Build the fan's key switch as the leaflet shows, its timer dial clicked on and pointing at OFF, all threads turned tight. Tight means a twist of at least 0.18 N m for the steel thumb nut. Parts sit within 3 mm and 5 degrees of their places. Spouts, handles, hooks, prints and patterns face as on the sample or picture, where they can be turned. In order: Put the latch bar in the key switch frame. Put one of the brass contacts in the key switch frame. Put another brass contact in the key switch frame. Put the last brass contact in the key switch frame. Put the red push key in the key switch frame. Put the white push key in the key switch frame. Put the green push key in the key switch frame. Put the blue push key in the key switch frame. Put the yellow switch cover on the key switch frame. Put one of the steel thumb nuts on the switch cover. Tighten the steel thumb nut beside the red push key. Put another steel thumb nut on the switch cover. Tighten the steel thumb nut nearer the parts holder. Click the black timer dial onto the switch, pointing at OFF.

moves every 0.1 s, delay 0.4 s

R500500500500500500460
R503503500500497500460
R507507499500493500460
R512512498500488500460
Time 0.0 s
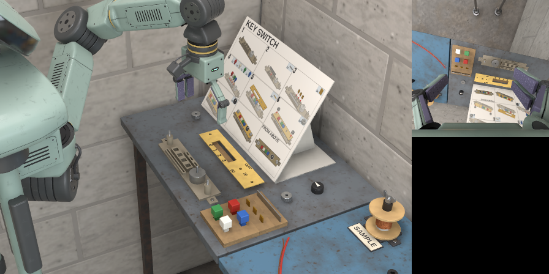C535 R495694553500600500439500580120e424667597

R516516497500483500460
R519518497500481500460e516506501
R520519497500480500460e519509502
R520520497500481500460e518510502
R519519497500480499460e518511502
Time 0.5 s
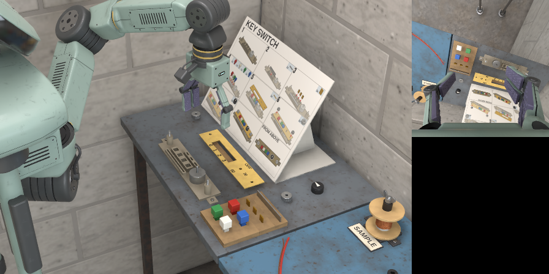C535 R499697552500600500430500571094e425667596

R519519496500481499460e518510501
R520520497500480499462
R520519497500481500500
R519518497500480500500e518509499
R519518497500481500500e520515501
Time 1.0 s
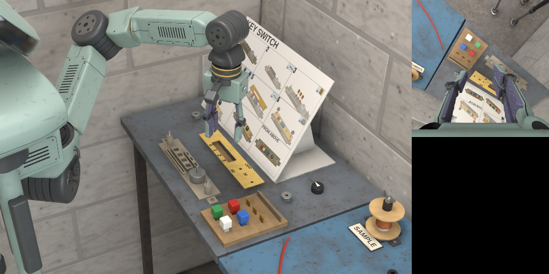C535 R509707550500600500410500543048e434670596

R519520497500481499500
R520519497500481499500
R519519496500480499500
R519520497500480500500e516509497
R519522497500481500500e520518499
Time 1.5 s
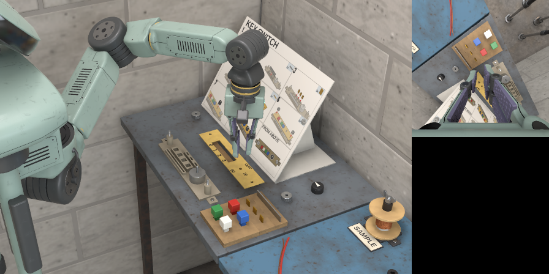C535 R519717549499600500400499510015e443674595

R519528497500482500500e518519500
R518537497500482499500e516516499
R514543498501485499500e512516500
R509544498500490499500
R505535499
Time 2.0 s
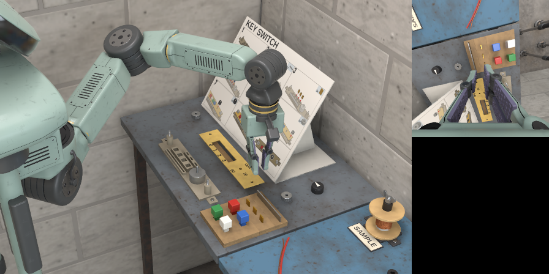C535 R529728547499600500403499475015e451678594

R501524500500499500500
R500512500
hold
hold
hold
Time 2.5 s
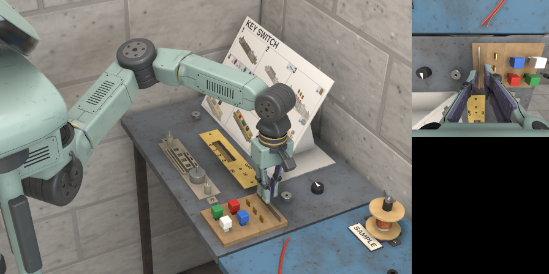C535 R534748546500600500410500457015e457687594

hold
R501505501
R502511501500500499500
R502513501
R501510500
R500506500
hold
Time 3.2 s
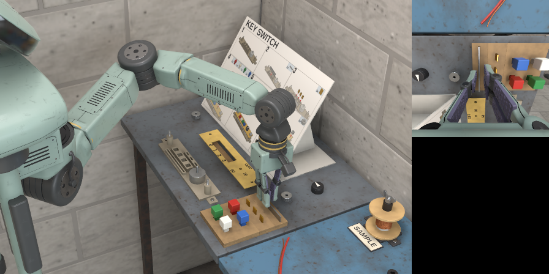C535 R534750546500600500410500457015e458689594

hold
R500499500500500500485
hold
hold
hold
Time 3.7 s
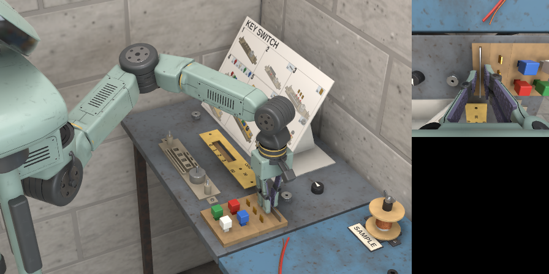C535 R535755546500600500410500457015e458691595

hold
hold
hold
hold
R500499500
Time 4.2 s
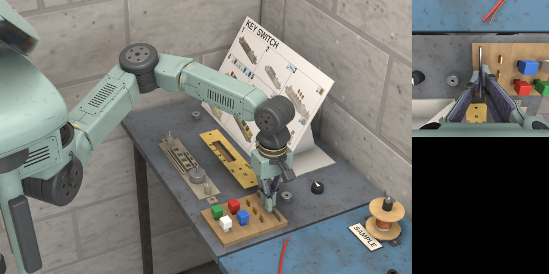C535 R535754546500600500410500457003e458691595

R500494500
R500486501
R497475503
R492467506
R480470516
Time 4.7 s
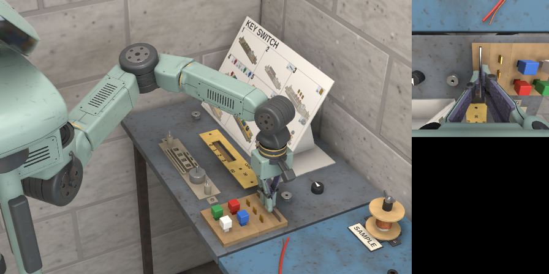C535 R535754546500600500410500457002e458691595

R467480527
R458490535
R455496536
R456500534
R456501536
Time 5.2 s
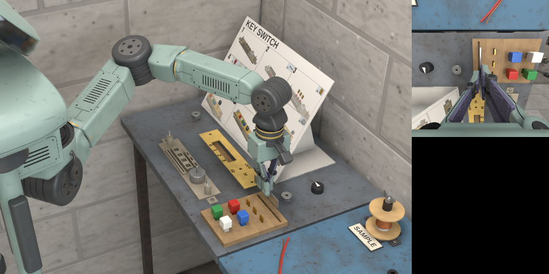C535 R531742549501600500410501457002e453685596

R455500536
R456500536
R456500536
R457501535
R456501536
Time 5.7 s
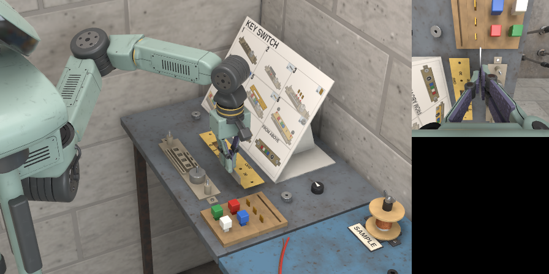C535 R509740567501600500410501457002e426685604

R458504533
R468515525
R479526517
R491527508
R497519502
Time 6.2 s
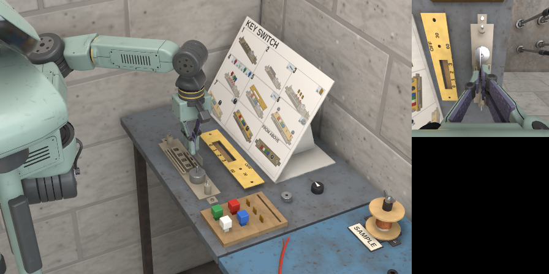C535 R487740586501600500410501457002e398690605

R500508500
hold
R500500500
hold
hold
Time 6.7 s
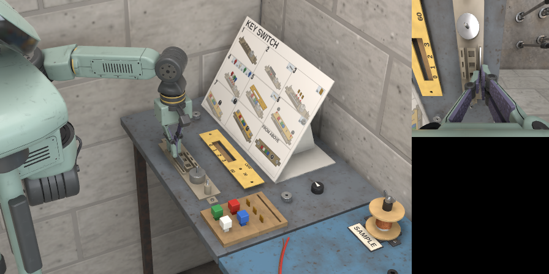C535 R477750594500600500410500457002e387697604

R500501500
R501503500
R501505500
R500506500
R500507500
R500507500
R500505500
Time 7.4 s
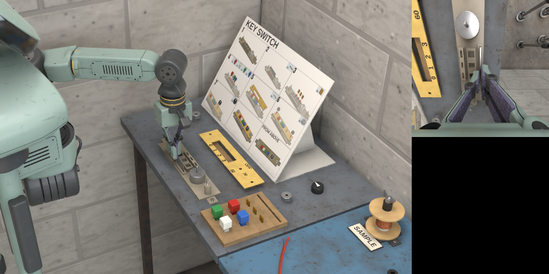C535 R477751594500600500410500457002e387697604

hold
hold
R500501500500500501510
R500501500500500501507
hold
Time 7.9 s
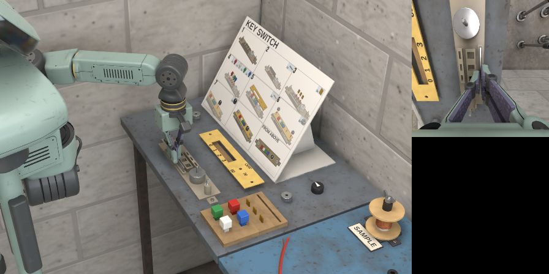C535 R477754594500600500410501457002e387699605

hold
R500496499
R500489499
R505480495
R513472487
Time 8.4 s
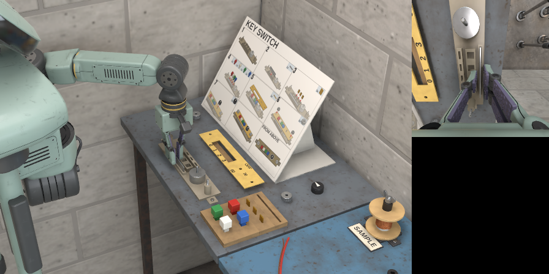C535 R477754594500600500410500457013e388698605

R522475475
R530486466
R535496461
R537500460
R537500459
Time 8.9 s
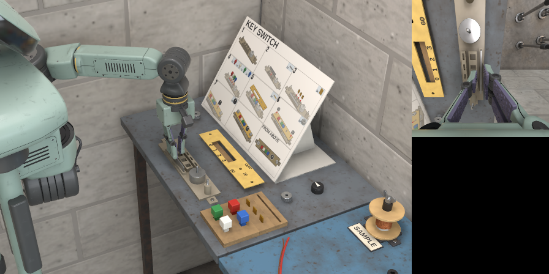C535 R479747591500600500410500457013e390694605

R536500459
R536500460
R536500460
R536500459
R535500460
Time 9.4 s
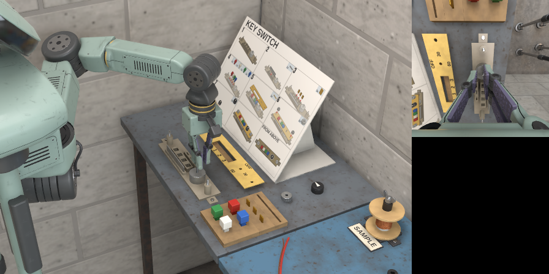C535 R496743572499600501410500457013e413688606

R536500459
R536500460
R533504464
R527512471
R517516482
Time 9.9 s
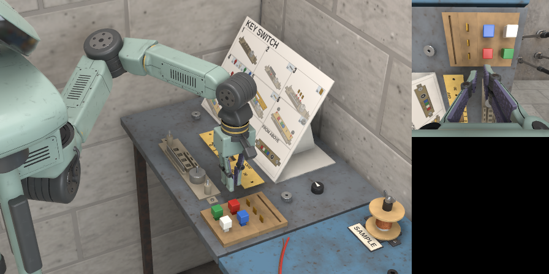C535 R515743551499600500410499457013e440684601

R508516491499500499500
R502510498
R500505500
hold
hold
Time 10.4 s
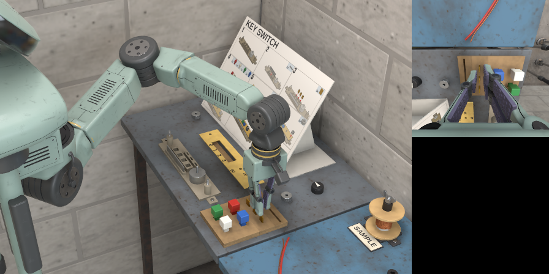C535 R529747534499600501410499457013e460685591

hold
R499505501
R500510501
R500513501
R500510500
R500506500
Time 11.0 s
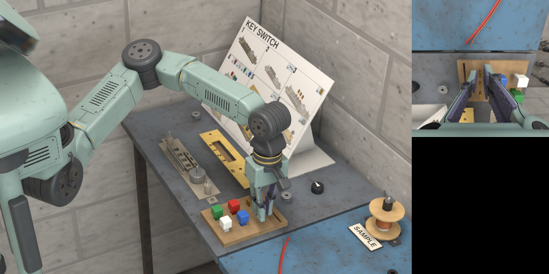C535 R530750533500600500410500457013e461686592

R500502500
hold
R500499500500500500487
hold
R500500500
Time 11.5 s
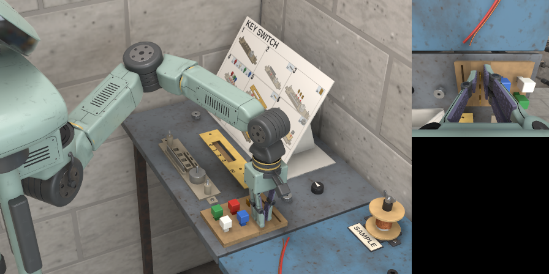C535 R530755534500600500410500457013e461689592

hold
hold
hold
hold
hold
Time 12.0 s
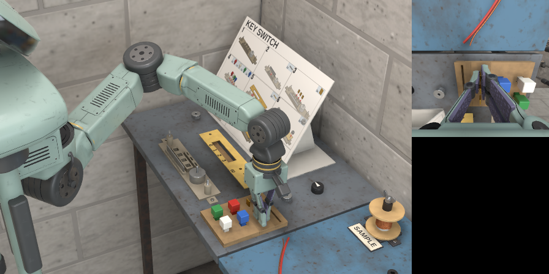C535 R530754534500600500410500457003e461689592

R500499500
R500494500
R500486501
R497473504
R493465510
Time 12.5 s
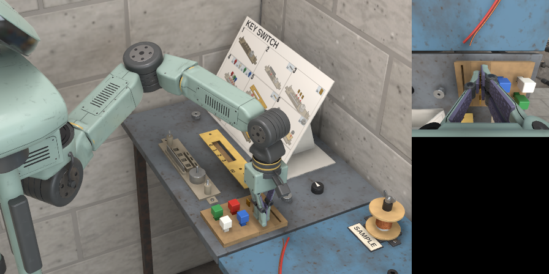C535 R530754534500600500410500457002e461689592

R483471524500499500500
R474482539
R468492548
R467498548
R467500548
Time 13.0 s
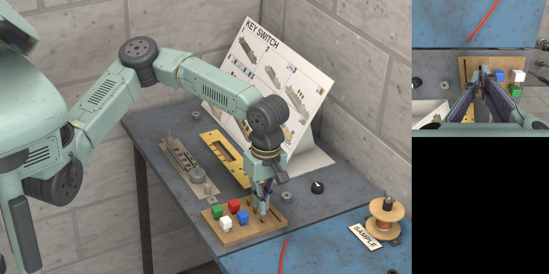C535 R529745535500600500410500457002e458684592

R466500549
R466500549500499500500
R467501548
R467501549501499501500
R467500548
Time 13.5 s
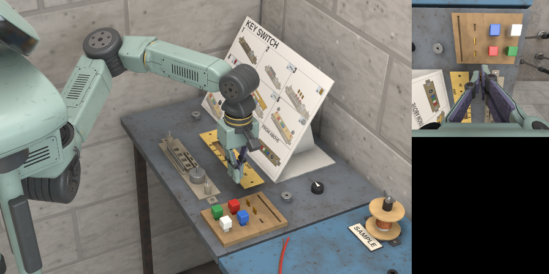C535 R514740558501600500410500456002e435684602

R467500549
R469503546
R475515537
R483525525
R492526512
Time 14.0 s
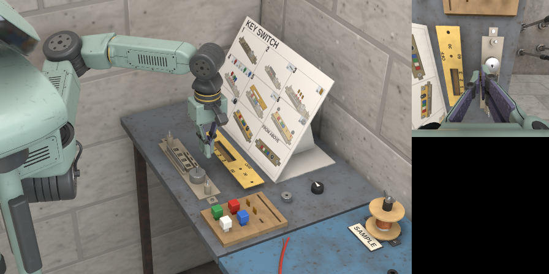C535 R497740583500600500411500455002e409688606

R497519504
R500509500
R500503499500499500500
hold
hold
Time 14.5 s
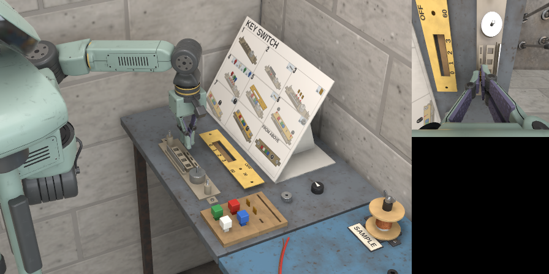C535 R486748600500600500411500455002e396695606

R500502500
R501503500500501499500
R501505500
R500505500
R500507500
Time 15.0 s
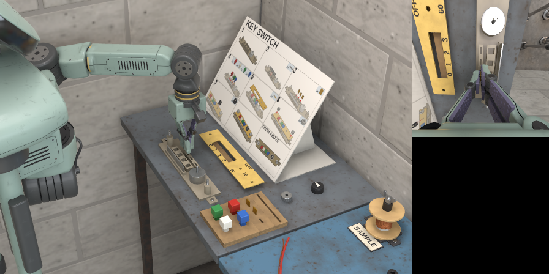C535 R485750600500600500411500454002e396696606

R500509500
R500510500
R500510500
R500509500
hold
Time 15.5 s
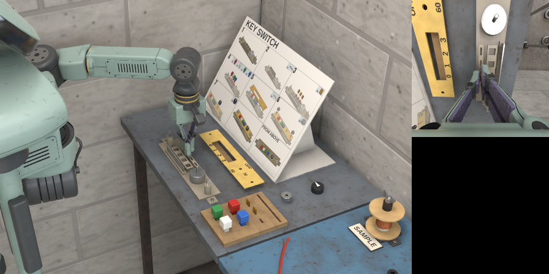C535 R486753600501600500411501455002e395697606

hold
R500506500
R500503500
R500502500
R500500500499500500510
R500500500500500500507
hold
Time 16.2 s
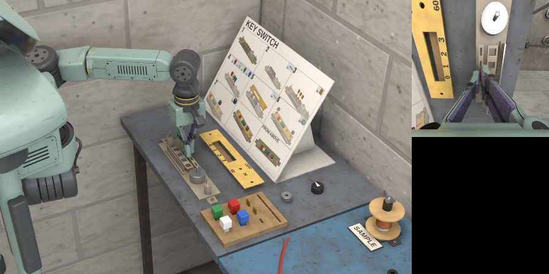C535 R486754600501600500411501455002e395698607

hold
R501498500
R501492500
R502484498
R508476488
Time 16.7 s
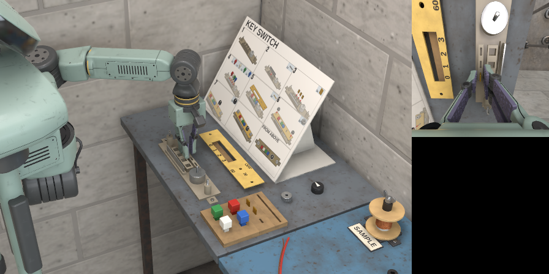C535 R486754600501600500411501455013e395698607

R517473476
R525481465
R529493458
R532499454
R532500455499501500500
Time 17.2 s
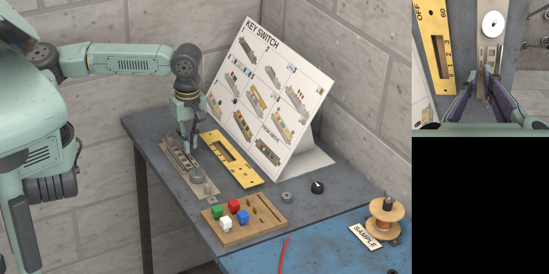C535 R487748598501600500411501455013e397695606

R533500454499501500500
R532501455
R532500454
R531500455
R532500454500501500500
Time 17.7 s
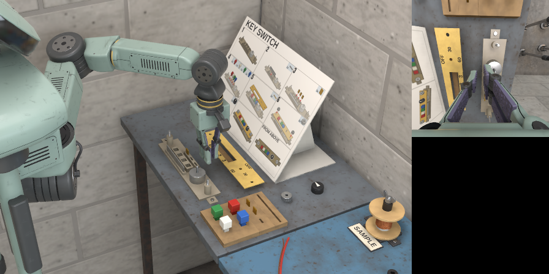C535 R501743577500600500410501456013e416689606

R531502456
R527508461
R521514471
R512517484
R505514494
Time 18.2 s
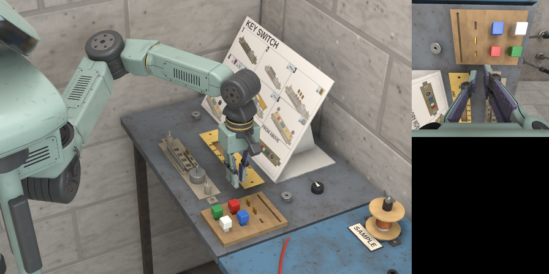C535 R518743554500600500410500456013e441685601

R501508499
hold
hold
hold
R500505501
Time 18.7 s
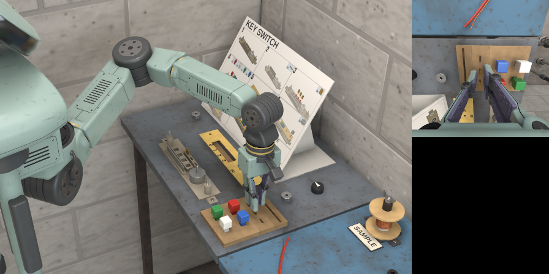C535 R527749541500600500410500456013e455687595

R500510501500501500500
R500512501
R500510500
hold
hold
hold
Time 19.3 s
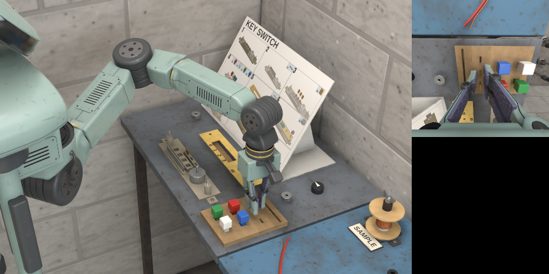C535 R527752541500600500410500457013e455688596

R500500500500500500487
hold
hold
hold
hold
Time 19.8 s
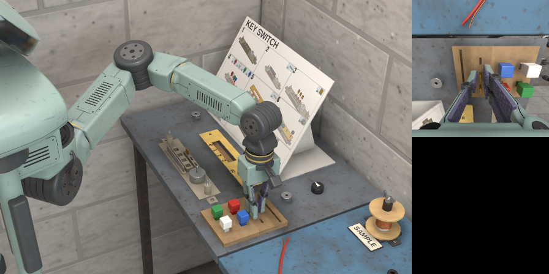C535 R527754541500600500410500457013e455689596

hold
hold
hold
R500497500
R500490500
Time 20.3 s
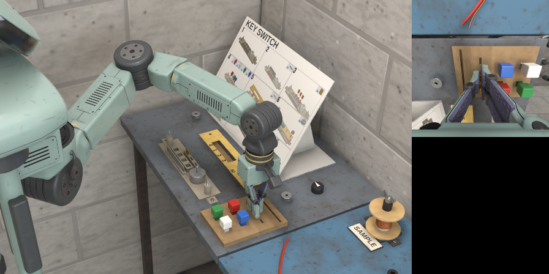C535 R527755541500600500410500457002e455689596

R498480502
R496469505
R489468516
R478475530
R470487541500499500500
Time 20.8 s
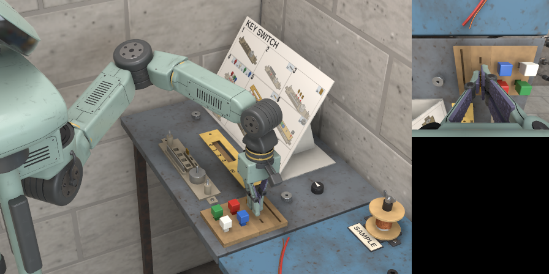C535 R527752541500600500410500457002e455689596

R466495546
R466500546500499501500
R466500546500499501500
R466500546
R466500546
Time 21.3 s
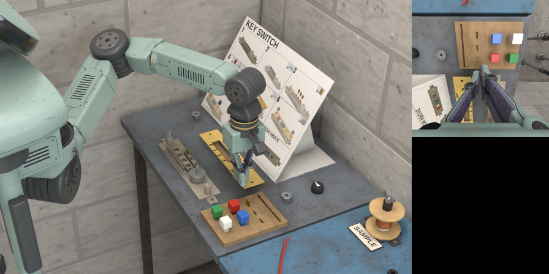C535 R517740554501600500410501457002e442684600

R466501546
R466502547500499501500
R472509539
R479521530
R488526516
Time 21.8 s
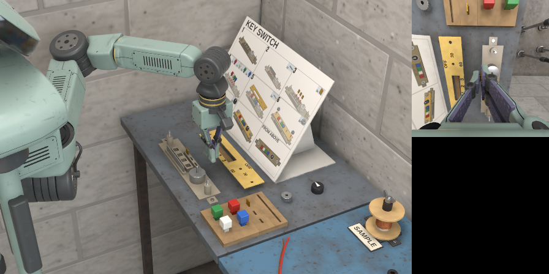C535 R499740579501600500410500456002e416687606

R495522506
R499513501
hold
hold
hold
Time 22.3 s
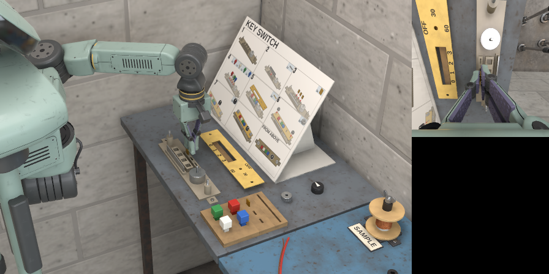C535 R488748594500600499411500455002e399694607

R501502500
R501504500
R501505500
R500506500
R500507500
R500509500
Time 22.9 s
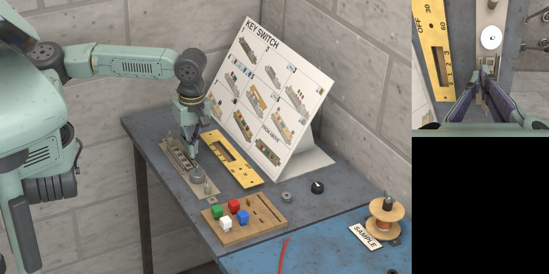C535 R488750594500600500411500455002e399696607

R500510500500500499500
R500511500
hold
R500508500
hold
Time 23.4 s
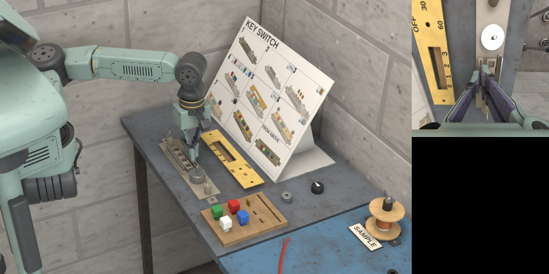C535 R488753594500600500411500455002e399697607

hold
R500506500
R500504500
R500502500
R500500500500500500510
R500500500500500500507
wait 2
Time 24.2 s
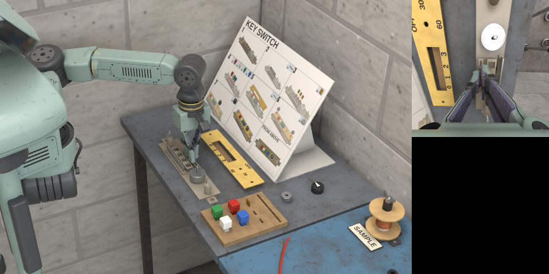C535 R488754594501600500411501455002e399697607

R500498500
R501492500
R502485498
R508477490
R516473479
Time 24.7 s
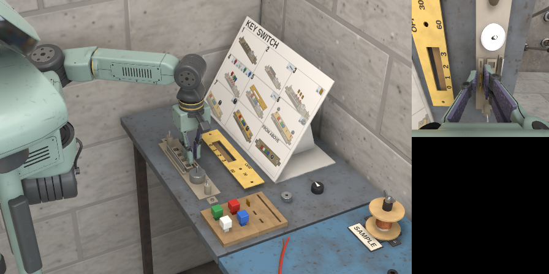C535 R488754594501600500411501455013e399697607

R525480468
R530492461
R533499457
R533500456499501500500
R532500457
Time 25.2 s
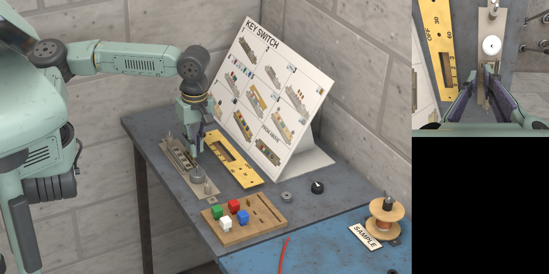C535 R492745590501600500411501455013e403693607

R533501457500501500500
R534501457
R532501459
R527508465
R519515474
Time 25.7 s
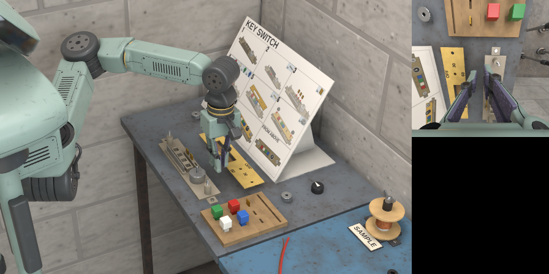C535 R507743569500600500410500456013e425688605

R511516486499501499500
R504513494
R501508499
hold
hold
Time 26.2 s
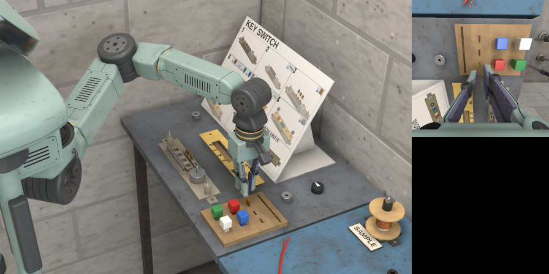C535 R522746549500600500410500456013e447687599

hold
R500505500
R500510501
R500512501
R500509500
R500506499
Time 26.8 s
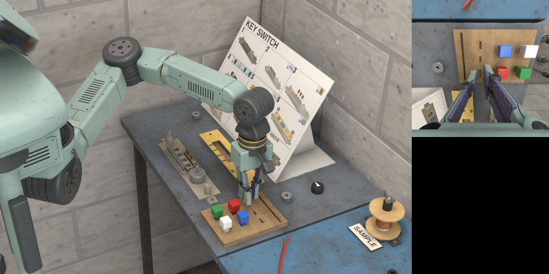C535 R523750548500600500410500457013e448689599

hold
hold
R500500500501500500487
hold
hold
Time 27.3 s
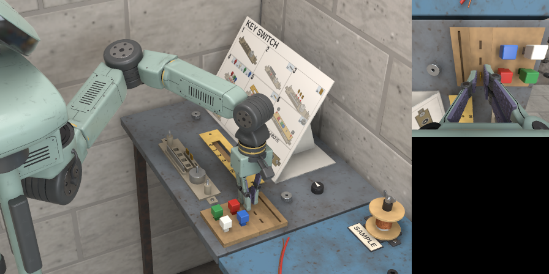C535 R523754548500600500410500457013e449691600

hold
hold
hold
hold
hold
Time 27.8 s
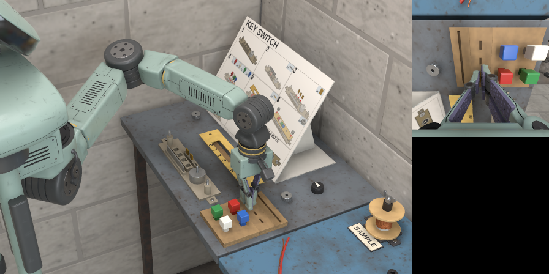C535 R523755548500600501410501457003e449690599

R500499500
R500493500
R500486501
R498475503
R493468508
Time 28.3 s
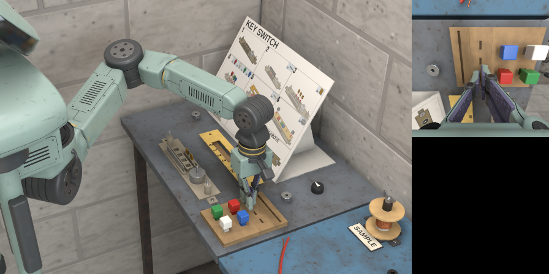C535 R523755548500600501410501457002e449690599

R483470520e475492507
R473480533499499501500
R467491542
R465497543500499501500
R464500543
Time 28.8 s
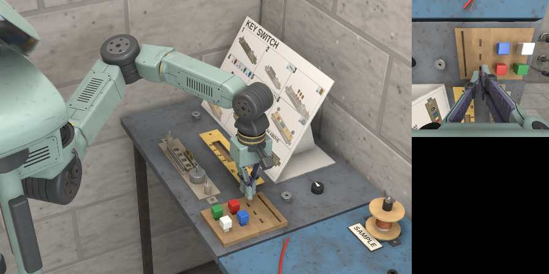C535 R522745549501600501410501457002e446686599

R464500544
R465502544500499500500
R467504541
R474515532
R483525521
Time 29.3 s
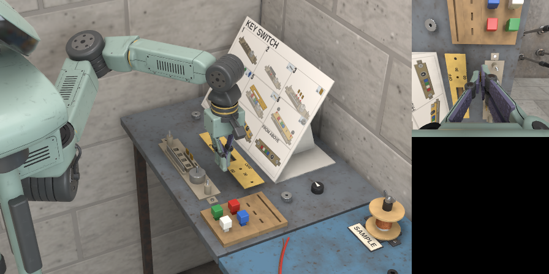C535 R506740569500600500410500456002e423687606

R493526509
R498518503
R500509500
hold
hold
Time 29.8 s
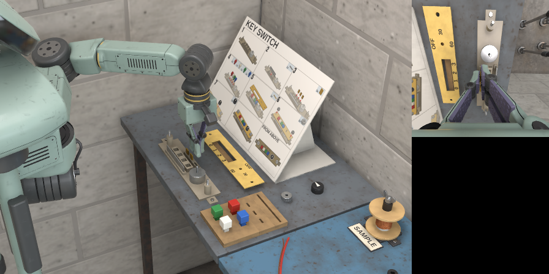C535 R492745587501600500411500455002e403694607

hold
R500501499
R501503499
R501505500
R500506500
R500507500
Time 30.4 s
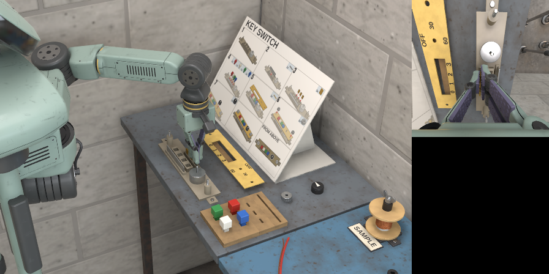C535 R491750588500600500411500455002e403696607

R500509500
R500510500
R500511500
hold
hold
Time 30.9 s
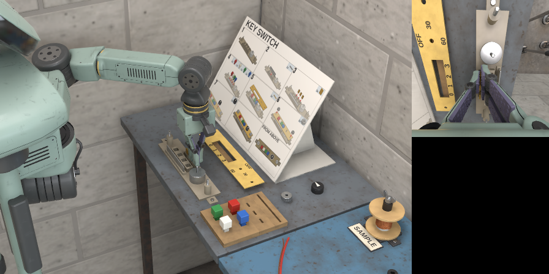C535 R491753588500600500411500455002e403697608

R500505500
R500503500
R500501500
R500500500500500500510
R500500500500499500507
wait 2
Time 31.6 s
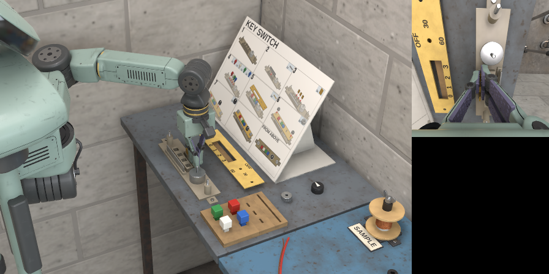C535 R491754588500600500411501455002e403698608

R500498500
R500492500
R502484498
R507476488500501500500
R512472475500501500520
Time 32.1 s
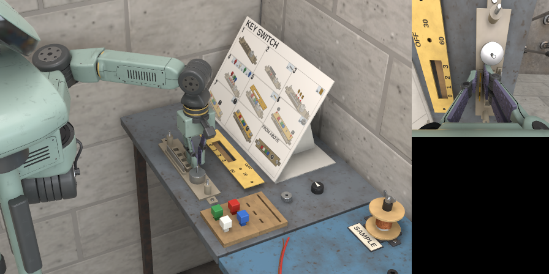C535 R491754588500600500411501454013e403698608

R518480462
R522491454
R525499450
R525500451500501500500
R525500449
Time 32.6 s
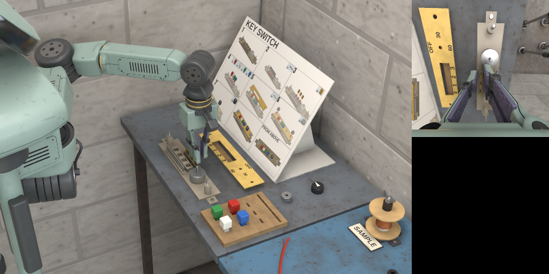C535 R494745583501600500411501455014e407693607

R524500450499501500500
R521500456499501500500
R519501463
R512504476
R506507488
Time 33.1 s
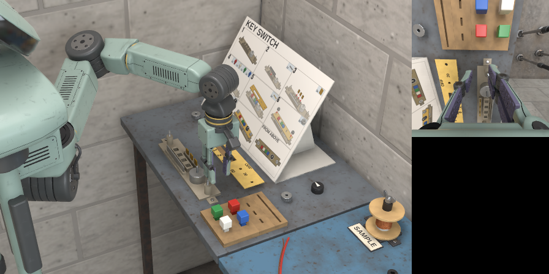C535 R506743558500600501410501456033e428687605

R502506496
hold
hold
hold
R500504500
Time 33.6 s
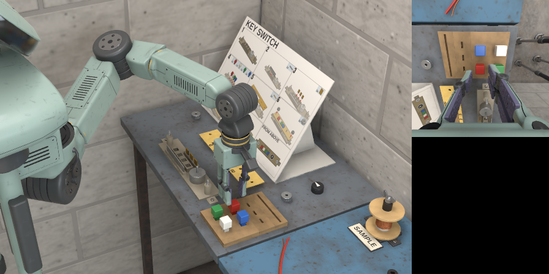C535 R513744542500600500410500457033e444685600

R500508500
R500511500
R500511500
R500510500
R500507501
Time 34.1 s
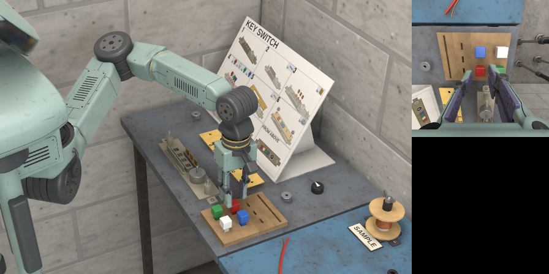C535 R513746542500600500410500457033e444685600

R500504501
hold
hold
R500500500500500500482
hold
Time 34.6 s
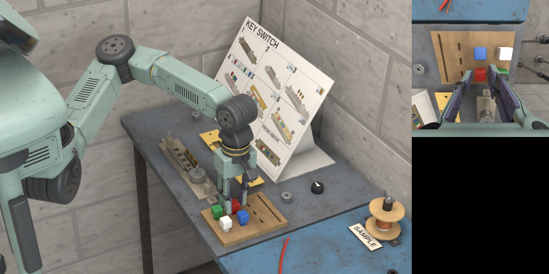C535 R513751542500600500410500457033e444688601

hold
hold
hold
hold
hold
R500500500500500500490
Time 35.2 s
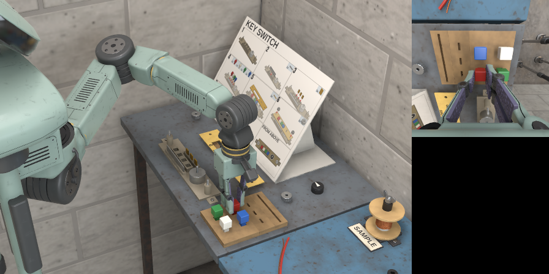C535 R513751542500600500410500457022e444688601

R500497500
R500491500
R499481501
R498472503
R492469513
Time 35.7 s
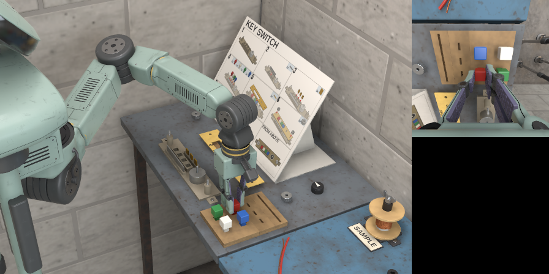C535 R513751542500600500410500457021e444688601

R484474528
R476484540
R472493546
R472499546
R472500548
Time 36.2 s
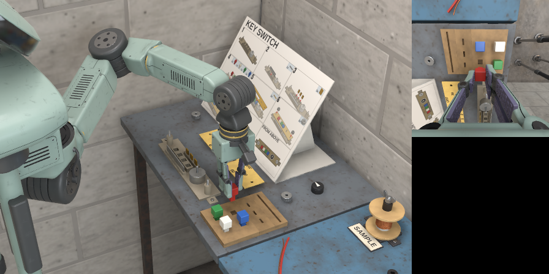C535 R511739546500600500410500457021e441683600

R472500548
R472500548
R472500548
R472501548
R472501547e463501494
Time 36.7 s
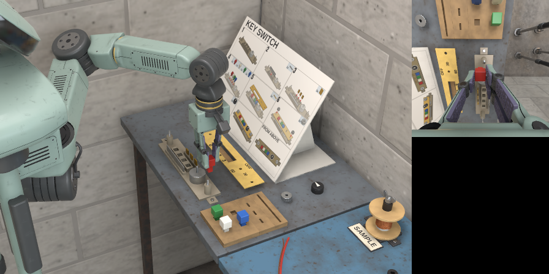C535 R498736569500600499410500457021e418687606

R472502547e463492490
R475508541
R483519529
R491525516
R497521506
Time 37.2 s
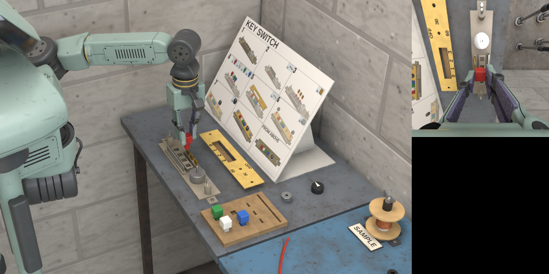C535 R483737594500600499410500457021e397691606

R499512501
hold
R500501500
hold
hold
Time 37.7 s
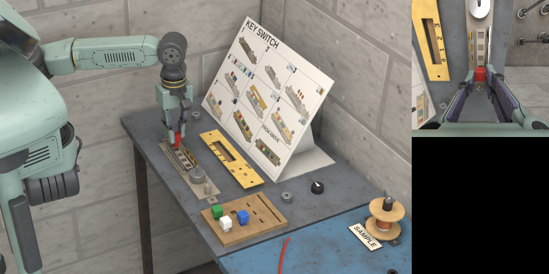C535 R477745605500600500410500457021e387694604

R500501500
R500503500
R500505500
R500505500
R500506500
R500507500
R500507500
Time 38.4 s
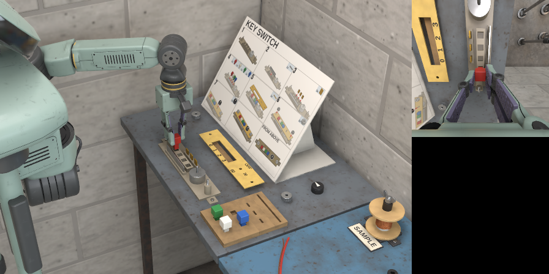C535 R477746605500600500410500457021e387695604

R500506500
R500504500
hold
hold
R500501500500500500510
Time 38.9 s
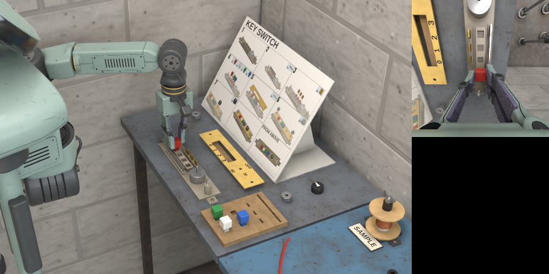C535 R477750605500600500410500457021e387697604

R500501500500500500509
hold
hold
R500496500
R500489500
R503483493500500500503
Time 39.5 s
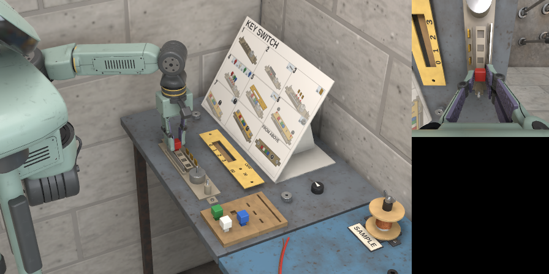C535 R477751605500600500410500457026e387697604

R509481479
R515485465
R518493455
R520498450
R522500448
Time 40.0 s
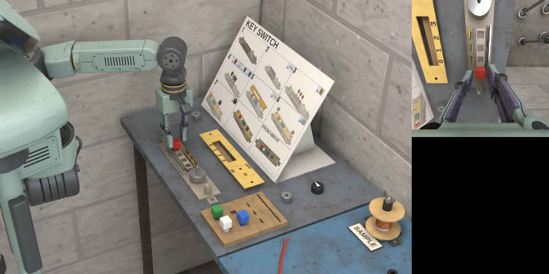C535 R477747604500600500410500457031e387695604

R522500449
R521500450
R521500449
R520500450
R521500449
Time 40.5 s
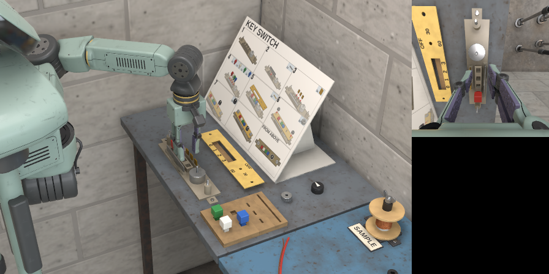C535 R487743581500600501410500457033e400689605

R521500449
R521500450e551500492
R521500449e554508491
R520500452e551506487
R518501457
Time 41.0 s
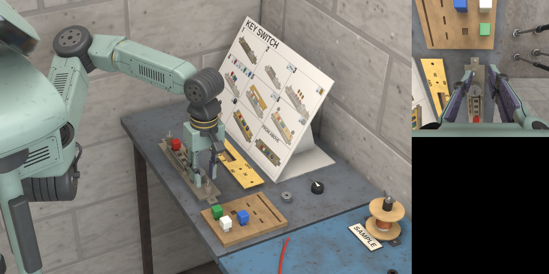C535 R497743555500600501410500457033e421683604

R513502470
R507506482
R503506492
R501504498
hold
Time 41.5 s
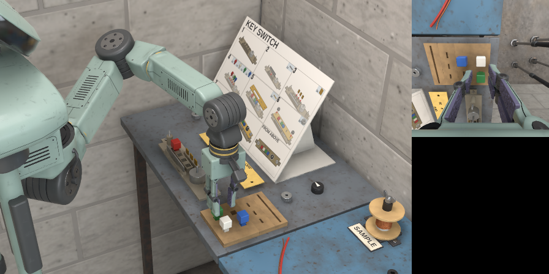C535 R507743530500600500410500457033e447683598

hold
hold
R500504500
R500508500
R500510501500501500500
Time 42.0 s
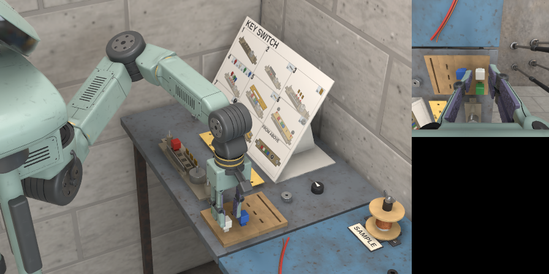C535 R509745525500600500410500457033e452683595

R500510500
R500509500
R500508500
hold
hold
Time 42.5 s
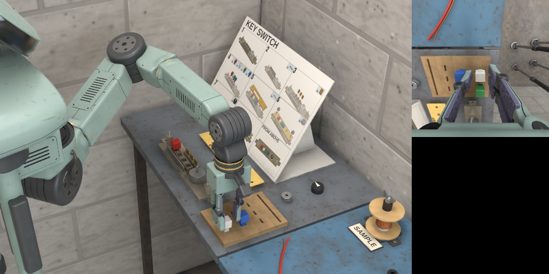C535 R509748526500600500410500457033e452684596

hold
R500500500500500500482
hold
hold
hold
hold
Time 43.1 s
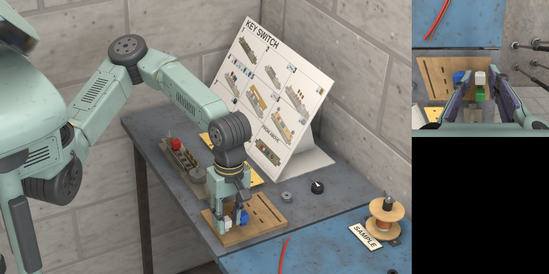C535 R509751525500600500410500457033e453686596

hold
hold
R500500500500500500492
R500497500
R500491500
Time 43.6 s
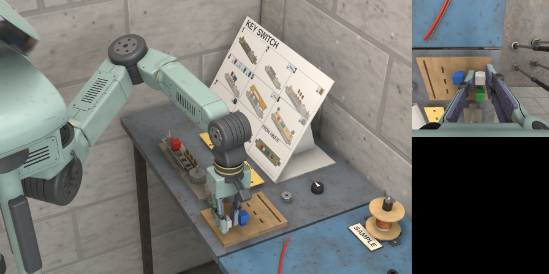C535 R509751525500600500410500457021e453686596

R500480502
R498470506
R493468517
R486476533
R481486546
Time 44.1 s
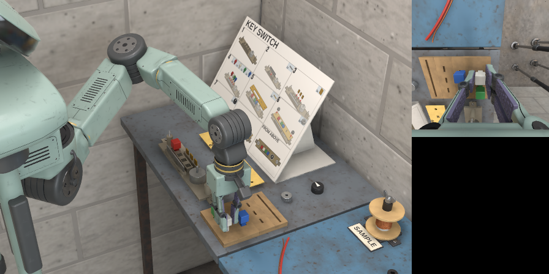C535 R509748525500600500410500457021e452685596

R479495553
R478499554
R479500552
R478500553
R479501552
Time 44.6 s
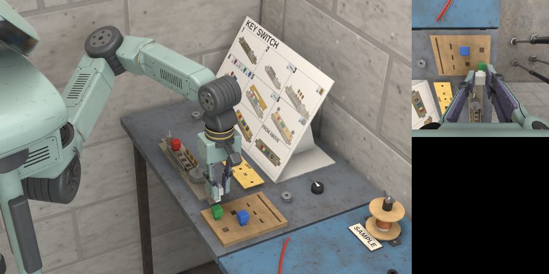C535 R503736540501600500410500457021e439682600

R479501552
R479500552
R479500552e461495494
R479501552e463492492
R481507547501499500500
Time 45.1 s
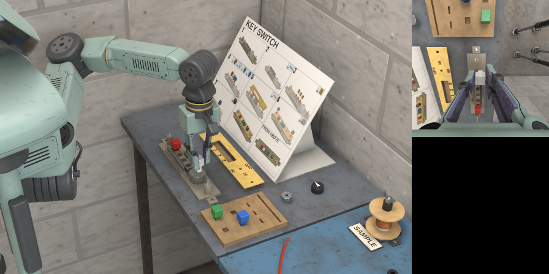C535 R492736568500600499410500457021e414690607

R487520534
R492525521
R497521509
R499513501
hold
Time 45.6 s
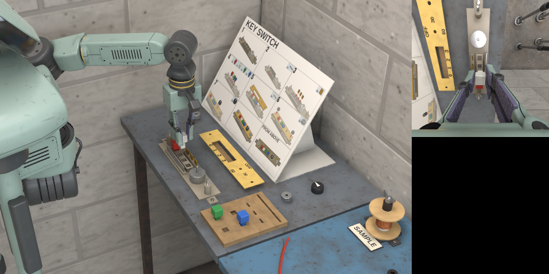C535 R482738593500600499410500457021e395691605

hold
hold
R501502500
R501503500
R501504500
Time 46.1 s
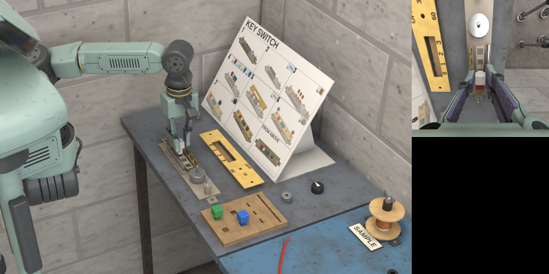C535 R481746597500600500410500457021e391696605

R500505500
R500507500
R500508500
R500507500
R500506500
hold
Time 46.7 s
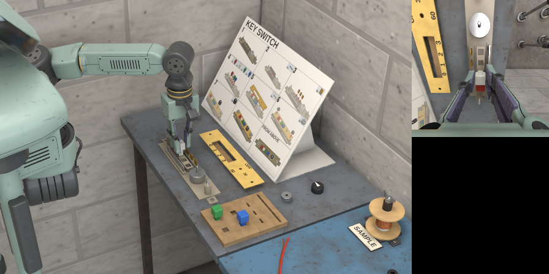C535 R481747597500600500410500457021e392697606

R500502500
hold
hold
R500501500
R500500500500500500510
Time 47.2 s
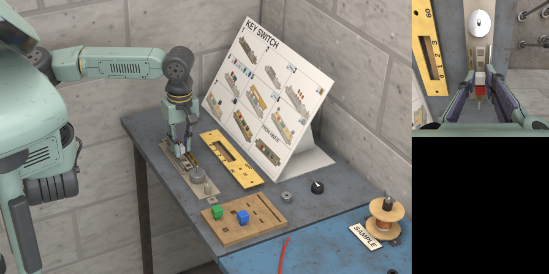C535 R481750597500600500410500457021e391698606

R500499500500500500509
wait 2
R500499501
R500493500
R501485497500500500503
R506482483
R512485468
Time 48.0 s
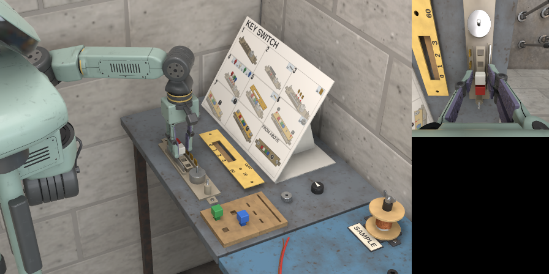C535 R481750597500600500410500457030e391698606

R517491456
R520497450
R521500447
R521500447
R520500447
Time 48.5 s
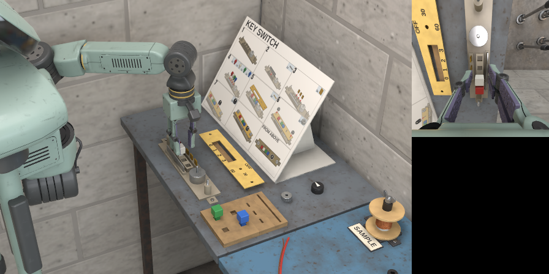C535 R483744590500600500410500457033e395694606

R520500448
R521500447
R520500449
R518500454
R516501461
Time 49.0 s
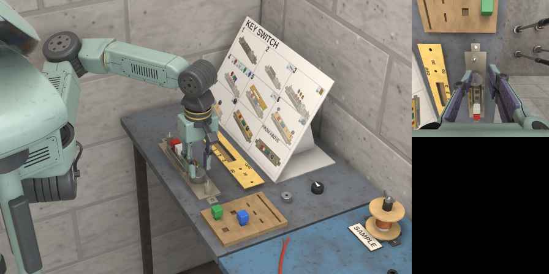C535 R493743564500600501410500457033e414688606

R510504474
R505507486
R502505495
R501502499
hold
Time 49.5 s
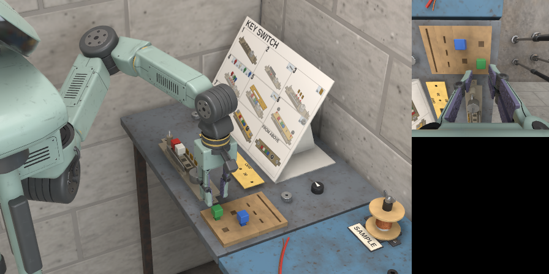C535 R503743539500600501410500457033e437682601

hold
R500504500
R500508501
R500511501
R500511501
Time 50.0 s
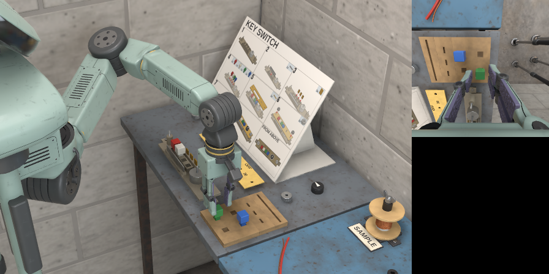C535 R504745535500600500410500457033e441682600

R500510500
R500508500
hold
hold
hold
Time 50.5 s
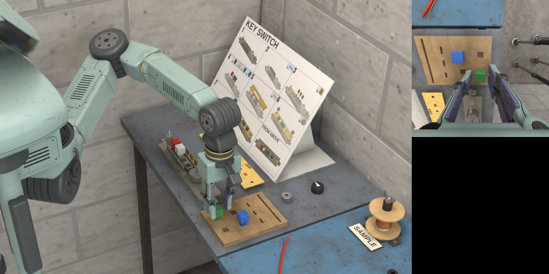C535 R504749536500600500410500457033e441684600

R500500500500500500482
hold
hold
hold
hold
hold
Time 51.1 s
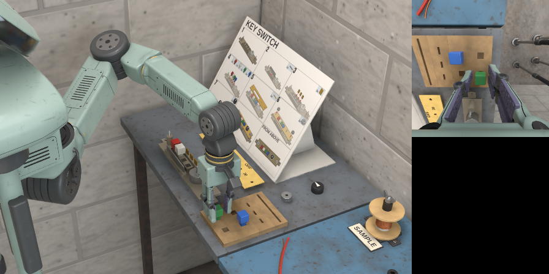C535 R504751536500600500410500457033e441685601

hold
R500500500500500500492
R500497500
R500491500
R499482501
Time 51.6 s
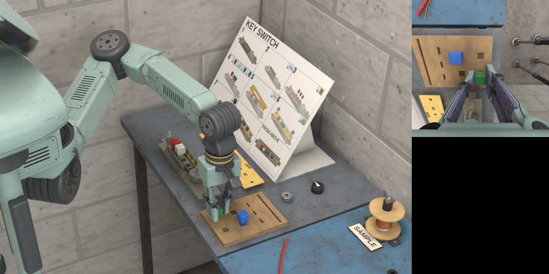C535 R504751536500600500410500457021e441685601

R498472504
R495470514
R490473528
R485483541
R482492548
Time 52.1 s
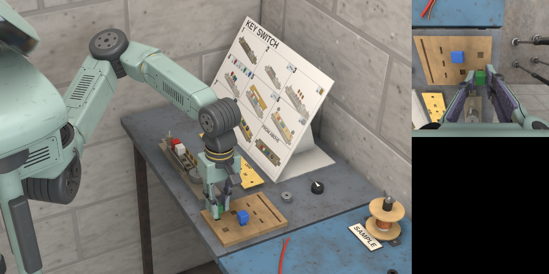C535 R504747536500600500410500457021e441683600

R481499550
R480501551
R480500551
R481500551
R481501550
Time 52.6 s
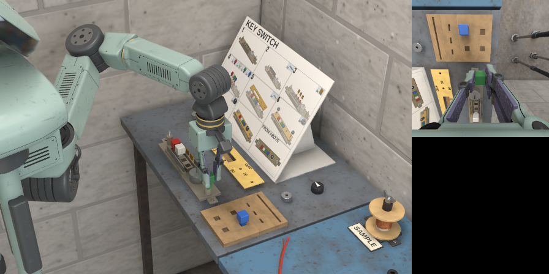C535 R499736551501600500410500457021e425683604

R481502550
R484509542
R489520530
R494525517
R498520507
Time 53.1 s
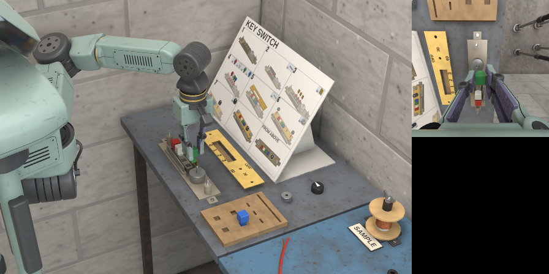C535 R489736577501600499410500457021e404690606

R500511501
R500505499
hold
hold
hold
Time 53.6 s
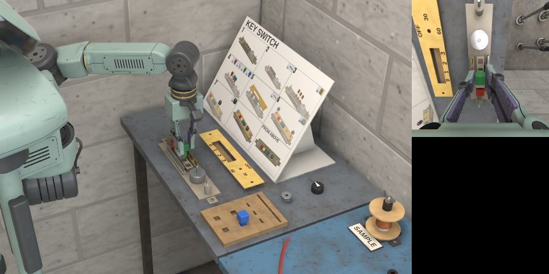C535 R484745591500600500410500457021e395697606

R500501500
R500503500
R500505500
R500505500
R500506500
R500507500
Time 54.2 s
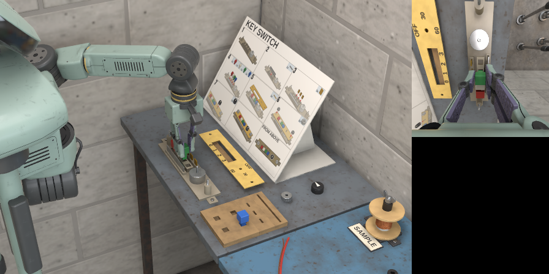C535 R484746591500600500410500457021e395697606

R500508500
R500506500
R500504500
hold
hold
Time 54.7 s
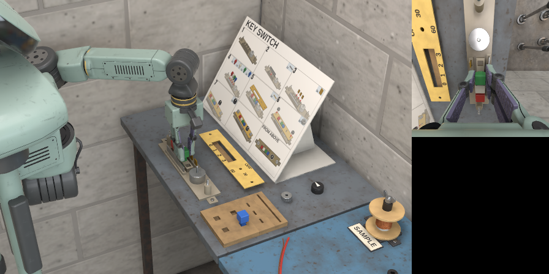C535 R484749591500600500410500457021e395699607

R500501500500500500510
R500501500500500500509
hold
hold
R500496500
R500489500
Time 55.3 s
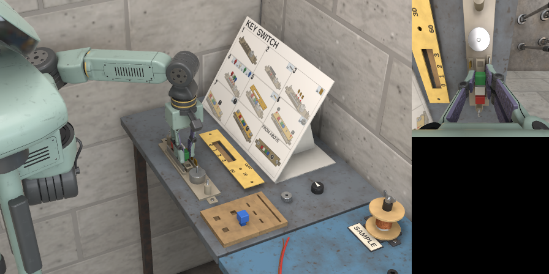C535 R484751591500600500410500457022e395699607

R504483494500500500503
R510481483
R518485471
R524492460
R526498456
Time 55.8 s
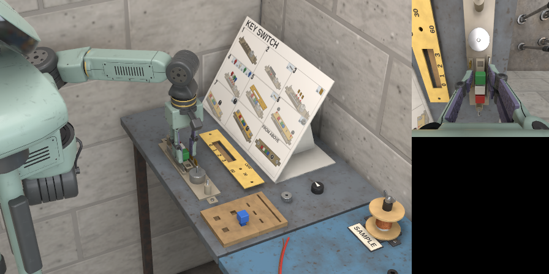C535 R484749591500600500410500457030e395699607

R527500454
R527500454
R528501453
R527501454
R527500455
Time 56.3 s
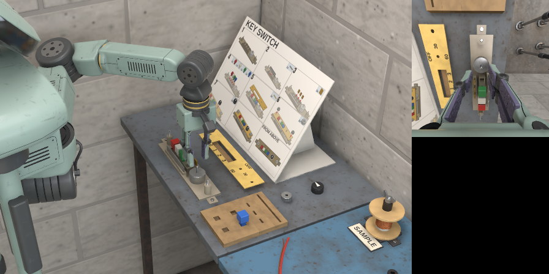C535 R493743576500600500410500457033e409692607

R527499455
R527500455
R525500458
R522500463
R516502474
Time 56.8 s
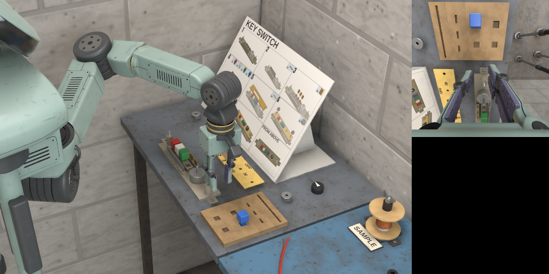C535 R507743552500600501410500457033e433687604

R509506485
R504506494
R501504498
hold
hold
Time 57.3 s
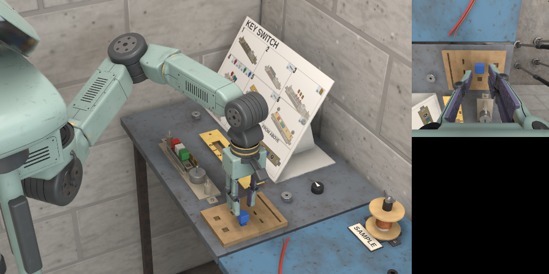C535 R518743532500600501410500457033e454684595

hold
R500504500
R500508501
R500511501
R500510501
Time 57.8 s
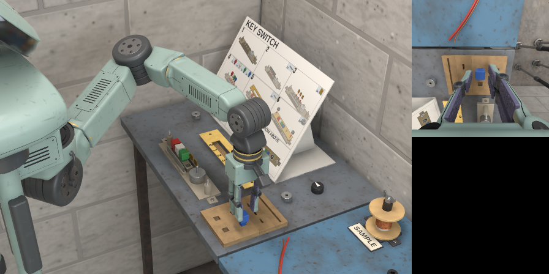C535 R519745530500600500410500457033e456685594

R500509500500501500500
R500507500
R500504500
hold
hold
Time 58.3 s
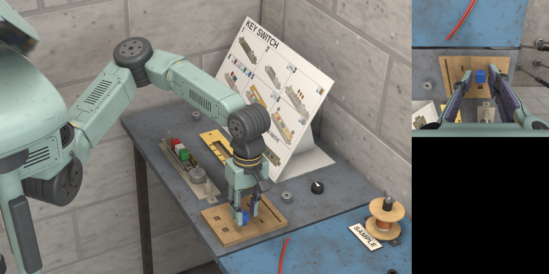C535 R519749530500600500410500457033e456687595

R500500500500500500482
hold
hold
hold
hold
hold
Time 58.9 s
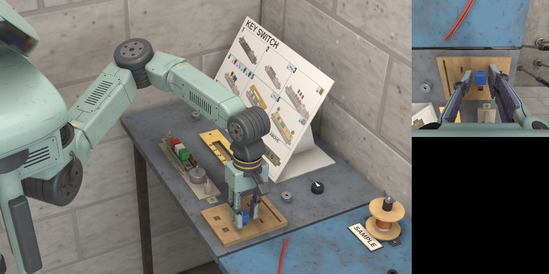C535 R519751530500600500409500458032e456688595

hold
R500500500500500500492
R500497500
R500491500
R499481502
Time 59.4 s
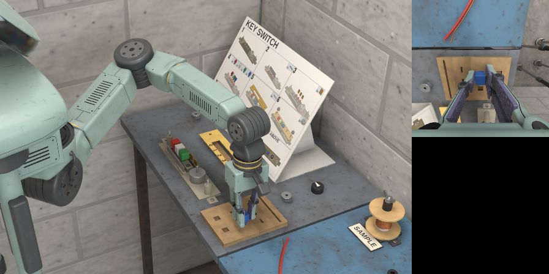C535 R519751530500600500409500458021e456688595

R497470504
R491468515
R482475530
R475486542
R472494546
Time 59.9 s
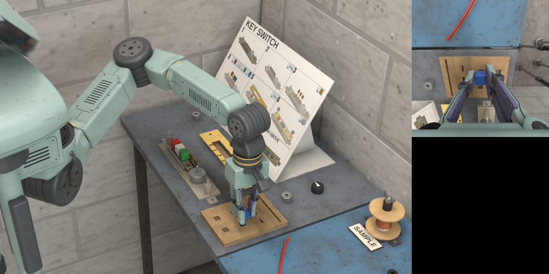C535 R519747531500600500409500458021e455686595

R470499548
R470501549
R471500548500499501500
R471500548
R471500548
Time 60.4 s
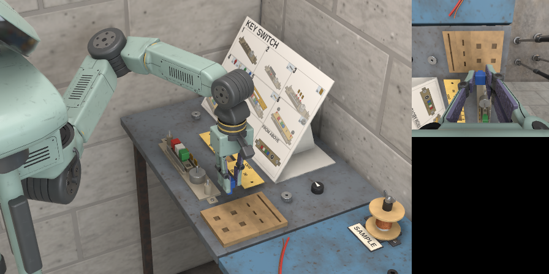C535 R510736546501600500409501458021e438684601

R471502548
R474508542
R481519531
R490525518
R496521507
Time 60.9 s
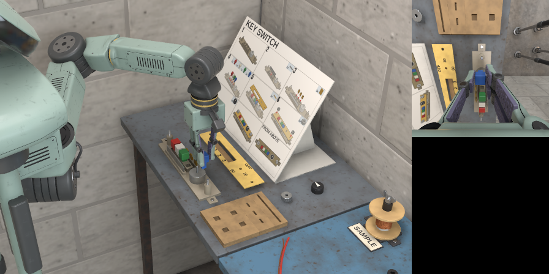C535 R495736571500600499410500457021e413690607

R499512501
hold
hold
hold
R500502500
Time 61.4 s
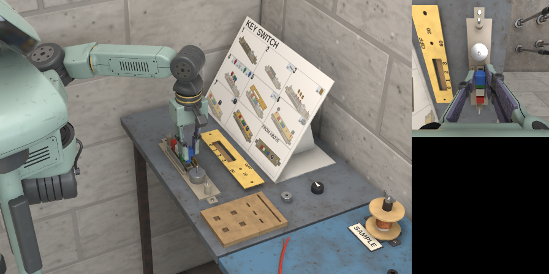C535 R487745585500600499410500457021e400697607

R500504500
R500505500
R500504500
R500505500
R500507500
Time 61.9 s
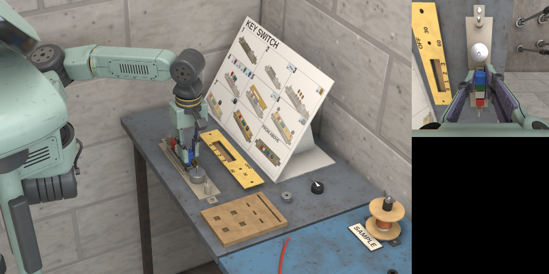C535 R487746585500600500410500457021e400698607

R500508500
R500507500
R500504500
hold
hold
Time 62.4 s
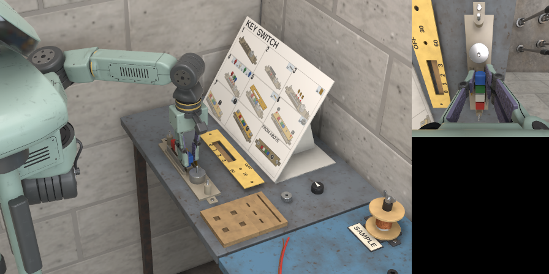C535 R486749585500600500410500457021e400699608

R500502500500500500510
R500502500500500500509
hold
hold
R500496500
R500490500
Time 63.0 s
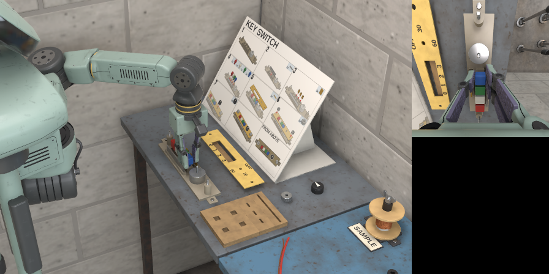C535 R486751585500600500410500457024e400700608

R506484503
R516481507
R528485513500500500540
R538492518
R544500520
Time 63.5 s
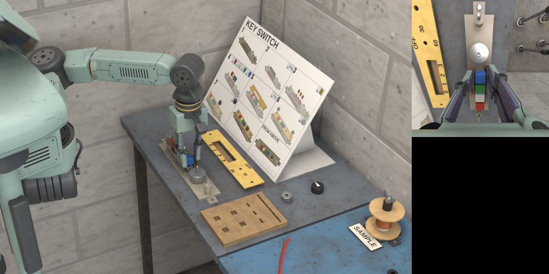C535 R487748585500600500410500457030e400699608

R546504520
R539511517
R526520512
R512524507
R504519503
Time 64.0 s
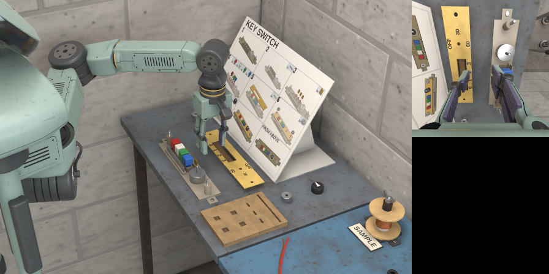C535 R504744593499600499410499457050e414696608

R501511500
hold
hold
hold
R501506501
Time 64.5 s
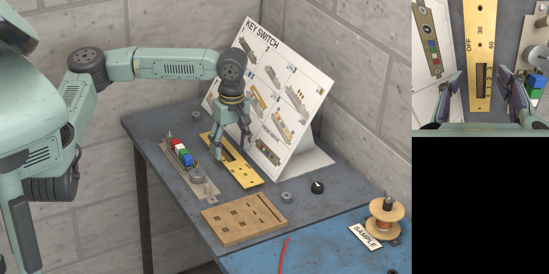C535 R513752597500600500410500457070e424699608

R501511501e502509501
R501513500
R500510500
R500505500
R500502500
hold
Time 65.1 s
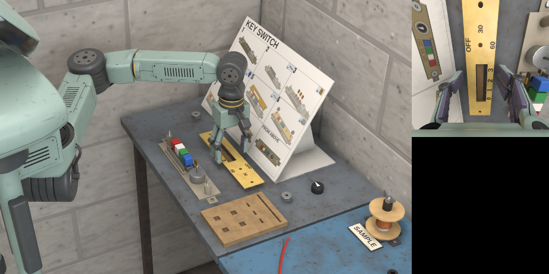C535 R513755597500600500410500457070e424701608

R500500500500501500478
hold
R500500500500500500500
hold
hold
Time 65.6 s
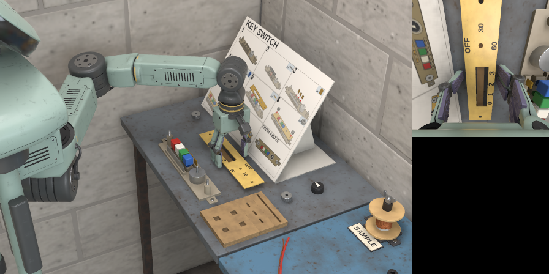C535 R514758597500600500410500457070e424703609

hold
hold
hold
R500497500
R500491500
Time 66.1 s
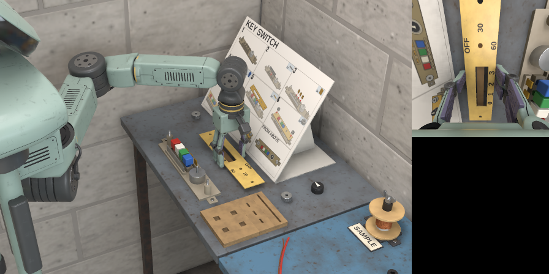C535 R514758597500600500410500457057e424703609

R498480500
R493468498
R482466495
R468476491
R457487488
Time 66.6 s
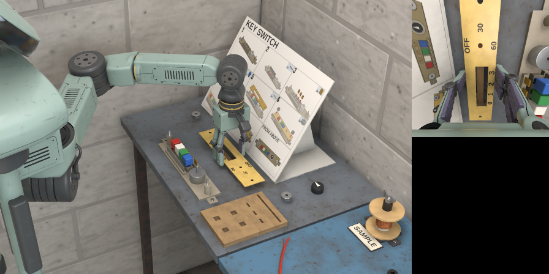C535 R513755597500600500410500457057e424703609

R452495486
R457500487
R463505489
R474508492
R487510496
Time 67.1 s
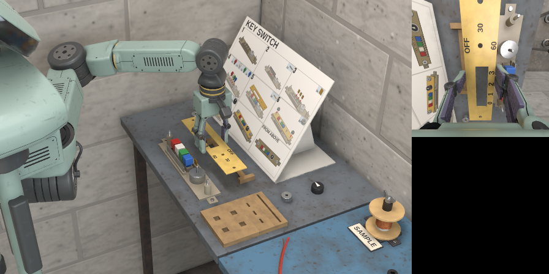C535 R499743593501600501410501457057e413696608

R496509499
hold
R500501500
hold
hold
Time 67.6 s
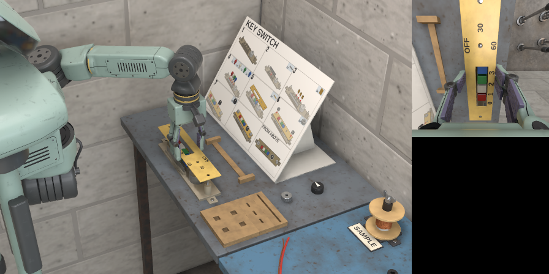C535 R485746589500600500410500457057e398698607

R500502500
R500504500
R500505500
R500505500
R499507500
R500510500
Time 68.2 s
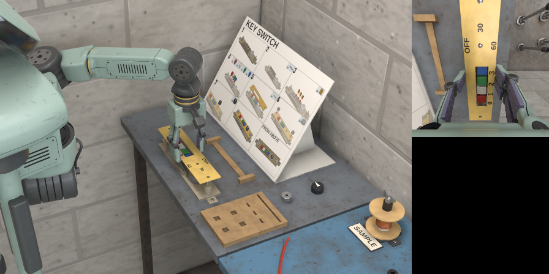C535 R485747589500600500410500457057e398699607

R500510500
R500508500
R500504500
R500502500
hold
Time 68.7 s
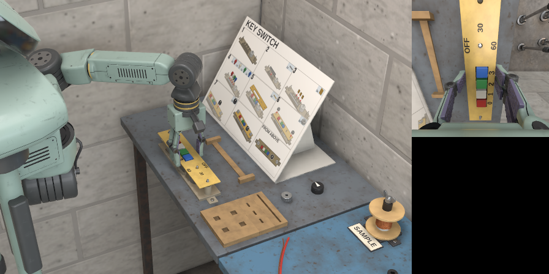C535 R485751589500600500410500457057e397700607

hold
R500502500500500500511
hold
hold
R500500500
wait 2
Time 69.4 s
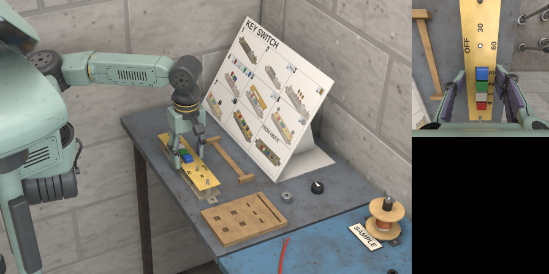C535 R485753589500600500410500457057e397701607

R500496500
R500488500
R501480507500497500500
R502475519500492500500
R502479530500486500472
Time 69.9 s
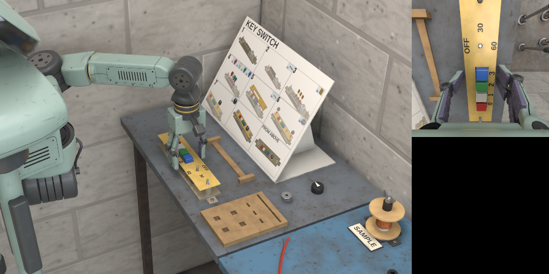C535 R485753589500600500410500457068e397702608

R502489537500483500500
R503498541500481500500
R503501542500481500500
R503500541500481500500
R503500541501481500500
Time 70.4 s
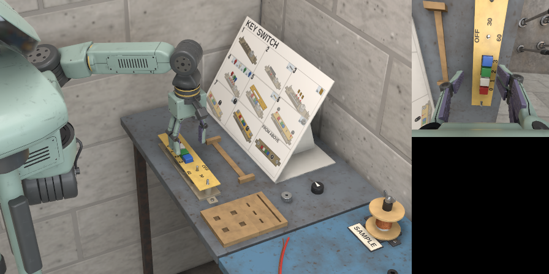C535 R486744596500600500415500448067e397697607

R503500541501480500500
R503500541501481500500
R503500542501481500500
R503500540501481500500
R503501540501481500500
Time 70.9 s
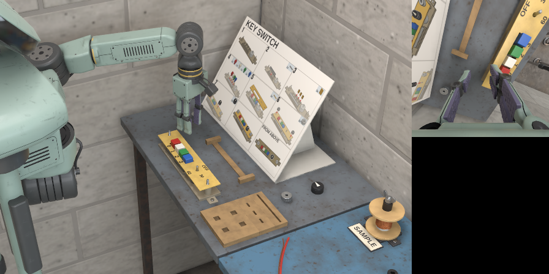C535 R488743617500600499437499422040e399696607

R503501541501481499500
R503508537501483499500
R502520528501487500500
R502525517501492500500
R501522508
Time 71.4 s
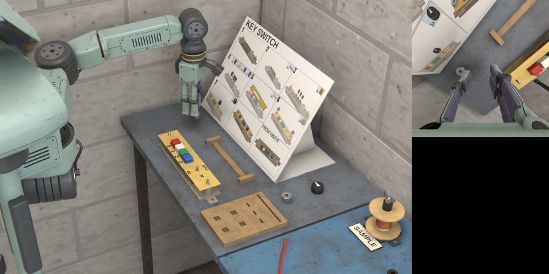C535 R489743638500600499467499406040e406695608

R501512502
R500505499500500500500
hold
R500500500
hold
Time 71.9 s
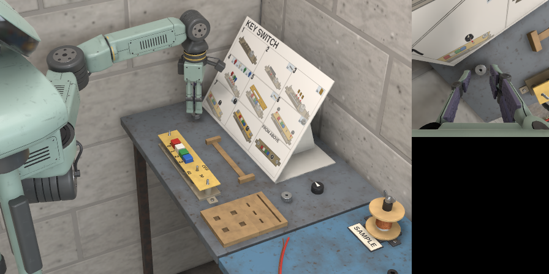C535 R490751651500600500487500401040e411699609

R500502500
R501506499
R501509499
R500511500
R500510500
R500508500
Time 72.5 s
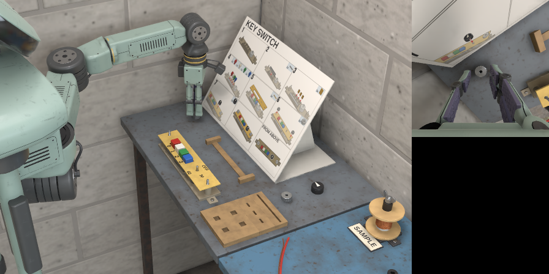C535 R490753651500600500487500401040e411700609

R500505500
R500503500
hold
R500500500500500500475
hold
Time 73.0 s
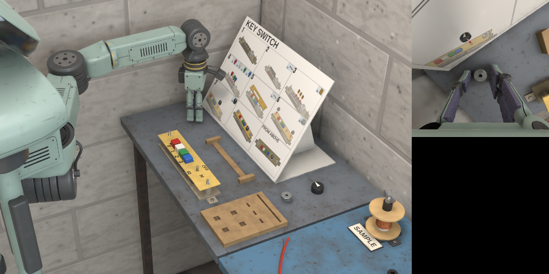C535 R491758651500600500487500401040e410702609

hold
hold
hold
hold
hold
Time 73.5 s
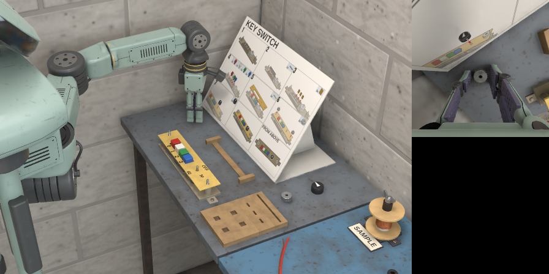C535 R491758651500600500487500401035e410703609

hold
R500499500
R500492500
R500483499
R499469497500499500500
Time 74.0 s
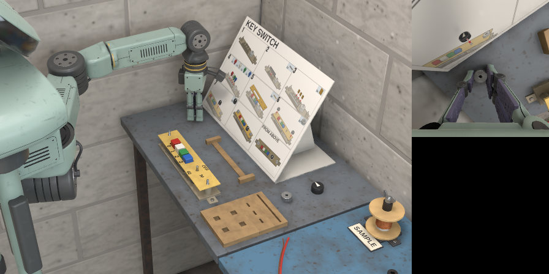C535 R490758651500600500487500401024e410703609

R497460492500497500500
R491463479500491500500e484484496
R486477465500485500500
R482490457500482501500
R482497456499482501500
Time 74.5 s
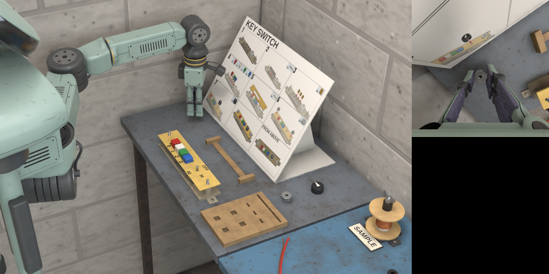C535 R490752650500600500487500401024e410700609

R481500455499481500500
R481500455499481500500
R483501459499483500500
R486502465498486500500
R491505477499490500500
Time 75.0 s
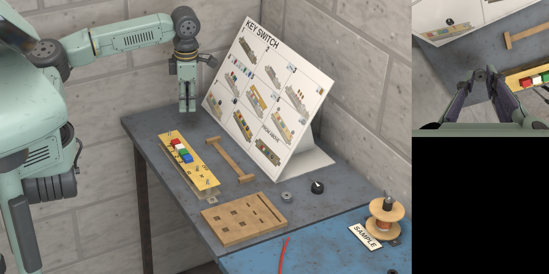C535 R483741634500600501511501401024e398693606

R495507488499491500500
R499506495499475500500
R500503499499455500500
R500500500500443500500
R500499500500442500500
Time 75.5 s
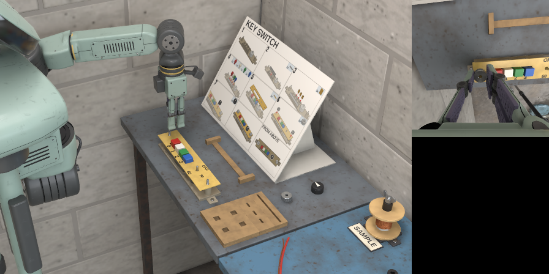C535 R475742615500600501537501407024e386691603

R500499500500441500500
R500500500500442500500e500494498
R499500500500441500500e499502500
R500500500500441500500e500501500
R500499500500441500500e500503501
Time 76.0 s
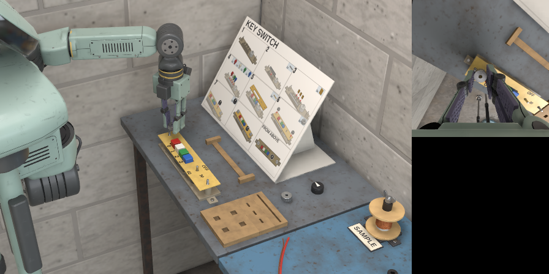C535 R475743614500600500590500457024e386685601

R500500500500446500500
R500501500500464500500
R500500500
hold
R500499500500500500500
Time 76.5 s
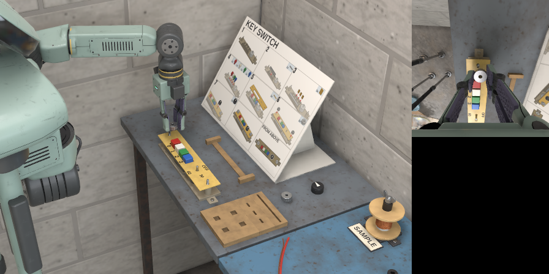C535 R475743614500600500583500556024e386683600

R499500501
R496502503
R492504506
R493505505
R496506503
R499507501
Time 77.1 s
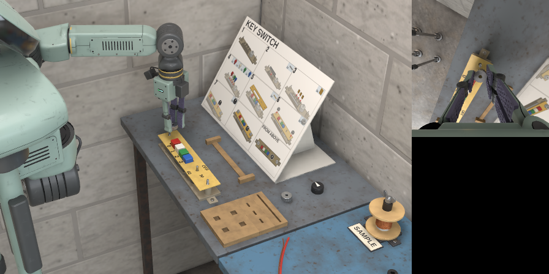C535 R475743614500600500561500579024e386682600

R500508500
R500508500
R500508500
R500505500
R500502500
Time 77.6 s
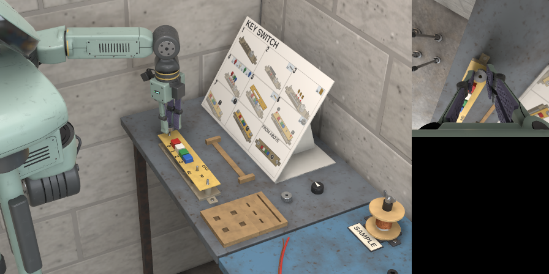C535 R473746616500600500561500579024e384683599

hold
hold
R500502500500523500500e499511503
R500502500500545500500
R500502500500557500500
R500502500500557500500
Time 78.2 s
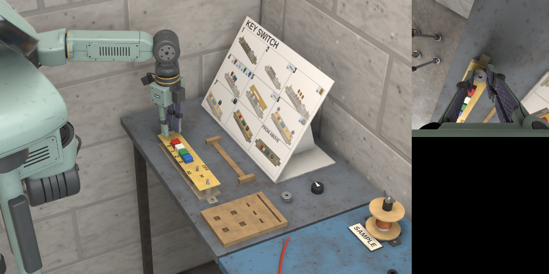C535 R473748616500600500561500579024e384685600

R500502500500560500500
R500501500500558500500
R500501500500558500500
R500501500500558500500
R500501500500559500500
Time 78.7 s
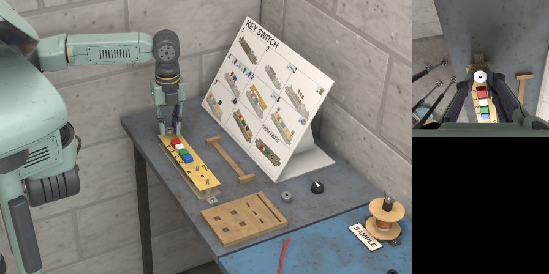C535 R473748616500600500598500520024e383690601

R500501500500559500500e502517504
R500501500500558500500
R500501500500558500500
R500501500500558500500
R500501500500558500500e500500500
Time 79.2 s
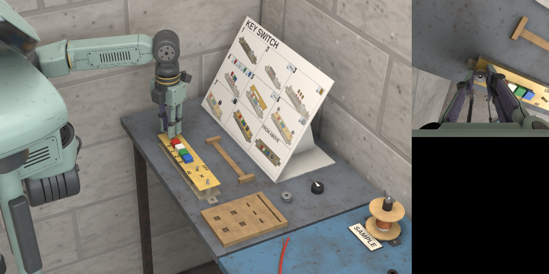C535 R473749616500600500568500427024e384697603

R500501500500558500500e500494499
R500501500500557500500
R500501500500558500500
R500501500500559500500
R501501500500557500500e500494499
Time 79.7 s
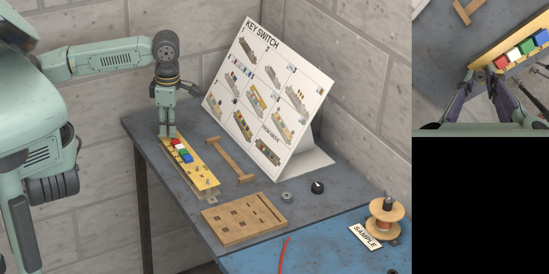C535 R473749616500600500473500404024e384702604

R500501500500559500500
R500501500500557500500e500500500
R500501500500558500500
R500500500500558500500e502503501
R501500500500557500500e500493499
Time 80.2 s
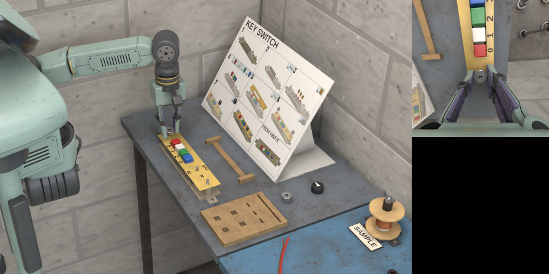C535 R473749616500600500404500473024e384702604

R500500500500557500500
R500500500500555500510
R500500500500535500507
R500500500500515500500
hold
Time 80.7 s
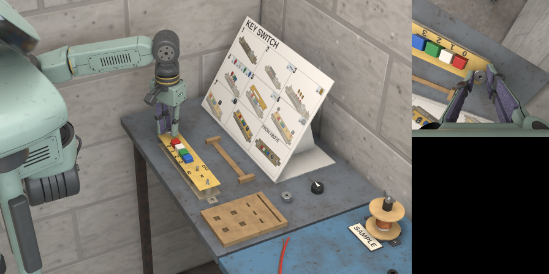C535 R473749616500600500426500567024e384702604

R500500500500496500500
R500500500500476500500
R500500500500455500500
R500500500500444500500
R500500500500441500500e498485497
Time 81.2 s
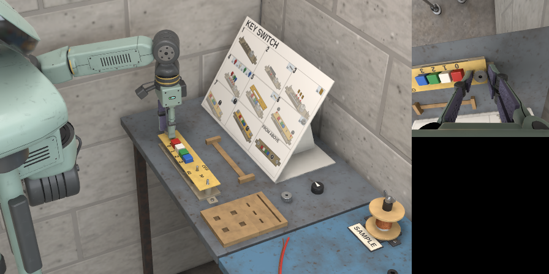C535 R473749616500600500470500595031e384703604

R500500500500441500500
R500500500500441500500
R500500500500441500500
R500500500500442500500
R500500500500442500500
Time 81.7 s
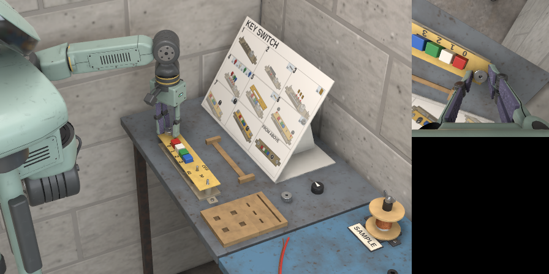C535 R473749616500600500414500551031e384698603

R500500500500441500500
R500500500500442500500
R500499500500441499500
R500499500500440500500
R500500500500441500500
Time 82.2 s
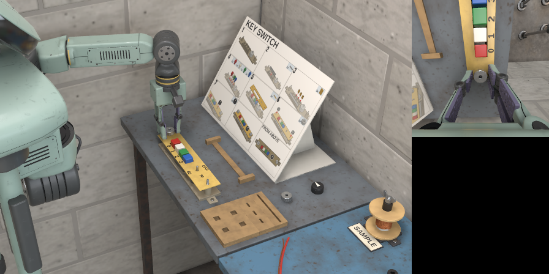C535 R473749616500600500413500452031e384691602

R501500500500442500500e501498499
R500500500500442500500
R500500500500441500500e499507502
R499499500500441500500e499503501
R500501500500442500500e500500500
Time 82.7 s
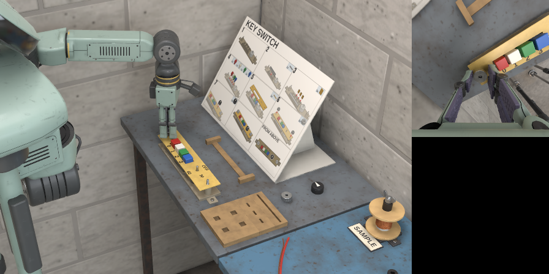C535 R473749616500600500498500400031e384683600

R500500501500442500500e501502501
R500500500500442500500
R500500500500441500500e500500500
R500500500500440500500e500500500
R500500500500442500500e500498499
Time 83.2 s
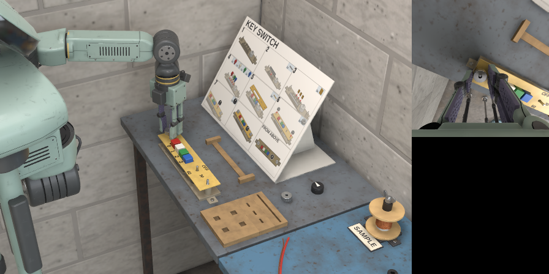C535 R473749616500600500585500448031e384684600

R500500500500442500500e500502501
R500500500500441500500e500502501
R500500500500441500500
R500500500500445500500
R500499500500464500500
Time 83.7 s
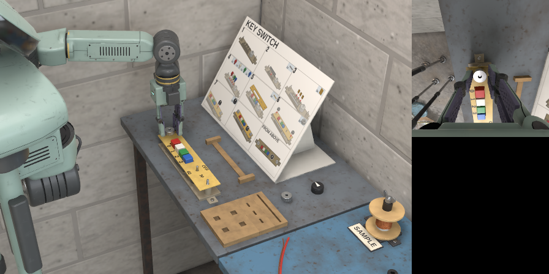C535 R473749616500600500588500547031e384684600

R500500500500486500500
hold
R500500500500500500484
hold
hold
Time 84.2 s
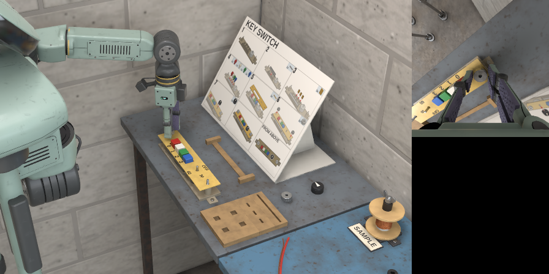C535 R473748616500600500516500599031e384680598

hold
hold
hold
hold
hold
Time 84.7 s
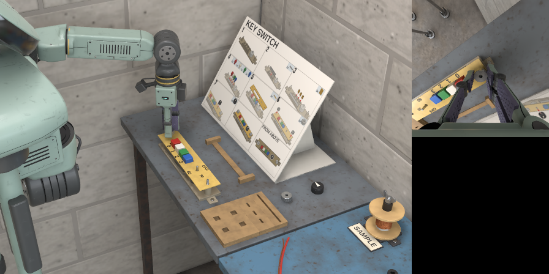C535 R473749616500600500514500599026e384680598

hold
hold
R500500501500523500500
R500500501500547500500
R500500501500558500500e498521507
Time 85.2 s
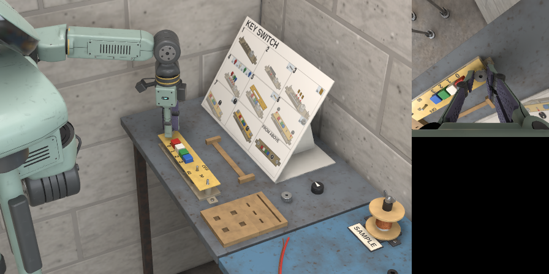C535 R473749616500600500514500599025e384680598

R500500501500559500500
R500500501500560500500
R501500501500559500500
R501500501500559500500
R501500501500559499500
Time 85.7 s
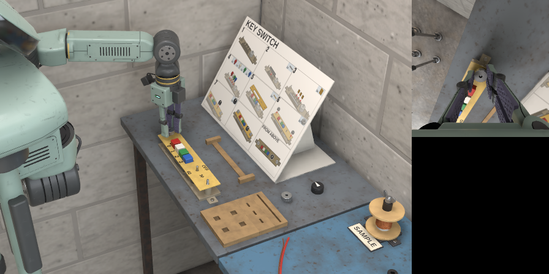C535 R473749616500600500568500573024e384685600

R501500501500559499500
R501500501500559500500
R501500500500559500500
R501500500500559499500e500516503
R501500500500560499500
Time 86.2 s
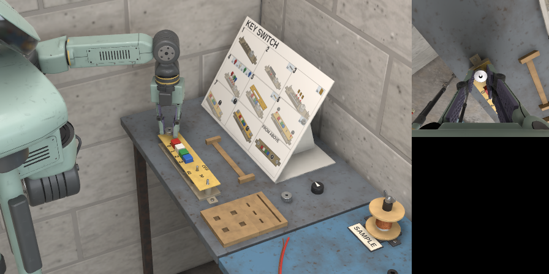C535 R472749616500600500597500478024e383692602

R501500500500560499500
R501500500500558500500
R501500500500558500500
R501500500500558500500e499495499
R501500500500558500500
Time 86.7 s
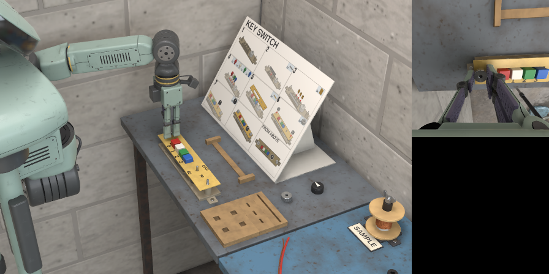C535 R473749616500600500529500404024e384699604

R500500500500558500500
R500500500500559500500
R500500500500560500500e500500500
R500500500500559500500e500493499
R500500500500559500500
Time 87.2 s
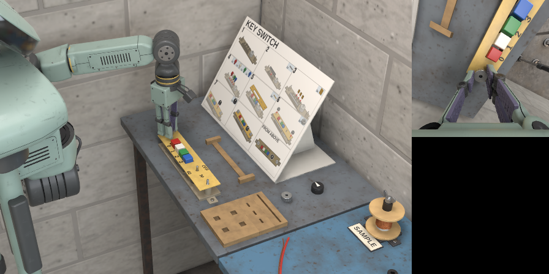C535 R473749616500600500433500425024e384701604

R500500500500559500500
R500500500500558500500e502504501
R500500500500558500500e498491498
R500500500500558500500
R500500500500554500510
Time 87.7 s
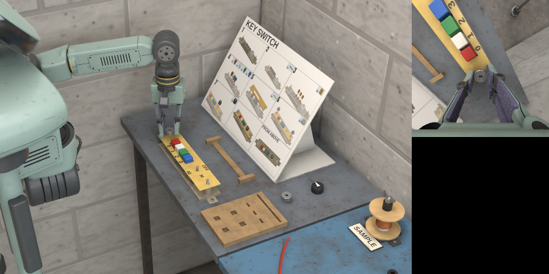C535 R473749616500600500402500521024e384701604

R500500501500537500507
R500500500500515500500
R500500500
R500500500500496500500
R500500500500477500500
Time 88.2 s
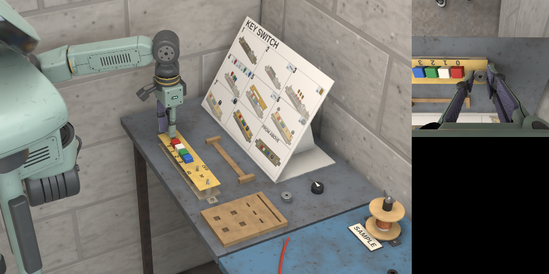C535 R473749616500600500463500593027e384702604

R500500500500456500500
R500500500500443500500
R500500500500441500500
R500500500500440500500
R500500500500440500500
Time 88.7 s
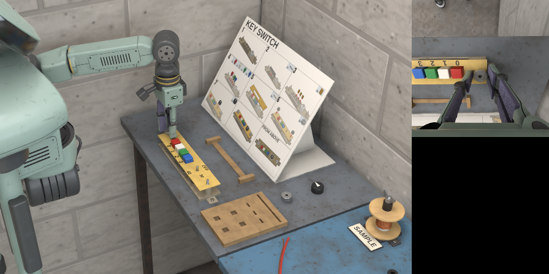C535 R473749616500600500450500587032e384702604

R500500500499441500500
R500500500500442500500
R500500500500441500500
R500499500500442500500
R500500500500441500500
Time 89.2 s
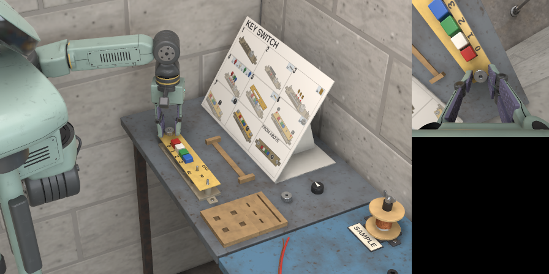C535 R473749616500600500400500501032e384696603

R500500500500441500500e500480494
R500500500500442500500
R500499500500442500500e499492497
R500500500500441500500e499501500
R500500500500442500500
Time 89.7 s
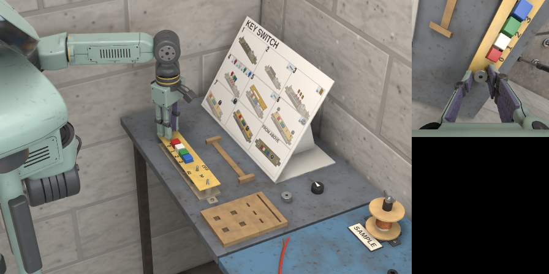C535 R473749616500600500449500414032e384689601

R500500500500441500500e499503501
R500500500500441500500
R500501500500442500500e499495498
R500500500500442500500e500500500
R500500500500442500500e499501500
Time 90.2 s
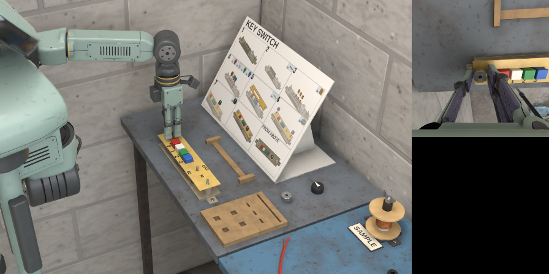C535 R473749616500600500549500413032e384684600

R500500500500440500500e499504501
R499500500500441500500e500503501
R500500500500442500500
R500500500500442500500e502499500
R500500500500442500500e501503501
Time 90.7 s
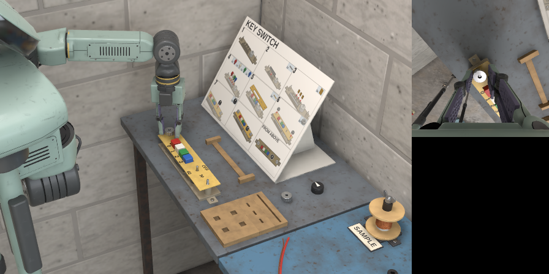C535 R473749616500600500600500498032e384684600

R500500500500442500500
R500500500500444500500
R500499500500465500500
R500500500499486500500
hold
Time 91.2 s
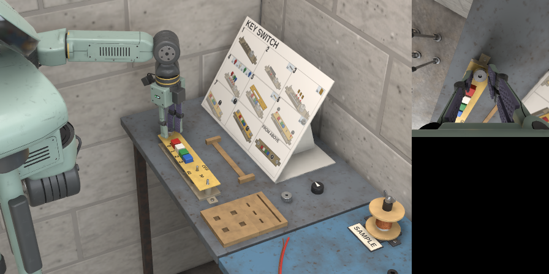C535 R473749616500600500553500585032e384684600

R500500500500500500484
R500500500
hold
hold
hold
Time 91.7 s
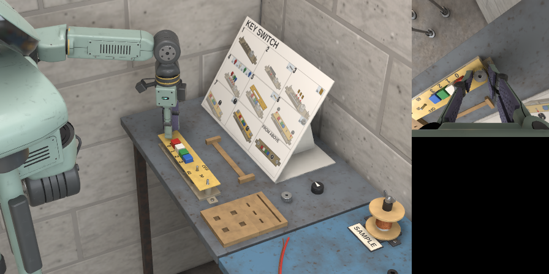C535 R473749616500600500513500599031e384680598

hold
hold
hold
R500500501500523500500
R500500501500547500500
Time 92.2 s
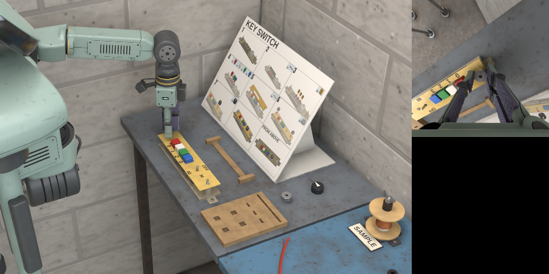C535 R473749616500600500513500599025e384680598

R500500501500558500500e498520507
R500500501500560500500
R501500501500559500500
R501500501500559499500
R501500501500560499500
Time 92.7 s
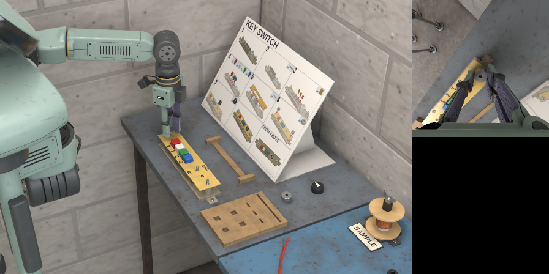C535 R473749616500600500552500586024e384682599

R501500501500560500500
R501500501500560500500
R501500501500560499500e501517504
R501500501500560499500
R502500500500560499500
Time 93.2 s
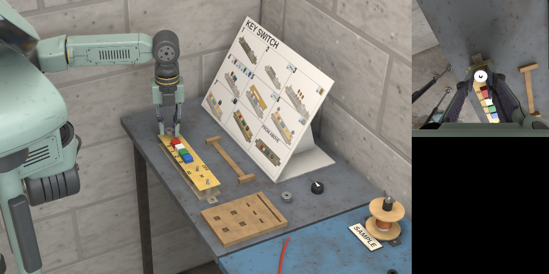C535 R472749616500600500600500500024e383691602

R502500500500560499500
R502500500500561499500
R501500500500559499500
R501500500500559499500
R501500500500560500500e500500500
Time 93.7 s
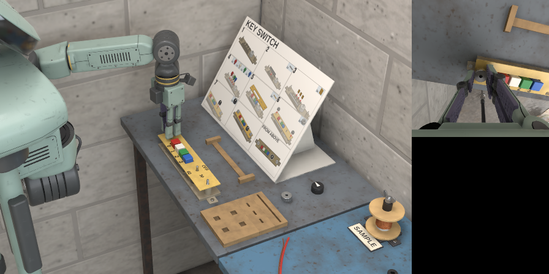C535 R472749616500600500550500413024e384698603

R501500499500559500500e500494499
R501500499500559500500
R501500499500559500500
R500500499500558500500
R500500499500559500500e499495499
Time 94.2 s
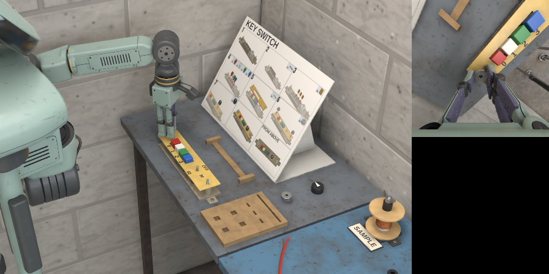C535 R473749616500600500450500413024e384702604

R500500500500558500500
R500500500500559500500
R500500500500558500500
R500500500500559500500
R500500500500559500500
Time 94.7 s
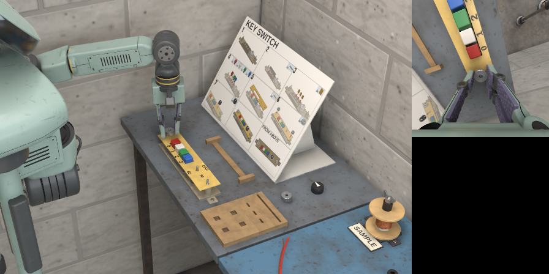C535 R473749616500600500400500500024e384702604

R500500500500555500510
R500500500500536500507
hold
hold
R500500500500496500500
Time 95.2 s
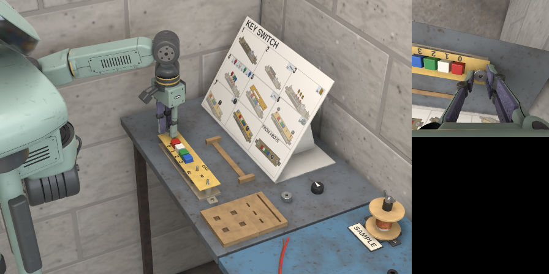C535 R473749616500600500449500586024e385705605

R500500500500477500500
R500500500500456500500e497477496
R500500500500444500500e497471495
R499499501500441500500
R500500500499441500500
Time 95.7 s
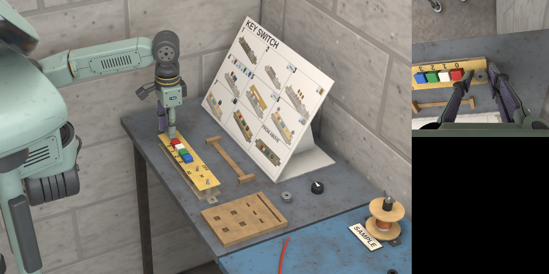C535 R473749616500600500464500593033e385706605

R500500500499441500500
R500500500500442500500
R500500500500441500500
R500500500500442500500
R500500501500442500500e500493498
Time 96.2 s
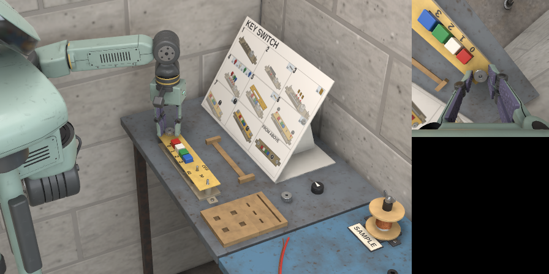C535 R473749616500600499402500521032e384696603

R500500500500441500500
R500500500500440500500
R500500500500442500500
R500500500500441500500
R500500500500442500500e500488496
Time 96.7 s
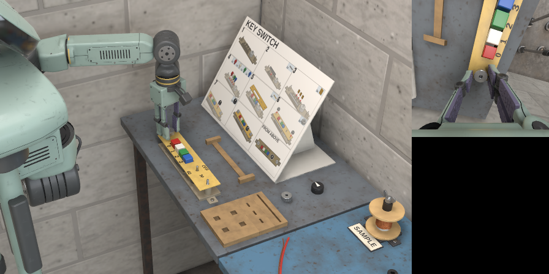C535 R473749616500600500432500426031e384690602

R500499500500440500500e500492497
R499500500500442500500e499504501
R500500500500442500500e499503501
R500500500500442500500e500499500
R500500500500441500500e500502501
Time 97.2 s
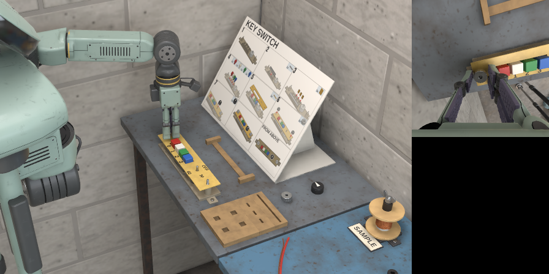C535 R473749616500600500530500405031e384684600

R500500500500440500500
R500501500500445500484e500498499
R500500500500464500500
R500500500500486500500
hold
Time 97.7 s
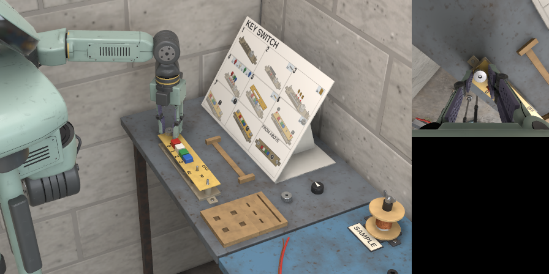C535 R473749616500600500597500476031e384684600

R501499500500500500500
hold
hold
hold
hold
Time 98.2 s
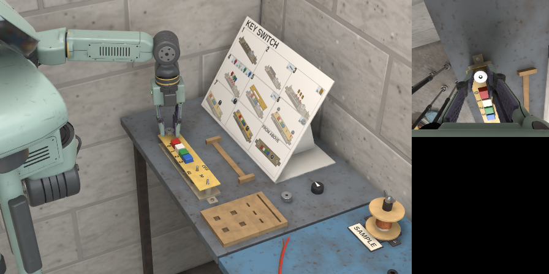C535 R472749616500600500598500519025e384683599

R501499500500521500500
R501499500500541500500
R501499500500552500500e499518506
R501499500500553500500
R501499500500554500500
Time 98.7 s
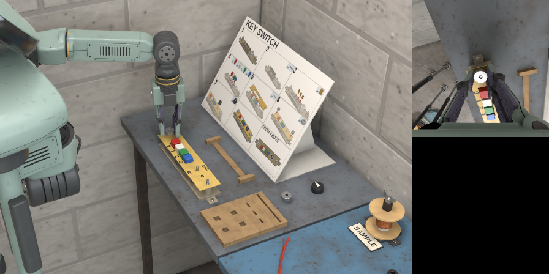C535 R472749616500600500598500518024e384683599

R501499500500553500500
R501499500500553500500
R501499500500552500500
R501499500500551500500
R500499500500551500500
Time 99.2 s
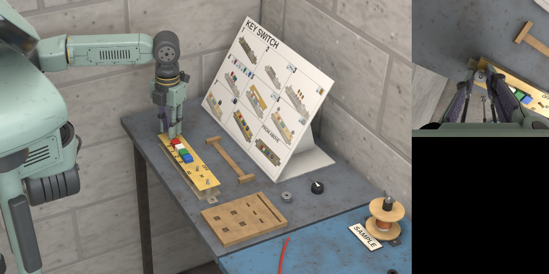C535 R473749616500600500575500434024e383690602

R500499500500552500500
R500499500500553500500
R500499500500553500500
R500499500500551500500
R499499501500553500500
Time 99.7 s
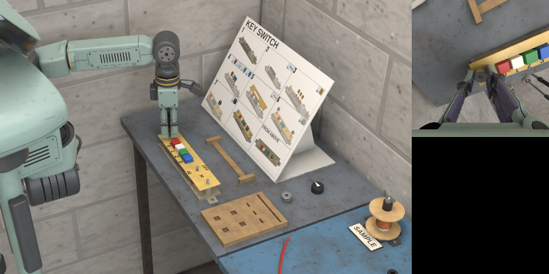C535 R473749616500600500494500400024e384696603

R500499501500550500500
R500499501500533500500
R500499501501515500500
hold
hold
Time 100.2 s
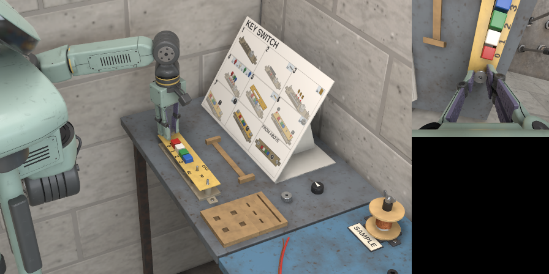C535 R473749616500600499418500443025e384701604

hold
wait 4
R500498499500516500500e499495499
R500498499500529500500e498491498
R500499499500525500500
hold
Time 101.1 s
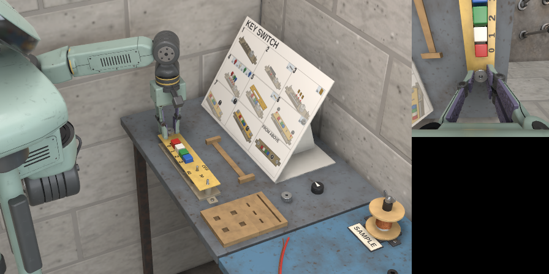C535 R473749616500600500408500461024e384702604

R500499500
hold
R500499500500501500510
R500499500500501500507
hold
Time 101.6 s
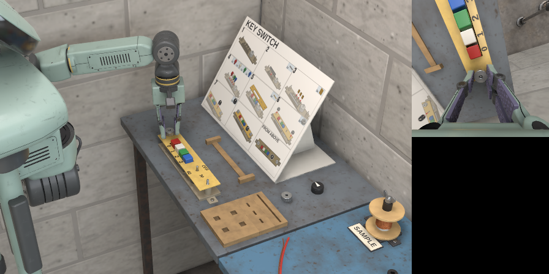C535 R473749616500600500401500488024e384700604

hold
R500499500
R500492500
R503484497500498500509
R516484488500492500500
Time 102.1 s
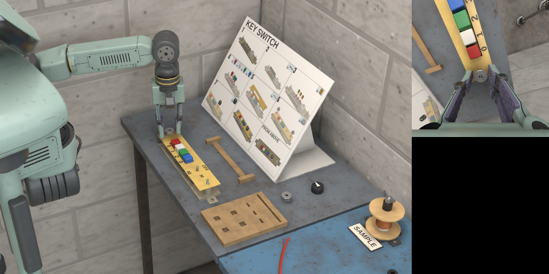C535 R473749616500600500401501489031e384700604

R530490477500486500500
R540496470500482500500
R541499468499481500500
R542500467499480500500
R544500466500480500500
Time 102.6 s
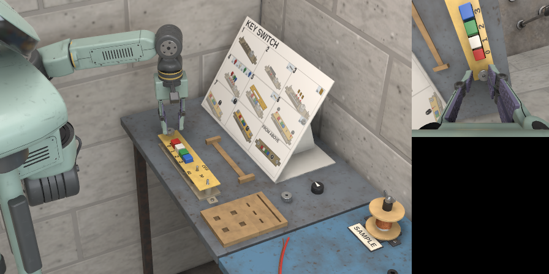C535 R477743613501600500402501482031e386697604

R544500466500480500500
R543500467500480500500
R542500467500480499500
R542500466500480499500
R543500466500480499500
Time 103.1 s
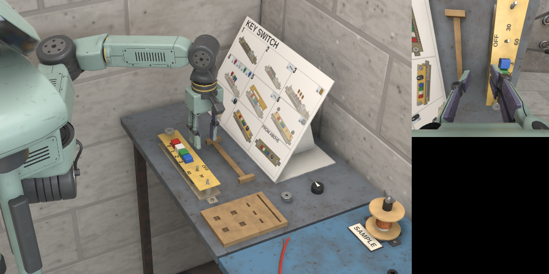C535 R498743595500600500414500450040e407691607

R544500467500480500500
R543500468500480500500
R542500467500480499500
R543500466500480499500
R542502468500481499500
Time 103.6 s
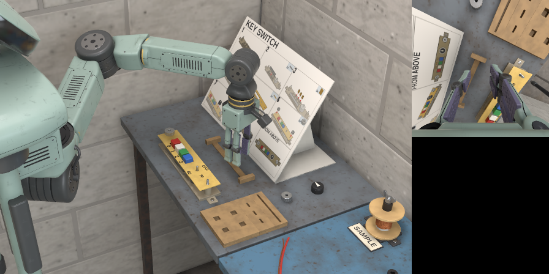C535 R520743578500600500437500422040e431686604

R533512474500485499500
R524523481500489499500
R512525491500494499500
R504518498
R500509501
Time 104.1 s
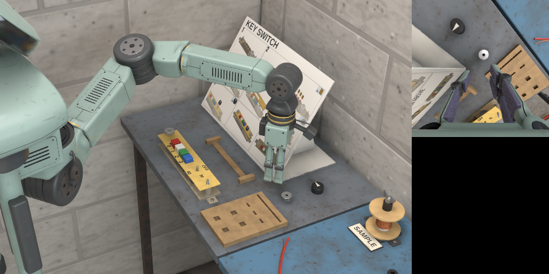C535 R542744561500600500467500406040e456684594

R500503500500500500500
hold
hold
hold
hold
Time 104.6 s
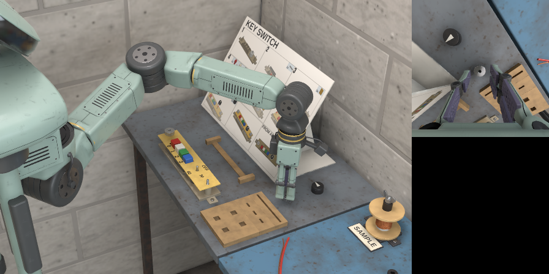C535 R547753558500600500474500403040e463688591

R500500501
R500501501
hold
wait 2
R501504500
R501508500
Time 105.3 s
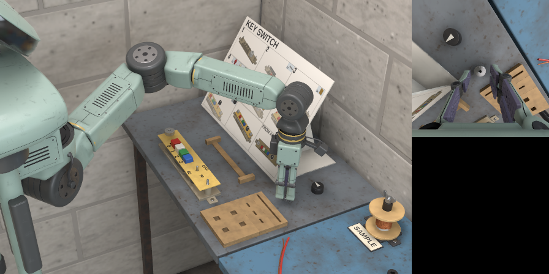C535 R547753558500600500474500403040e463688591

R501510500
R500510500
R500509500
R500507500
hold
R500501500
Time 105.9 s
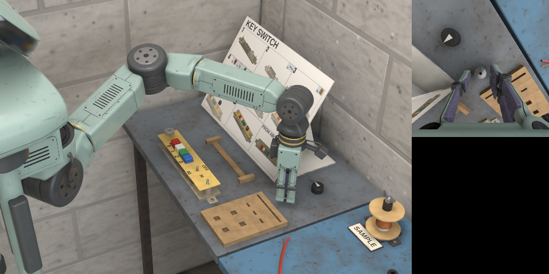C535 R547755558500600500474500403040e463690591

R500500500500500500475
hold
hold
hold
hold
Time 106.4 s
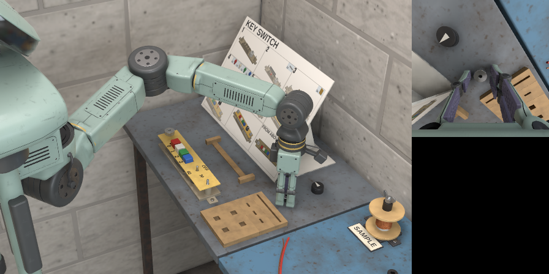C535 R547758558500600500474500403040e463691592

hold
hold
hold
R500499500
R500493500
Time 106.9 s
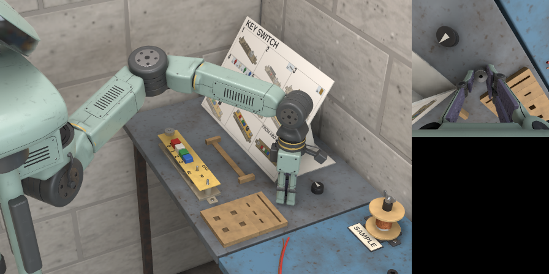C535 R547758558500600500474500403025e463691592

R500484500
R497469500500499500500
R492460500500496500500
R478465501500491500500
R465476502500486500500e472493514
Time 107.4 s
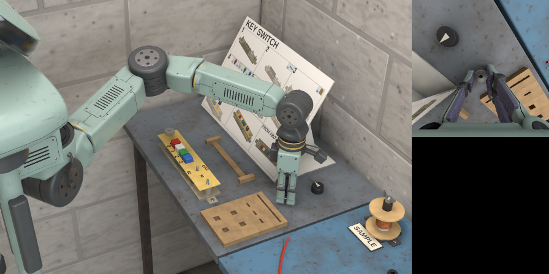C535 R547758558500600500474500403024e463691591

R456489502500483500500e464500519
R454497502499482501500
R452500502500481501500
R454500502500482501500e462501514
R453500502499481501500e461511516
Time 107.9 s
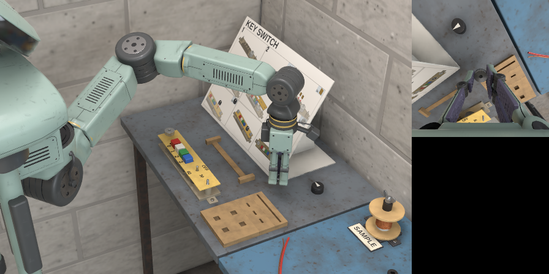C535 R539742558501600500486501401024e455683594

R454501502499482501500
R458501502500484501500
R464501501500486501500
R476504500499490501500
R488507500499491501500
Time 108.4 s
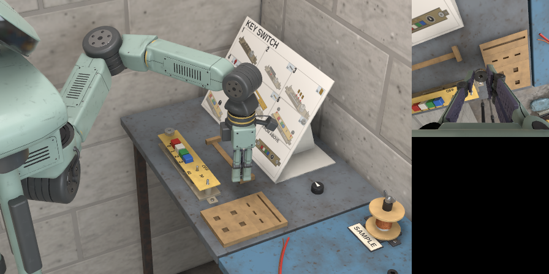C535 R515741559501600500518500402024e435683602

R496506500500475501500e498505502
R499502501500455500500e499503501
R501500500500445500500e499496499
R500500500500443500500e499499500
R500500500500441500500e501499499
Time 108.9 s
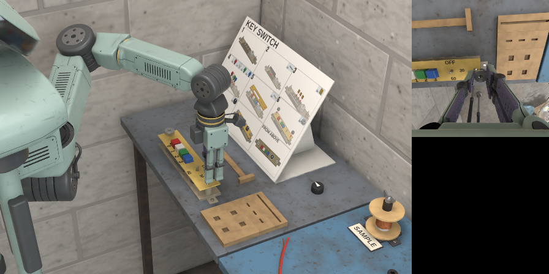C535 R500743560500600500540500408024e421683604

R500500500500442500500e501503501
R500499500500442500500e500495498
R500500500500446500500
R500500500500465500500
R500500500500486500500
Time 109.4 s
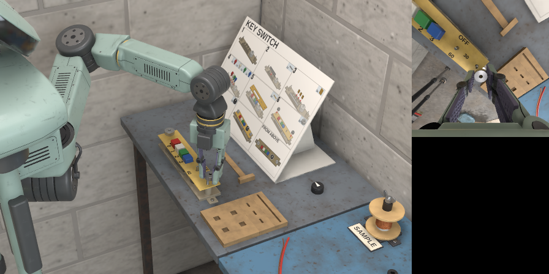C535 R499743560500600500597500476024e421683604

hold
R500500500500500500500
R500500501
R497501505
R495503509
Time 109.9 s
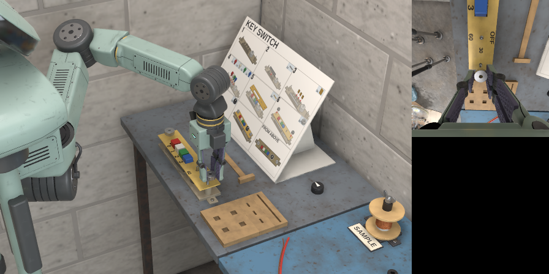C535 R499743560500600500588500547024e420679603

R495505507
R498506503
R500507500
R500507500
R500508500
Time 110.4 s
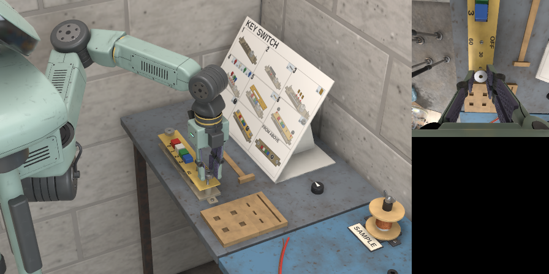C535 R498744562500600500588500547024e418679603

R501508501
hold
R501502501
hold
hold
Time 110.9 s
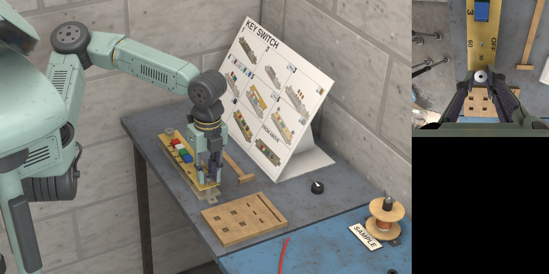C535 R498748563500600500588500547024e417681604

R501501501500521500500e501511504
R501501501500544500500
R501501501500555500500
R501501501500556500500
R501501501500556500500
R501501500500557500500e505521505
R501501500500556500500
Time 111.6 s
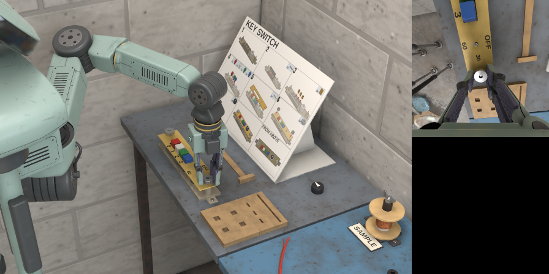C535 R498748563500600500598500520024e418685605

R501501500500557500500
R501501500500556500500
R501501500500557500500
R501501500500557500500
R500501500500557500500e501507501
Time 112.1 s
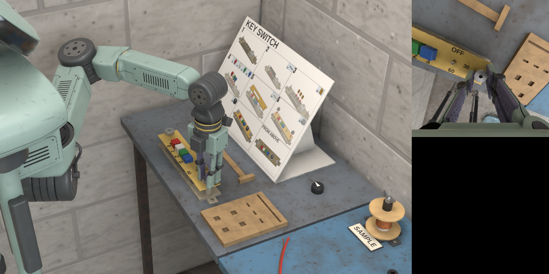C535 R498748563500600500571500429024e420694608

R500501500500556500500e499499500
R500501499500557500500
R500501499500556500500e501506501
R500501500500556500500e498497500
R500501500500557500500
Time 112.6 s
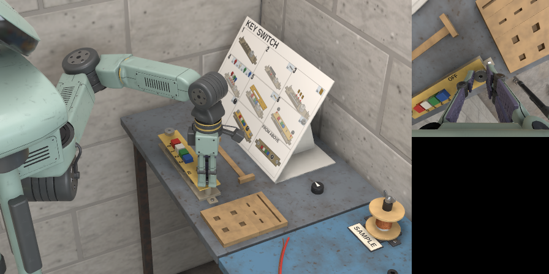C535 R498748563500600500480500402024e421701609

R500501500500555500500
R500501500500556500500e498498500
R499501500500557500500
R499500500500556500500
R499500500500556500500e500501500
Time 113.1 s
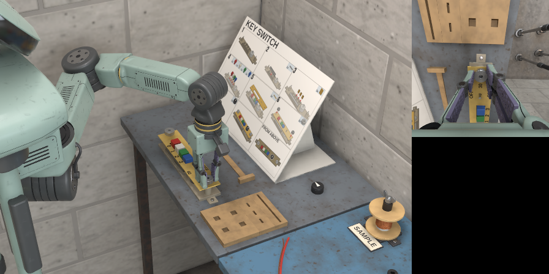C535 R498748563500600500407500463024e421700609

R500500500500556500500e499493499
R500500500500555500500
R500500501500556500500
R500500501500556500500e498497500
R500500501500555500500e499493499
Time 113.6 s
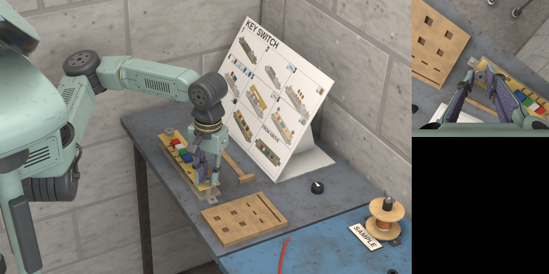C535 R498749563500600500419500559024e422701609

R500500501500551500510
R500500501500534500507
hold
hold
R500500500500496500500
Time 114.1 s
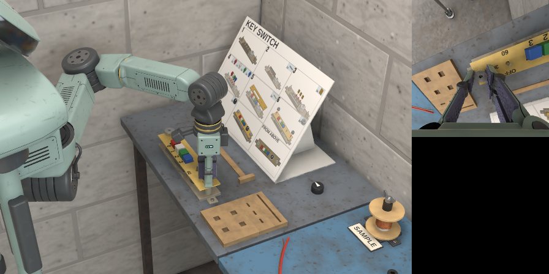C535 R498749562500600500504500600024e421700609

R500500500500477500500
R500500500500456500500
R500500499500444500500
R500500500500441500500
R500500500500440500500
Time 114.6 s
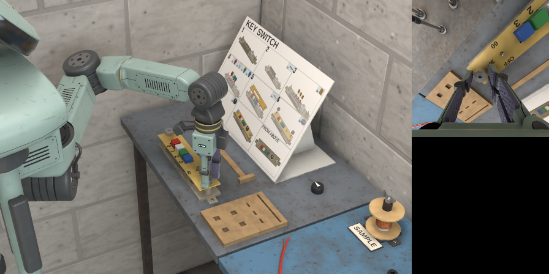C535 R498749563500600500532500595031e422702609

R500500500500441500500
R500500500500440500500
R500500500500441500500e497478494
R500500500500442500500
R500499500500442500500
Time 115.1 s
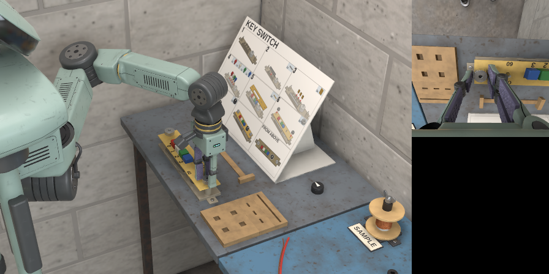C535 R498749563500600500445500583031e420695608

R500499500500441500500e498490497
R500500500500441500500e499496499
R500501500500441500500e498498500
R500500500500440500500e499502501
R500500500500441499500e499501500
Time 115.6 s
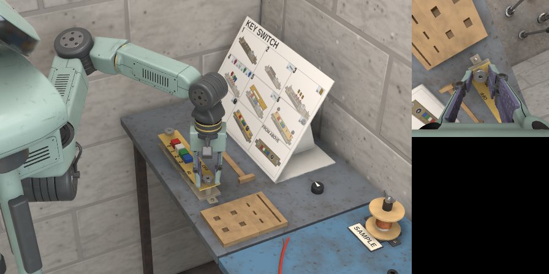C535 R498749563500600500400500494031e419684605

R500500500500441500500e500506502
R500500500500441500500
R500500500500441500500e501504501
R500500501500442500500e500501500
R500500500500441500500e501503501
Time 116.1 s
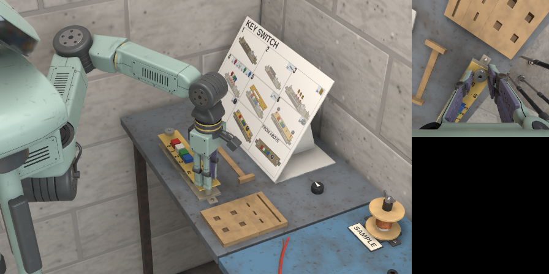C535 R498749562500600500455500411031e418684605

R500500500500441500500e500500500
R500500499500441500500e500498500
R500500500500442500500e499501501
R500500500500442500500e500497499
R500500500500441500500e500503501
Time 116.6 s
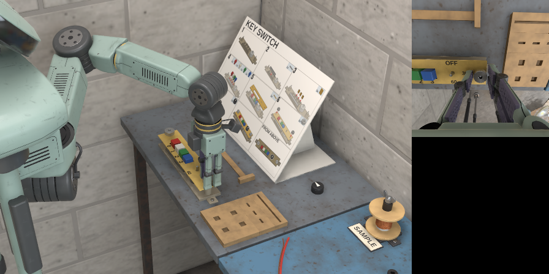C535 R498749563500600500554500416031e418684605

R500499500500441500500e499499500
R500500500500440500500
R500500500500445501500
R500500500500464500500
hold
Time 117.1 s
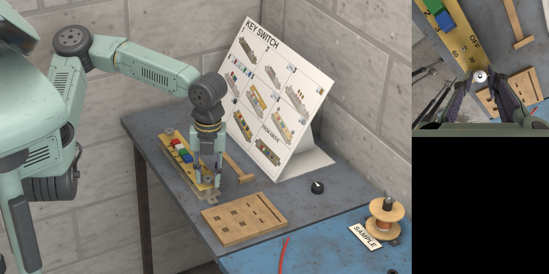C535 R498749563500600500600500503031e418684605

R500500500500498500500
R500500500500500500484
R500500500
hold
hold
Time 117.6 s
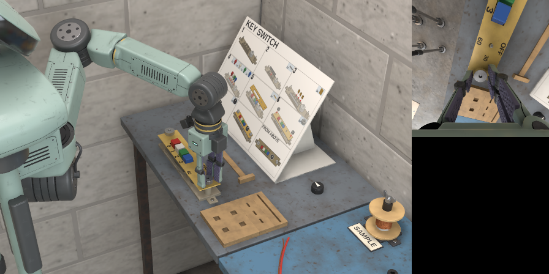C535 R498749562500600500571500570031e418678603

hold
hold
hold
hold
hold
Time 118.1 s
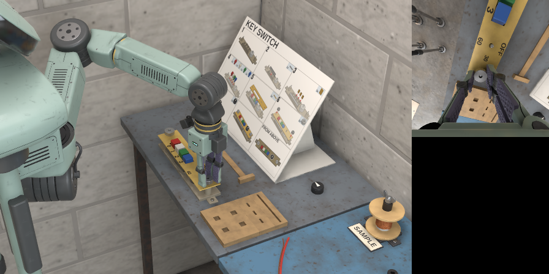C535 R498749562500600500571500570025e418678603

hold
R500500501500523500500e501512505
R500500501500546500500
R500500500500557500500
R501500500500558500500
R501500500500558500500e504522506
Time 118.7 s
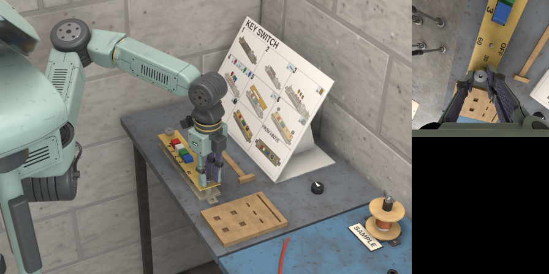C535 R498749562500600500571500570024e418678603

R501500500500559500500
R501500500500559500500
R501500500500559500500
R501500500500560500500
R501500500500559500500e505519503
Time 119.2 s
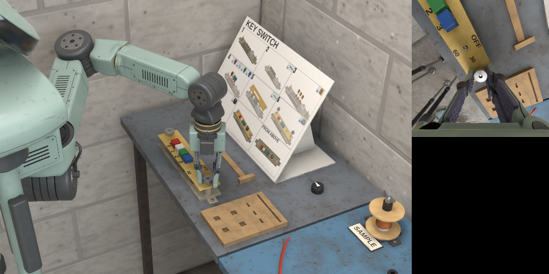C535 R498749562500600500599500485024e419689606

R501500500500558500500
R501500500500558500500
R501499499500559500500e501499500
R501499499500559500500
R501499499500559500500
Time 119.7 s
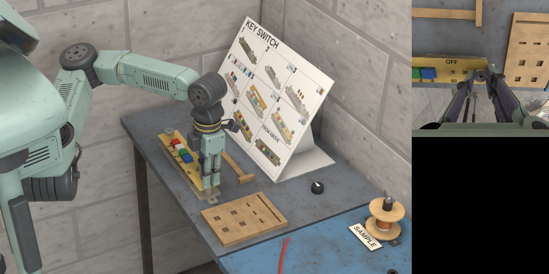C535 R498749563500600500537500407024e421698608

R501499499500560500500e500498500
R501499499500559500500e500493499
R500499499500558500500
R500499499500559500500e500499500
R500499499500559500500e500494499
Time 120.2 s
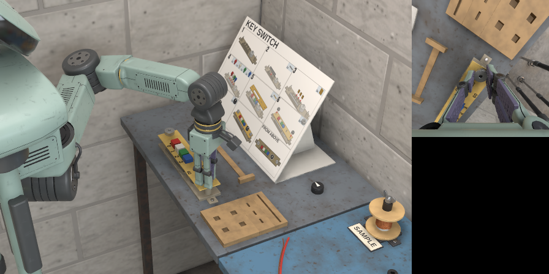C535 R498749563500600500439500421024e422702609

R500499499500559500500
R500499499500560500500e500499500
R500499499500560500500e499497500
R500499500500559500500
R500499500500558500500e501506501
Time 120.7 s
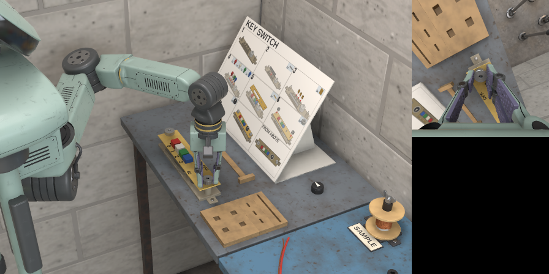C535 R498749563500600500401500512024e421700609

R500499500500558500500e500495499
R500499500500558500500
R500499500500555500510
R500499500500536500507
R500500500500515500500
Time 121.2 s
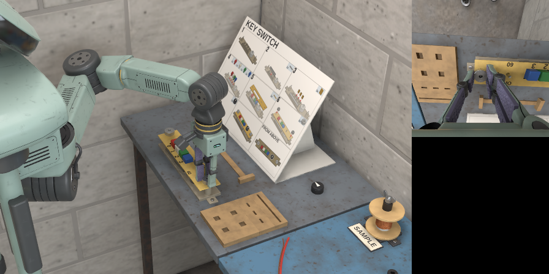C535 R498749563500600500461500592024e422702609

hold
R500500500500496500500
R500500500500476500500
R499500501500455500500
R499500500500444500500
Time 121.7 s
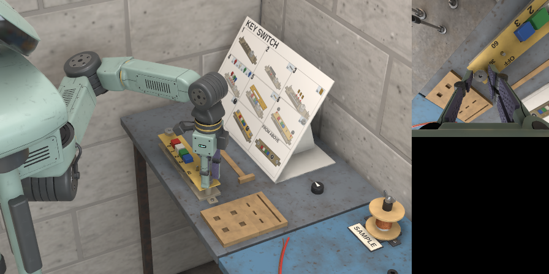C535 R498749563500600500533500594031e422703609

R500500500500441500500e495479497
R500500500500441500500
R500500501500441500500
R500500500499441500500
R500500500500440500500
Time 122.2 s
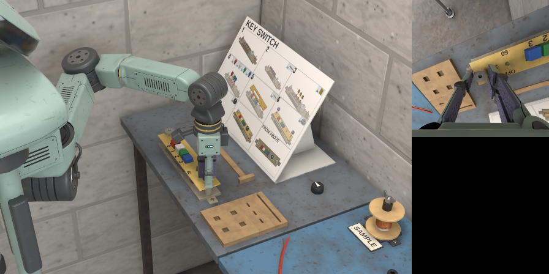C535 R498749563500600500482500598031e421699608

R500500500500441500500
R500500500500442500500
R500499500500441500500e497484495
R500500500500441500500e499496499
R500500500500441500500
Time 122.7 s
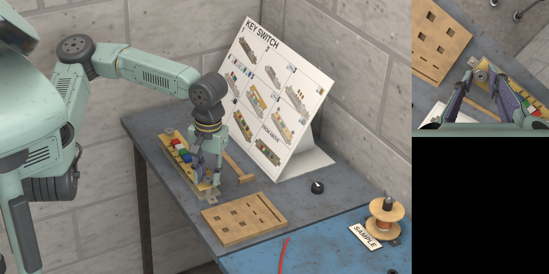C535 R498749563500600500406500534031e419689606

R500500500500440500500e500503501
R500499500500442500500e499500500
R501500500500441499500e500503501
R500500500501440500500e500499500
R500500500500441500500e500498499
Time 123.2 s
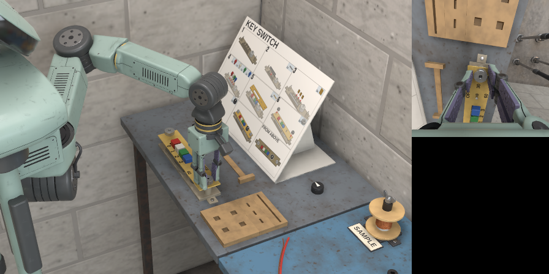C535 R498749563500600500423500436031e418683605

R500500500500441500500e500503501
R500500500500441500500
R500501500500442500500e500502501
R500500500500441500500e500499500
R500500500500441500500e500503501
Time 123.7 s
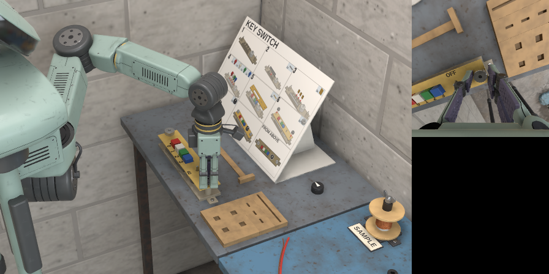C535 R498749563500600500516500401031e418683605

R500500500500442500500e500500500
R500500500500441500500e500498499
R500500500500441500500e499501501
R500500500500441500500
R500500500500444500500e499489496
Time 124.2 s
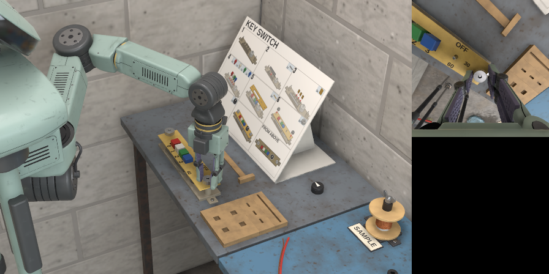C535 R498749563500600500593500463031e418683605

R500500500500464500500
R500500500
R500500500500498500500
R500500500500500500484
hold
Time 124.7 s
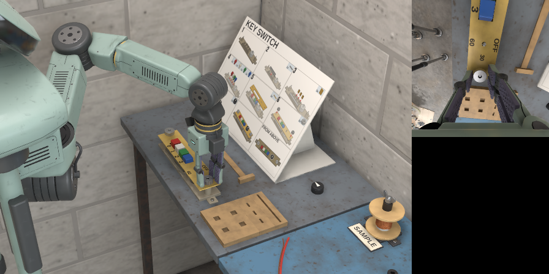C535 R498749563500600500579500561031e418681604

R500500500
hold
hold
hold
hold
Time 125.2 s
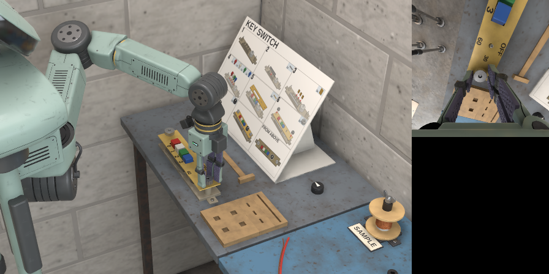C535 R498749563500600500571500571028e418680603

hold
hold
hold
R500500500500523500500
R500500500500546500500
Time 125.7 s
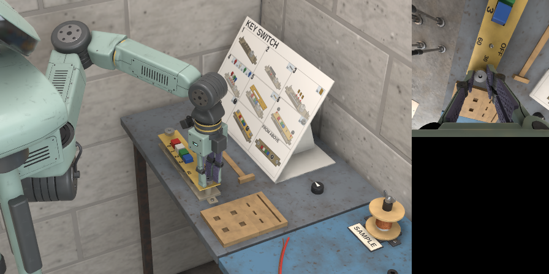C535 R498749563500600500571500571024e418680603

R500500500500557500500
R500500500500558500500
R500500500500559500500e504522506
R500500500500559500500
R501500500500559500500
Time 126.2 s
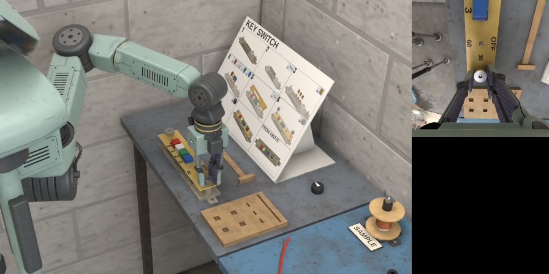C535 R498749563500600500593500536024e418683604

R501500500500559500500
R501500501500560500500e504520504
R501500500500559500500
R501500500500558500500
R501500500500559500500
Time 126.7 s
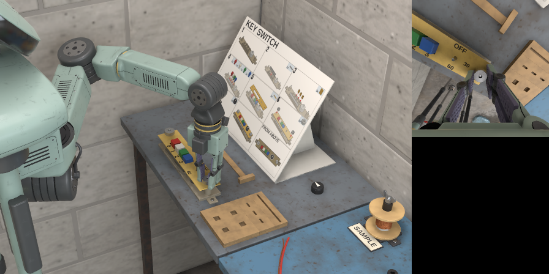C535 R498749563500600500579500438024e420693607

R501500500500560500500e500499500
R501500500500559500500
R501500500500558500500
R501500500500558500500e499497500
R501500500500559500500
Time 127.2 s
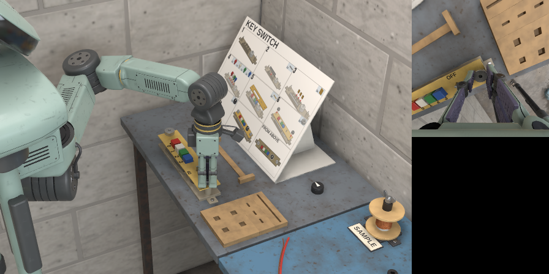C535 R498749563500600500486500401024e422702609

R501500500500560500500e501501500
R501500500500560500500e498495500
R501500500500558500500
R501499500500558500500e502503500
R500499500500559500500e500500500
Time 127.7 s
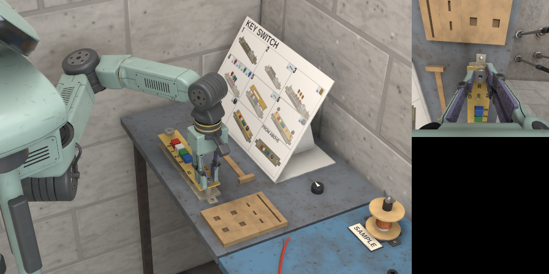C535 R498749563500600500408500462024e421701609

R500499500500558500500e499493499
R500499500500559500500
R500499500500559500500e502504500
R500499500500559500500e500496499
R500499500500558500500
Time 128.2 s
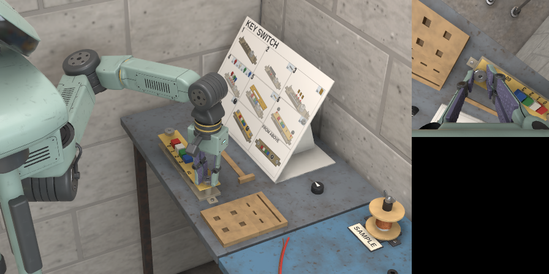C535 R498749563500600500421500561024e422702609

R500499500500556500510
R500499500500535500507
R500500500500514500500
hold
R500500500500496500500
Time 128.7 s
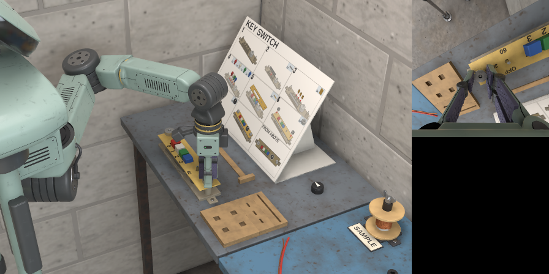C535 R498749563500600500512500599024e421701609

R500500500500477500500
R500500500500456500500e497484498
R500500500500444500500
R500500500500441500500
R500500500500441500500
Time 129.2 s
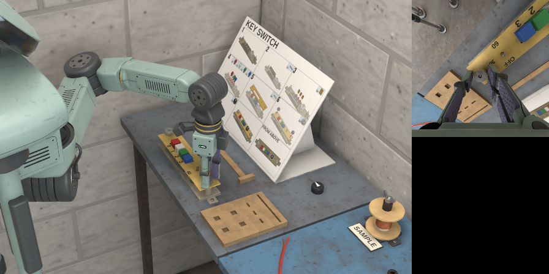C535 R498749563500600500528500596031e422703609

R500500500500440500500
R500500500499440500500
R500500500499441500500
R500500500500442500500
R500499500500442500500
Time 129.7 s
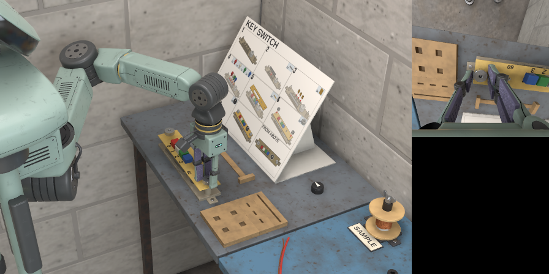C535 R498749563500600501436499577031e421695608

R500499500500441500500
R499500500500441500500e498496499
R500500500500441500500
R500500500500440500500e500505502
R500500500500440500500e500500500
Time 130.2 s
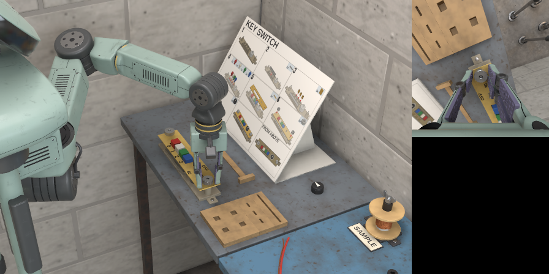C535 R498749563500600500401500483031e419686605

R500501500500441500500e500503501
R500500500500442500500e499500500
R500500500500442500500e500499499
R500500500500442500500e501502500
R500500500500445500500
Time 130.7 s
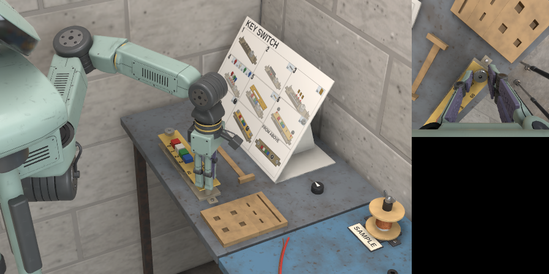C535 R498749563500600500465500406031e418684605

R500500500500465500500e500496499
R500500500500486500500
R500500500
R500500500500500500484
hold
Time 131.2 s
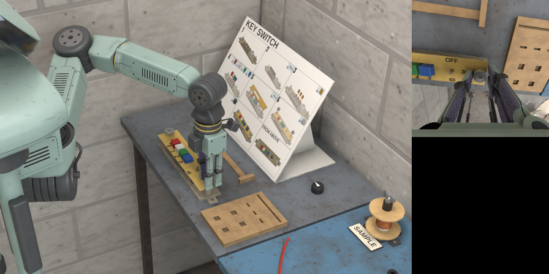C535 R498749563500600500559500419031e418684605

hold
hold
hold
hold
hold
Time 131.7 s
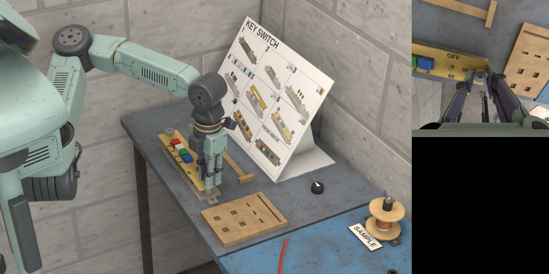C535 R498749563500600500564500423026e418683605

hold
hold
hold
R500500500500521500500
R500500500500543500500
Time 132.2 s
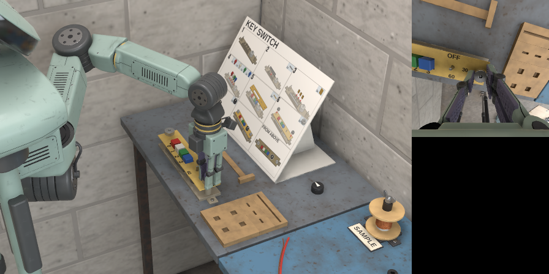C535 R498749563500600500564500423024e418683605

R500500500500554500500
R500500500500554500500
R500500500500555500500
R500500500500554500500
R500500500500555500500
R500500500500555500500
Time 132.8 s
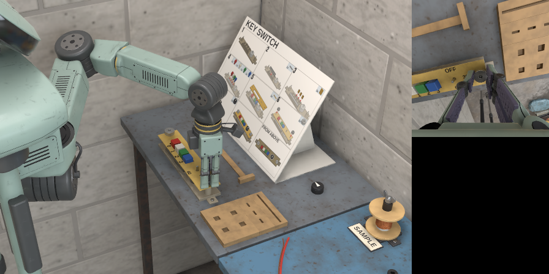C535 R498749563500600500511500401024e419688606

R500500500500555500500
R500500500500554500500e503518503
R500500500500554500500
R500500500500554500500e502504500
R500500500500555500500e500495499
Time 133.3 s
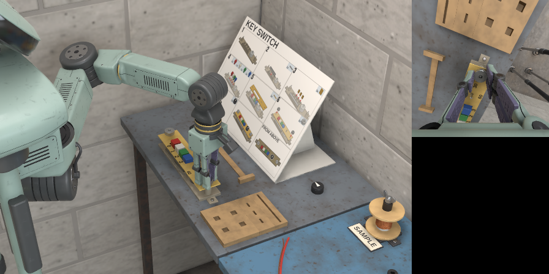C535 R498749563500600500425500434024e420696608

R500500501500552500500
R500500501500534500500
R501500501500515500500
hold
hold
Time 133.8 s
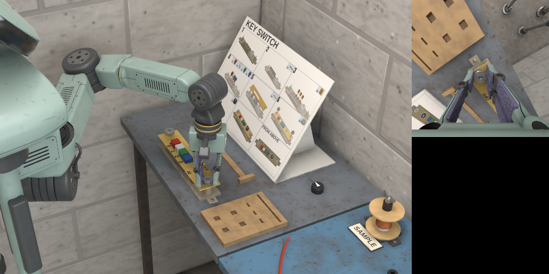C535 R498749562500600500403500523024e421701609

R501500501501523499500e499499500
R501500501501545499500e498492499
R500500500500556500500
R499500500500555500500
R500500501500556500500e502500499
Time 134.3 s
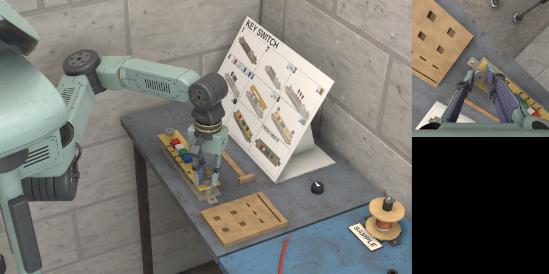C535 R498749562500600499410500543025e422702609

R501500501500556500500e499492499
R501500500500556500500
R500500501500552500510
R501500501501535500506
R500500500501515500500
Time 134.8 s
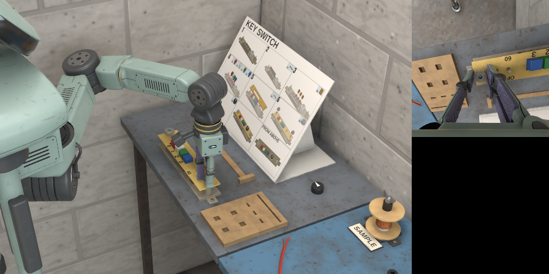C535 R498749563500600500484500599025e421702609

hold
R500500500500497500500
R500500500500477500500
R500500500500455500500
R500500500500443500500
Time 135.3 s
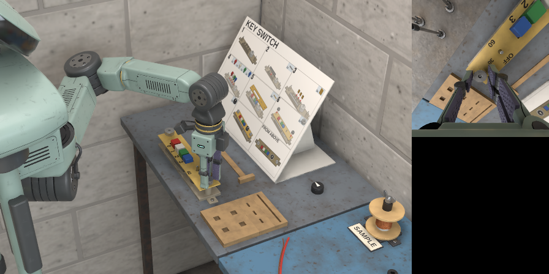C535 R498749563500600500542500591031e422703609

R500500500500441500500
R500500500500442499500
R500500500500441499500
R500500500500441500500
R500500500499442500500
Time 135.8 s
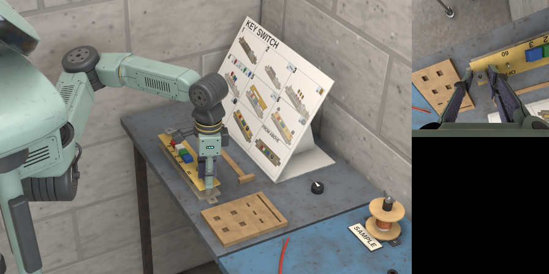C535 R498749563499600500481500598031e421699608

R500500501500441500500
R500500501500444500500e495480495
R500499500500464500500
R500499500500487500500
hold
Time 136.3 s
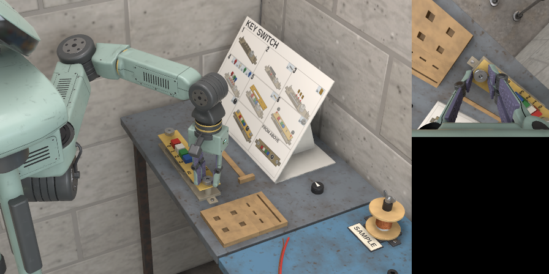C535 R498749563500600500406500534031e420691607

R500500500500500500484
hold
hold
hold
hold
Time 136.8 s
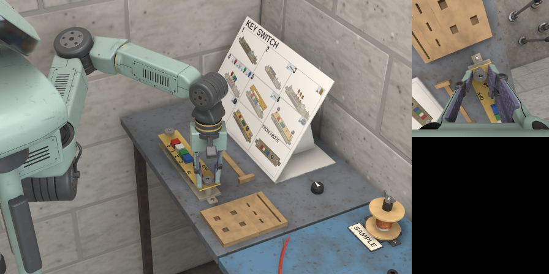C535 R498749563500600500400500492031e419685605

hold
hold
hold
hold
hold
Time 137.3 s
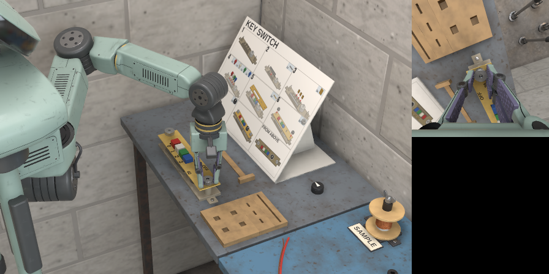C535 R498749563500600500400500492025e419685605

R500500500500521500500
R500500500500542500500
R499500500500554500500
R500500501500552500500
R501501502500534500500
R500501500500515500500
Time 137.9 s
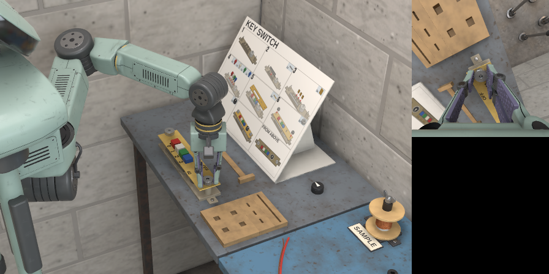C535 R498749563500600500400500509025e419686605

hold
hold
R499500501500524500500
R499500501500547500500
R499500501501558500500
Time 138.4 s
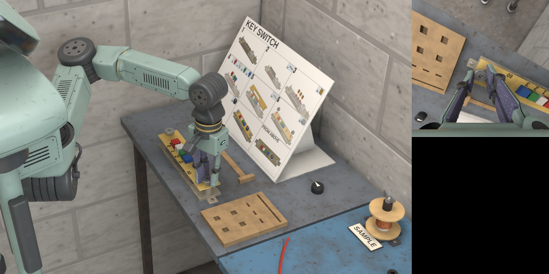C535 R498749563500600500422500562024e420693607

R500501501501560500500
R501501501500560500500
R500501501500556500500
R500500501500537500500
R501500501501516500500
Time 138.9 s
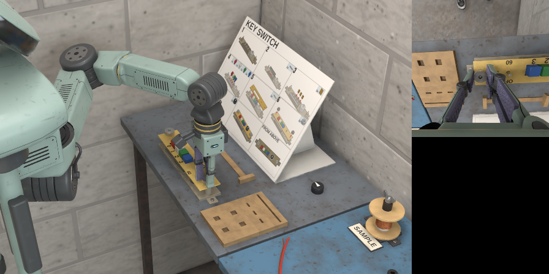C535 R498749563500600500471500596026e420698608

hold
hold
R501500501500501499510
R501500500500501499507
R501500500
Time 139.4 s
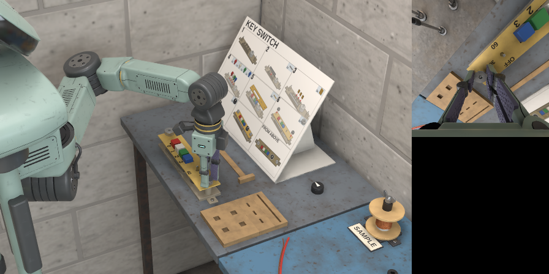C535 R498749563499600500534500594024e422703609

hold
R500500500500487500500
R500500500500465500500
R500500500500448500500
R500500500500443500500
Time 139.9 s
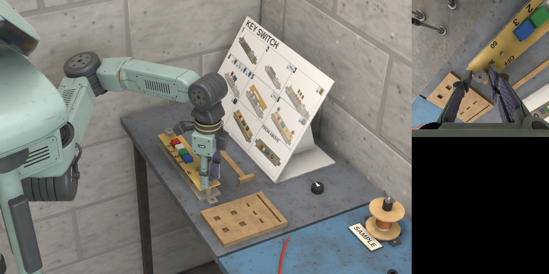C535 R498749563500600500535500594034e422703609

R500500500500441500500e496481497
R500500500500441500500
R500500500500442500500
R500500500500442500500
R500500500500452500500
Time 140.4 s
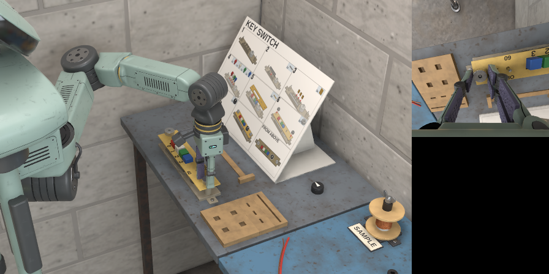C535 R498749563500600500464500593031e421699608

R500500500500476500500
hold
hold
R500500500499500500484
hold
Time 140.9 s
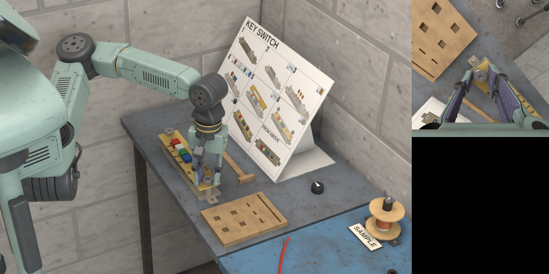C535 R498749563500600500404500527031e419689606

hold
hold
hold
hold
hold
hold
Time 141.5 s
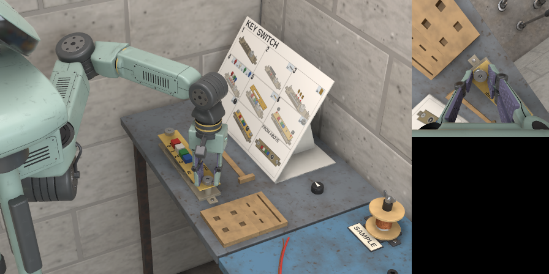C535 R498749563500600499403500526031e419689606

hold
hold
hold
hold
hold
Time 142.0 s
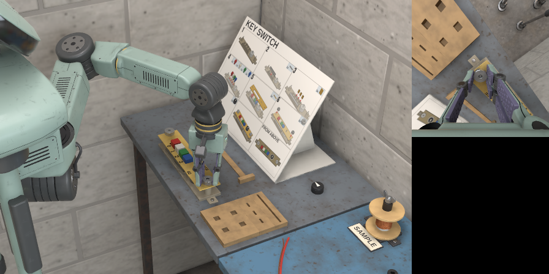C535 R498749563500600500403500526025e419689606

hold
R500500500501519500500
R500500500501538500500
R500500501500549500500
R501500501500552500500
R499500500500551500500
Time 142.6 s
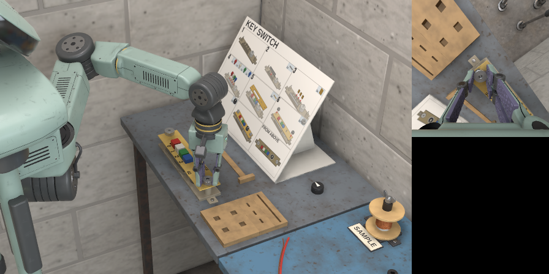C535 R498749563500600499404500527024e419689606

R500500501500549500500
R500500501500550500500
R501500501500550499500
R500500501500551500500
R500500501500548500500
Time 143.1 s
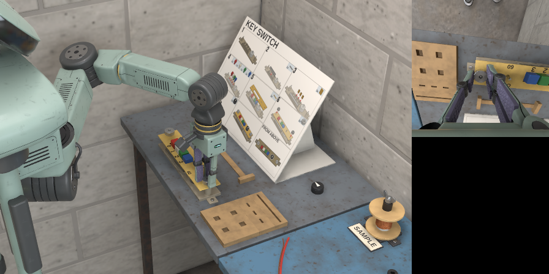C535 R498749562500600500455500589025e420696608

R501500501501531500500
R501500501501513499500
hold
hold
R501500500500501499510
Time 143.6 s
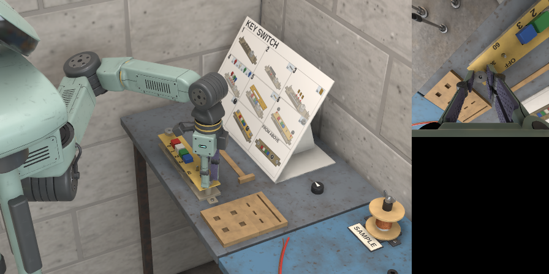C535 R498749563499600499535501594025e422703609

R501500500500501499507
R501500500
hold
R500500500500497500500
R500500500500477500500
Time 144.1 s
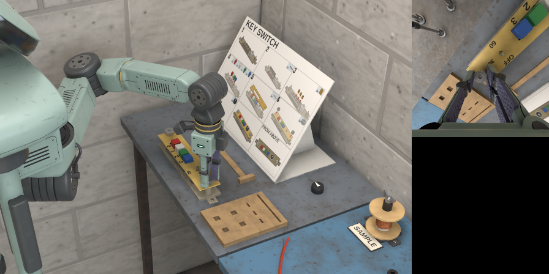C535 R498749563500600500539500592028e422704609

R500500500500456500500
R500500500500444500500e497480497
R500500500500442500500
R500500500500441500500
R500500500500440500500
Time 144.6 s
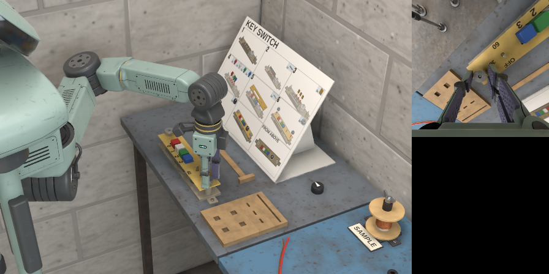C535 R498749563500600500520500598031e422703609

R500500500500441500500
R500499500499445500500
R500500500499465500500
R500500500500486500500
R500500500500497500500
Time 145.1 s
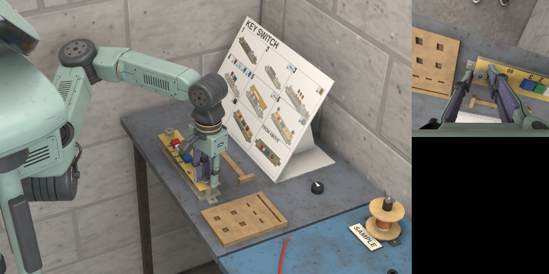C535 R498749563500600501426500567031e420694607

R500500500500500500484
R500500500
hold
hold
hold
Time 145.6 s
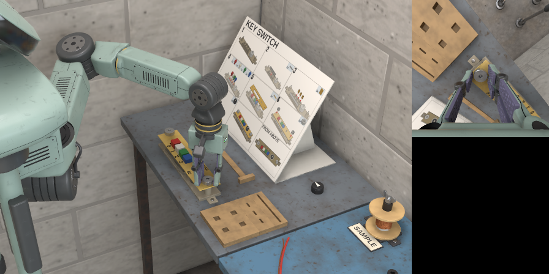C535 R498749563500600500405500530031e419689606

hold
hold
hold
R500500500500520500500
R500500500500539500500
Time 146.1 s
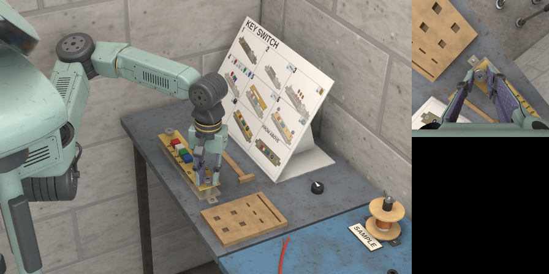C535 R498749563500600500405500531025e419689606

R500500500500550500500
R500500500500551500500
R500500500500551500500
R500500501500552500500
R501500501500551500500
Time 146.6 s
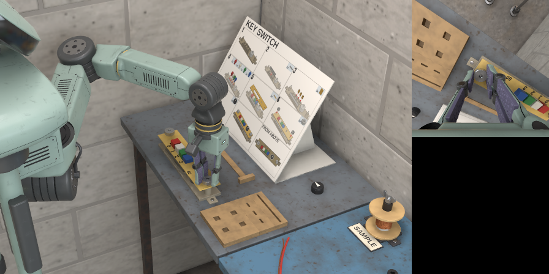C535 R498749563500600500421500561025e420692607

R501500500500549500500
R500500501500531500500
hold
R501500501501503499500
hold
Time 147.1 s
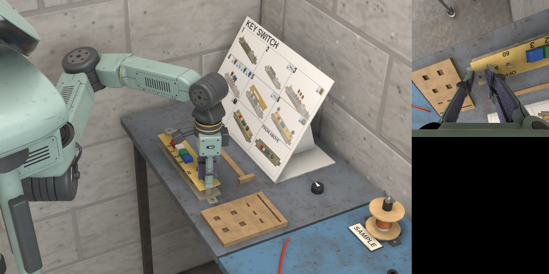C535 R498749562499600500498500600025e421700608

hold
R501500501500514500500
R501500501500526500500
R501500501500521499500
hold
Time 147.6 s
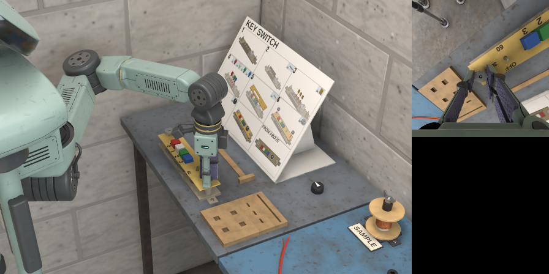C535 R498749562500600500517500599024e422702609

hold
hold
R502500500500502500500
R502500500500502500510
R502500500500502499507
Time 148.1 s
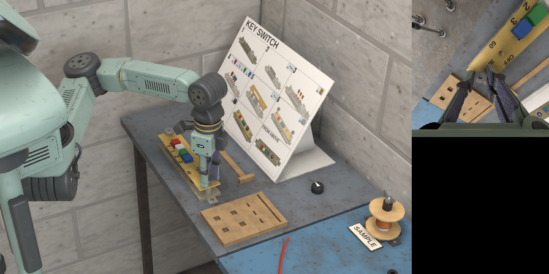C535 R498749563500600500540500592024e422704609

R502500500500501499500
hold
R500500500500496500500
R500500500500477500500
R499500500500456500500
R499500500500444500500
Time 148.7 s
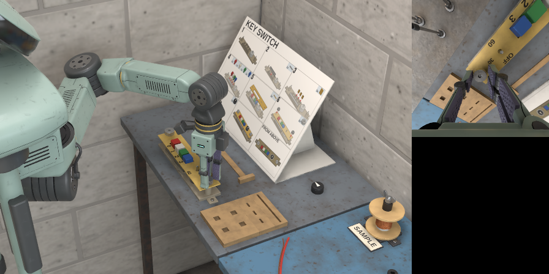C535 R498749563500600500542500591031e422704609

R500500500500441500500
R500500500500441500500
R500500500500440500500
R500500500500440500500
R500500500500442500500e497479495
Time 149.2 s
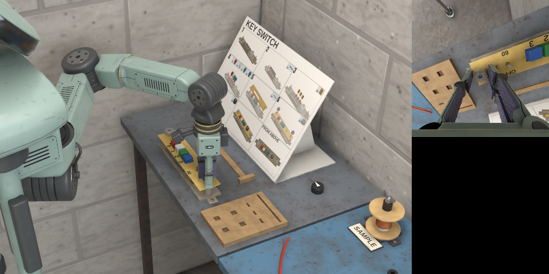C535 R498749563500600500482500598031e421700609

R500500500499442500500
R500500500499442500500
R500499500500441500500
R500499500500444500500e498486495
R500500500500465500500
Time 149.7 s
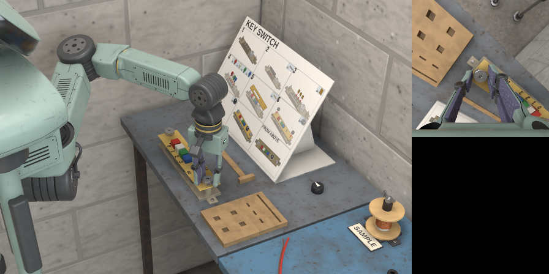C535 R498749563500600500406500534031e420691607

R500500500500485500500
R500500500
R500500500500500500484
hold
hold
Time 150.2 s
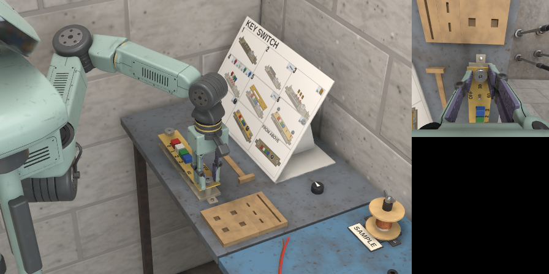C535 R498749563500600500412500453031e418683604

hold
hold
hold
hold
hold
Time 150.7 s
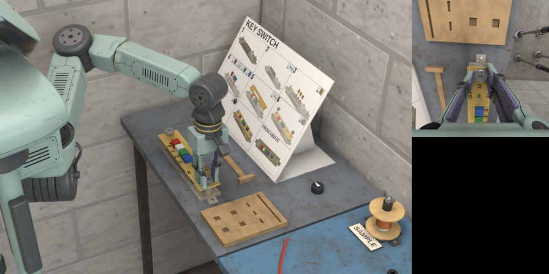C535 R498749563500600500412500452025e418683604

hold
hold
R500500500500521500500
R500500500500542500500
R500500501500553500500
R500500501500555500500
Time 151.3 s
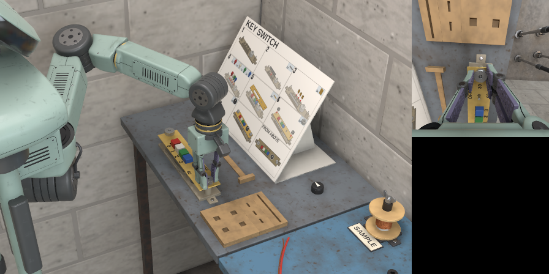C535 R498749563500600500412500452024e418683604

R500500500500556500500
R500500500500555500500
R500500501500554500500
R501500501500552500500
R499500500500534500500
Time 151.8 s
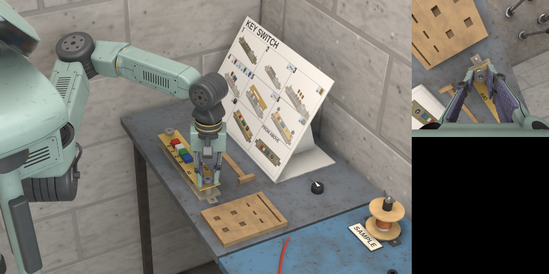C535 R498749563500600500401500514025e419690606

hold
hold
R500500501500501500500
hold
hold
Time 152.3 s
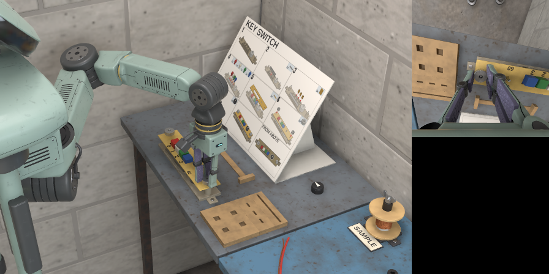C535 R498749562500600500444500583025e421698608

R501500501501516500500
R501500501501529499500
R501500501500523499500
R502500501500510499500
hold
hold
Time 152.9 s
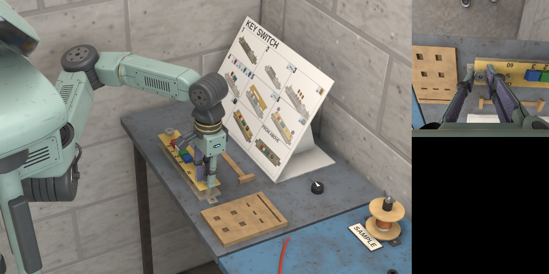C535 R498749562499600500458500591025e421698608

R501500501500502500510
R501500501500501500506
R501500500
hold
R500499499
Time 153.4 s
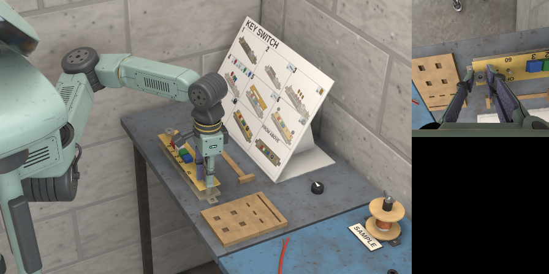C535 R498749563500600500470500596025e421700608

R500493500
R503486500500499500514
R513485501500493500500
R524489501500486500500
R531495501500482500500
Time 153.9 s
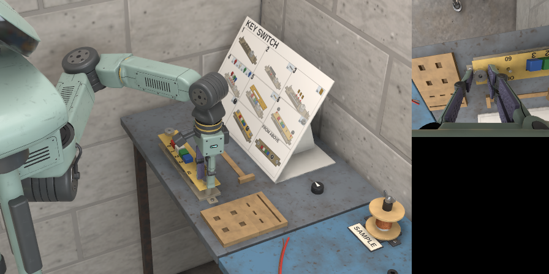C535 R498749563500600500471500596031e421700608

R533499501500481500500
R532500502501481499500
R532500502501481499500
R533500501500481499500
R533500501500481500500
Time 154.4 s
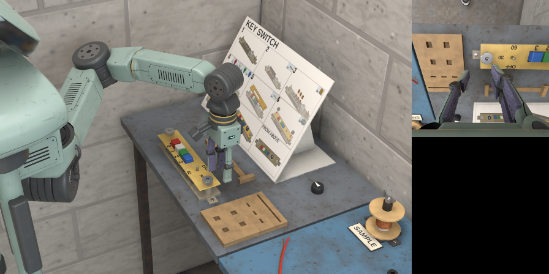C535 R508743563499600499453500588045e429695607

R532500502500481500500
R532500502500481499500
R532500502500481499500
R533500501501481499500
R533500501501482500500
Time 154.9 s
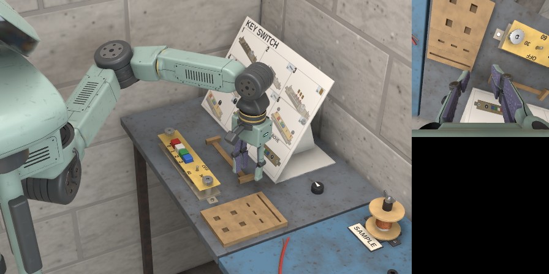C535 R525743564499600500426499567045e443692602

R533500502501482499500
R532500502500481499500
R532500502500481499500
R532500501500481500500
R533500502501481500500
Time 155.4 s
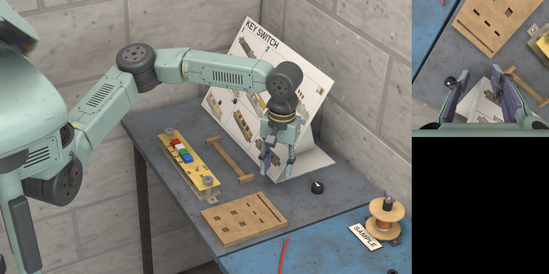C535 R542743564499600500408499539045e457691596

R532500503501482499500
R530502503500483499500
R522512503500487499500
R514522503500491499500
R506523503
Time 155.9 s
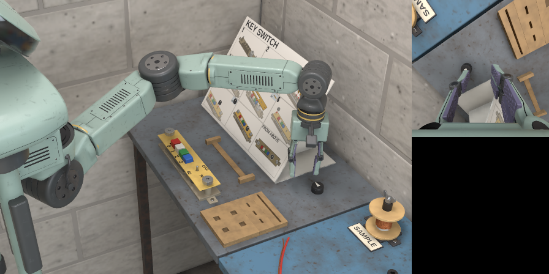C535 R559743565499600500400499506045e471691586

R502517501
R499509500
hold
hold
hold
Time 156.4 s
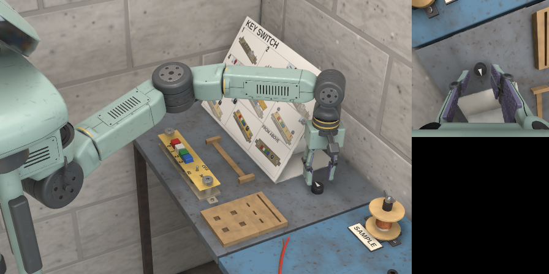C535 R567751566500600499401500488045e478695580

R501504500
R501508500
R501511500
R500511500
R500510500501500500500
R500507501
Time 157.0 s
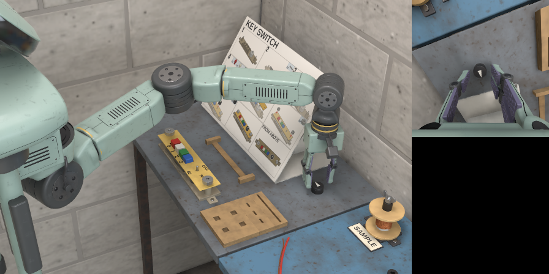C535 R567753566500600500401500489045e478697581

R500504500
hold
hold
R500500500500500500475
hold
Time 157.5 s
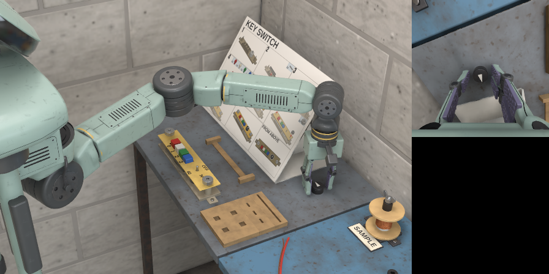C535 R568758567500600500401500489045e478699581

hold
hold
hold
hold
hold
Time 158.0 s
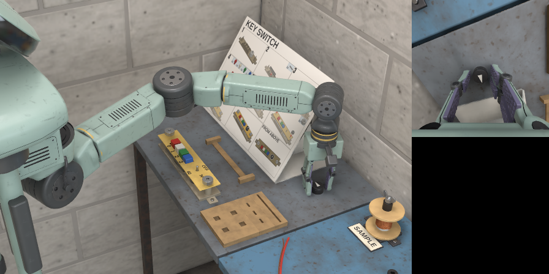C535 R567758566500600500401500489038e478699581

hold
R500499500
R500491500
R500481500
R496465498500502500500
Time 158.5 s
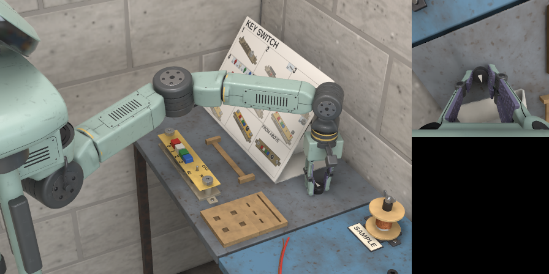C535 R567758566500600500401500489030e478699581

R490457495500506500500
R481465491500512500500
R473481487500517501500
R468494486500519501500
R467498488499520501500
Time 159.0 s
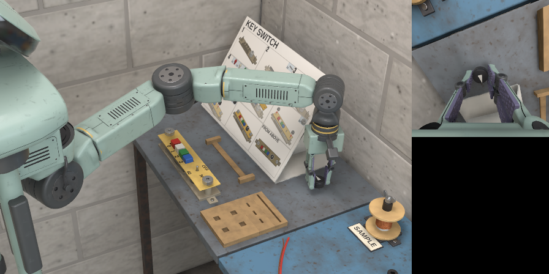C535 R567751566500600500401500489030e478696581

R467500492499520501500
R467501495499521501500
R467501499500520501500
R467500503500520501500
R467501506499520501500
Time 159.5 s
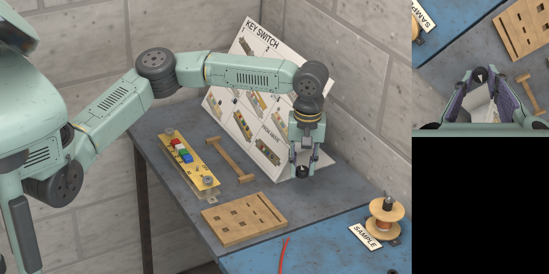C535 R554741561501600501401501517030e468689588

R467501509499520501500
R467501511500520501500
R466500513500520501500
R466500514500520501500
R467500514500520500500
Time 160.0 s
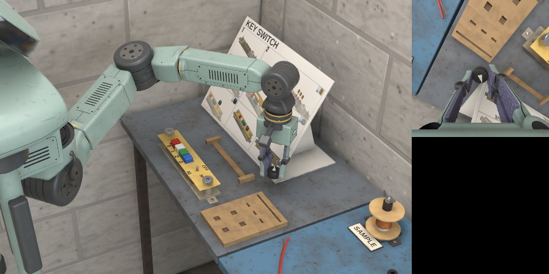C535 R537741561501600500414500551030e454690597

R467500513500520500500
R467500513500520501500
R466500514500520501500
R466500514500520501500
R467500513500519501500e463496503
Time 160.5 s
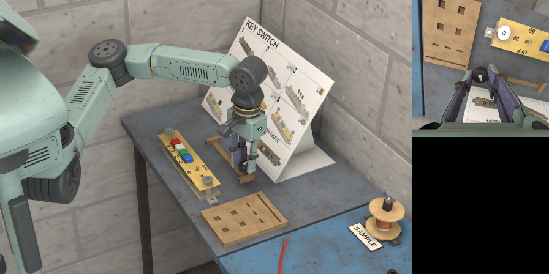C535 R519741567501600500438500578030e437693604

R470500512500518501500e465490500
R478503509500513501500e474496500
R488507505499508500500e485505501
R496506502
hold
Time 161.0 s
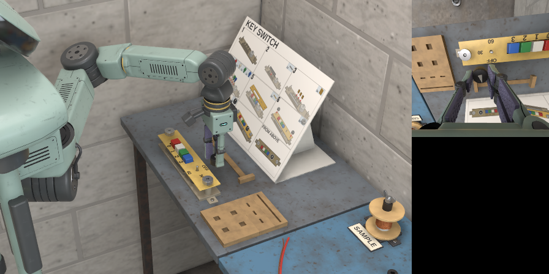C535 R502741574500600500469500595030e419695608

R500500500
hold
R499501500
R494501499500500499500
R488502498500500498500
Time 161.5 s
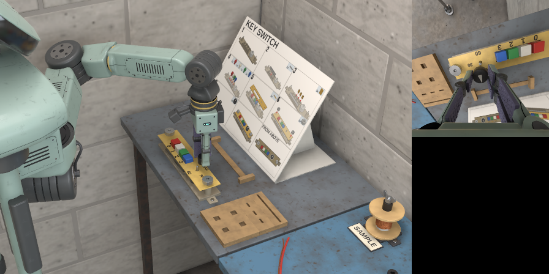C535 R496743577500600500482500598030e412695608

R488504498
R493506499
R497508499500500500500
R499508499
R500509500
R500511500
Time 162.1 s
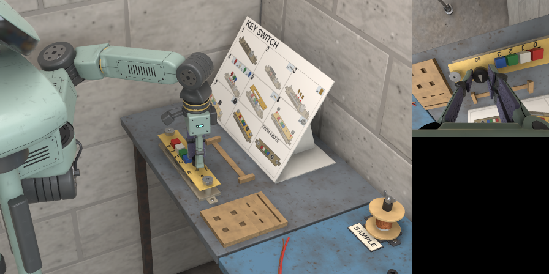C535 R492744576502600500482500598030e407696608

R500512500
R500512500
R500516500
R500519500
hold
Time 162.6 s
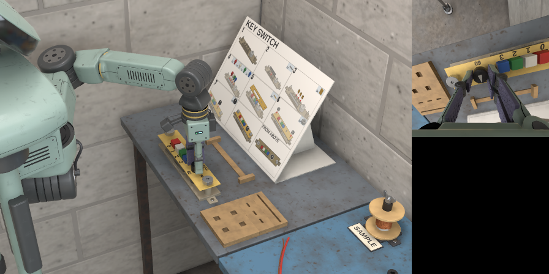C535 R492748576502600500482500598030e407699608

hold
hold
R500510500
R500506500
R500502500
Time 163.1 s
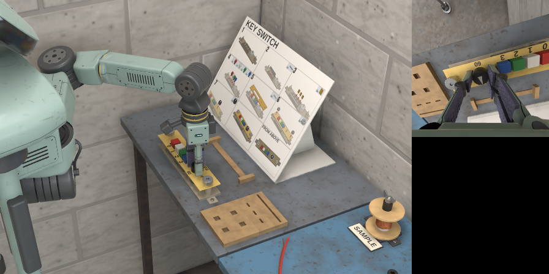C535 R492750576503600501483499598030e407699608

R500499500
hold
hold
R500499500499503500500
R500500500499505500500
R500500500499505500500
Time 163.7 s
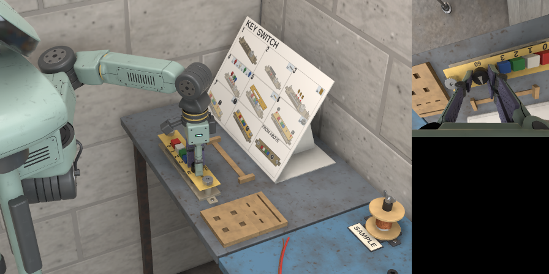C535 R492750576502600501482500598029e407699608

hold
hold
R500500500500501500510
R500500500500501500507
hold
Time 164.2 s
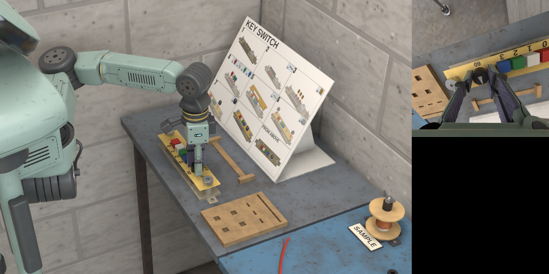C535 R492750576502600500487500599029e407700608

R500500500499500499500
R500499500
R500494500
R500487500
R499475500
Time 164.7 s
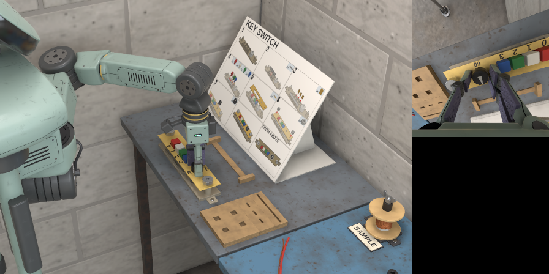C535 R492750576502600500488500599037e407699609

R498466499500500501540
R497458499500500501540
R496455498500500502540
R496459498500500502540
R497465498
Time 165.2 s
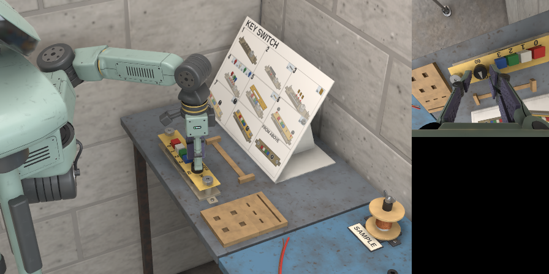C535 R491743576503600500488500599037e406697608

R497476499
R498486499
R499493500500500501500
hold
hold
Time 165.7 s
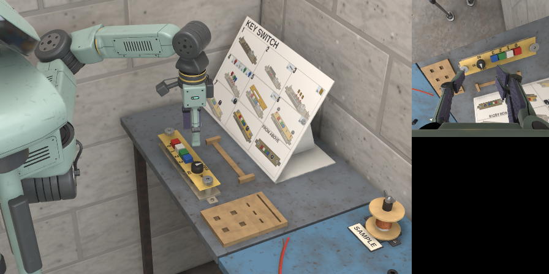C535 R490722575501600500488500599069e408687606

hold
hold
hold
hold
hold
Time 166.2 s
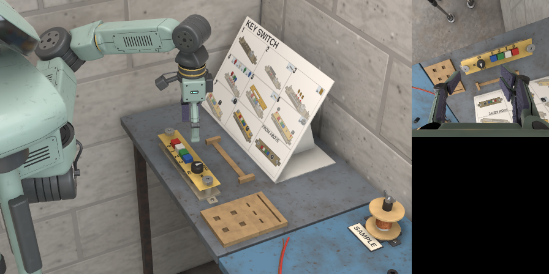C535 R489720575500600500488500599080e408685605

hold
hold
hold
hold
hold
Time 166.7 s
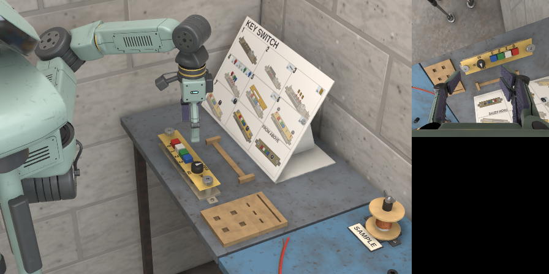C535 R489720575500600500488500599080e408685605

done
